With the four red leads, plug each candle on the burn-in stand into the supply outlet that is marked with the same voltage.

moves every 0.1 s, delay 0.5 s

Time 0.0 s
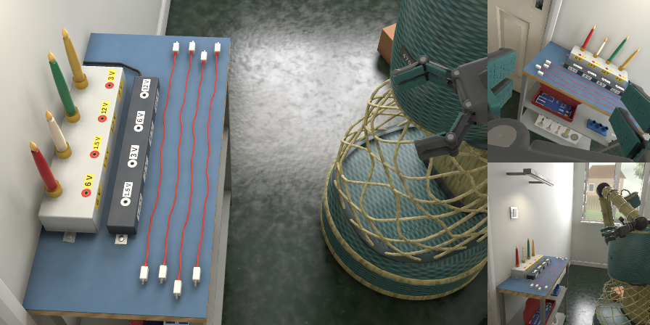C557 R561693397408537490486492599112e560612493

hold
B500500496
B500500484
B500500468
R499500501 B500500454
B500500443
R499500501 B500500435
B500500430
B500500430
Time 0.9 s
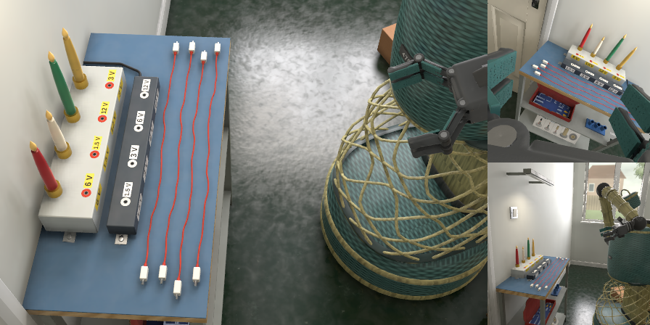C557 R556693401407537495491491599112e560612497

B500500434
B500500442
B500500452
B500500465
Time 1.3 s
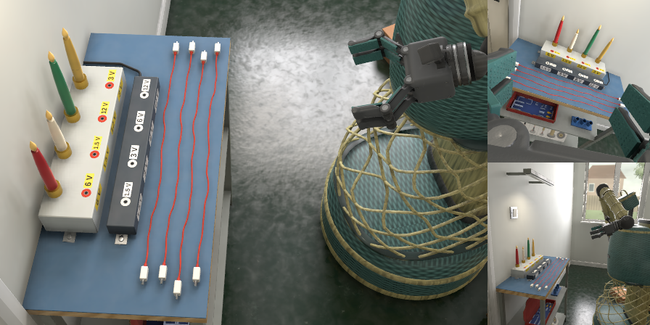C557 R538693418408537512510492599112e560612511

R501500499 B500500481
hold
R501500498
hold
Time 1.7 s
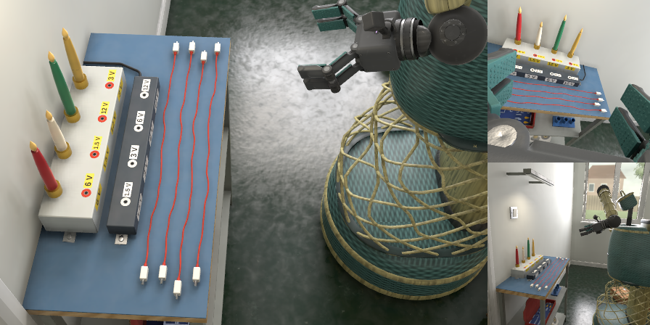C557 R524693436412537528527492596112e563612524

hold
hold
R495505510500499500460
R489511521499498499460
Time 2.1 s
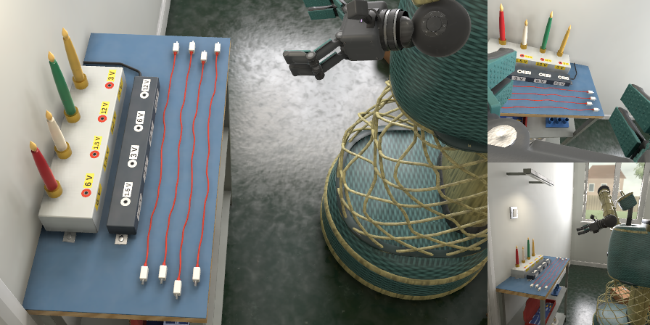C557 R523693439413537531530492595112e564612526

R483516533499496498460
R480520540500494497466
R479523542500494497500
R478524542501493496500
R477524542502492495500
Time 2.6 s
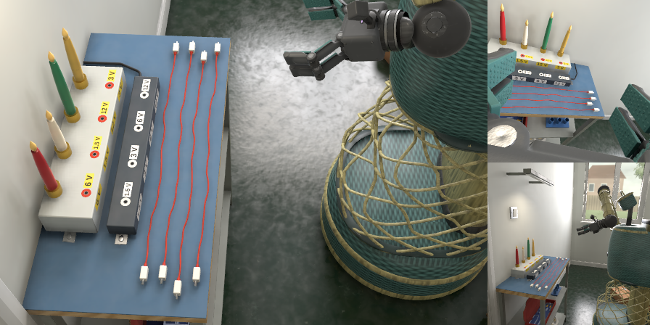C557 R521695442412537530529492595104e562612530

R478524541503492495500
R478526541504491495500
R478527539505489494500
R477528538506487493500
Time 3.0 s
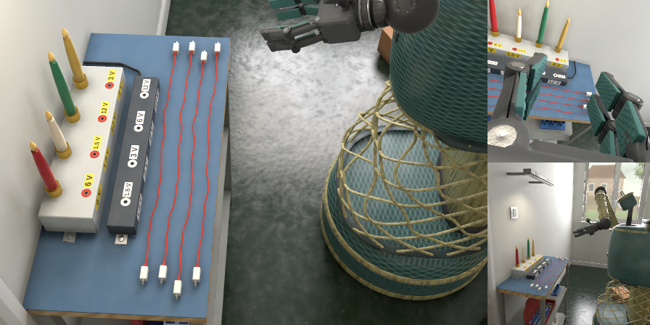C557 R513704459412541522521491597060e553614549

R478528537507487492500
R480527533509486492500
R482526529509486492500
R484525526509486492500
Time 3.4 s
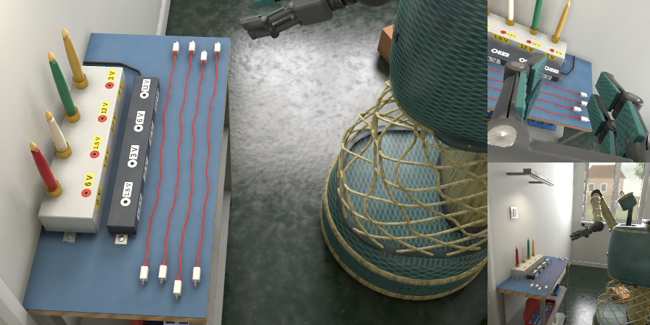C557 R503715477413547512506485599060e545619571

R485524523510486492500
R486522519510486492500
R487520517510486492500e499516529
R488520515511486492500e500513523
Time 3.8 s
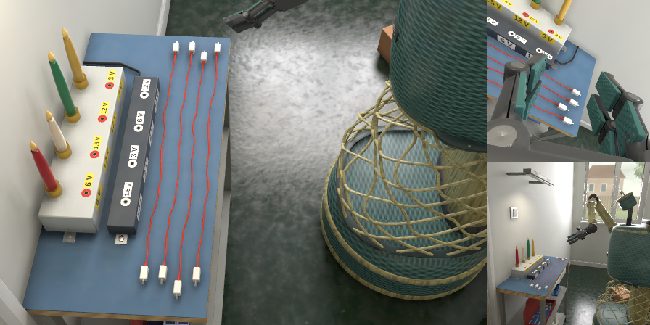C557 R494727492417556500483474595060e540628594

R489520514511486493500
R491518511510487493500
R491517510511487493500
R491517509511487493500
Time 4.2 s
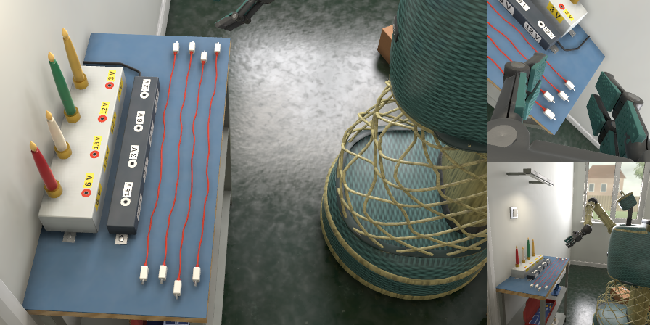C557 R488738502426566492460465585060e540636609

R492517508511486492500
R493516507511486492500
R494516506511486493500
R494516504511487493500
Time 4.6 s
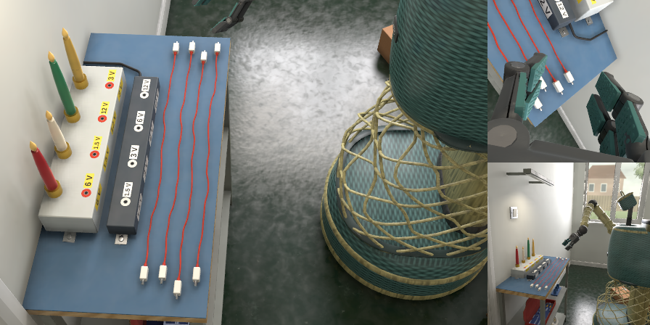C557 R483746508436576489440459568060e540639614

R494515504511487493500
R494514504512487494500
R495514503512486494500
R495513501510488494500
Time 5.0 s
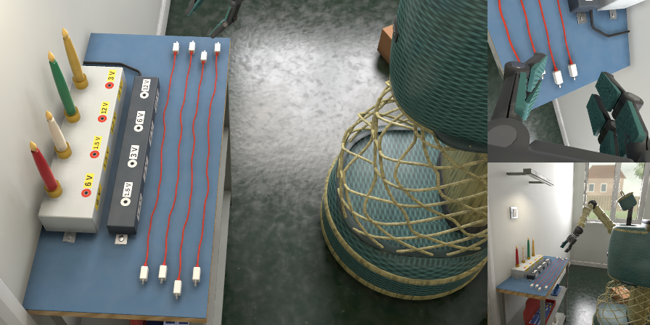C557 R480753511447584490423457546060e539640614

R496511501509490495500
R498508501507492496500
R498505500505494497500
hold
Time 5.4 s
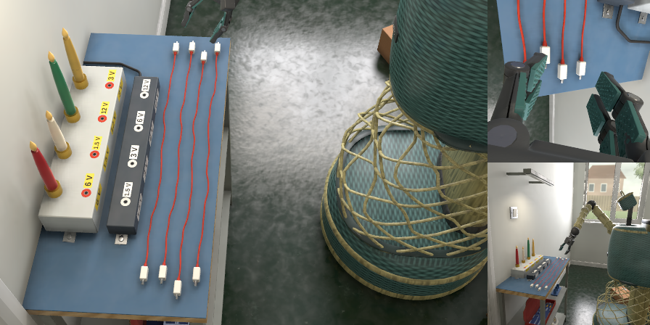C557 R477760513457590495411459522060e535641609

R500501500
hold
hold
R496505496500501500461
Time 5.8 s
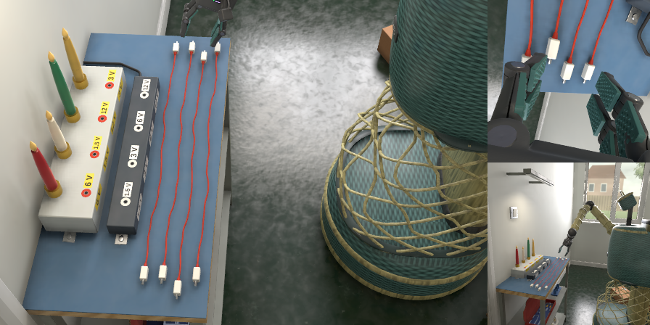C557 R476764513465594500407465505060e531642606

R493510492
R492512491500501500500
R493511493
R495511495500502500500
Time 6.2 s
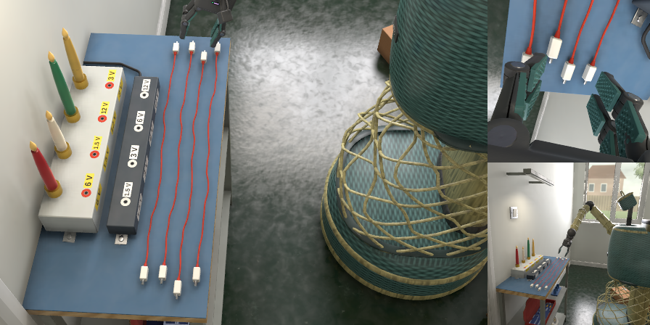C557 R476765513465594501406465503060e531643606

R495512495
R496512496
R499511499
R501509500
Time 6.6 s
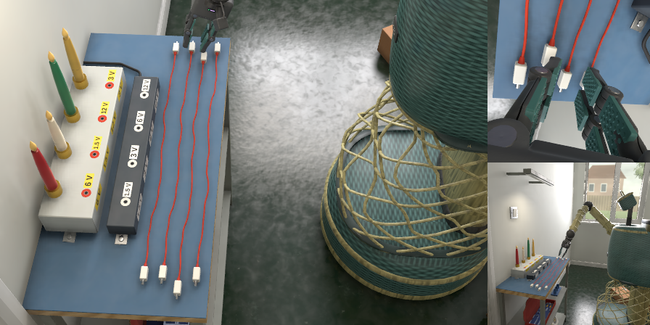C557 R473769511466594501406466504021e527645601

R501506500
hold
R501502500500500500493
hold
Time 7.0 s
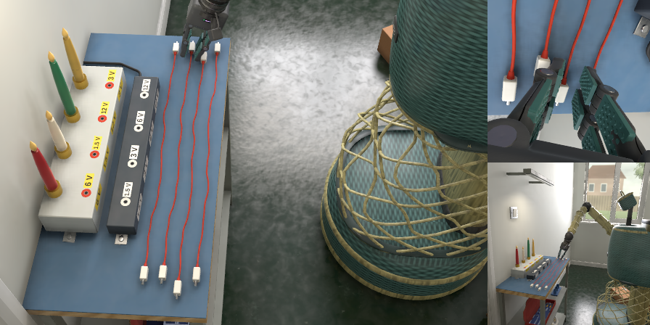C557 R471774509466594502406466506021e523647598

hold
R500502499500500500497
hold
hold
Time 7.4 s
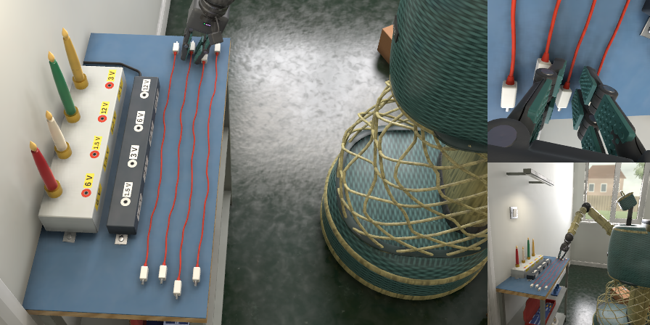C557 R471776509466594502406466506020e523648598

R500491499496501502493
R500478498491503504493
R500467495487504505494e517496531
R500461490484505506494
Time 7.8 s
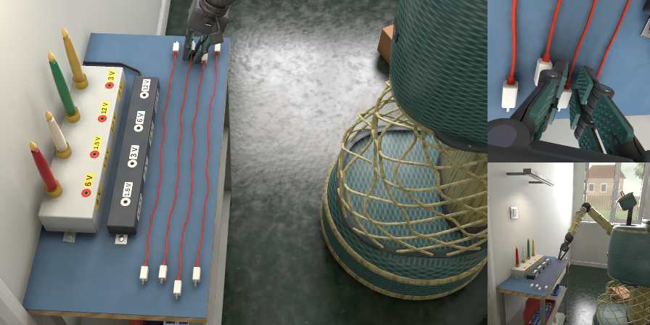C557 R471776509465594502406465506014e523648597

R498462480483506507494
R498465469483507507500
R497471461483506507500
R496475457483506508500
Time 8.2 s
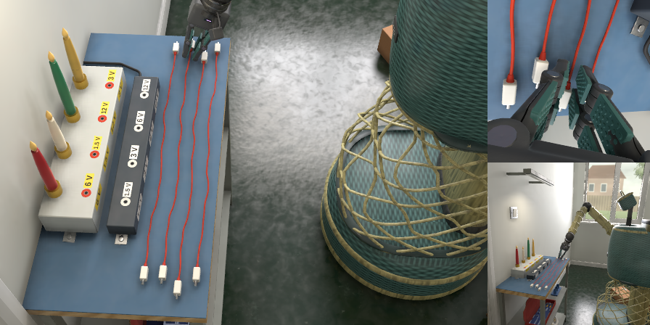C557 R471770508462592496408462512012e527646605

R494479456482506508500
R492482454482506508500e479520492
R488485453482506508500e473528490
R484488454482506508500e469533486
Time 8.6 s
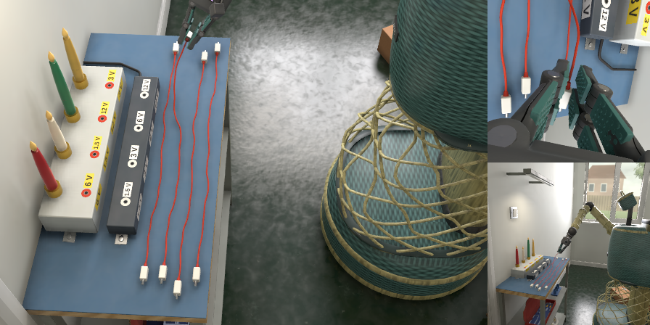C557 R470754498451585478414458530012e531644609

R480491455483506508500e466538484
R477495456483506508500e465544482
R473499458482506508500e466548481
R471501460482506508500e467552479
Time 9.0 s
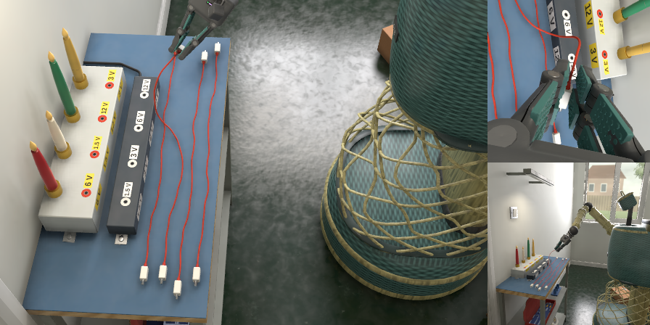C557 R467745479440571463423459549012e523651604

R470502461482506509500
R469503461483506509500
R468505463483506508500
R467506466483506508500
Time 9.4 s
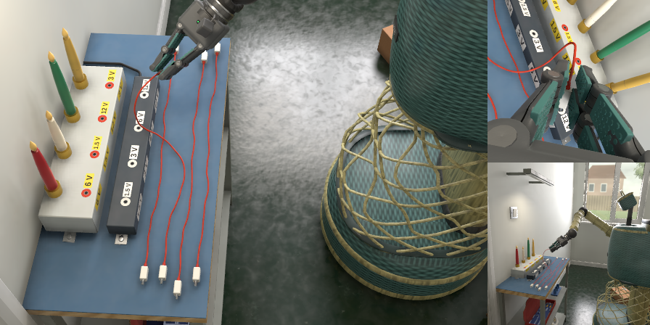C557 R458742460429554454432466565012e509668596

R467510473482507509500
R470513480483507508500
R478518487485506507500
R487520493487504507500
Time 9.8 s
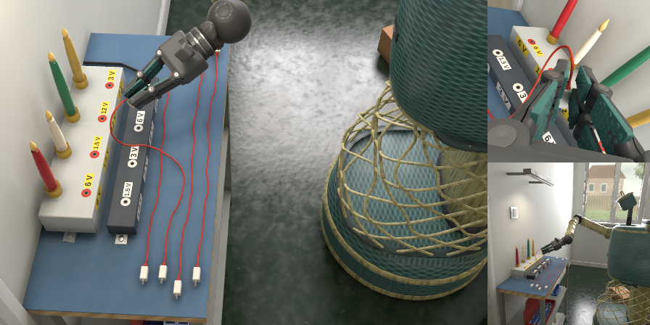C557 R445742443420533450442477578012e497690585

R494519498491503505500
R498515500495502503500
R501508500
R501503500499501501500
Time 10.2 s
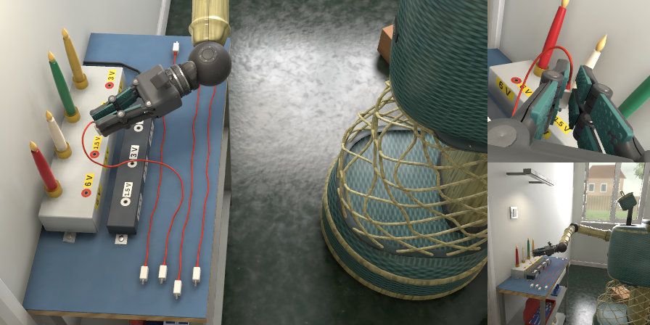C557 R431746432413511453452492587012e491713575

hold
hold
hold
hold
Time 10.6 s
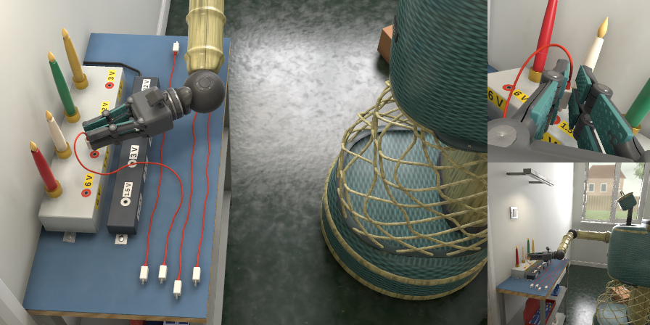C557 R429753431410500455455500590012e490724573

R501503498
R502505497
R502506498
R501506500
R500506500
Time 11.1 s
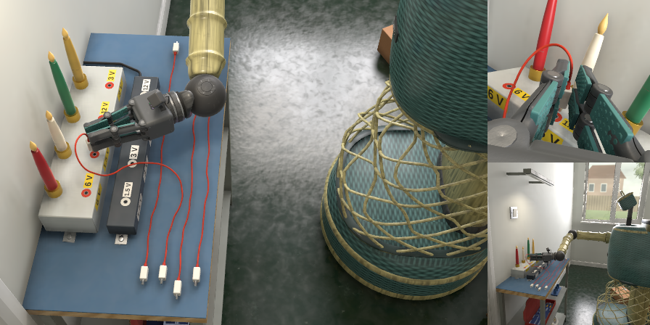C557 R429753431410500456456500590012e490725573

R500505500
hold
hold
hold
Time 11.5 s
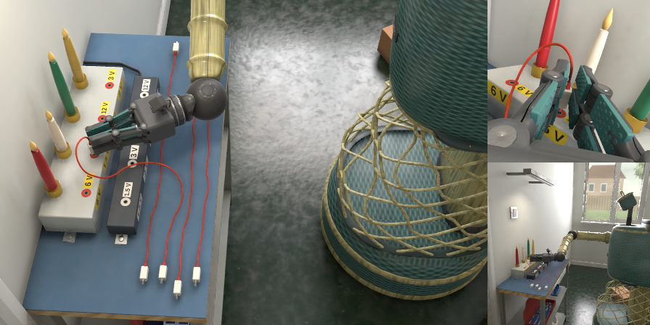C557 R430755430410500456456500590012e490727572

R500505500
R500507500
R500510500
R500511500
R500510500
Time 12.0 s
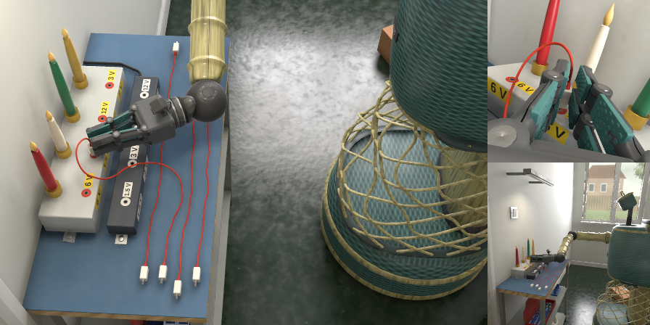C557 R430756430410499456456500590012e490727572

hold
R500503499
R500499499
R500498499
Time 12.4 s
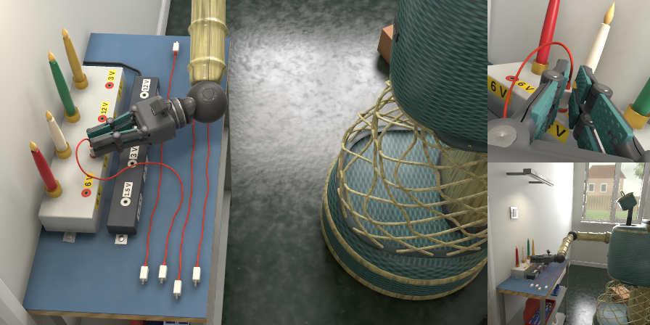C557 R430758430410498456456500590012e490729572

hold
R501498500
hold
R500499500500500500500
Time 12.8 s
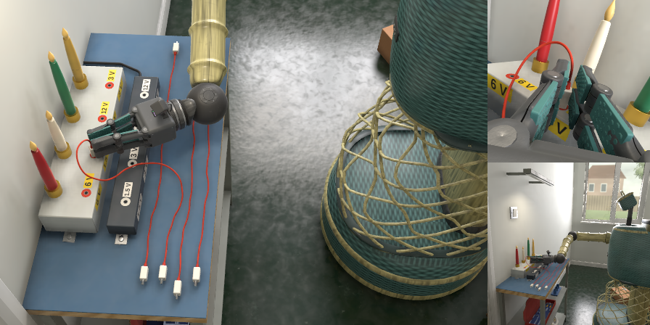C557 R430758430410499456456500590012e490728572

hold
hold
hold
R501500500500500500528
hold
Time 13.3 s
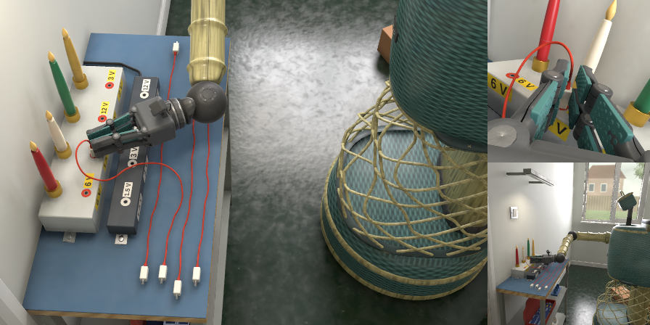C557 R429758430410500456456500590012e490728572

R500500500
hold
R501500500
R508497504
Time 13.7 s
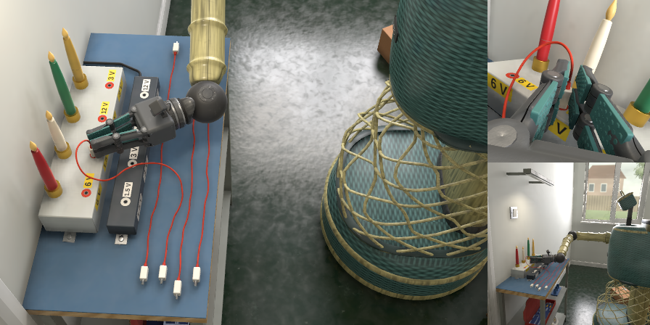C557 R429758430410500456456500590016e490728572

R517493509501499500500
R523486512505498498500
R526481512508497497500
R525474512512496495500
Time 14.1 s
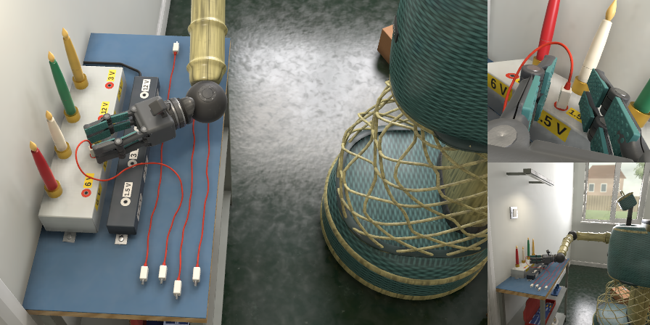C557 R430758430410500456456500590040e490728572

R524470513516494493500
R526472517517493493500
R529481523517493493500
R530491528518494492500
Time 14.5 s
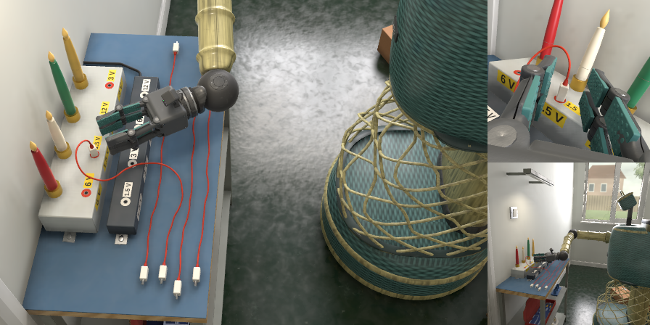C557 R439752435411505454454495588040e491720578

R530498530518494492500
R531501530518493492500
R530503531518493492500
R529504532518494492500
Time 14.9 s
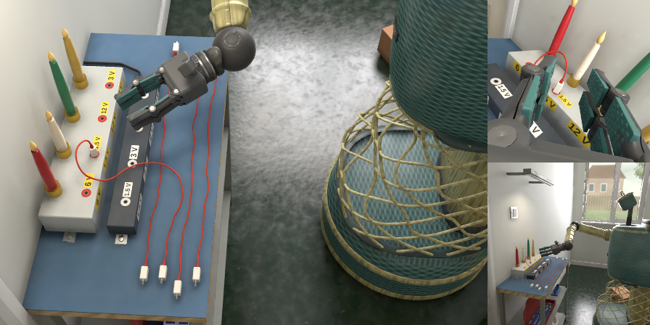C557 R450742442417525449444480581040e496696588

R529505533518494492500
R527505534518494492500
R525507536518494492500
R522509538518494492500
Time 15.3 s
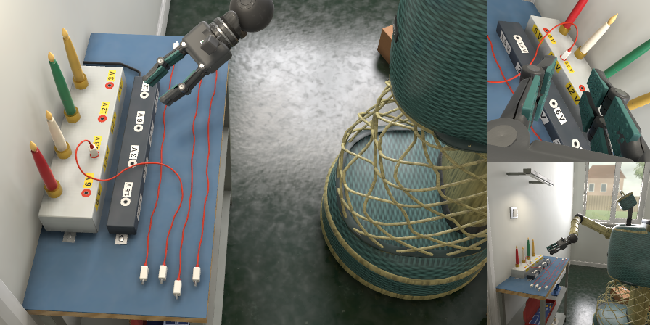C557 R464742456426547451434467568040e506675597

R518510539518494492500
R515512540518493492500
R511513541518494492500e521481510
R508516540519494492500e515488507
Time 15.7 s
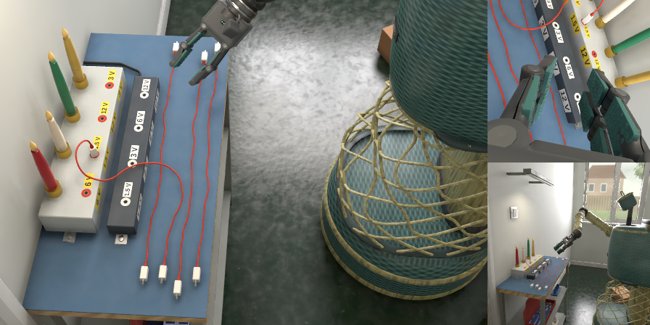C557 R476745470437566459425459551040e518657603

R505520538519494492500e509493504
R500524530518494492500e500497494
R495527520518494492500
R493526510517494493500
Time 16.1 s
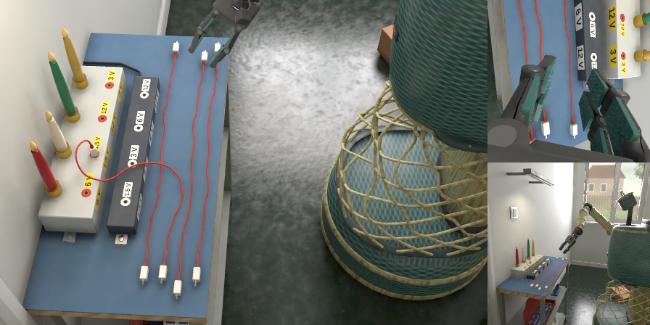C557 R483750488448581472416457533040e529647609

R494520503514495494500
R496511501509497497500
hold
hold
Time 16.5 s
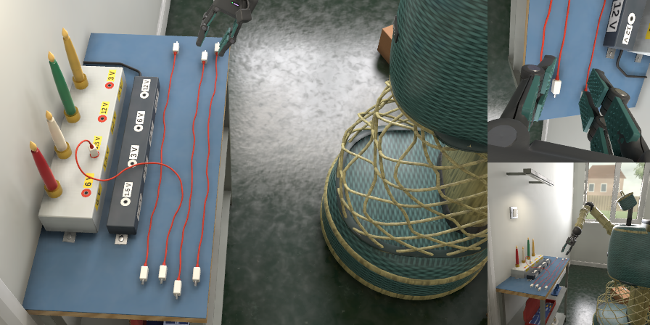C557 R483759501460591491409461513040e529645607

R497506500500501500483
R493514499500502500500
R493517499500502500500
R495516499500502500500
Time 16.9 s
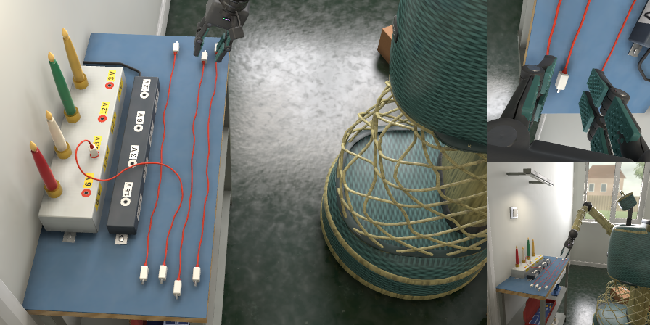C557 R482765502465594501406465503040e525646599

R497514500
R499512499
R500509500
R500506500
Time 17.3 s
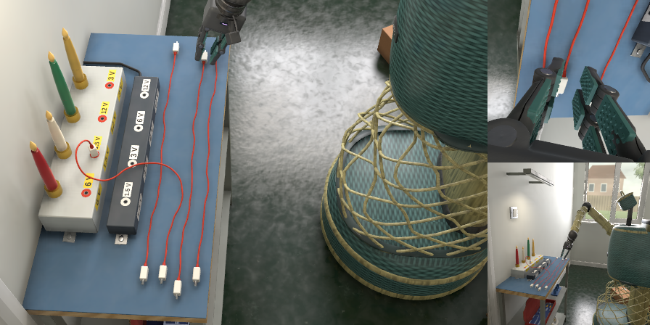C557 R480770502465594502406465505023e523648597

R500503500
R500502500500500500491
hold
hold
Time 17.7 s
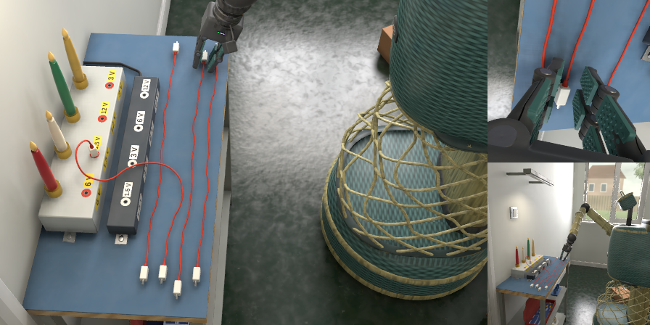C557 R479775501465594502406465506023e520650595

R500501500500500500497
hold
hold
R500501500500500500496
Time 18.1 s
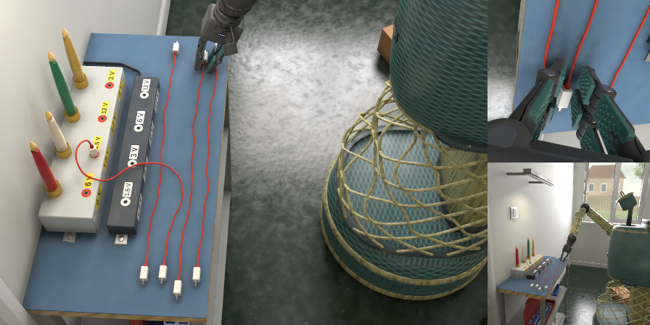C557 R479776501465594503406465506014e520650595

R500501500500500500509
hold
hold
hold
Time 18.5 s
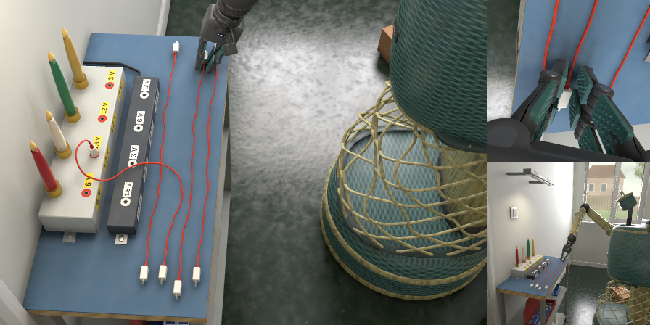C557 R479776501465594503406465506014e520650595

hold
R500491500496502501490
R500481499491503503500
R500471498487504506500
R500466495484505507494
R499463488483506507494
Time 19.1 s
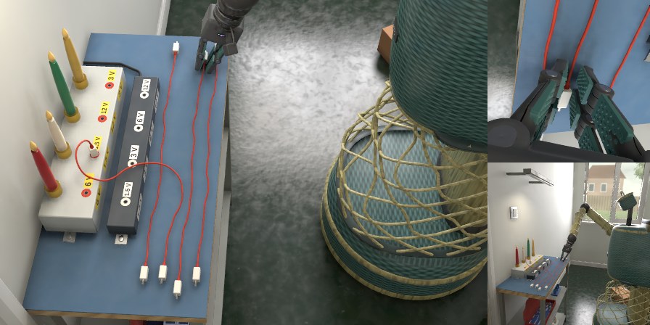C557 R479776501465594503406465506014e520650595

R499464482483506507494
R498467475483506507500
R497470470483506507500e498507507
R494474468483506507500
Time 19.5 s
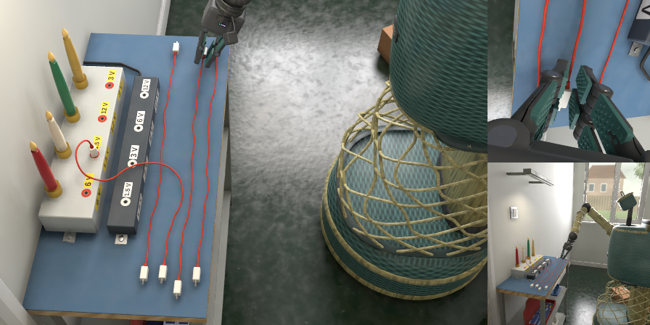C557 R479767501459591491409461516012e526648606

R489478467482506508500
R482483467482506508500
R476488469483505508500
R470493472483506508500
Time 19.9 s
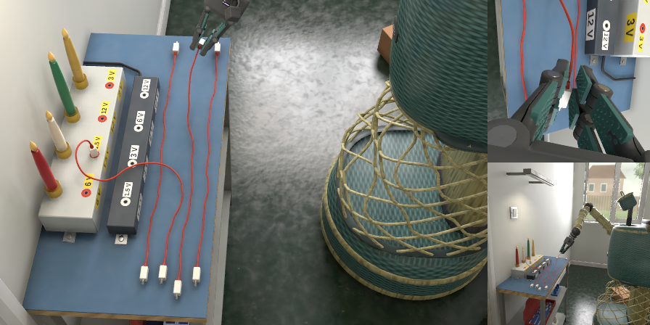C557 R478752492448582474416458535012e529648611

R466497475482506508500
R464500478482506508500
R463502480483506508500
R463503480483506508500
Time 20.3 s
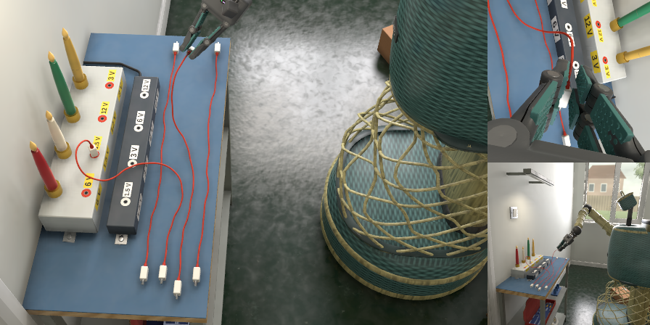C557 R472742478437567460425461553012e522657610

R463504480482506508500
R463505480482506508500
R464508481483506509500
R469511483483507509500
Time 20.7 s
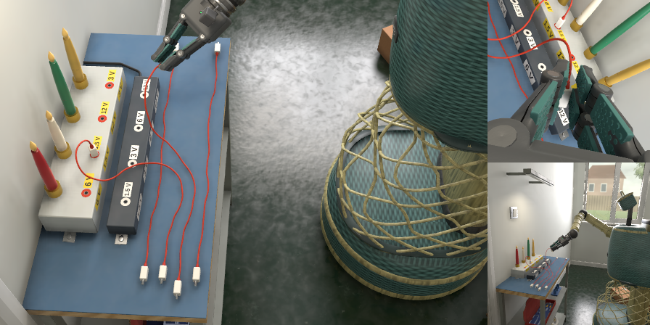C557 R457741468427548452434469568012e510676608

R474515485483507508500
R483517490485505507500
R491519495487504506500
R497516499491504505500
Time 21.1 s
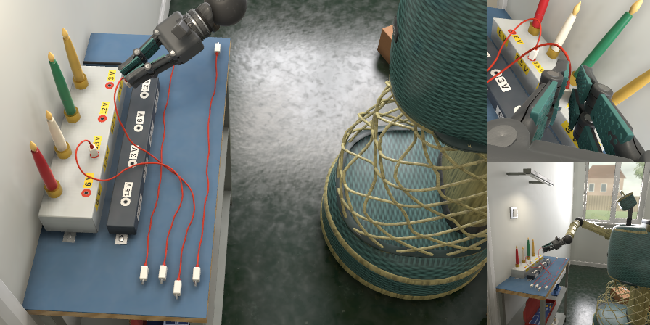C557 R441742459418527449444481580012e500700603

R499513500495503503500
R500508499
R501503499499500501500
hold
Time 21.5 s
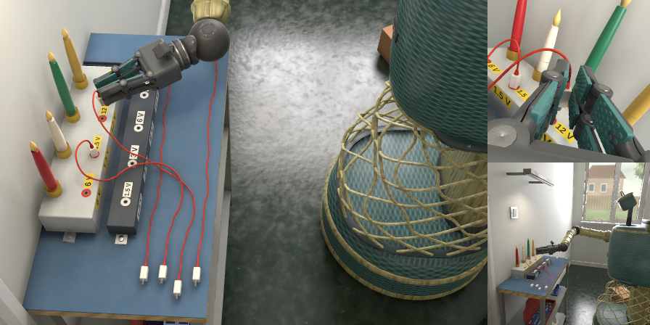C557 R432748453412507453452495588012e495723598

hold
R499505500
R499508499
R500509499
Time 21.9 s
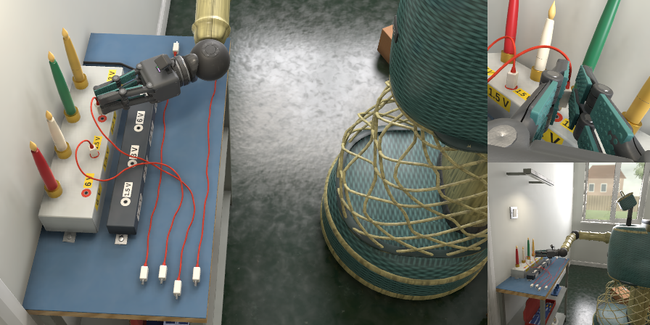C557 R431752453411500455455500589012e495730597

R501509500
R500508500
R500509500
R500511500
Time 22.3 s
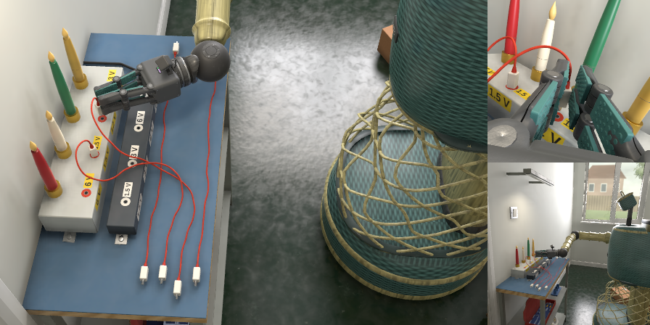C557 R431754453411500455455500589012e495731596

R500513500
hold
hold
R499504499
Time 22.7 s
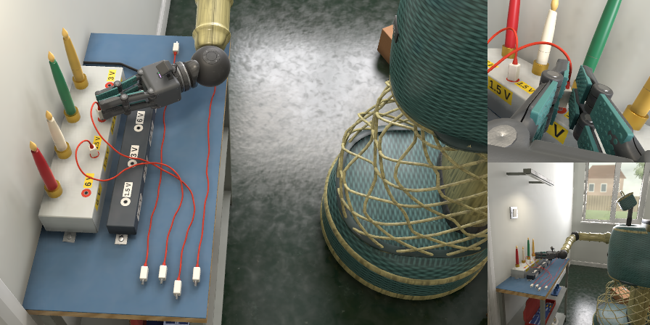C557 R431756453411499455455500589012e495734596

R499500499
R500499500
R500499500
hold
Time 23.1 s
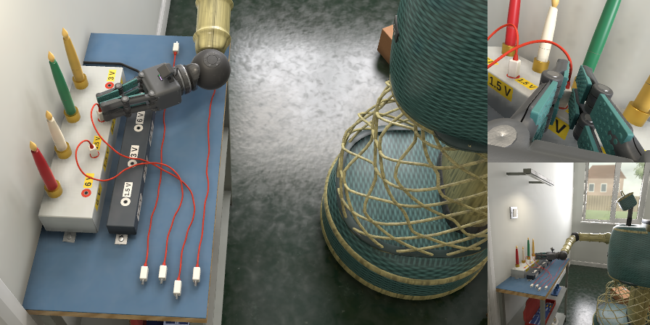C557 R431758453411498455455500589012e495735596

hold
hold
hold
R500498500
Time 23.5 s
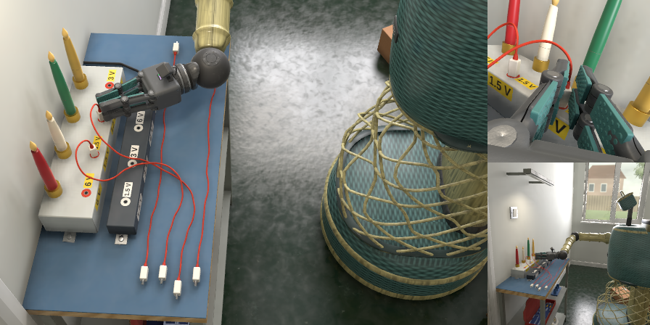C557 R431758453411500455455500589012e495734596

hold
hold
R500500500
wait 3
R500500500500500500528
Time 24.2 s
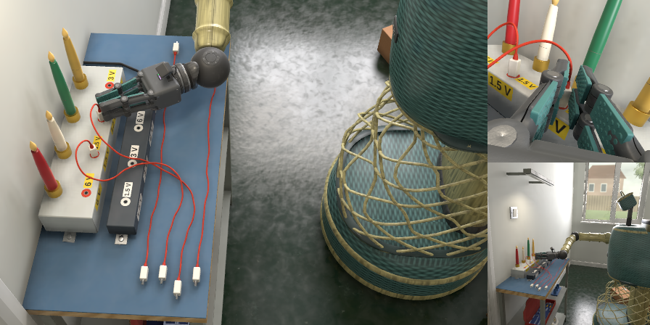C557 R431758453411500455455500589012e495733596

hold
hold
hold
R503499501
R509496504501500500500
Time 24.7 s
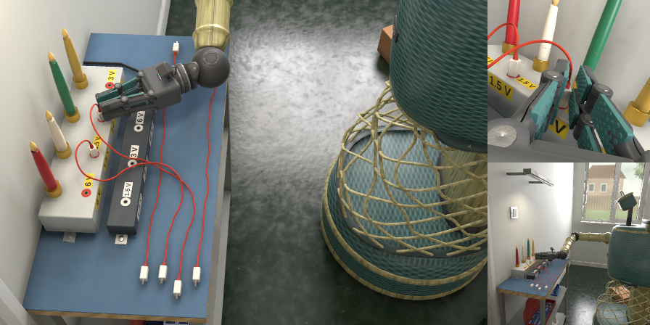C557 R431758453411500455455500589015e495734596

R516492507503499499500
R520490510506498498500
R520487510510496496500
R519481509513495495500
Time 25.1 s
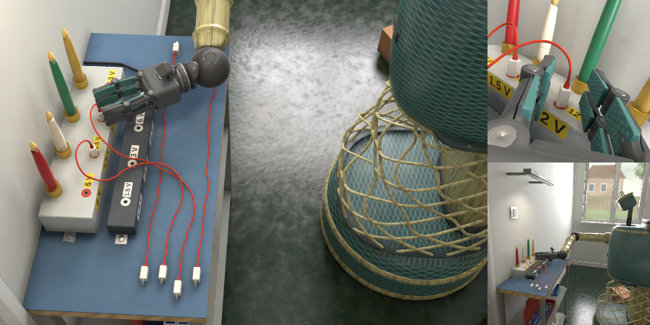C557 R431758453411500455455500589040e495734597

R519477509515494494500
R518476510516493494500
R517479513517493494500
R518484518517494493500
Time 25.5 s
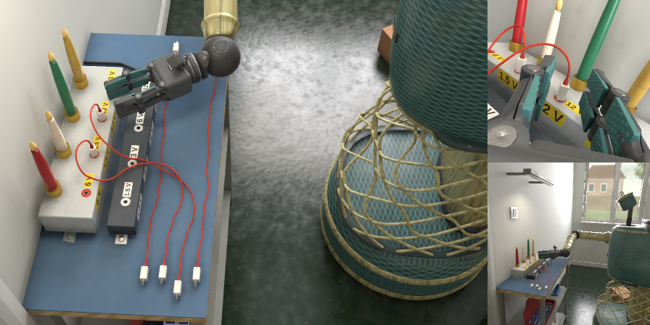C557 R439754457412507452452494587040e497725602

R519490522516494493500
R518496525516494493500
R517500526517494493500
R516502526517494493500
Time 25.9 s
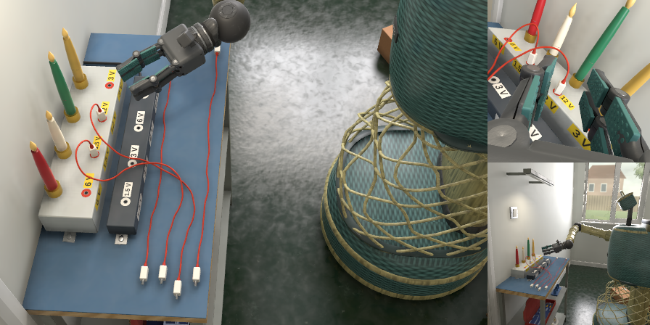C557 R447744462418525448443479579040e502700608

R516504527516493494500
R514506528517493494500
R513507528517494493500
R513508527517494493500
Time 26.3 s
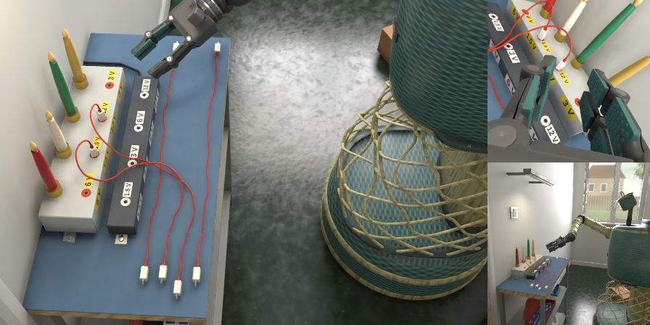C557 R455742473427545449433467567040e513677615

R511509528517494493500
R509511529517494493500
R507512529517494494500e519472489
R506513529517494494500e514480491
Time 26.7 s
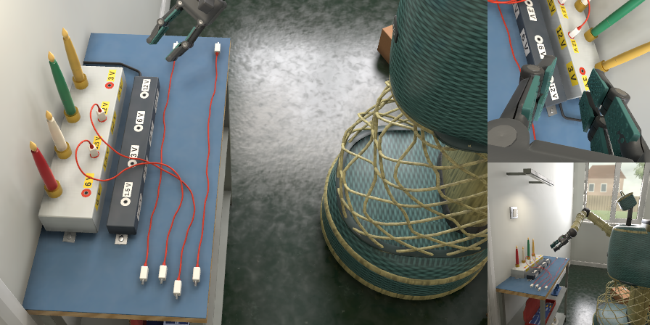C557 R462744485436563456424459551040e525658616

R504516528517494493500e508487491
R502521525517494493500
R499524519517494494500
R496525512517494494500
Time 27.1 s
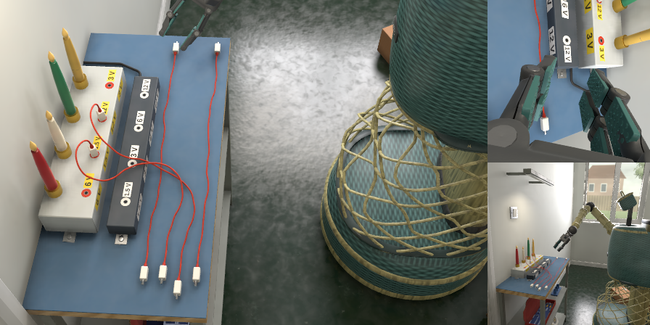C557 R466749497447578467416456533040e535643613

R494522506517494494500
R495517501514495495500
R497511500510496496500
R498505500506498498500
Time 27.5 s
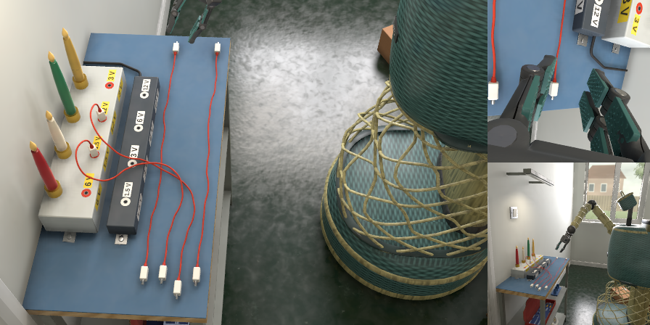C557 R468757508457588482410459514040e536639609

hold
hold
R500500500
hold
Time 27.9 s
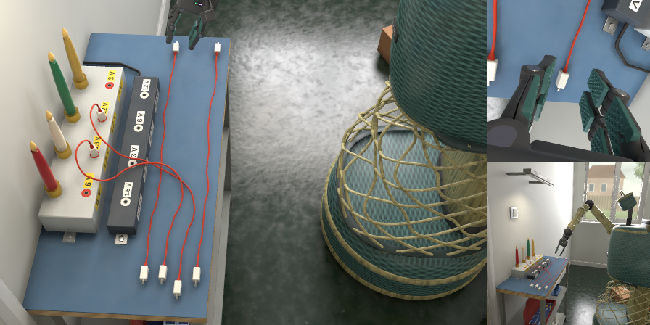C557 R466764510465594498406465499040e530640599

hold
R500501499
hold
hold
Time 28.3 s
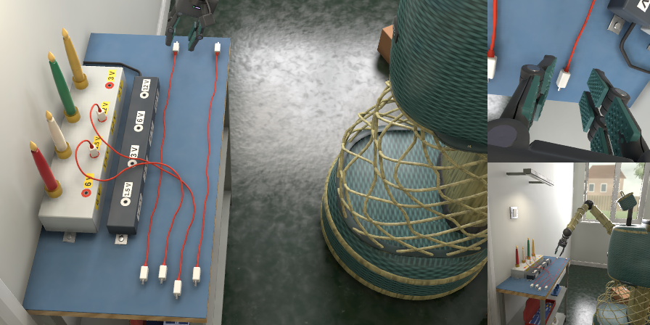C557 R465765510465594499406465498040e529640598

hold
R496506499500502500483
R492513498500504500500
R492517498500505500500
R494516498500505500500
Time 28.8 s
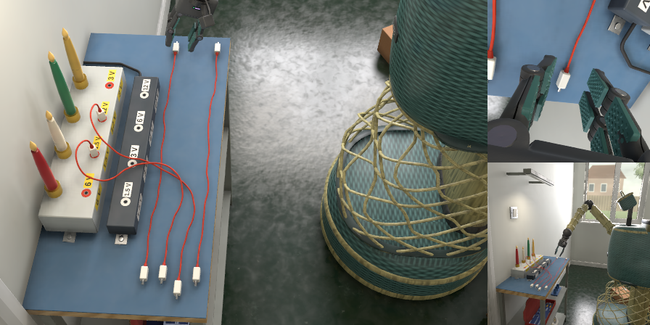C557 R465765510465594499406465498040e529641597

R497513499
R499512499
R500510500
R500506500
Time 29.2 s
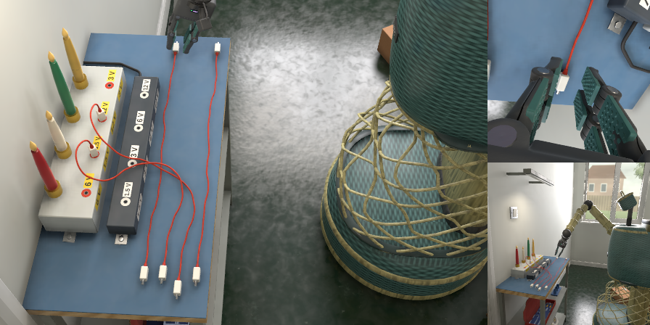C557 R463769509465594501406465501023e526643594

R500502500
R500502500500501500490
hold
hold
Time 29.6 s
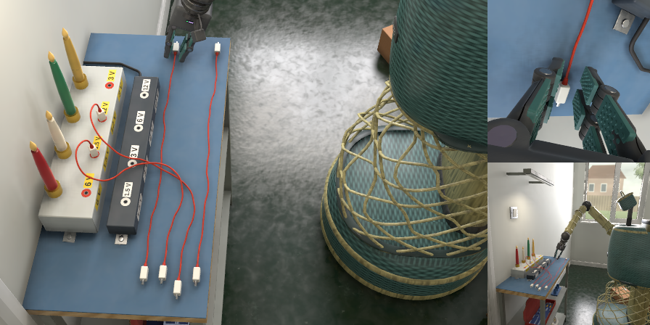C557 R462775509466594502406465505023e523645591

hold
hold
hold
R500492499496501502493
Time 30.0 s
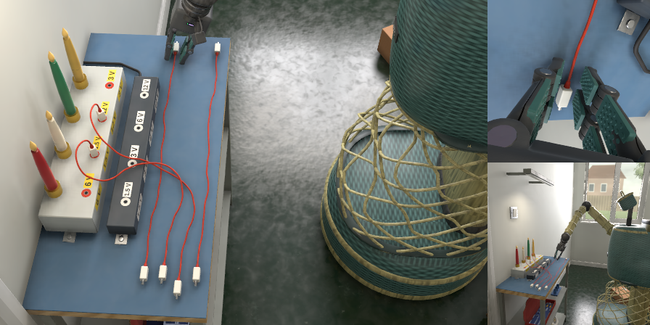C557 R462776509465594502406465505016e523645591

R500483499491503504493
R501475498487504505493
R501472496484505506494
R500469490483506507494
R501470484483506507494
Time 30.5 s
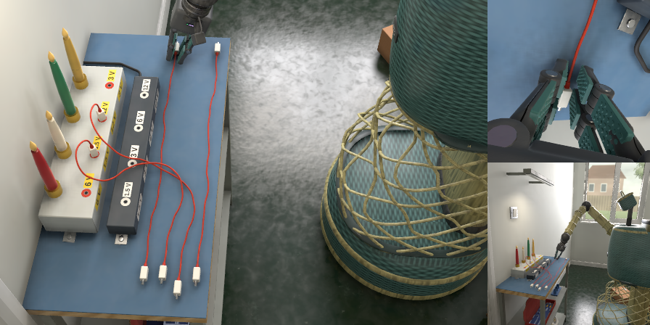C557 R462776509465594502406465506014e524644592

R502473477483506507500
R502477472483506507500
R502483470483506507500
R503487467483506507500
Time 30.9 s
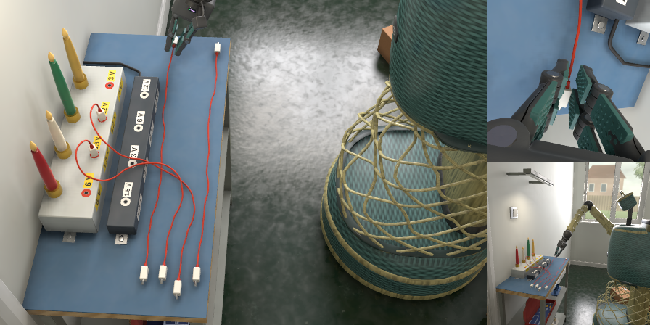C557 R462765507457589486411460520012e531642604

R502489465482506507500
R501491465482506508500
R499494465482506508500
R498496465482506508500
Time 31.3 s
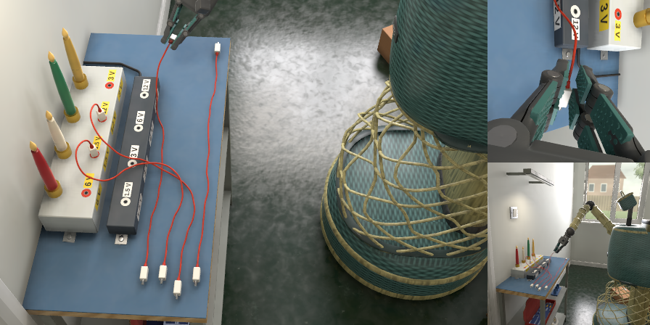C557 R462754497446578470418458539012e531644609

R497499464482506508500
R497501464482506508500
R493504466483506508500
R490506467483506508500
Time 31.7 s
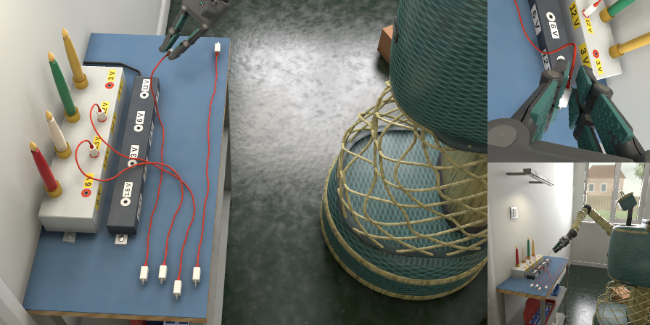C557 R463749482434562458427462556012e520660611

R484507470482506508500
R479509475482506508500
R477512482483506508500
R480516487484506508500
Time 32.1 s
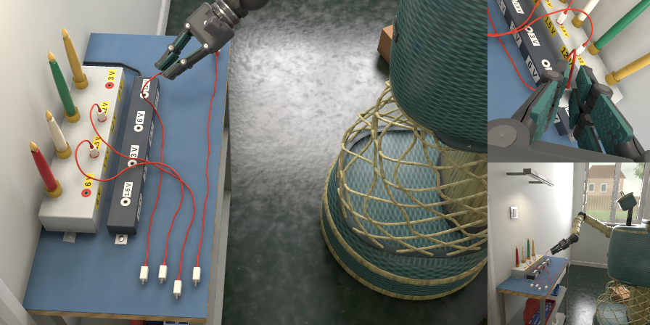C557 R462748467424543450436471572012e507681606

R487517493485506507500
R494518497487505506500
R498515499491503504500
R500512500495502503500
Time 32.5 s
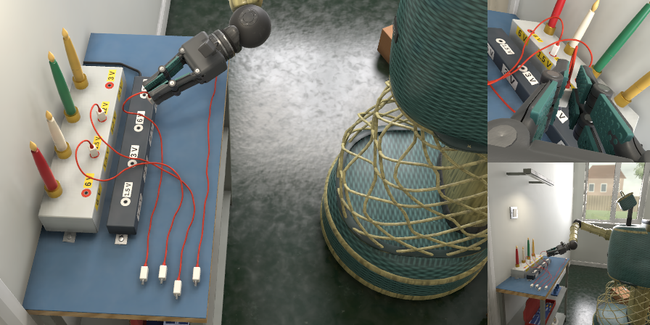C557 R454751455416521449446485583012e497705598

R500506500
hold
R500501500
R500501500
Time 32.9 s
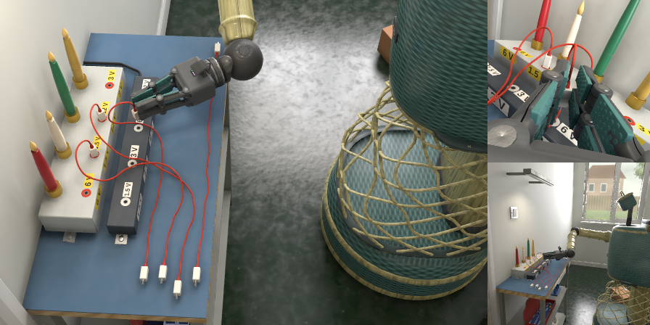C557 R449758452412503453453498588012e494724595

R500500500
R499495501
R499492504
R498497508
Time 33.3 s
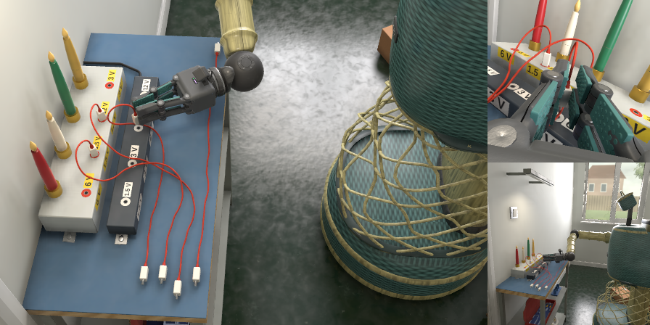C557 R449760452411500455455500589012e494727594

R497504510
R498510507
R500512502
R501508497
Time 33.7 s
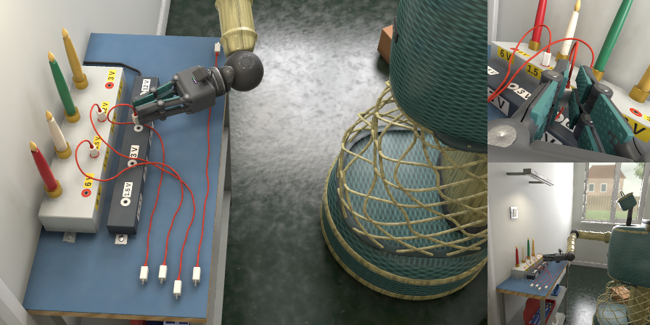C557 R449758453411500455455500589012e494726595

R502503493
R503500487
R504499482
R504500480
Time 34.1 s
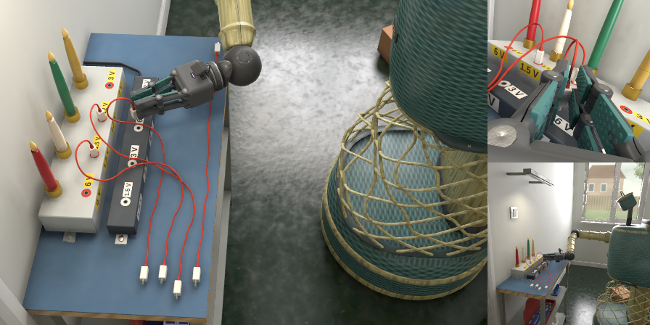C557 R448761456411500454454500589012e495728598

R504500483
R501499496
R499498508
R497497514
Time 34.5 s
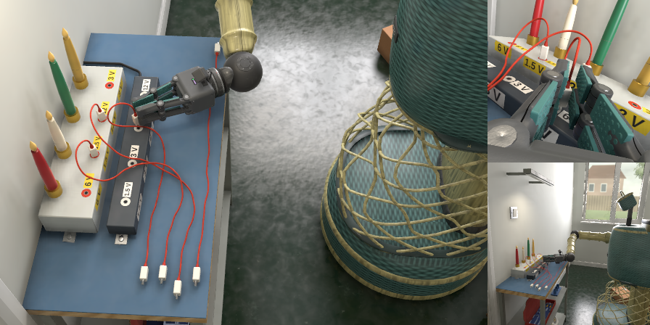C557 R449762452411500455455500589012e494729593

R497497514
R498499509
R500500503
hold
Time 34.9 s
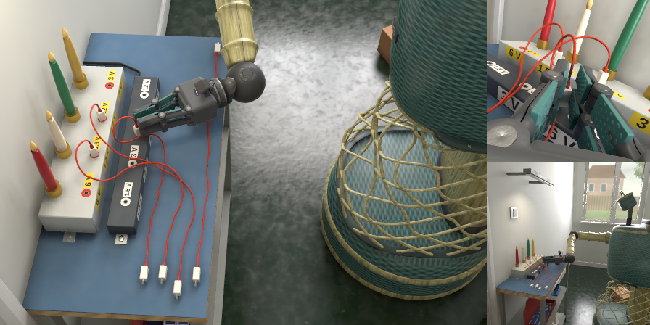C557 R450762448411500455455500589012e493729590

hold
R500500499
R500502499
R501504499
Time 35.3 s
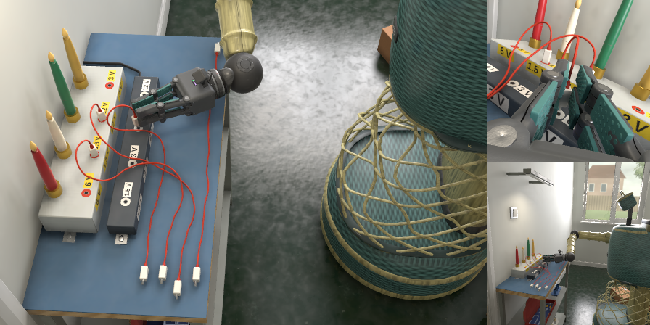C557 R449761452411500454454500589012e494728594

R501505499
R500505500
R500505500
hold
hold
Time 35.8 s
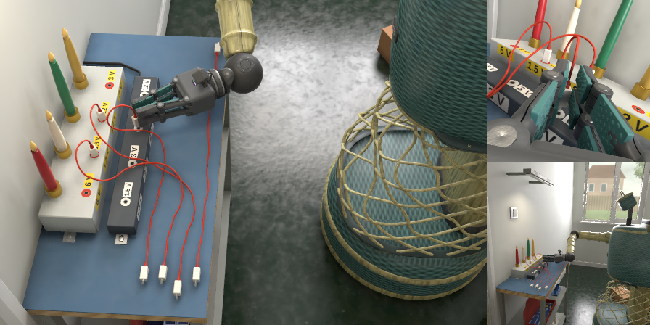C557 R449762452411500455455500589012e494729594

R500502499500500499500
hold
hold
R500504500
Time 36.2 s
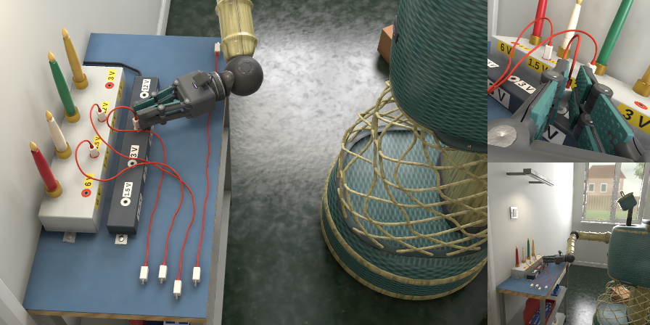C557 R449763452411499455455499589012e494730594

R500506500
R500509500
R500510500
R500508500
R500507499
R500503499
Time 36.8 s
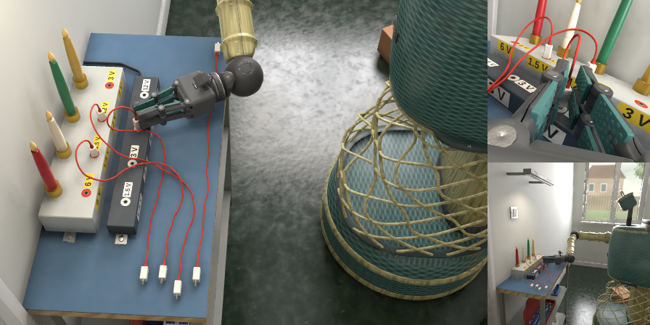C557 R449764452411499455455500589012e494731594

R500499499
R500498500
hold
hold
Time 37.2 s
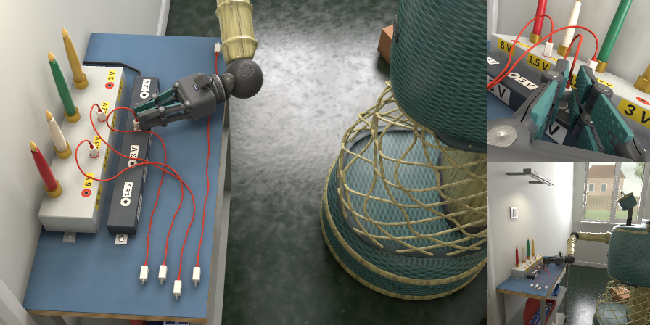C557 R449765452411498455455500589012e494732594

R501499500500500500528
hold
R500499500
hold
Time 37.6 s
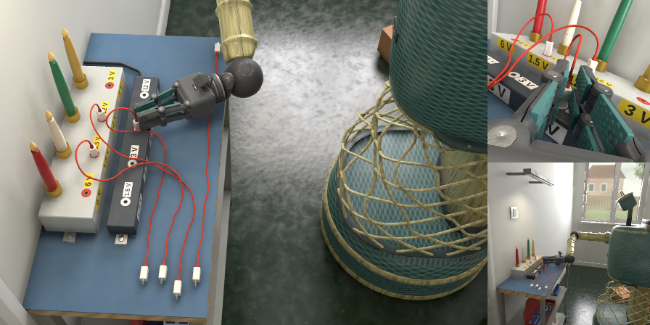C557 R449765452411500455455500589012e494731594

hold
hold
R505499502
R512496505501500500500
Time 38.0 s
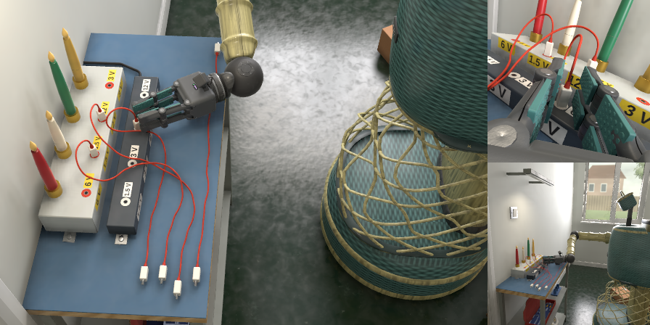C557 R449764452411500455455500589041e494731594

R518492509504499499500
R521489511507497497500
R521484510511496495500
R520477509515495494500
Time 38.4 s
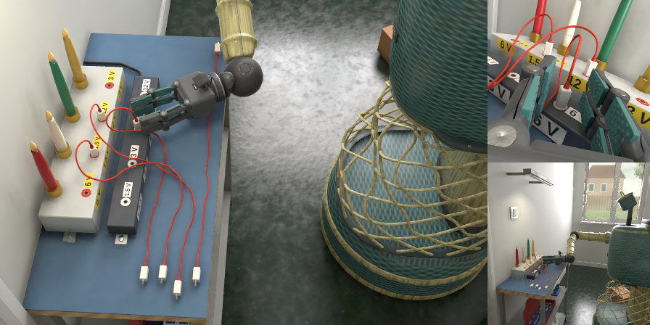C557 R450764453411500455455500589040e494731594

R520474510517494493500e511436514
R521475513517493493500e516433514
R521480517517493493500
R522486520518494492500
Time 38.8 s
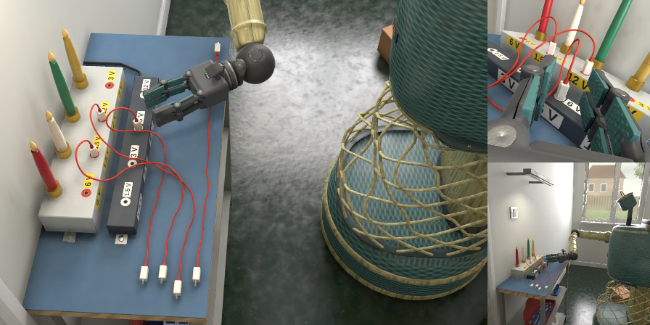C557 R458760457413509452451493587040e496721600

R523492523518494492500
R524496525518493493500
R524499526518493492500
R523500526518494492500
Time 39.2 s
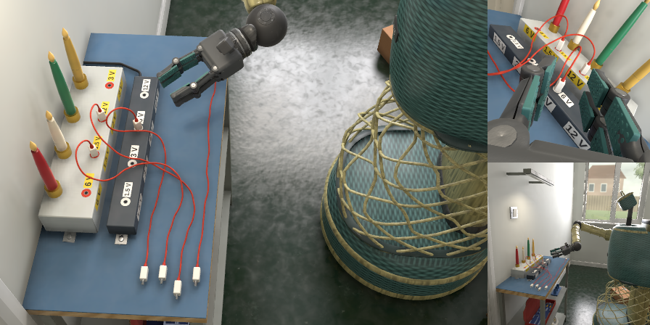C557 R467750463420529448441477578040e502694606

R521501527518494492500
R519503529518494493500
R517504531518494493500
R515506531518494492500
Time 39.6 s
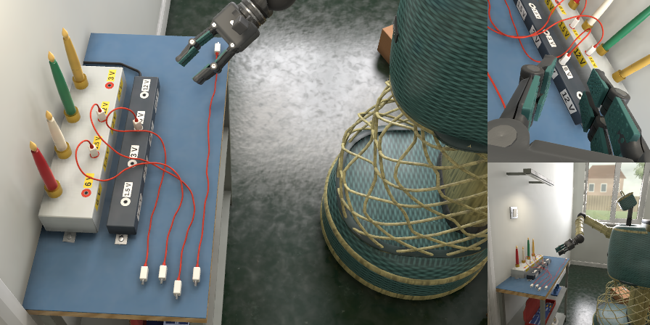C557 R478747473429551451431466564040e514671612

R513507532518494492500e529468501
R510510533518494492500
R506514533518494492500
R502518530519494493500
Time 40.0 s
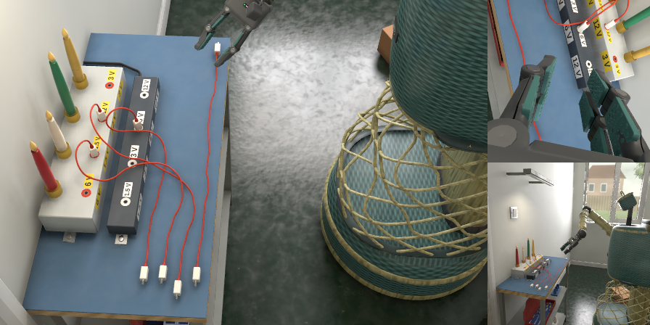C557 R487749486439569460422458547040e528652615

R499522523519493493500
R496525516519493492500
R494523508517495493500
R494519503515495494500
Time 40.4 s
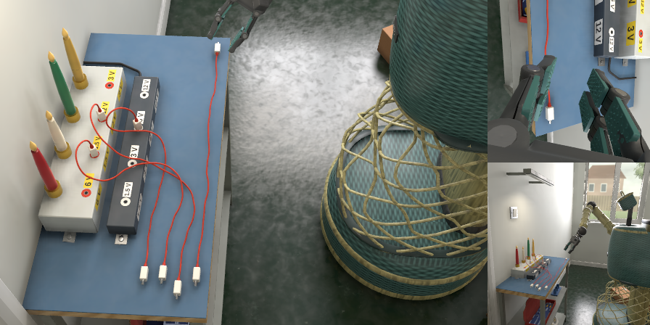C557 R491753500451583475414458528040e539641615

R496511500510496496500
R498504500
R500501501501500500500
hold
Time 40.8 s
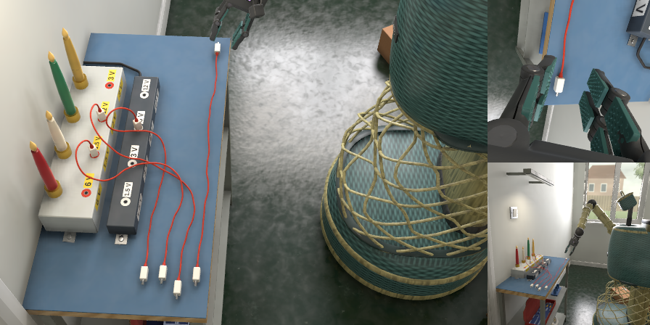C557 R491762508462592493408463509040e536638606

hold
R496506500501501500483
R493513500500502500500
R492517500500502500500
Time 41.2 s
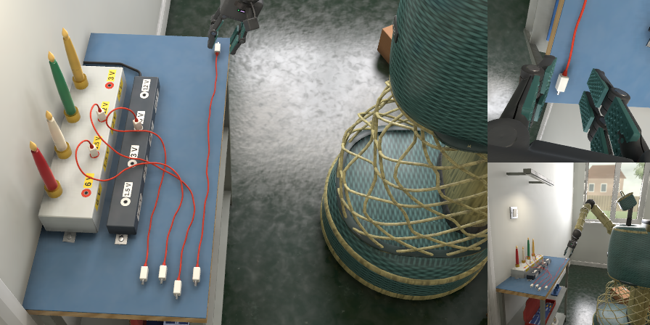C557 R489765508466594500406466503040e533638601

R494515501
R497513500500501500500
R499512500
R500510500
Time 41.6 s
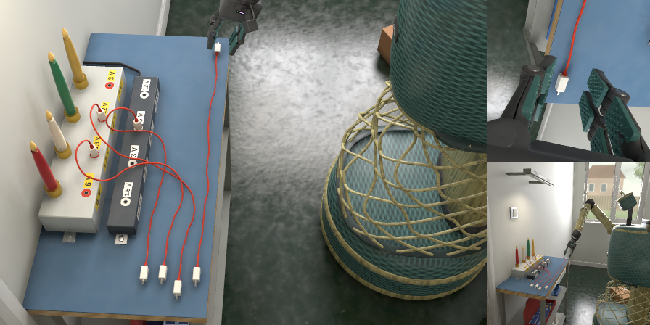C557 R488768508466594501406466504024e531639599

R501506500
hold
R500502499
R500502499500500500490
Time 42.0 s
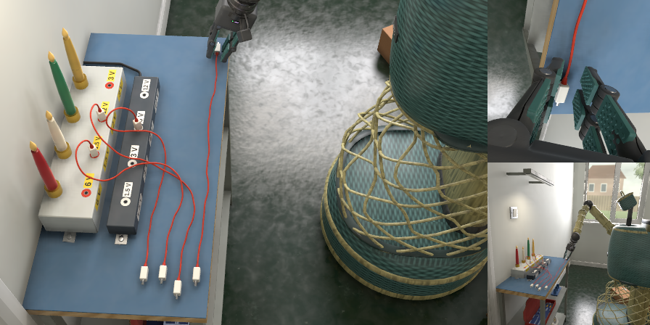C557 R486774508466594502406466505023e527642597

hold
hold
hold
hold
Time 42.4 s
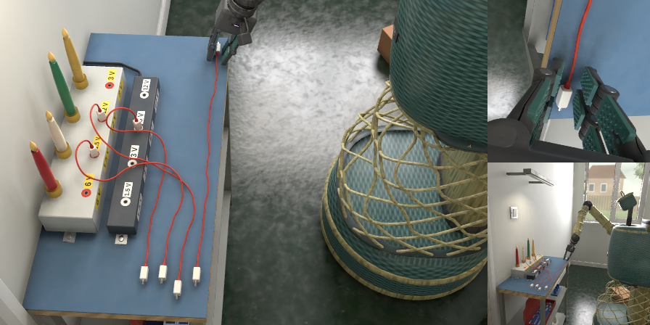C557 R486775508466594502406466505023e527643596

hold
R500492500496501502493
R500481499491503504493e512499525
R500472498487504505493
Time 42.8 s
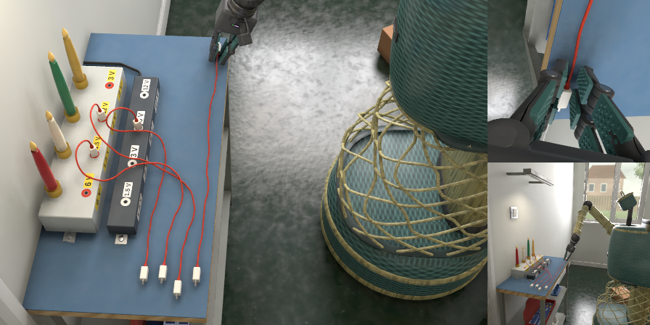C557 R487776508466594502406466505014e526643596

R499467496484505506494
R499464491483506507494
R499463487483506507500
R499464481483506507500
R497466477483506507500
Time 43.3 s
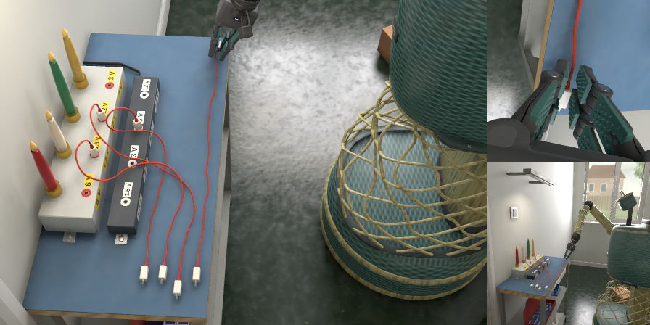C557 R486769508461592493408462513012e531642605

R489471474483506507500
R480477475482506507500
R471486479482506507500
R465491482482506508500
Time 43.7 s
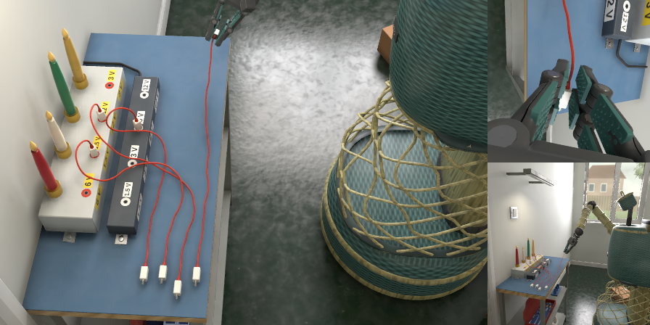C557 R486753502450583475415458531012e538642616

R461496486483506508500
R460499489483506508500
R459501490482506508500
R459503491482506508500
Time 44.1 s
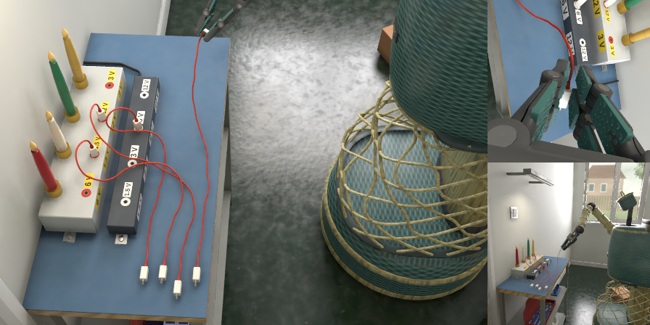C557 R478743492439569461423461550012e534649620

R460504491483506508500
R461504490483507508500
R461505487482507508500
R463508485482506508500
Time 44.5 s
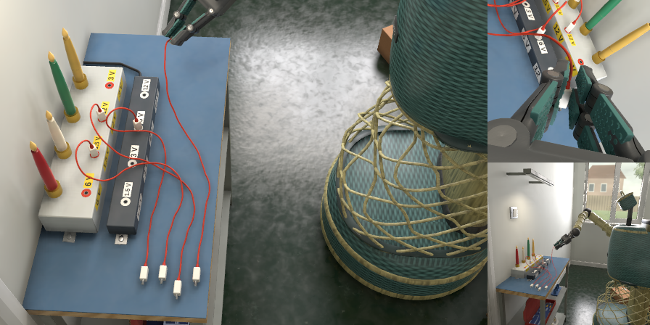C557 R461741486429551452432467566012e523669625

R468512485483506509500
R474515486483507509500
R484517490484506507500
R492518495487505506500
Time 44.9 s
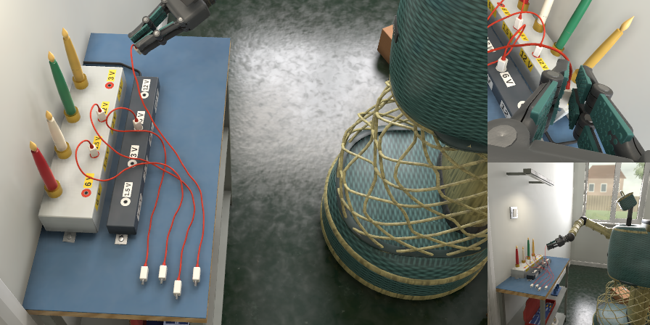C557 R444742482420530449442479579012e512694625

R497516498491503505500
R500514499495502503500
R500508499
hold
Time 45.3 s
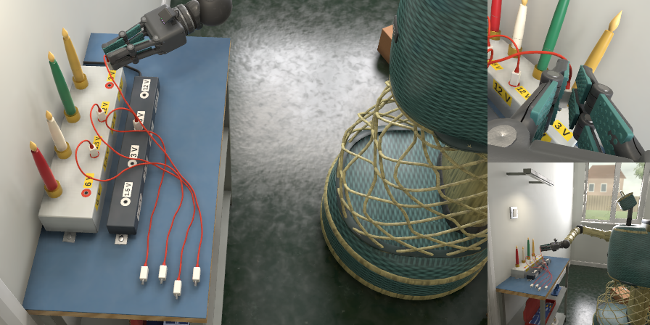C557 R433748476413509452451494587012e505720620

R500500499500500500500
hold
R500501500
R500503499
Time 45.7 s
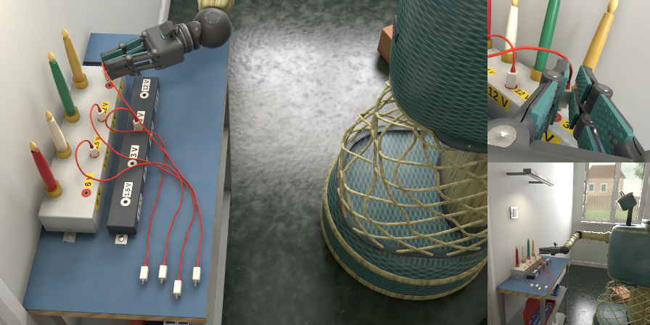C557 R432753476411500454454500589012e504732619

R501506498
R501508498
R500508500
R500508500
R500510500
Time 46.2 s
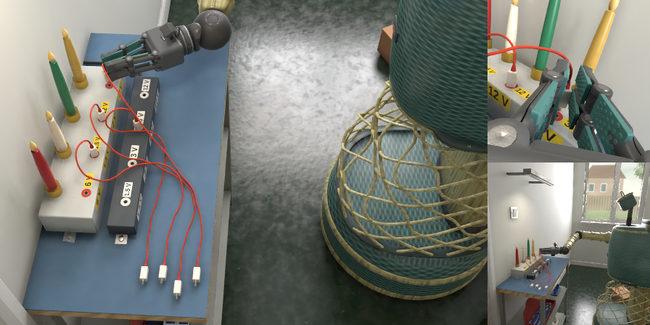C557 R432753476411500454454500589012e504733619

R500512500
R500513500
hold
hold
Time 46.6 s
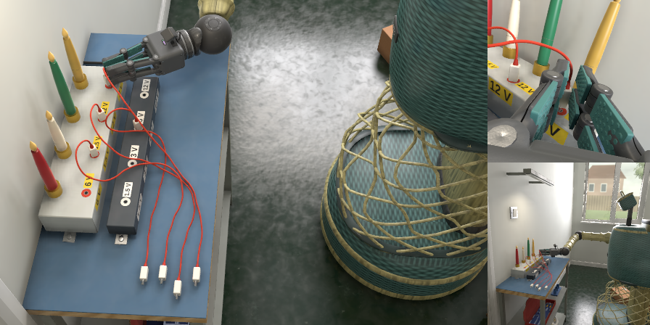C557 R432756475411499454454500589012e504735618

R499504499
R499500499
R500499499
hold
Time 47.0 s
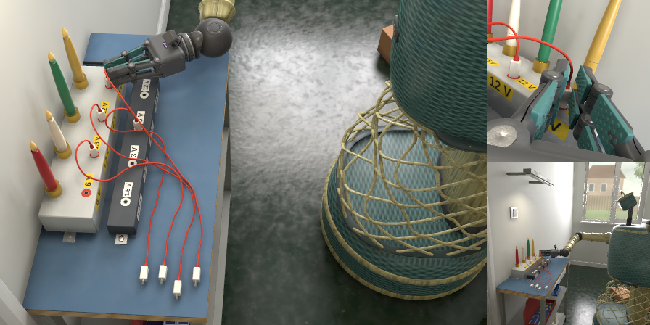C557 R432758475411498454454500589012e504737618

hold
R500499500500500500528
hold
hold
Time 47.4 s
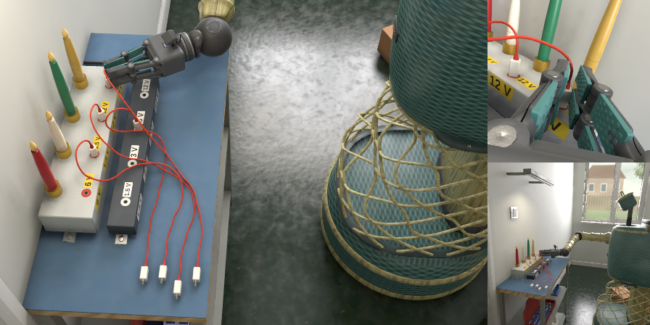C557 R432758475411500454454500589012e504735618

hold
hold
hold
R505499502
R514496506501500500500
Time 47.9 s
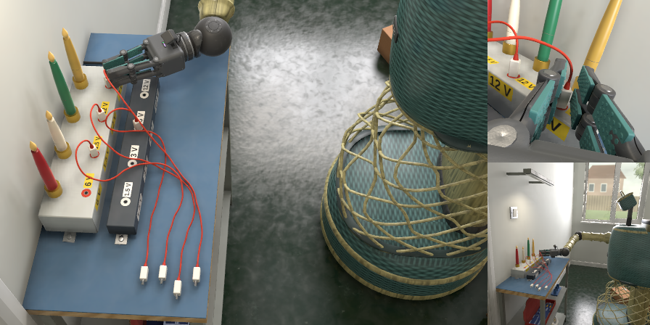C557 R432757475411500454454500589037e504735618

R521490510503499499500
R525484512507497497500
R524477512511496495500
R523471509514495494500
R525468504517494494500
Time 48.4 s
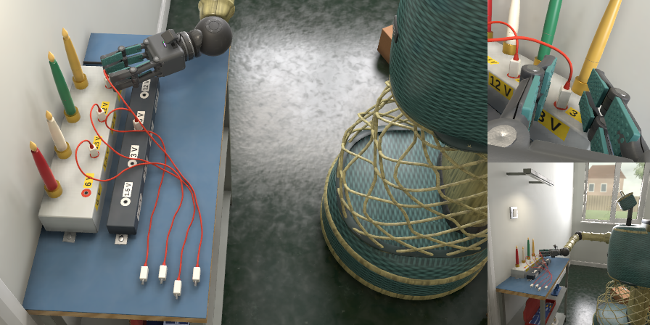C557 R433757476411500455455500589040e505735620

R529470498518493493500
R532474492517494493500
R534479487517494492500
R532484485516495493500
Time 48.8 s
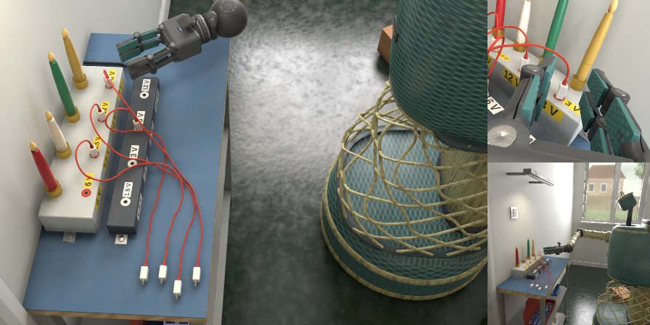C557 R444749481413510451450491586040e509717627

R527488487513496495500
R518493491509497496500
R507497497
R501499499
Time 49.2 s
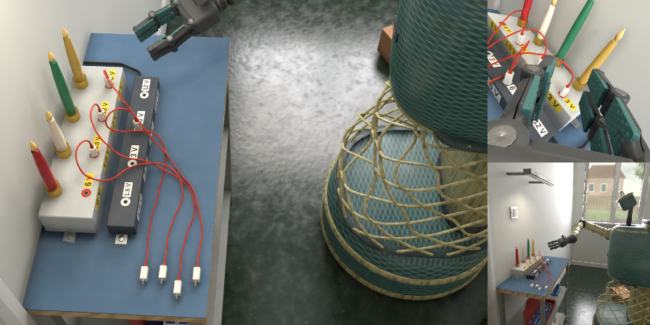C557 R457738480420531448441476577040e514687625

hold
hold
hold
hold
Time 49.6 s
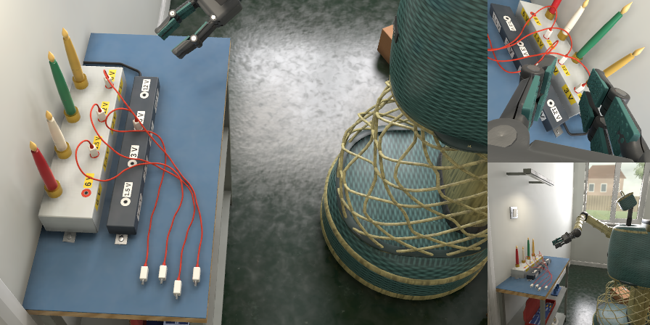C557 R466733475425545451435468569040e517672619

R500500499
hold
R500499499
hold
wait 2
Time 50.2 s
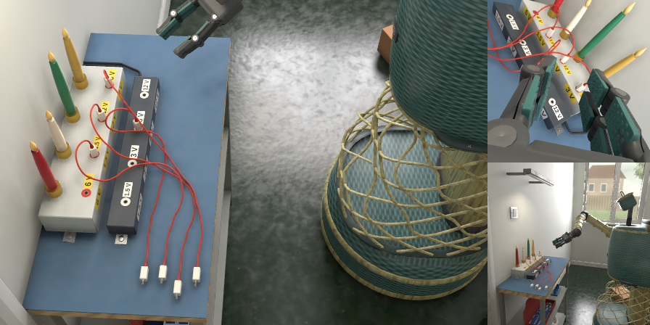C557 R466733475426545450435468569040e517672619

B500500506
B500500516
B500500528
R500501498 B500500539
B500500549
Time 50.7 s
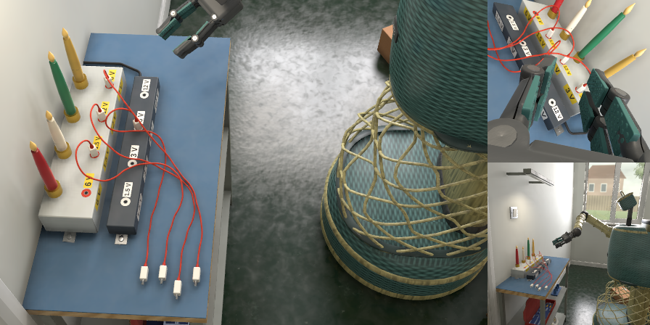C557 R466733475426545450435468569040e517672618

R500500498 B500500557
R500500499500499500500 B500500564
R501500499 B500500571
B500500575
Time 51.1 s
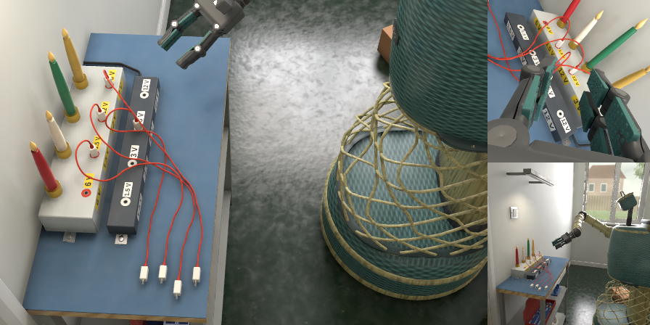C557 R469733462430545445430468564040e509672609

B500500578
B500500579
B500500579
B500500576
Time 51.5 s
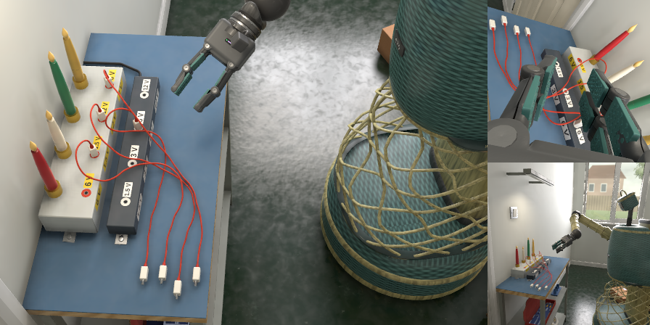C557 R479733432442545432419468549040e491672584

B500500572
B500500566
B500500558
B500500550
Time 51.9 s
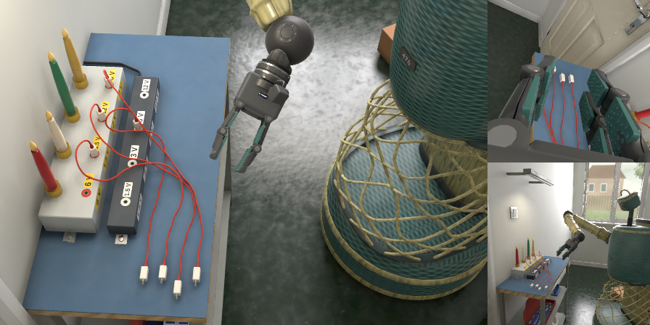C557 R500733397460545420409468528040e476672548

B500500540
R499499501 B500500529
B500500517
R499499502500501500500 B500500507
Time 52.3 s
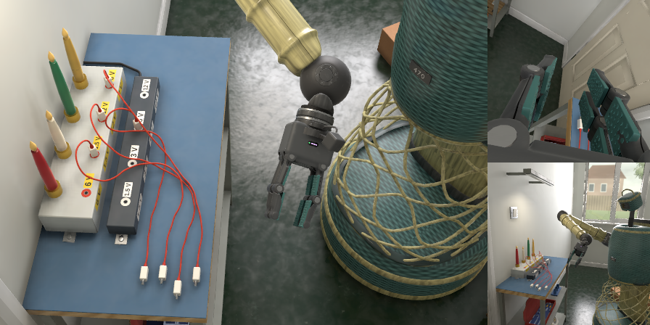C557 R524733373476545414406468509040e470672515

hold
R500500500
hold
hold
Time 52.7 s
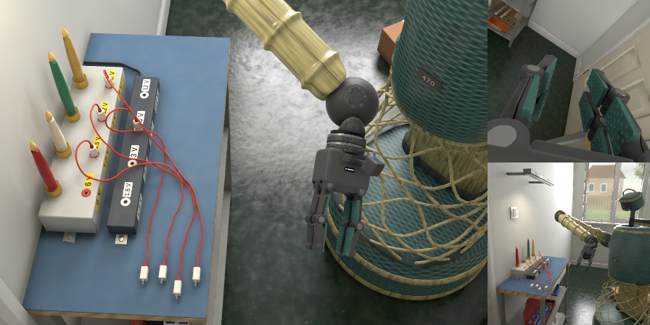C557 R536733363484545412405468501040e469672500

hold
R497498499498497502520
R493496498496493504500
R489494497494489505500
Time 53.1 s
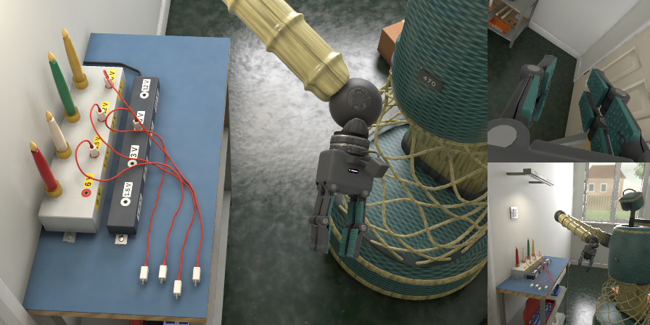C557 R536733363484545412405468501040e469672500

R487492496492486507500
R488492497492485509500
R488492497492485509500
R488492498492485509500
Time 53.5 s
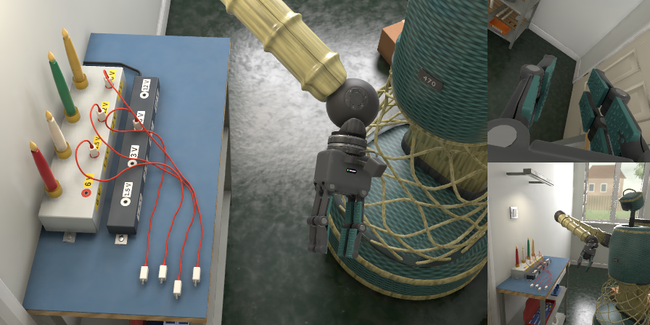C557 R535732363487542410406465498056e468673502

R487493498492485510500
R488494499493486511500
R489494499494486511500
R490494500494486511500
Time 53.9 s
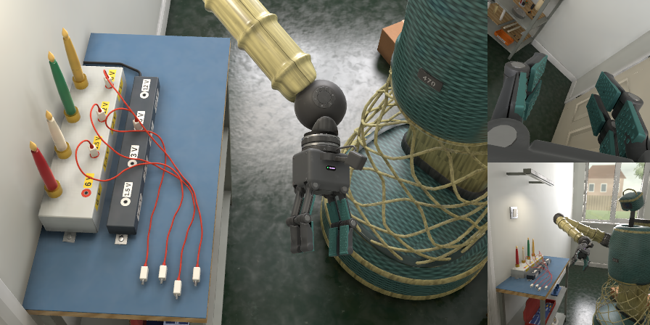C557 R530729361502531405413454483060e463680512

R489495500494487511500
R489497500494487512500
R490497501495487513500
R490497501495487513500
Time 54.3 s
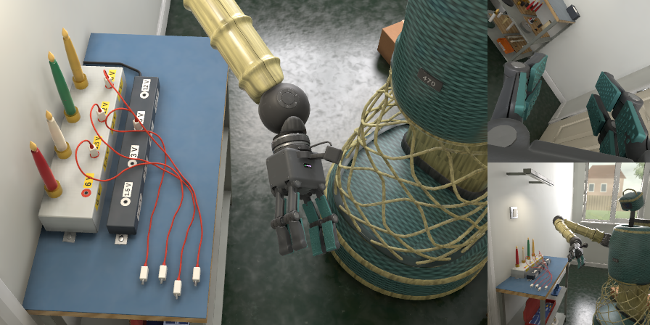C557 R525726361519523404427438471060e460686520

R490498501495487513500
R489500501496487513500
R489500501497488514500
R489500502497488514500
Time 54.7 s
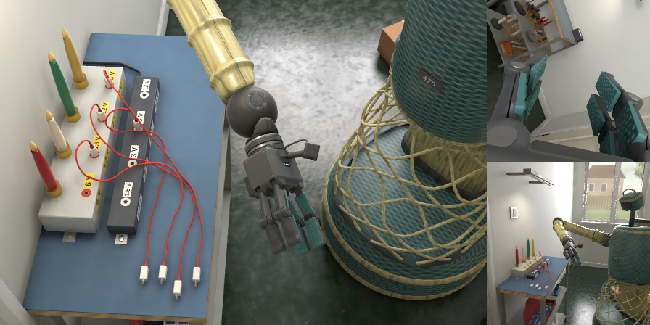C557 R520724361534520408446424464060e459689524

R489501502497488514500
R488503502497489515500
R489503502498489515500
R490504502498489515500
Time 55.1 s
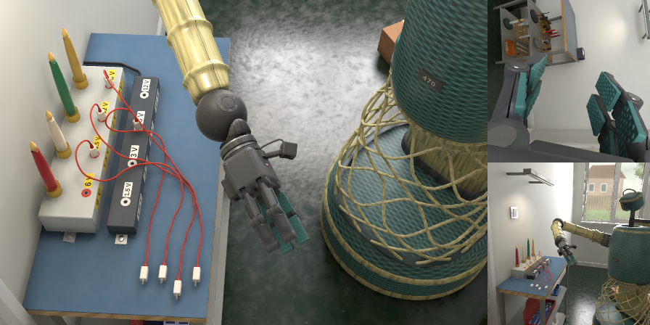C557 R515724362547522415470413461060e458691526

R489505502499489515500
R487506502499489516500
R488505502500490516500
R488507502500490516500
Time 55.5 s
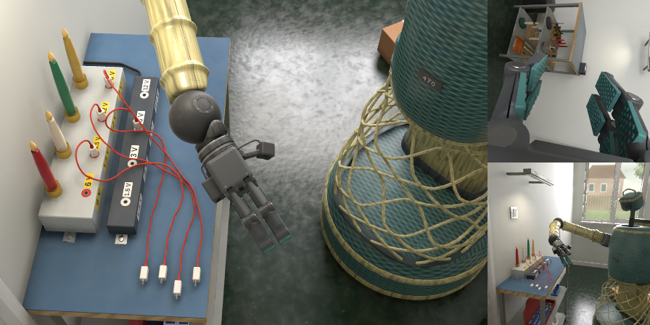C557 R510725363556530422497408462060e458690525

R487508502500490516500
R486509502501490516500e504490491
R486509502502491516500e505489491
R485510503502491517500
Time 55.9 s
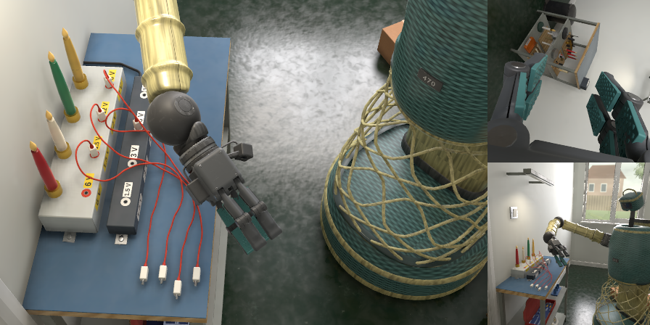C557 R505727364559542431524409465060e460686522

R485511503502491517500
R485511502503492517500
R484512503504492517500
R484512503504492517500
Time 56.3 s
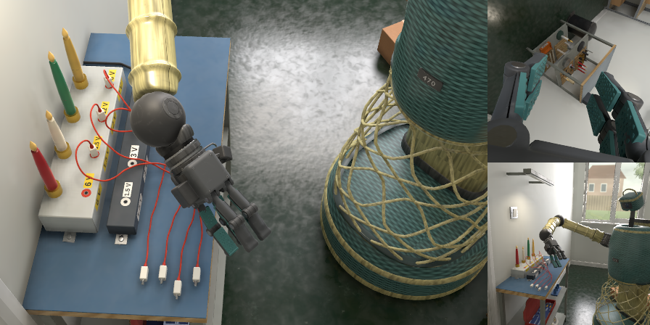C557 R499731365557557440550419470060e461682518

R483513503504493517500
R483514502505493517500
R483514503506493517500e510485486
R482515503506494518500e510485486
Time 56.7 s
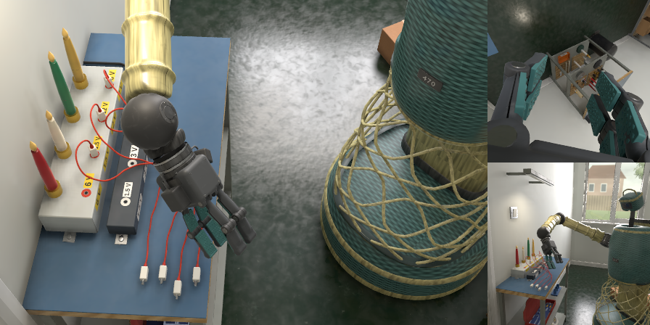C557 R492736366548572450572435475060e464676514

R482515503506494518500
R482515503507495517500
R482515503507495517500
R481515504508495517500
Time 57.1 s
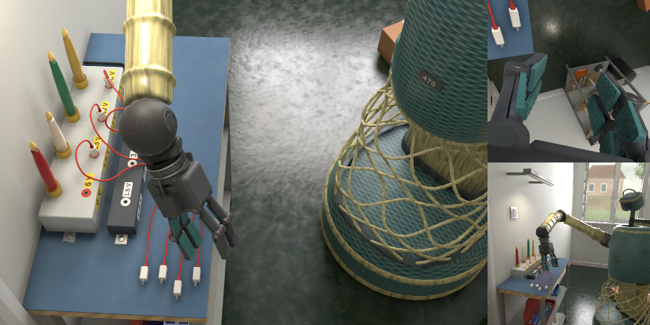C557 R484742368534585460588457481060e468669509

R483515504508496516500
R490509502505498510500
hold
hold
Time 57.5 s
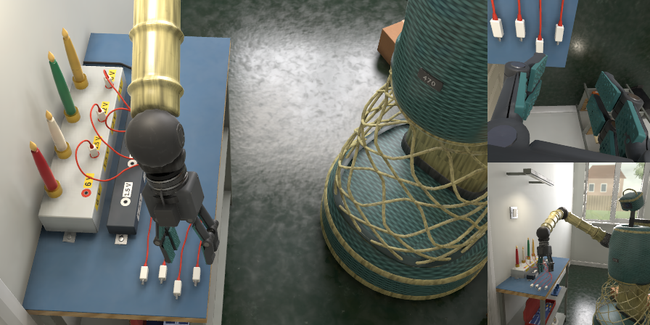C557 R476749369513595471597482486060e473662502

hold
hold
hold
hold
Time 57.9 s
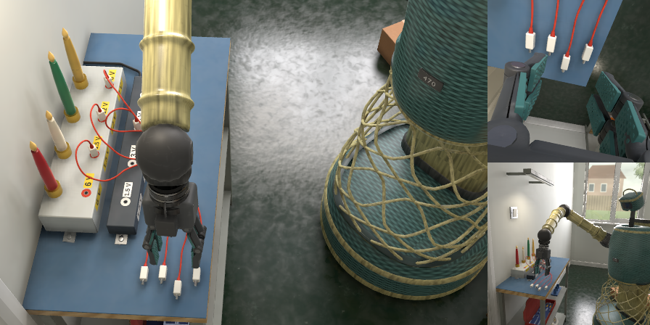C557 R471753371500598479599497489060e478658497

R501500500
hold
hold
hold
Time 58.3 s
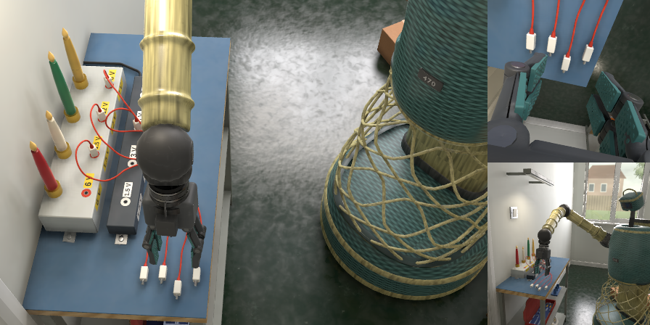C557 R471753371500598479599498489060e478658497

R492507501504499507500e506496491
R484514503508498514500e513491480
R483516504510497516500
R483515505510498516500
R484514505509499515500
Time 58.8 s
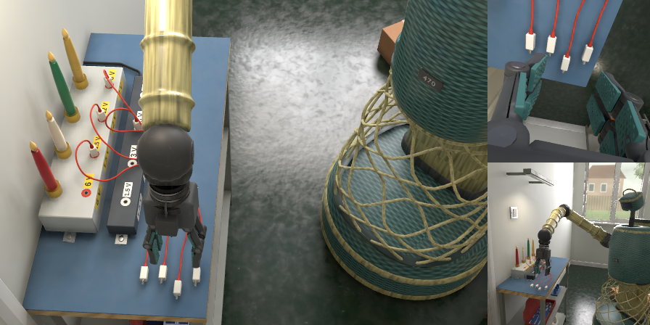C557 R471753371500598479599498489060e478658497

R486512504508499513500
R490509503506500510500
R494506502505500507500
R497503501503500504500
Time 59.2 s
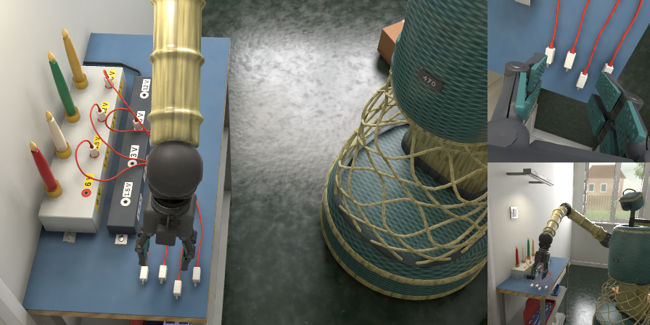C557 R464760372480598491598520494060e484654487

hold
hold
hold
R498505501500500500463e496505501
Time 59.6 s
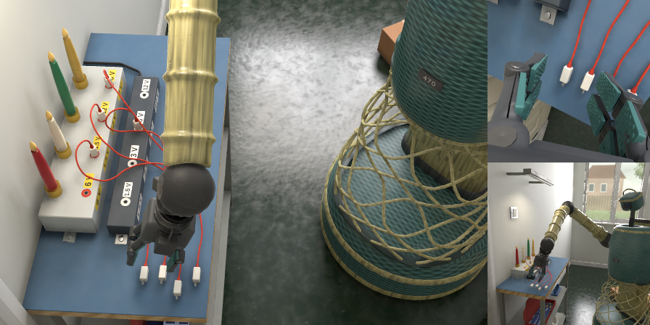C557 R459764374466594500594534497060e490651479

R495510503500501500500e494507501
R493513504
R494513503500501500500
R496513502500501500500
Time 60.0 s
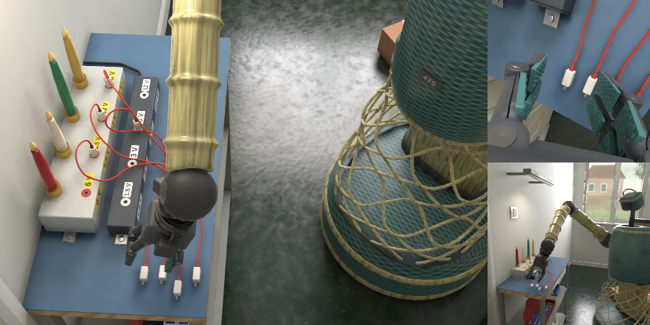C557 R458764374464593501593536497060e491651478

R496512502500501500500
R498512501
R500511500
R500509500
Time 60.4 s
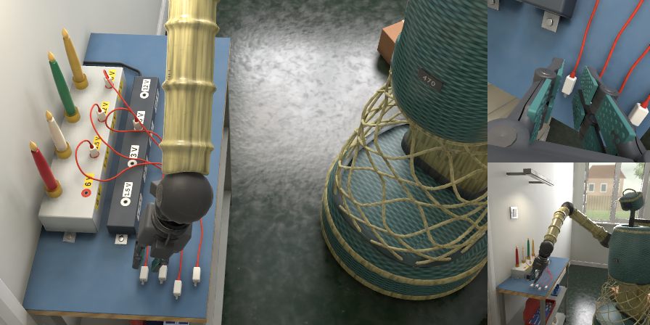C557 R456770375465594502593535496023e489654478

R500506500
hold
R500503500
R500503500500500500491
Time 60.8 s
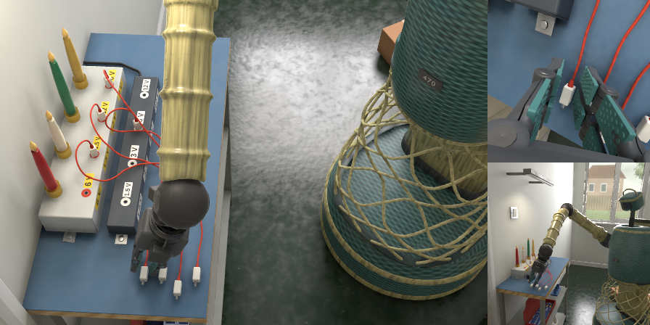C557 R455775376465594502593535495023e488656476

hold
hold
R500502500500500500497
hold
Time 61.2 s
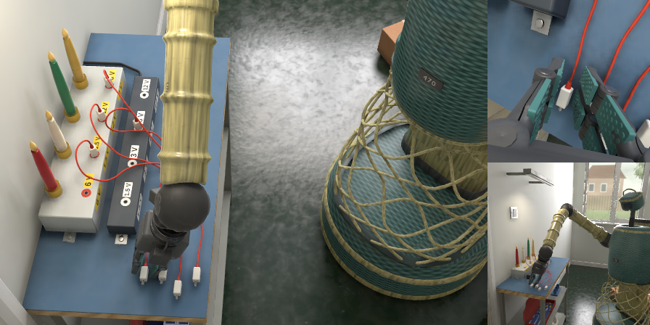C557 R455776376465594502593535495022e488657475

hold
R500502500500500500496
R500502500500500500509
hold
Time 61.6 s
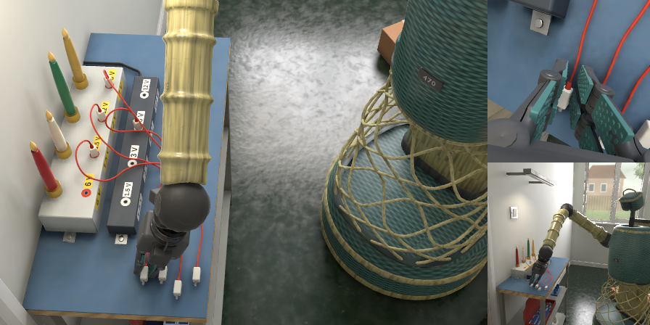C557 R455776376465594502593535495014e488657475

hold
hold
hold
R500495500504499501490e502501496
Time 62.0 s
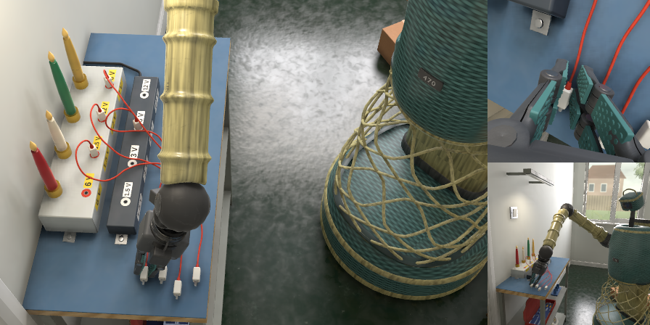C557 R455776376465593502593536495014e488657475

R500487501509497503500e507498491
R501480501514496504500e514495485
R501475501516495505493e519492480
R500472503518494506494e521491480
R500470506518494506494e521490482
R501469508518494506500e520490485
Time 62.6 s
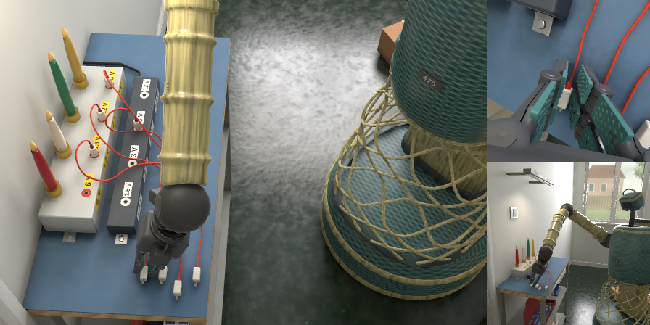C557 R455774376463593507593537499013e489656474

R501470510518494506500
R501472513518494506500
R500473515518494506500
R497474518519495506500
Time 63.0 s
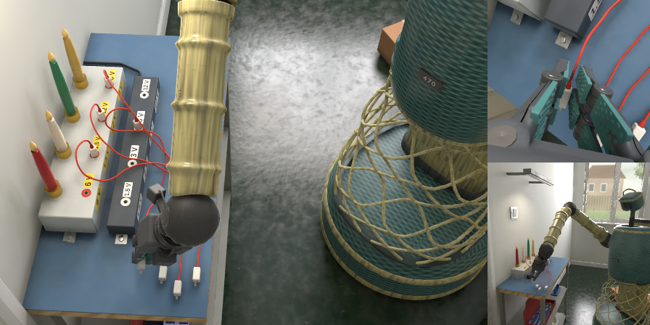C557 R455762378455585525589542517012e497653466

R493477519519495505500e513493494
R486484519518494505500e508497495
R480491519518494506500e507501493
R477497517518494506500e505505489
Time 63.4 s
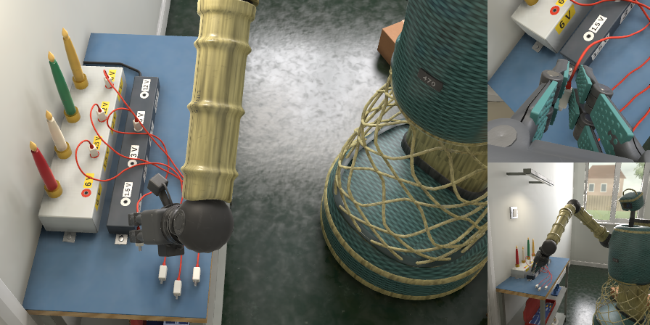C557 R455750383445573541583542537012e506647462

R475501515518494506500e504509487
R474504514518494506500e503510486
R474505515518494506500e502511487
R476506515517494506500e501511488
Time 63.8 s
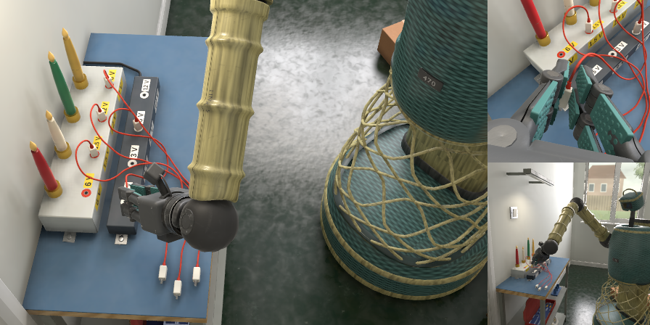C557 R449743391436555554576536554012e510646459

R478508516517493505500
R481511514518493505500
R486514510517494506500
R492516505516495505500
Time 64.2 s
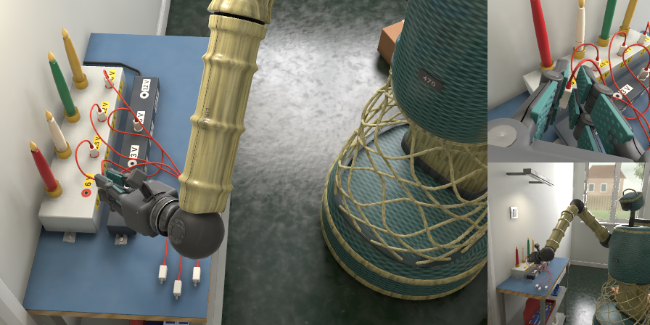C557 R438744398427534560568525569012e511650454

R496514502513495504500e503516485
R499511501509496503500e501513490
R500508501505498502500
hold
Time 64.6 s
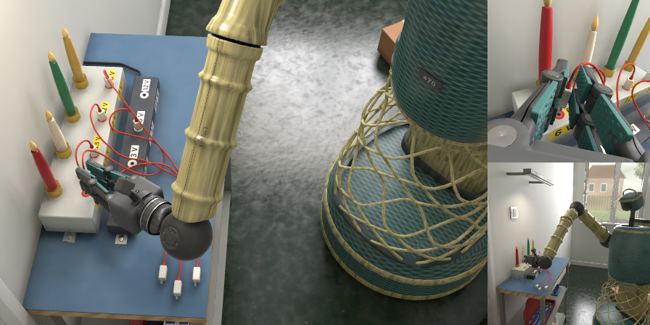C557 R430748404420513559560510580012e512656447

R501501500501500500500
R500500500
hold
hold
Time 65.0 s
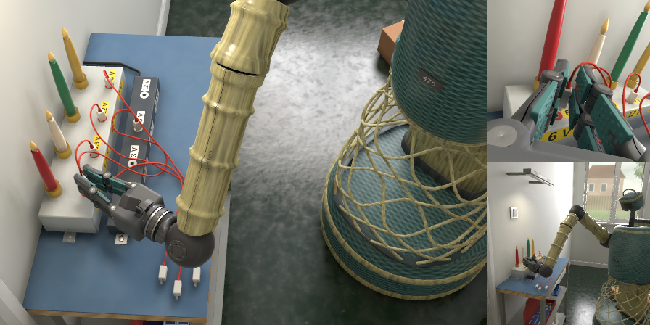C557 R428753405417501555555501583012e513661442

hold
hold
R500499500
hold
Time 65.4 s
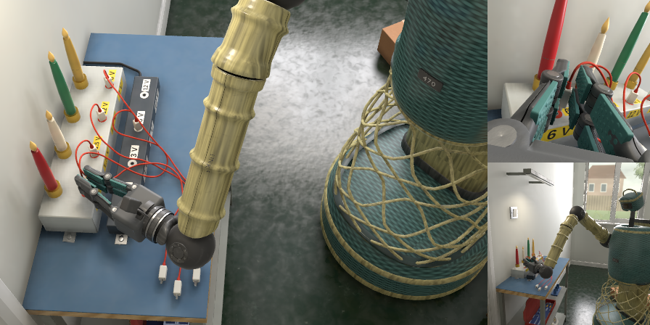C557 R428754405417500555555500583012e513662442

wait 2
R499502499
R497504498
R498505499
R500505500
R501505500
R500505500
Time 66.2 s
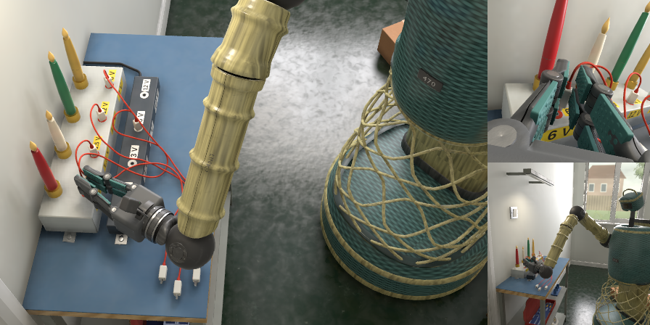C557 R428754405417500555555500583012e513662442

hold
R500504500
hold
hold
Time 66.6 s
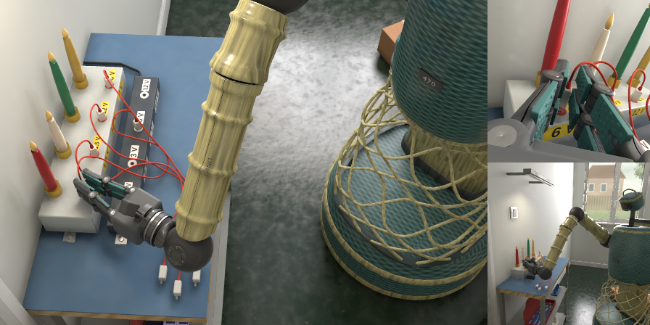C557 R428756404417500555555500583012e513664441

R500505500
R500507500
R500510500
R499512500
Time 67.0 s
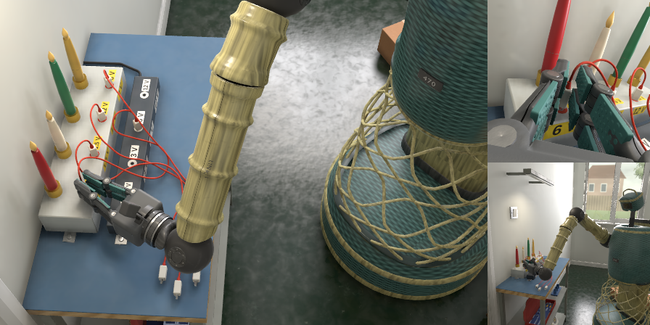C557 R428756404417499555555500583012e513664440

hold
hold
R499503501e496498504
R499499501e496496505
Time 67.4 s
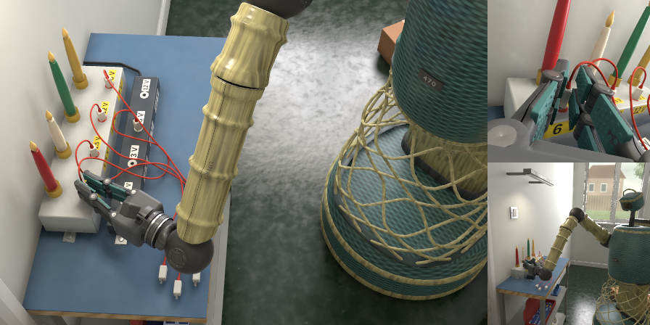C557 R428757404417499555555500583012e513665440

R499498501
hold
hold
R501500500
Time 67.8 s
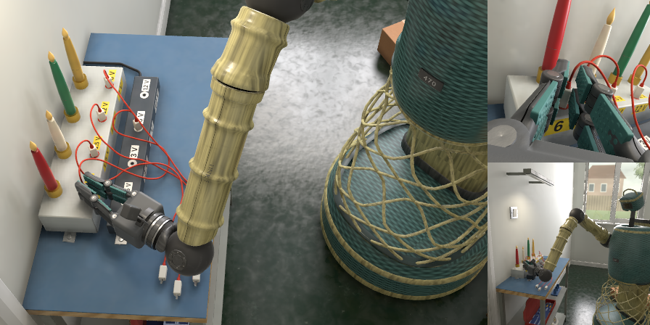C557 R428758404417499555555500583012e513666440

hold
hold
hold
R500499500500500500528
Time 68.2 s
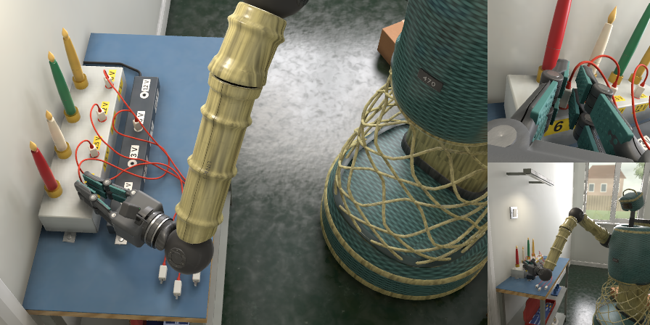C557 R428758404417501555555500583012e512665441

hold
hold
hold
R503499498
R509497494499500500500
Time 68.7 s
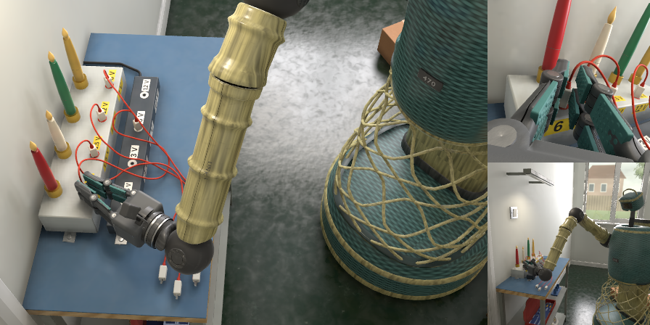C557 R428758404417500555555500583012e512665441

R516493490497501499500
R520489488493502498500e506490503
R520485488489504497500e503485509
R519479489486505495500e501480514
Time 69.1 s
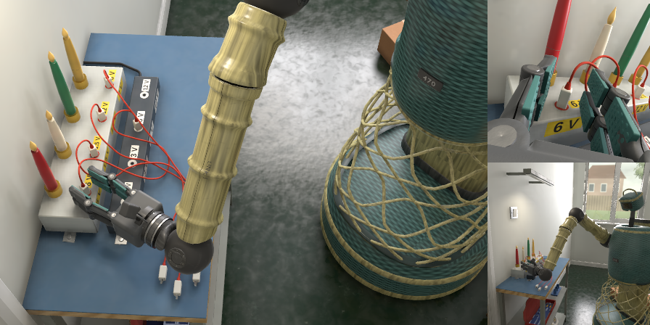C557 R428758404417500555555500583040e513665440

R519475489484506495500e500477518
R521475490482506495500
R523480491482506494500
R528486491482507494500
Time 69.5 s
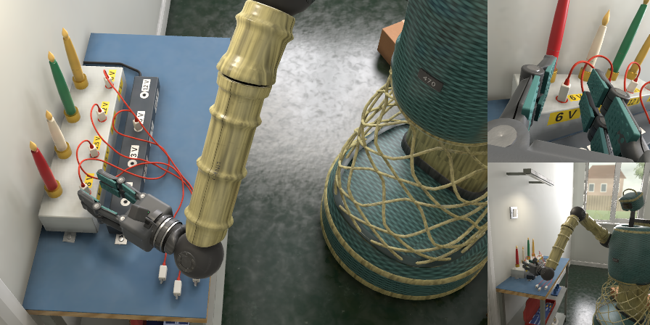C557 R435754400418506556557505582040e515660442

R532493492482507494500e499484516
R533499492482506494500e497486516
R534502493482506494500e497488516
R534503494483507495500e496489516
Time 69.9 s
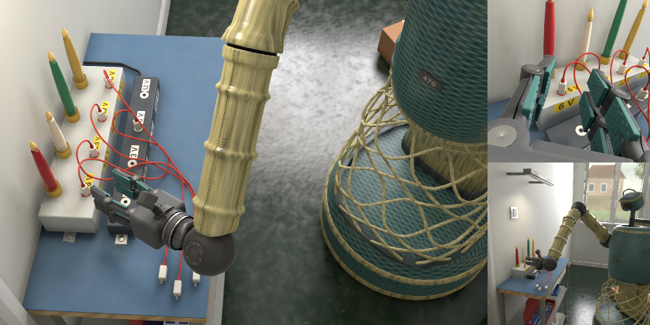C557 R443744395424526559564520574040e516650449

R534504493482507494500
R534505492482506494500
R532506491482506494500
R532508489482506494500e494494514
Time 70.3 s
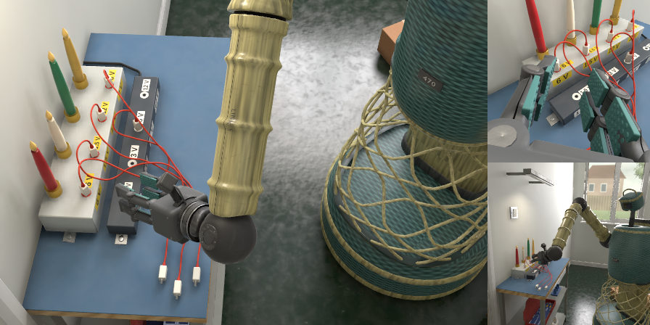C557 R457742391432548556573532560040e516644456

R529512487482506494500e491498512
R524517484482506494500e490502508
R517521481482507494500e487507505
R509527481482506493500
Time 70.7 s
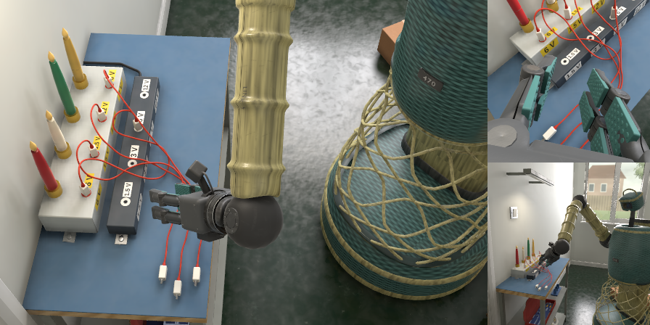C557 R472743388441566546580540544040e515639462

R501530485482506494500
R496529491482506494500
R494524495482506494500
R493519499484505495500e478507520
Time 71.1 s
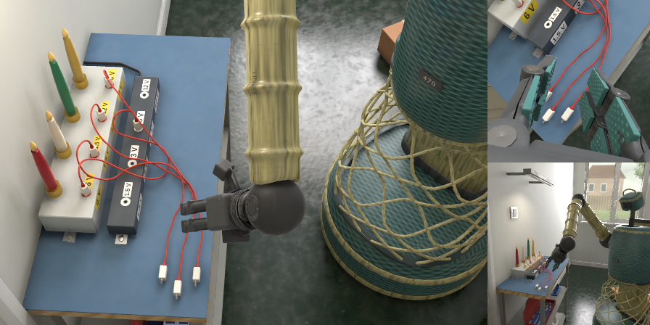C557 R484749381451581531587543524040e511639466

R494513500488503496500
R498507500
hold
R500500500
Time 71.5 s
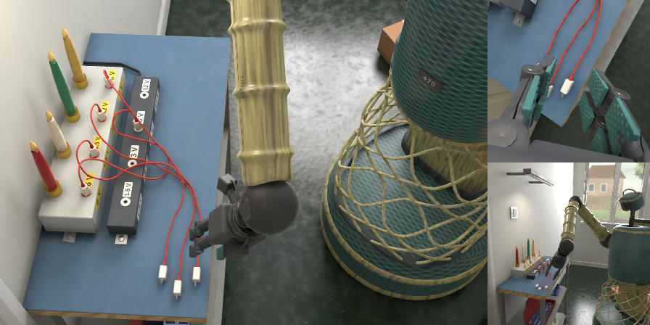C557 R484761375460591513592539505040e503643470

hold
hold
hold
R500500501
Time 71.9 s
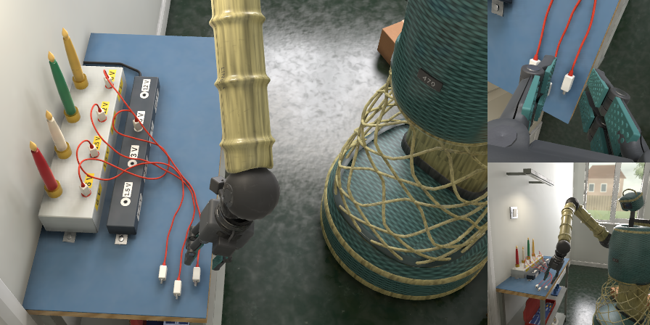C557 R483765375465594502594535496040e499644475

R499500501
hold
hold
R497507500500501500483
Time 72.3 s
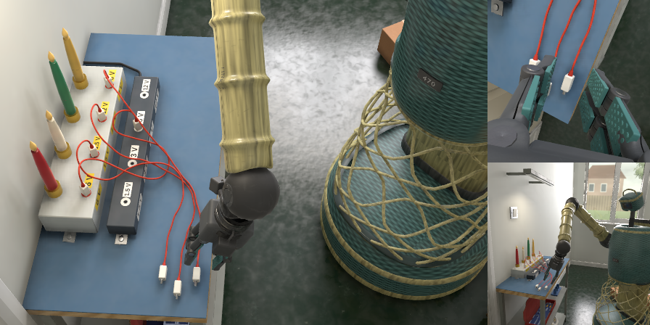C557 R483765375465594502594535496040e499644475

R494514499
R493517499
R495517499
R498514500
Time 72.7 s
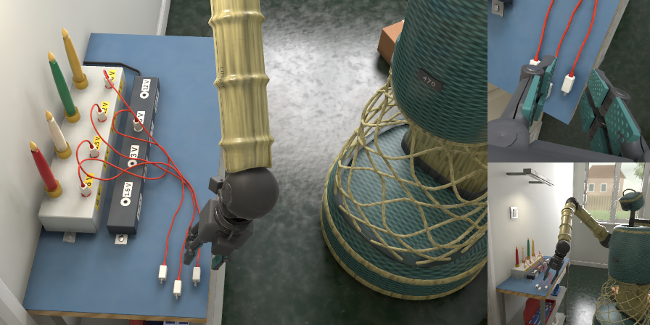C557 R482765376465594502594535496040e499644475

R500512500e497506496
R501509500e497505497
R500507500e498504498
hold
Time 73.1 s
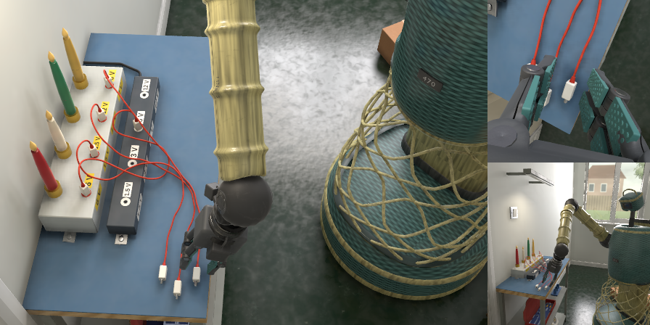C557 R480772375465594502594535495040e498648472

R500504500
R500504500500500500490
hold
R499503500
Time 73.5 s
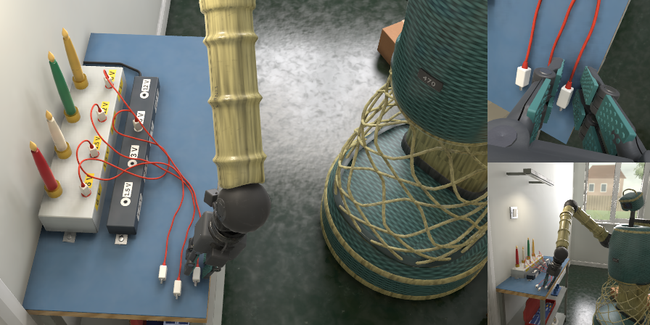C557 R480776375465594502593535495023e497650471

hold
hold
hold
R500494501504499502493
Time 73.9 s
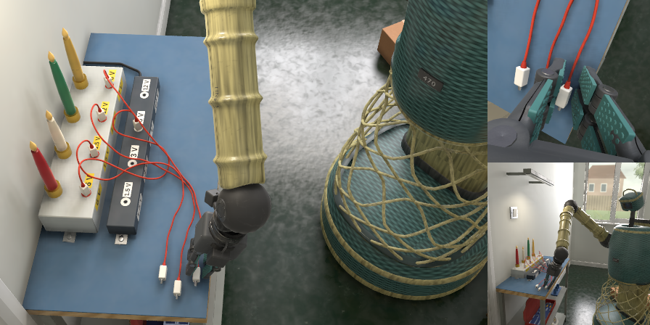C557 R480776375465594502594535495014e497650471

R500484501509497503493
R500475502513495504487
R500470504516495505500e516492489
R501468509518495506500e517490490
R501468514518494506500
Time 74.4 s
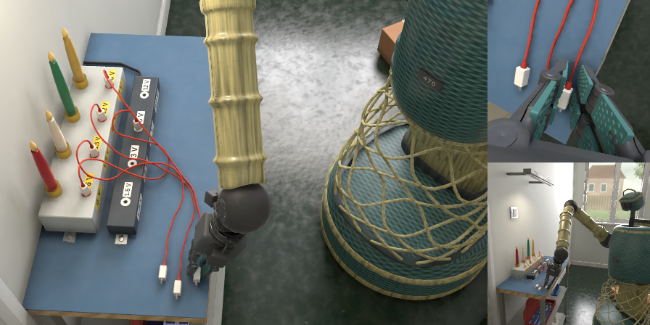C557 R480775376464593504593536496013e498649470

R501470521518494506500
R501474527518494505500
R498480531518494505500e515488501
R494484533518494506500e512490501
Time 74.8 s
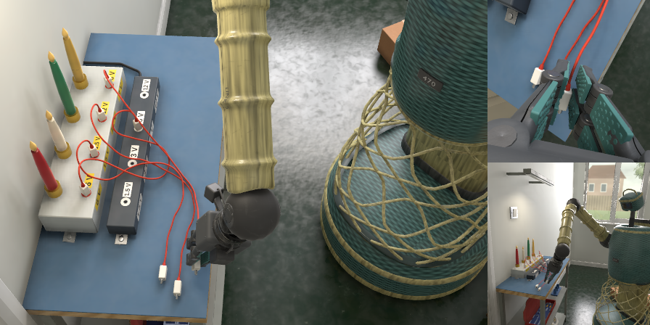C557 R479763378457588521590541512012e504646466

R488488533519494506500e510493499
R483492531519495506500e508496497
R478496528518495506500e506500494
R474499526518494506500e505502492
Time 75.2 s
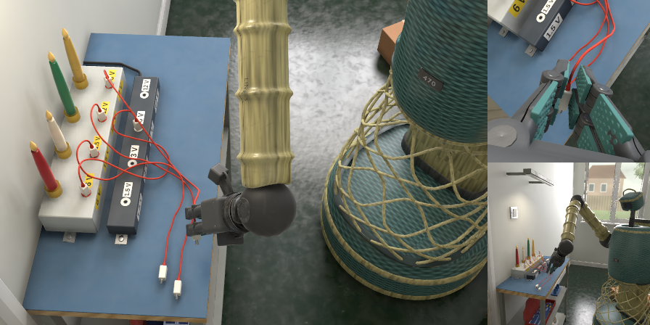C557 R479752388448577538585542532012e512639466

R472501525518494506500e503504490
R472503523518494506500e502506489
R471504522518494506500e502508488
R471506521518493506500e501510488
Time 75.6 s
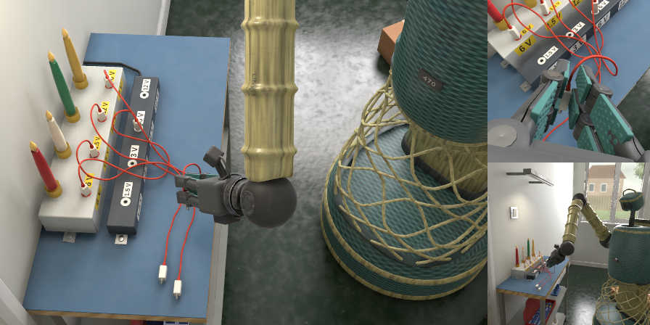C557 R472748402439560551578538550012e515637465

R471508520518493506500e500512486
R471510520518494506500e500515484
R475513516518494506500e500518481
R480516512517494505500
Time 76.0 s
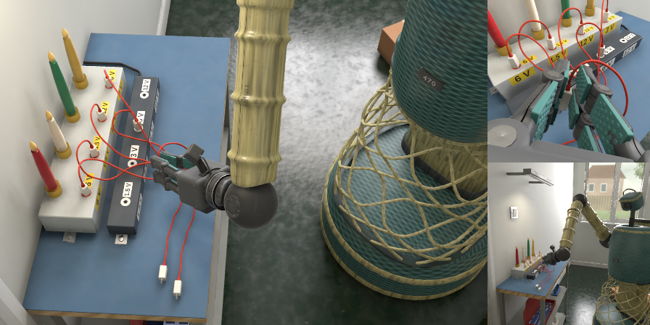C557 R460749412430540559570528565012e516639461

R487517508515494505500
R494517504513495504500
R499514501509496503500
R500510501506498502500
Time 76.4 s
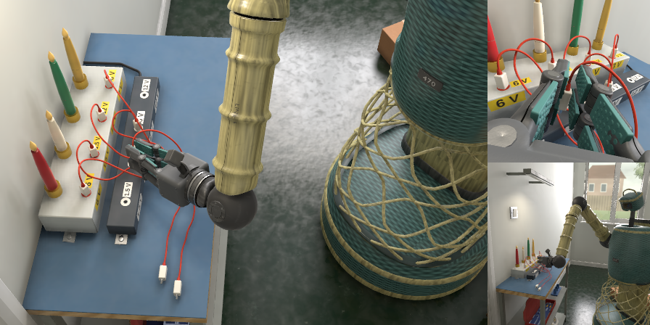C557 R448753421422518560562514577012e515646454

R502506504
R504503506e498499502
R506500510e498495505
R507499513e500494505
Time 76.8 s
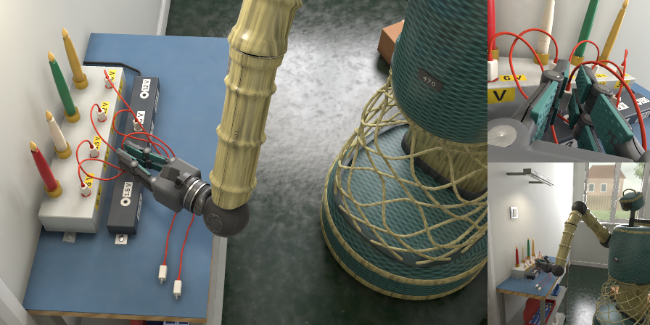C557 R445760423417502556556502583012e517654445

R508500514e501494505
R508500513e501495504
R503499504
R497498495
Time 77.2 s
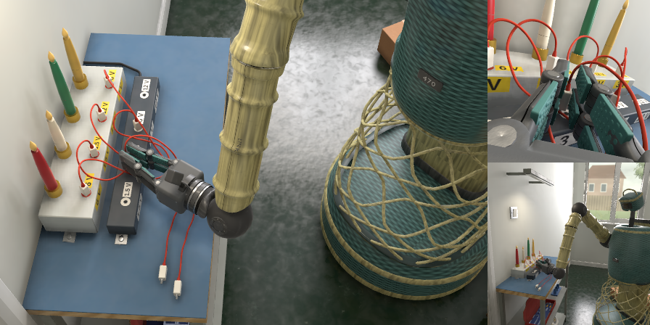C557 R446762425417500555555500583012e517655445

R494498490
R495498490
R497498494500499500500
hold
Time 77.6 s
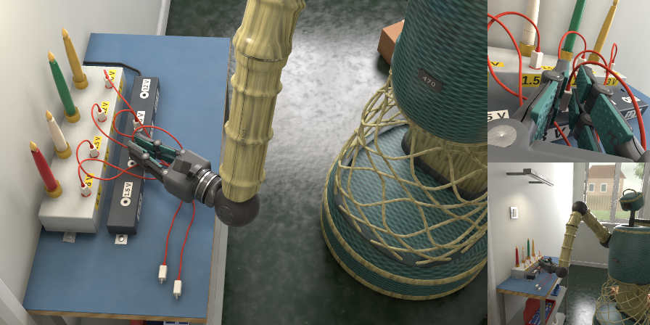C557 R449761430416500555555500584012e517653446

hold
hold
R499501501
R498503502
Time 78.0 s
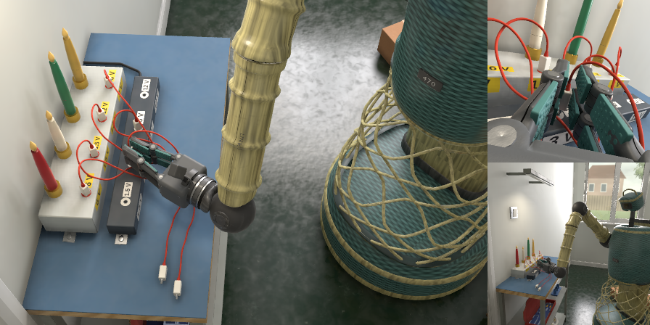C557 R446761426417500555555500583012e518654445

R499505502
R500505501
R501505500e495504500
R500505500
R500504500
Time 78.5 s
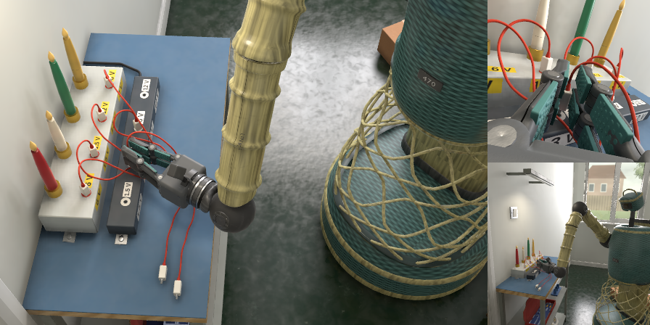C557 R446761427416500555555500584012e517654445

hold
hold
R500505500
R500507500
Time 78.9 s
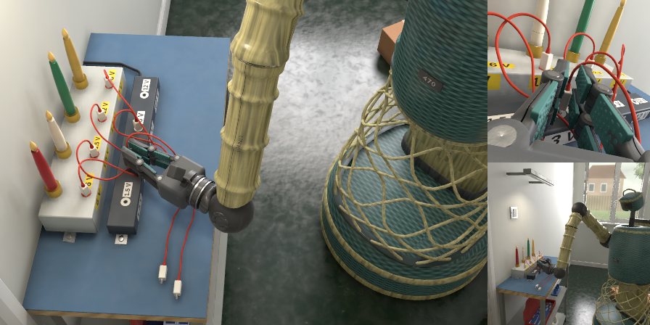C557 R446763427416499555555500584012e516655445

R500510500
R500511500
R500509500
hold
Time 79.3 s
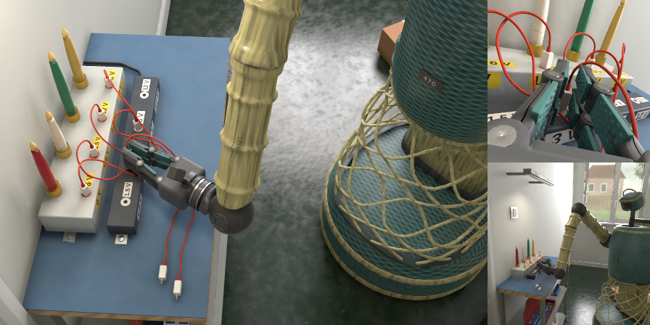C557 R446763427416499555555500584012e516656444

R500504501
R500500501
R500499501
hold
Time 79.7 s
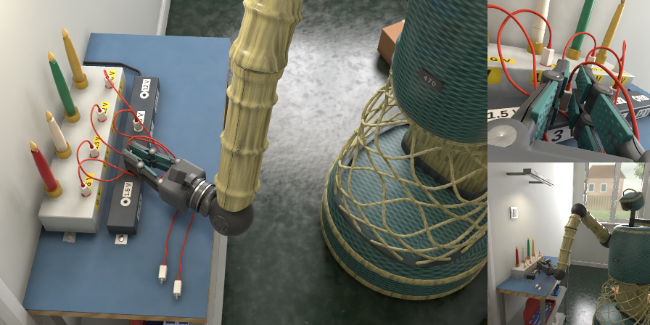C557 R446765427416498555555500584012e516657443

hold
R500499500500500500528
hold
hold
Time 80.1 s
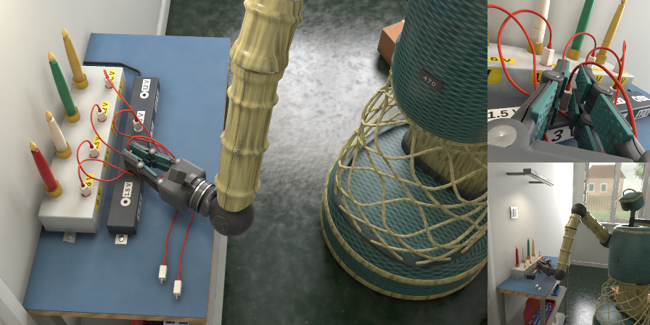C557 R446764427416499555555500584012e517656444

hold
R504499498
R510497494499501499500e502497501
R515494491496502498500e503493504
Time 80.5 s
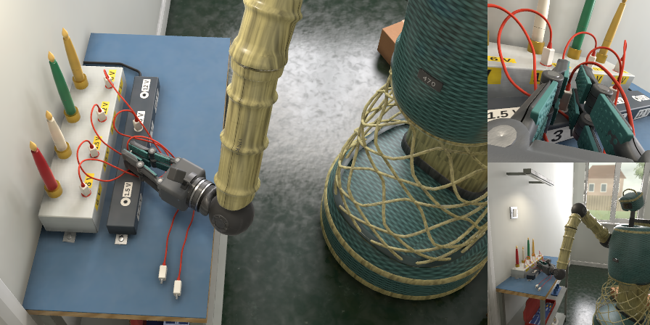C557 R446764427416500555555500584023e516656444

R517491490492503498500e503488507
R518487489488504497500e502483513
R518483489485505495500e500478520
R516480490483506495500e498475525
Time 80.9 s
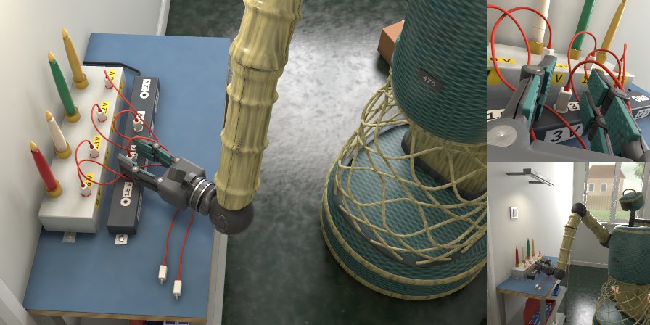C557 R447764426416500555555500584040e517656444

R514478490483506494500e497476528
R513479487483506494500e496479527
R512481483482506494500e495483524
R511486479482506495500e494489519
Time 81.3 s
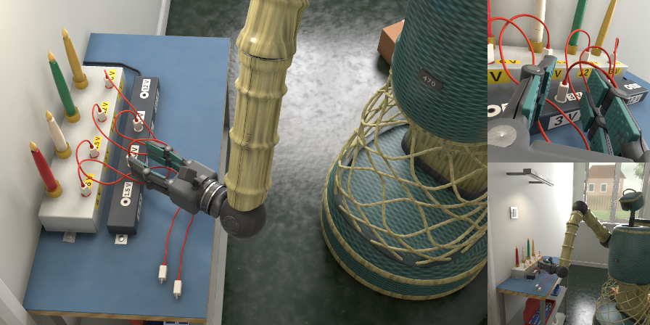C557 R454760421419511558559509580040e518648449

R510492475482506494500e492495514
R509496472482506494500e491499510
R508499471482506494500e490502508
R507502472483506495500e489504507
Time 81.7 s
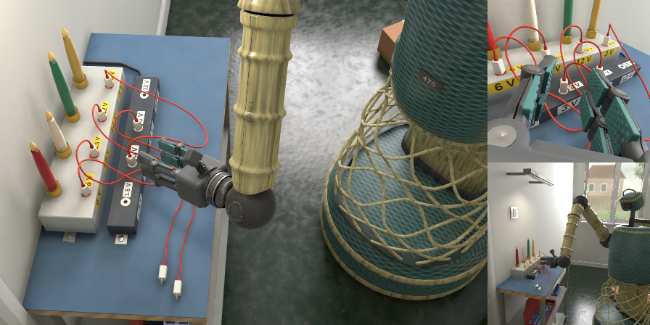C557 R461751416426533559567524570040e517639460

R506504472483505495500e488505506
R506506471482505494500
R505507472482506494500
R505509472482506494500
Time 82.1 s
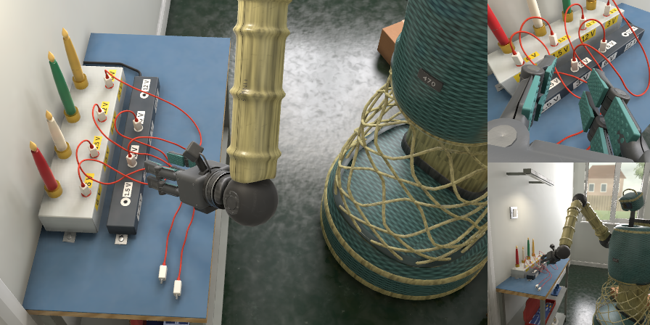C557 R465747405435554554575535556040e513638465

R504512472482506494500e485510506
R502515475482505495500e483511507
R499520479482505495500e481512508
R497522483482506494500
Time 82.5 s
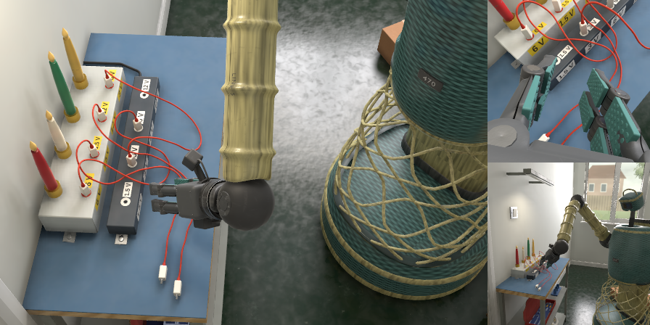C557 R468749392445572542583541538040e508641467

R495523490481506494500
R494521496483505495500
R495515499485504496500
R497510500489503497500
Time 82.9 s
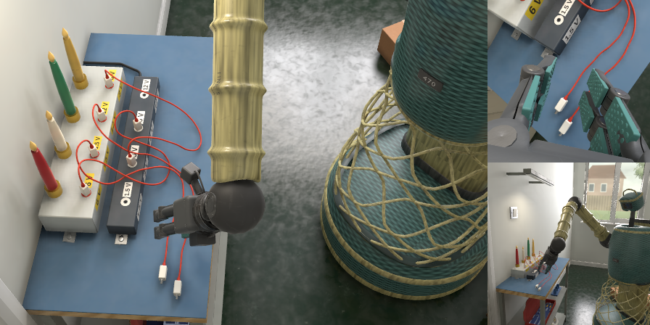C557 R469755381454585526589542520040e502645470

R499504500495501498500
hold
R500500500
hold
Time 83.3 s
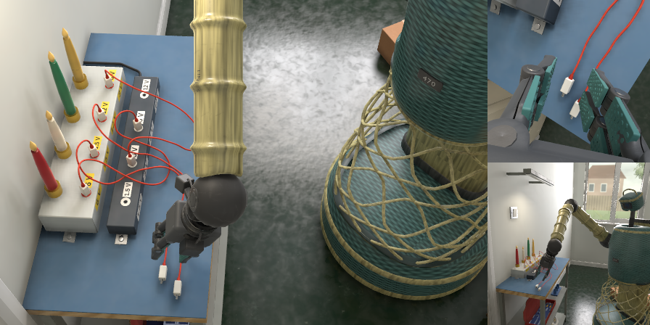C557 R467764377462592507593538501040e494648477

R498504500500500500483
R495510500500501500500e495508497
R493515499500502500500e494511495
R493517499500502500500e496510494
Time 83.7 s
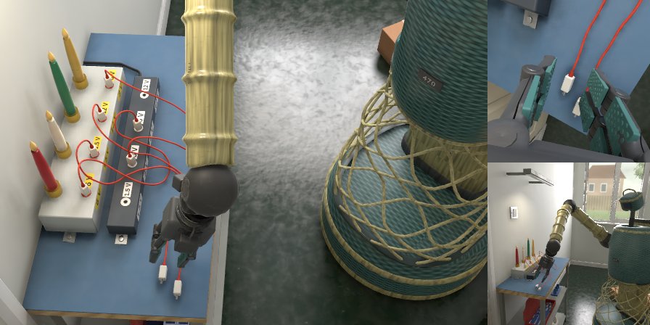C557 R467765376465594501593535497040e493648479

R496516500e497508494
R499513500500501500500
R500511500
R500508499
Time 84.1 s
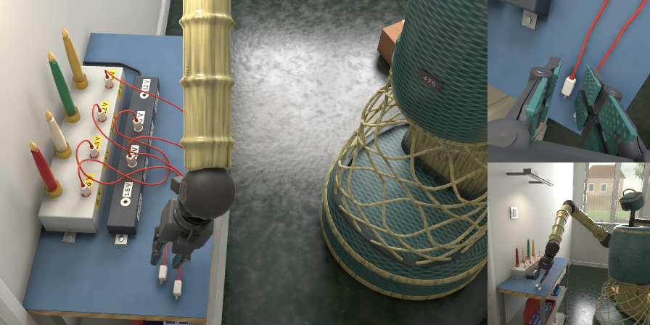C557 R465769376465594502593535496023e491651478

hold
R501503500
R501503500500500500491
hold
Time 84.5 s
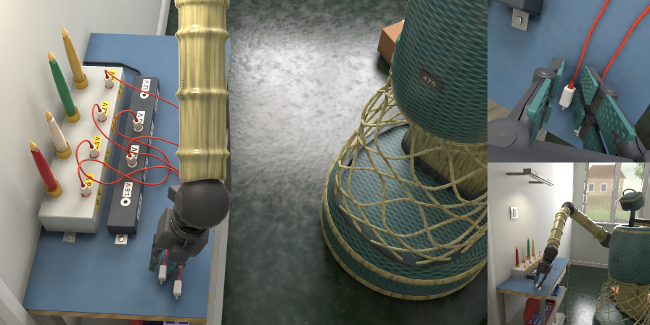C557 R463775377465594502593535494023e490654475

R499502500
hold
R499502500500500500497
hold
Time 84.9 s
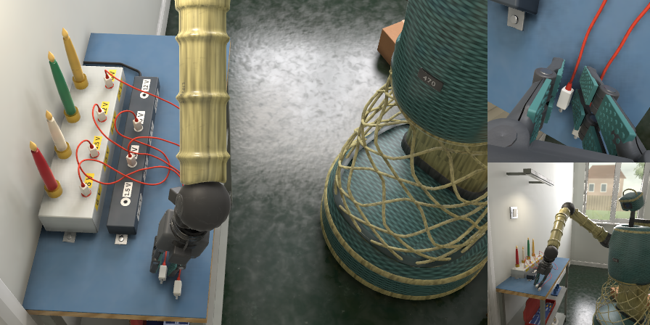C557 R464776376465594503593535494020e490654475

R500502500500500500496
R500502500500500501509
hold
hold
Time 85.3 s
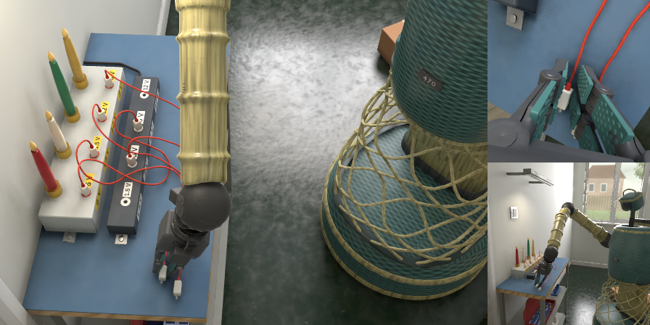C557 R464776376465594502593535494014e490654475

hold
R499495500504498500490
R499489501509497502500
R500482501514496504493e513497485
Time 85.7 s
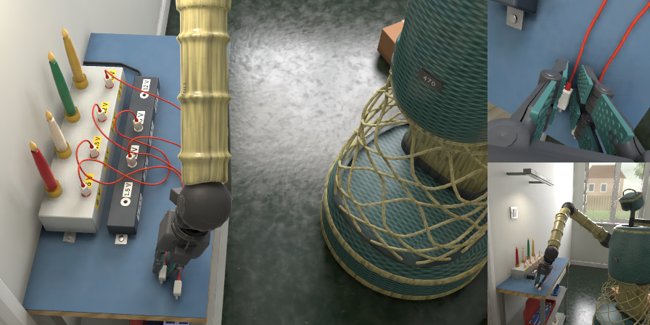C557 R464776376464593502593536494014e491654474

R501478501517495505494e516496481
R500476502518494506494e519494480
R500475504518494506494e521493481
R501474506518494506500e521493483
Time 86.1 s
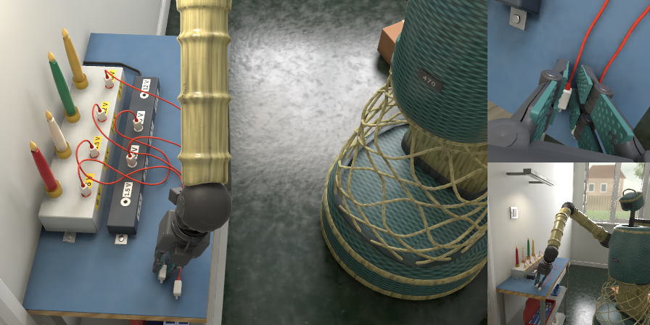C557 R463774377463593507593537499012e492653473

R501474508518494506500
R500476512518494505500
R500478515518494505500
R500480517518494506500
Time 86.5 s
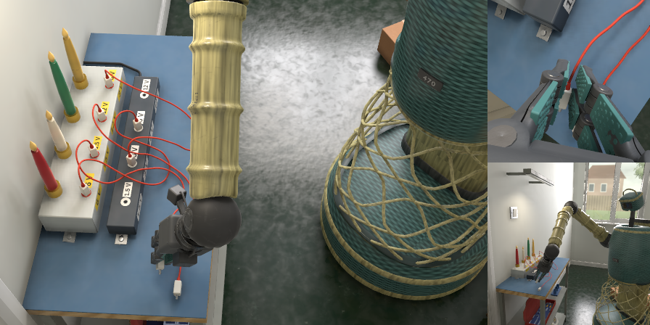C557 R463764378455585526589542517012e500651465

R498483519518494506500e516493492
R494488520518494506500e511497493
R489494521518494506500e509500491
R485499519518494506500e508503488
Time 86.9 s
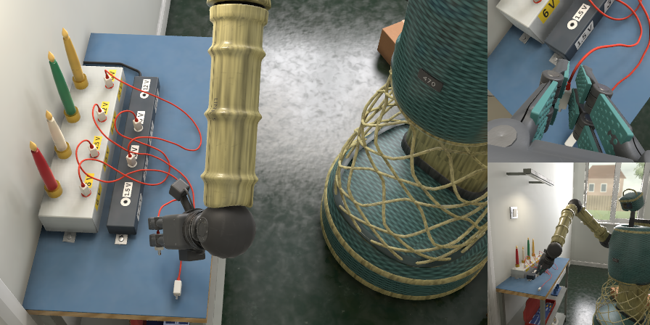C557 R463754383446573542584541536012e508647460

R483503517518494506500e506507487
R481506516518494505500
R481507515518494505500
R481506515518494506500
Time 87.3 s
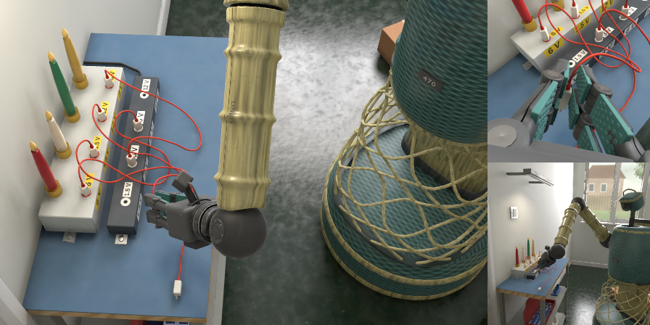C557 R461748391436555553576536554012e513645457

R482507514517494506500
R485511511517494506500e503516484
R490514507517494505500e504519481
R495514503516494505500e506518481
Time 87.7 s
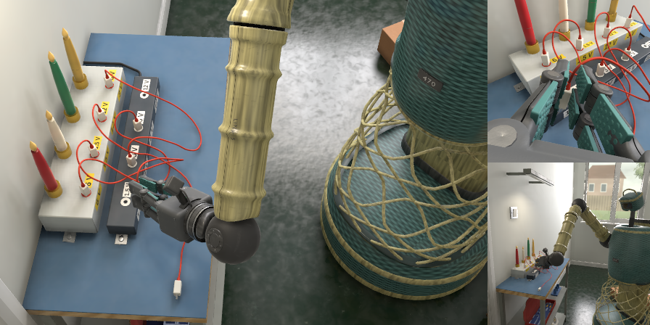C557 R452750399427534559568524569012e516649451

R499512501513495504500
R500510501509497503500
R500507500505498502500
hold
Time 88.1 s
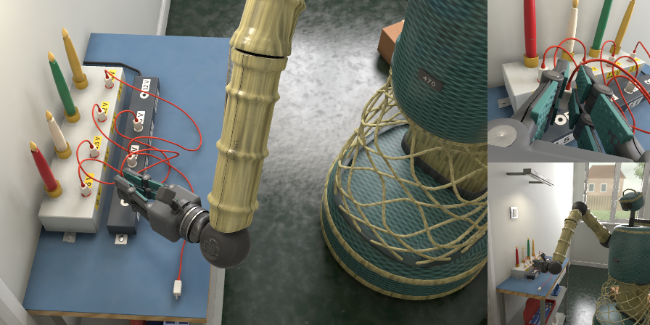C557 R446755404420513559560510579012e518655443

R500500500501500500500
hold
hold
hold
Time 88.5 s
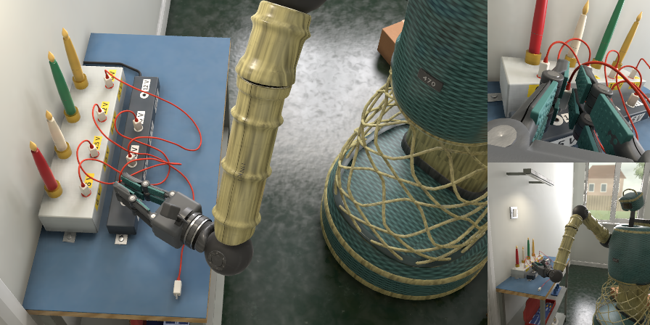C557 R445759404416500555555501584012e520661438

hold
hold
R501504500
R501508500
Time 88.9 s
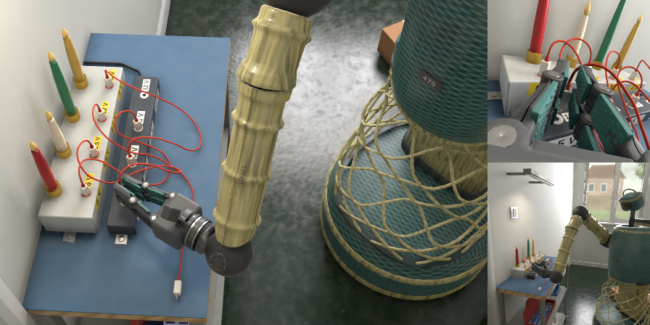C557 R445759404416500555555500584012e520661437

R501509499
R500508499
R500507500
R500509500
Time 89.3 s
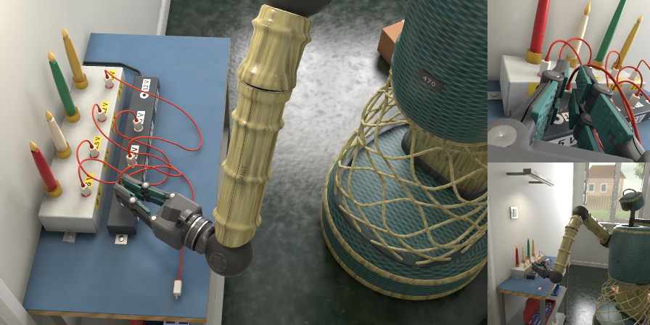C557 R445760404417500555555500583012e520662437

R500510500
R500512500e494506500
hold
hold
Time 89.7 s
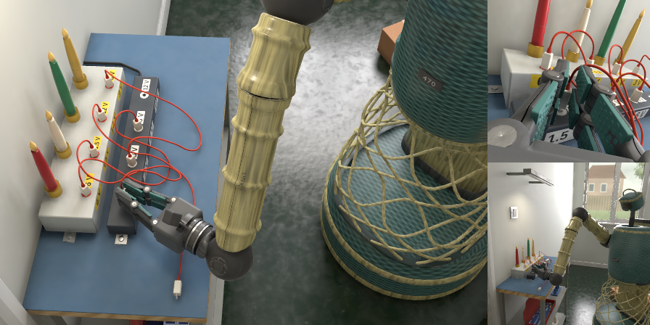C557 R445763404417499555555500583012e520664435

R500503500
R500499500
R500498500
hold
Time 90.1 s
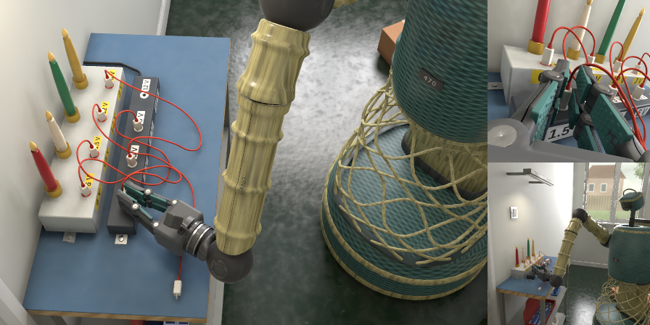C557 R446765404417498555555500583012e519666435

hold
R501499500
hold
hold
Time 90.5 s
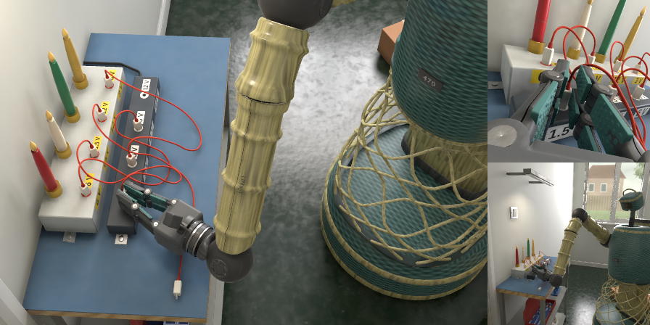C557 R445764404417500555555500583012e519665435

hold
R500499500500500500528
hold
hold
R501501500
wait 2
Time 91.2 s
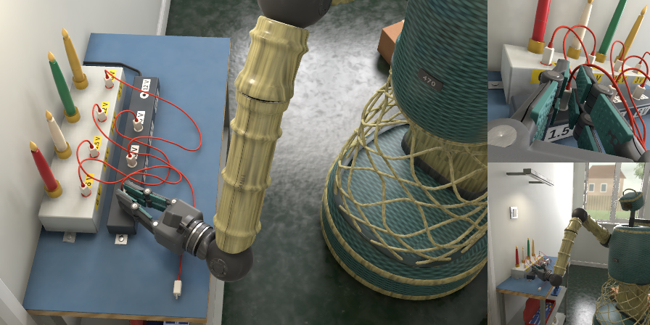C557 R445764404416500555555500584012e519665435

R502499499
R507496496499500500500
R512494493497501499500
R516492490493502498500
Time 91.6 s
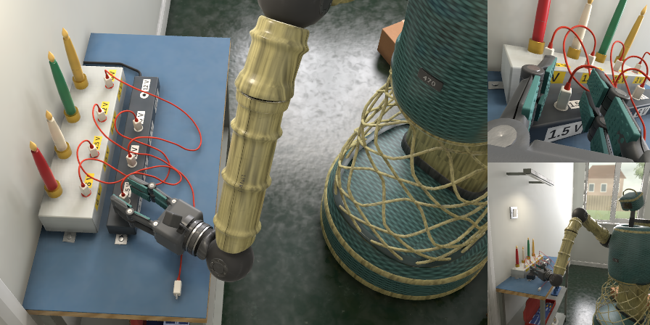C557 R446764404416500555555500584040e519665435

R517491489489504497500e500488509
R516487490485505495500e496484514
R515484491483506494500e495480518
R514480492482506494500e494478521
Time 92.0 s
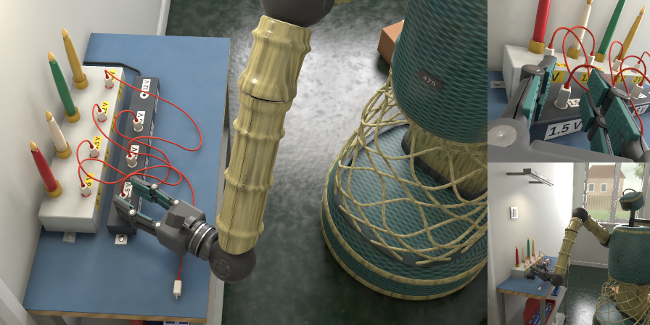C557 R448763402417501555555501583040e521664435

R514480492482506494500e493479522
R513481491482506494500e494480522
R514483489483506494500e494483520
R517487487483506495500e494486518
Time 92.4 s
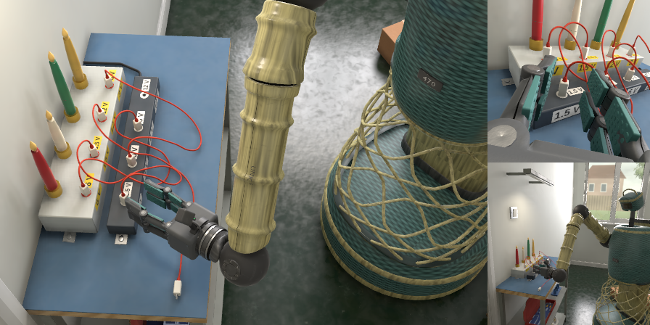C557 R455758397421518559561514578040e520657441

R518491486482506495500
R519495485482506494500
R519499483482506494500
R518502481482506494500
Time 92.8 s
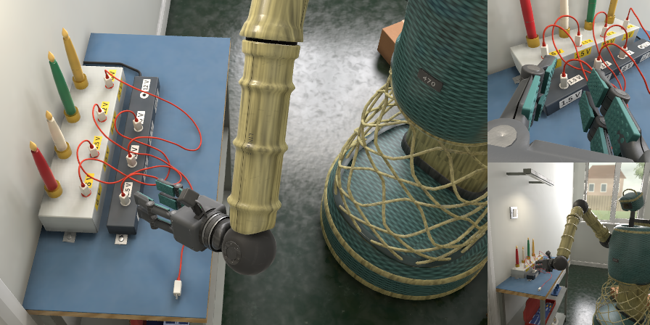C557 R461750393429540558570528566040e518648450

R516504480483506494500e489501509
R513507478483506494500e487504508
R509511478482506494500e486505507
R507514478482506494500e486506507
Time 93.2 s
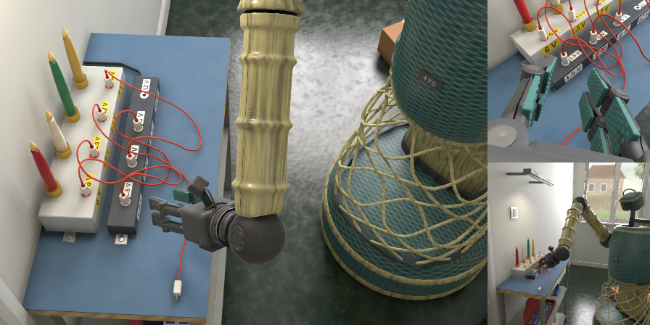C557 R470748386438560550578538550040e516644456

R504516480482506494500e484507509
R499521484482506494500e481508511
R496522489482505494500e479507515
R495521494482505495500e478506520
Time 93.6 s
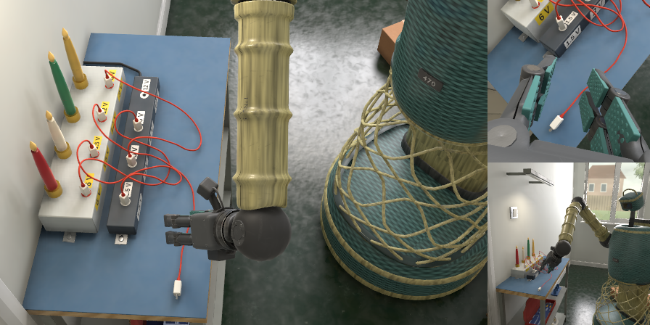C557 R475751377448577538585542532040e511645459

R495519498482505495500
R495515500484505495500
R496510500489504496500
R498505500494501498500
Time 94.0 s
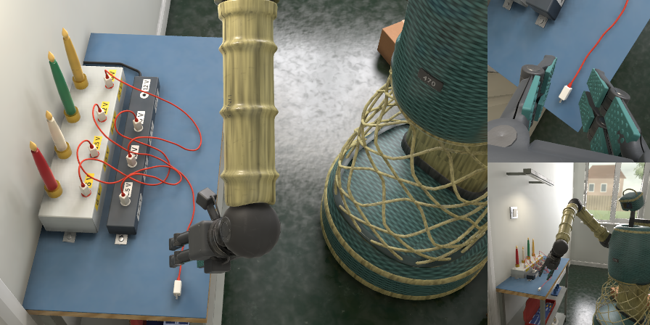C557 R476759370457588520590541513040e504648463

hold
R500500501500500500500
R500500500
R499503500500500500483
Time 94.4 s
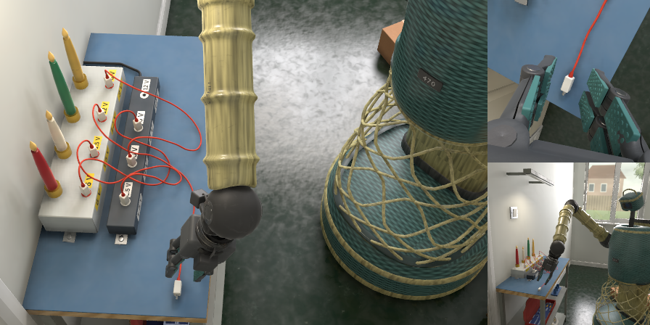C557 R474765369464593503593536497040e497649471

R496509500500501500500
R493514500
R493516499500501500500
R496514499500501500500e496509495
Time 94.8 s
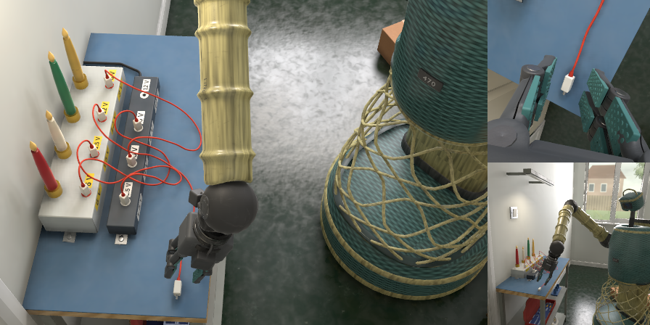C557 R474765369465594501593535497040e496649472

R499513500e496508496
R499511500e498506496
R500508500e499504497
R501505500
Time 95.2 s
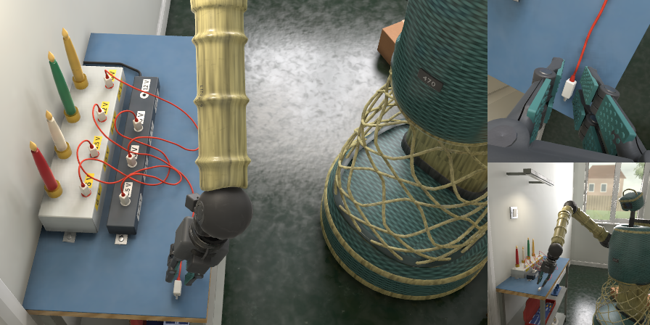C557 R471771369465594502593535495023e495652470

hold
hold
R500502500500500500491
hold
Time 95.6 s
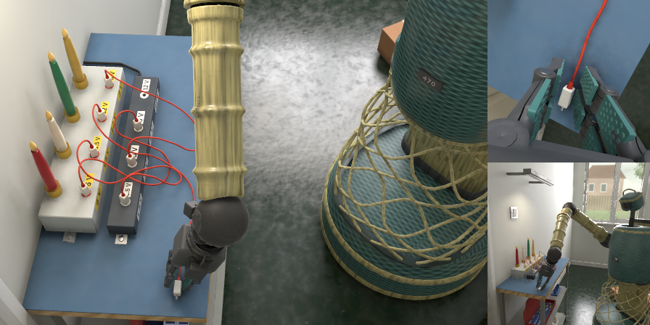C557 R471776369465594502593535495023e494655468

hold
R500501500500500500497
hold
hold
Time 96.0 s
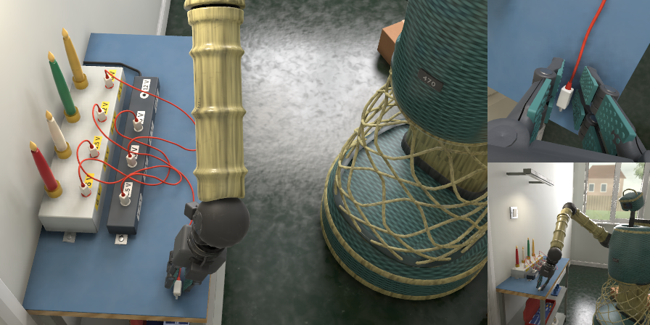C557 R471776369465594502593535495022e494655468

R500489500504498502493
R500475501508497503493
R501465506512495505494e514485498
R501460515515494506494e516481501
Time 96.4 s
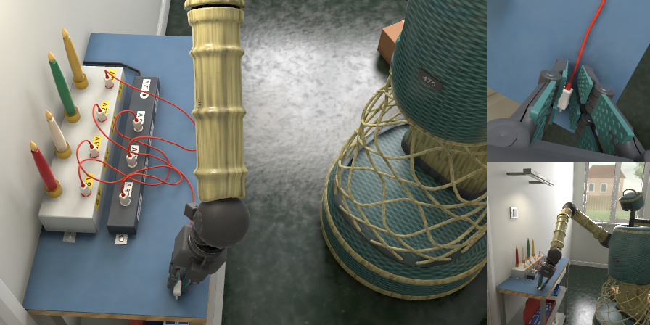C557 R471776369465594502593535495014e494655468

R501464528516493506494e517477506
R502470539516493507500e516474512
R502477547516493507500e515474515
R502482551517494506500e515476515
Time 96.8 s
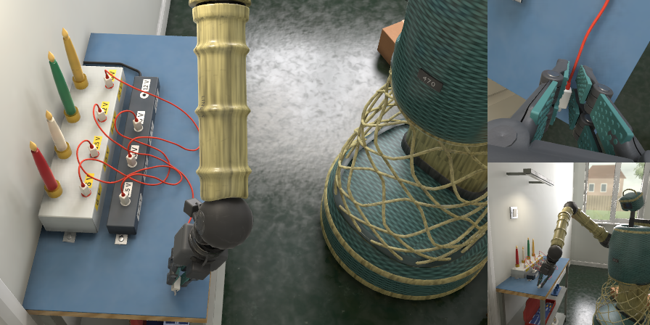C557 R471767370460591510592539503012e498651467

R502486551517494506500e514478515
R501487552517494507500e514480515
R499489553517493507500e514481514
R498491553517493506500e514482513
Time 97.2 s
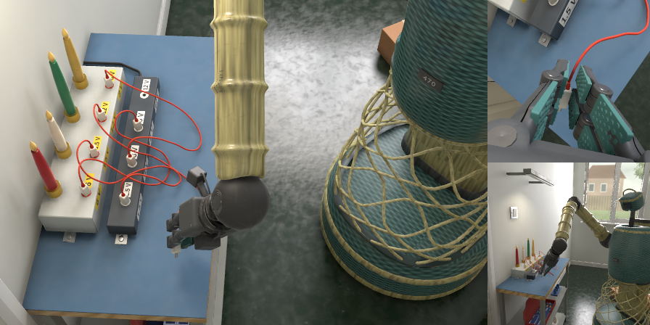C557 R472754385450583525586545523012e505640472

R496493553517494506500e513484512
R495495553516494507500e513486510
R493497553517493507500e512488508
R493498553517493507500e511490506
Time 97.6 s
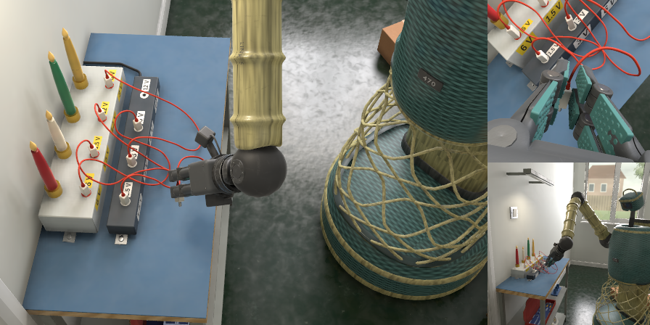C557 R472748408439570538579545542012e511631479

R492500553516494507500e509492504
R491501553516494507500e508494502
R490502552517493506500e507496500
R489503552517493506500e506498497
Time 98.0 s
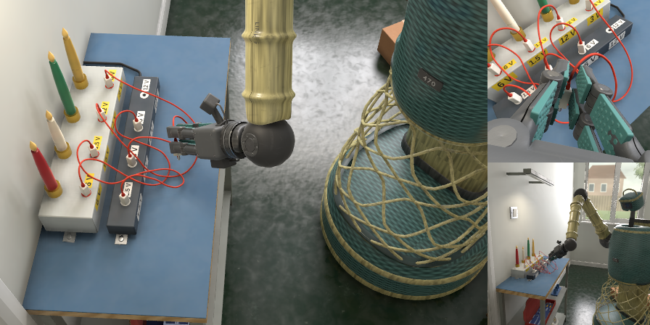C557 R470746431429554546569539561012e516624484

R486504550516494507500e502502493
R481507545516493507500e497508487
R474514528516493507500e491518475
R470519512516493506500e486528464
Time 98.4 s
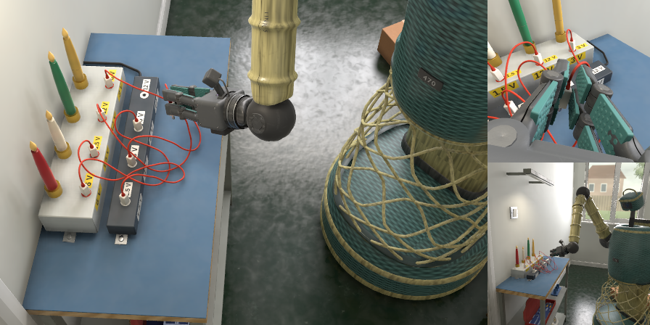C557 R466746453420535548558529576012e520622486

R475522502515494506500e486532460
R484522499512495505500
R493519499508496503500
R499515500505497502500
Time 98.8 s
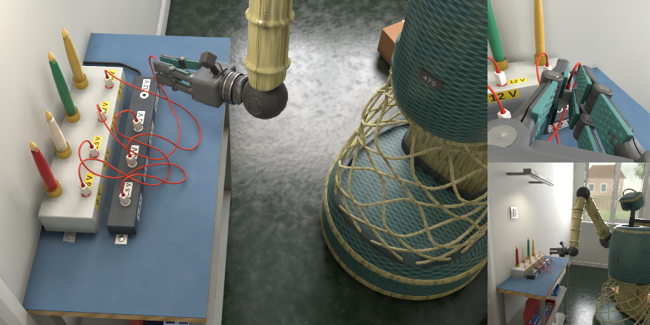C557 R458749471412516546548515587012e518625480

R501508501
hold
R500500500
hold
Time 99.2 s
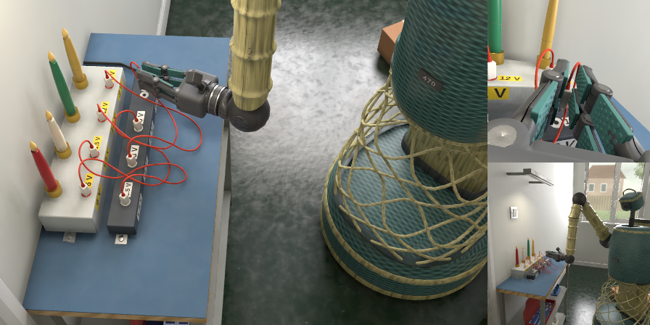C557 R450758472409502541541502591012e514638465

hold
R498503500
R497505501
R500504506e494503502
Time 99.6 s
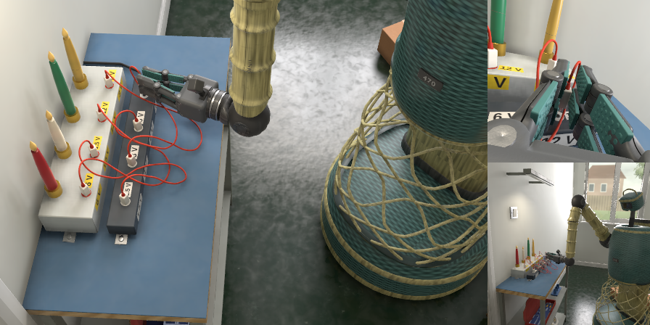C557 R450760472408500539539500592012e513640463

R503501511
R505499514
R505499512
R501499503
R497498493
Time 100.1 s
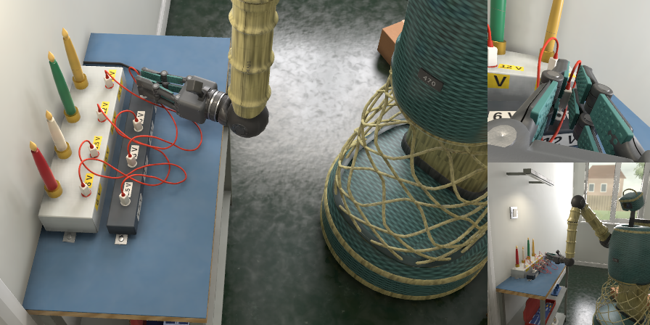C557 R449761472408500540540500592012e511641463

R496498487e502500499
R496498486e501500500
R498498492
hold
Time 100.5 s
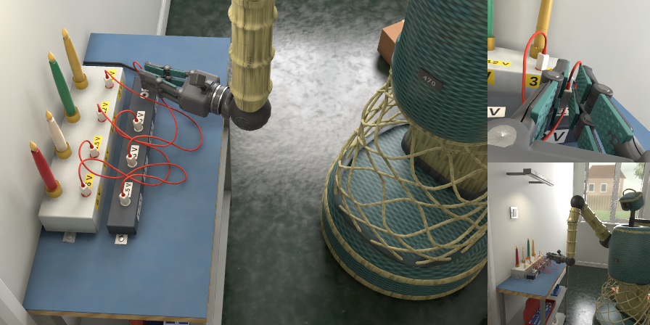C557 R451761477408500539539500592012e511641464

hold
R500500499
hold
R501501499
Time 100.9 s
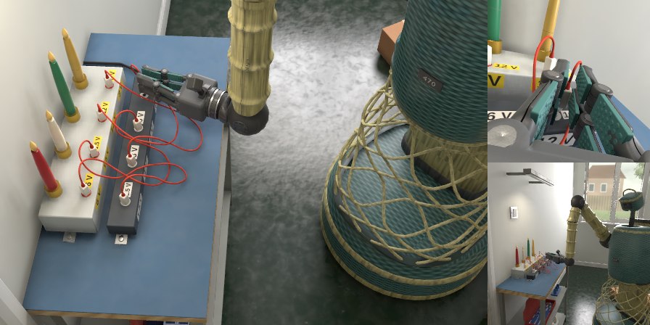C557 R449760472408500540540500592012e512641463

R502503499
R502505499
R501505500
R500505500
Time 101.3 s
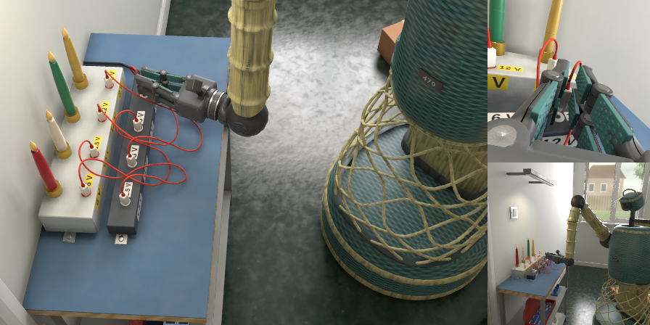C557 R449760472408500540540500592012e512641463

R500505500
hold
hold
hold
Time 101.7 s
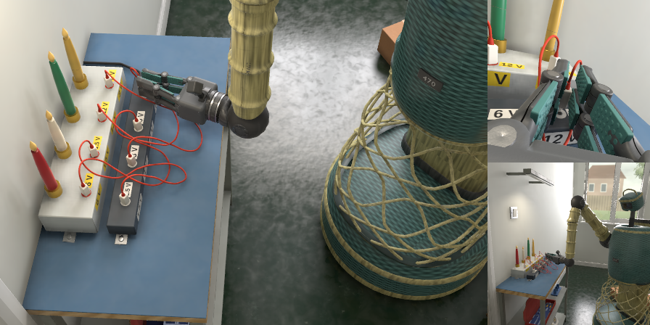C557 R449762472408500539539500592012e512642462

hold
R500504500
R500507500
R500509500
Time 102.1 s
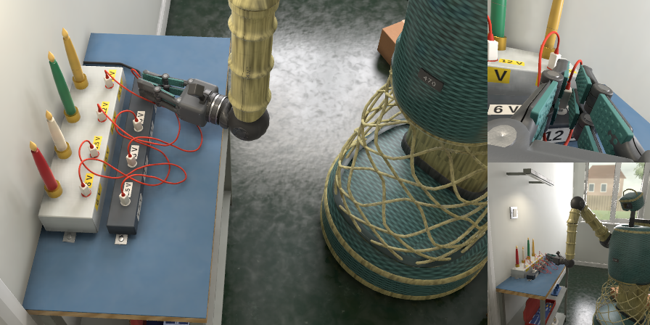C557 R450763472408499540540500592012e511643461

R500510500
hold
hold
R500503500e497497506
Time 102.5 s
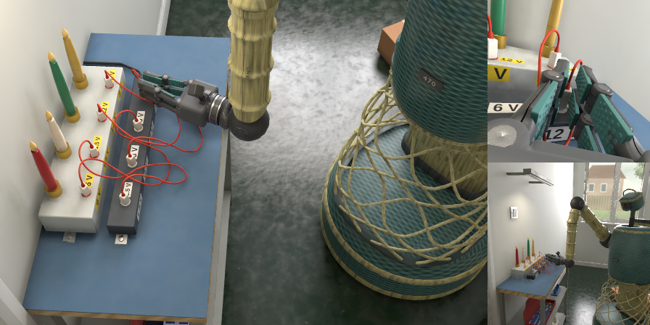C557 R450764472408499540540500592012e511644460

R500499500e498494508
R500498500
hold
hold
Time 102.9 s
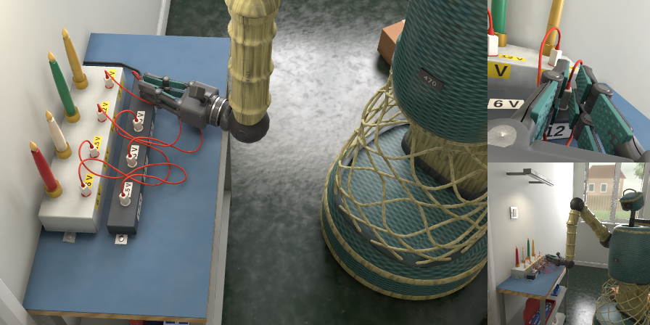C557 R450764472408498539539500592012e511646459

R501499500
hold
hold
hold
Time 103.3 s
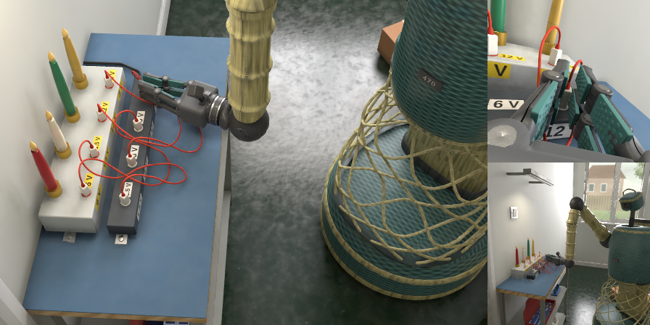C557 R450764472408500540540500592012e510644461

R501499500500500500528
hold
hold
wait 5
R502499499
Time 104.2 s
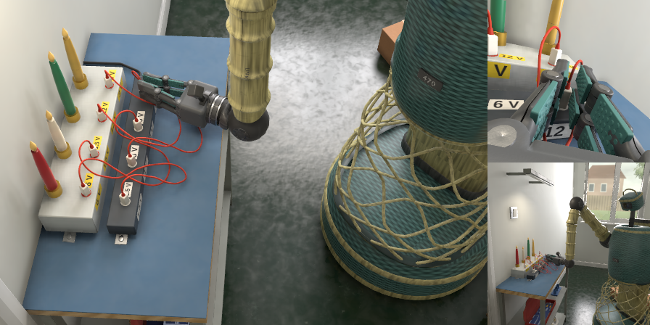C557 R450764472408500539539500592028e510644461

R508497496
R515493494500501499500
R521490493500502496500e512484508
R523486494499504492500e512475520
R523482497497506488500e513466533
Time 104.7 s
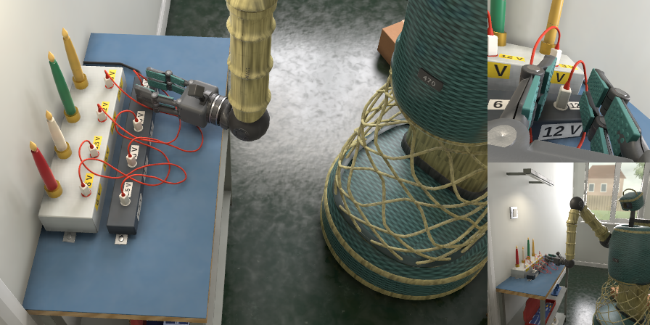C557 R450764472408500539539500592040e510644461

R522478500497507485500e512462543
R520475502497508484500e511463550
R519474503497508484500e510466555
R519474503497508484500e508471556
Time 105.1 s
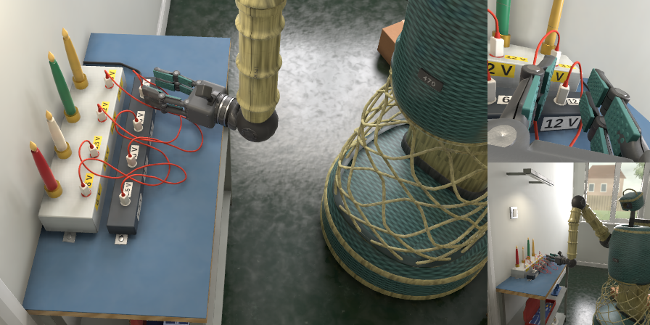C557 R457761469409504541541499591040e515637464

R519473504497508484500e507475555
R518473503496508484500e505480553
R517475503497508485500e504485547
R515479503498506488500e503490537
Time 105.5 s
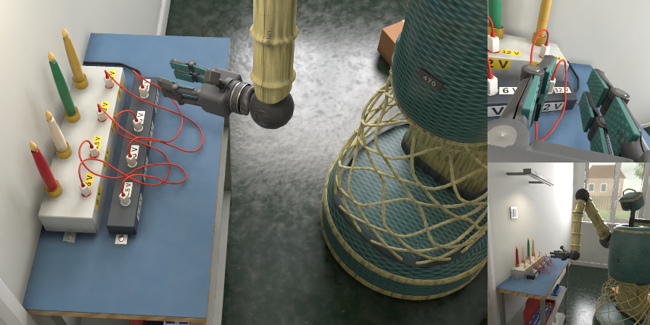C557 R466751469417525550550493586040e521622484

R511485502499504492500e502494525
R505493501499503496500
hold
hold
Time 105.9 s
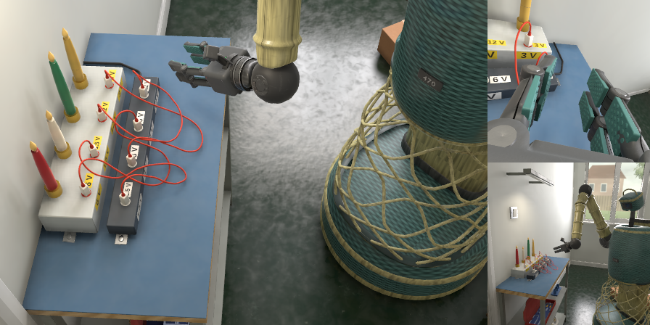C557 R474740470431546556557485581040e523613506

hold
hold
hold
hold
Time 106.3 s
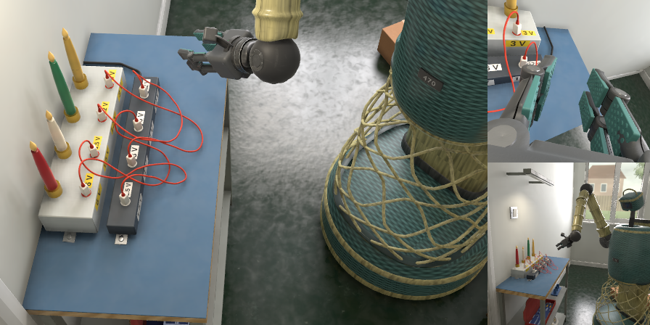C557 R478735471440554559559481578040e524611513

hold
hold
hold
hold
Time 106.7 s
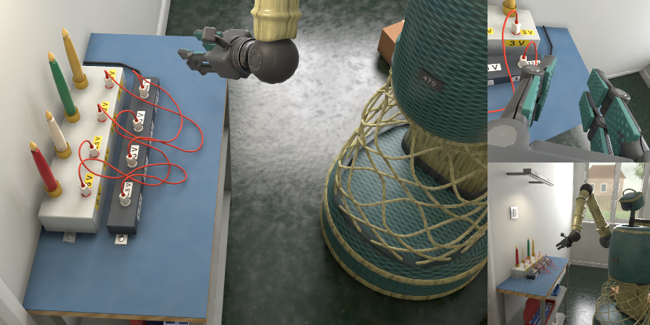C557 R478735471440553559560481578040e524611513

hold
hold
hold
hold
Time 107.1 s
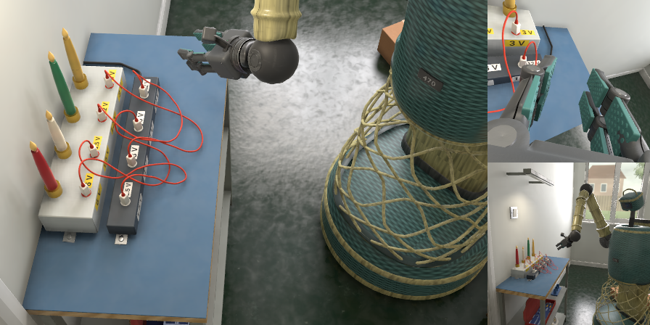C557 R478735471440553559560481578040e524611513

done
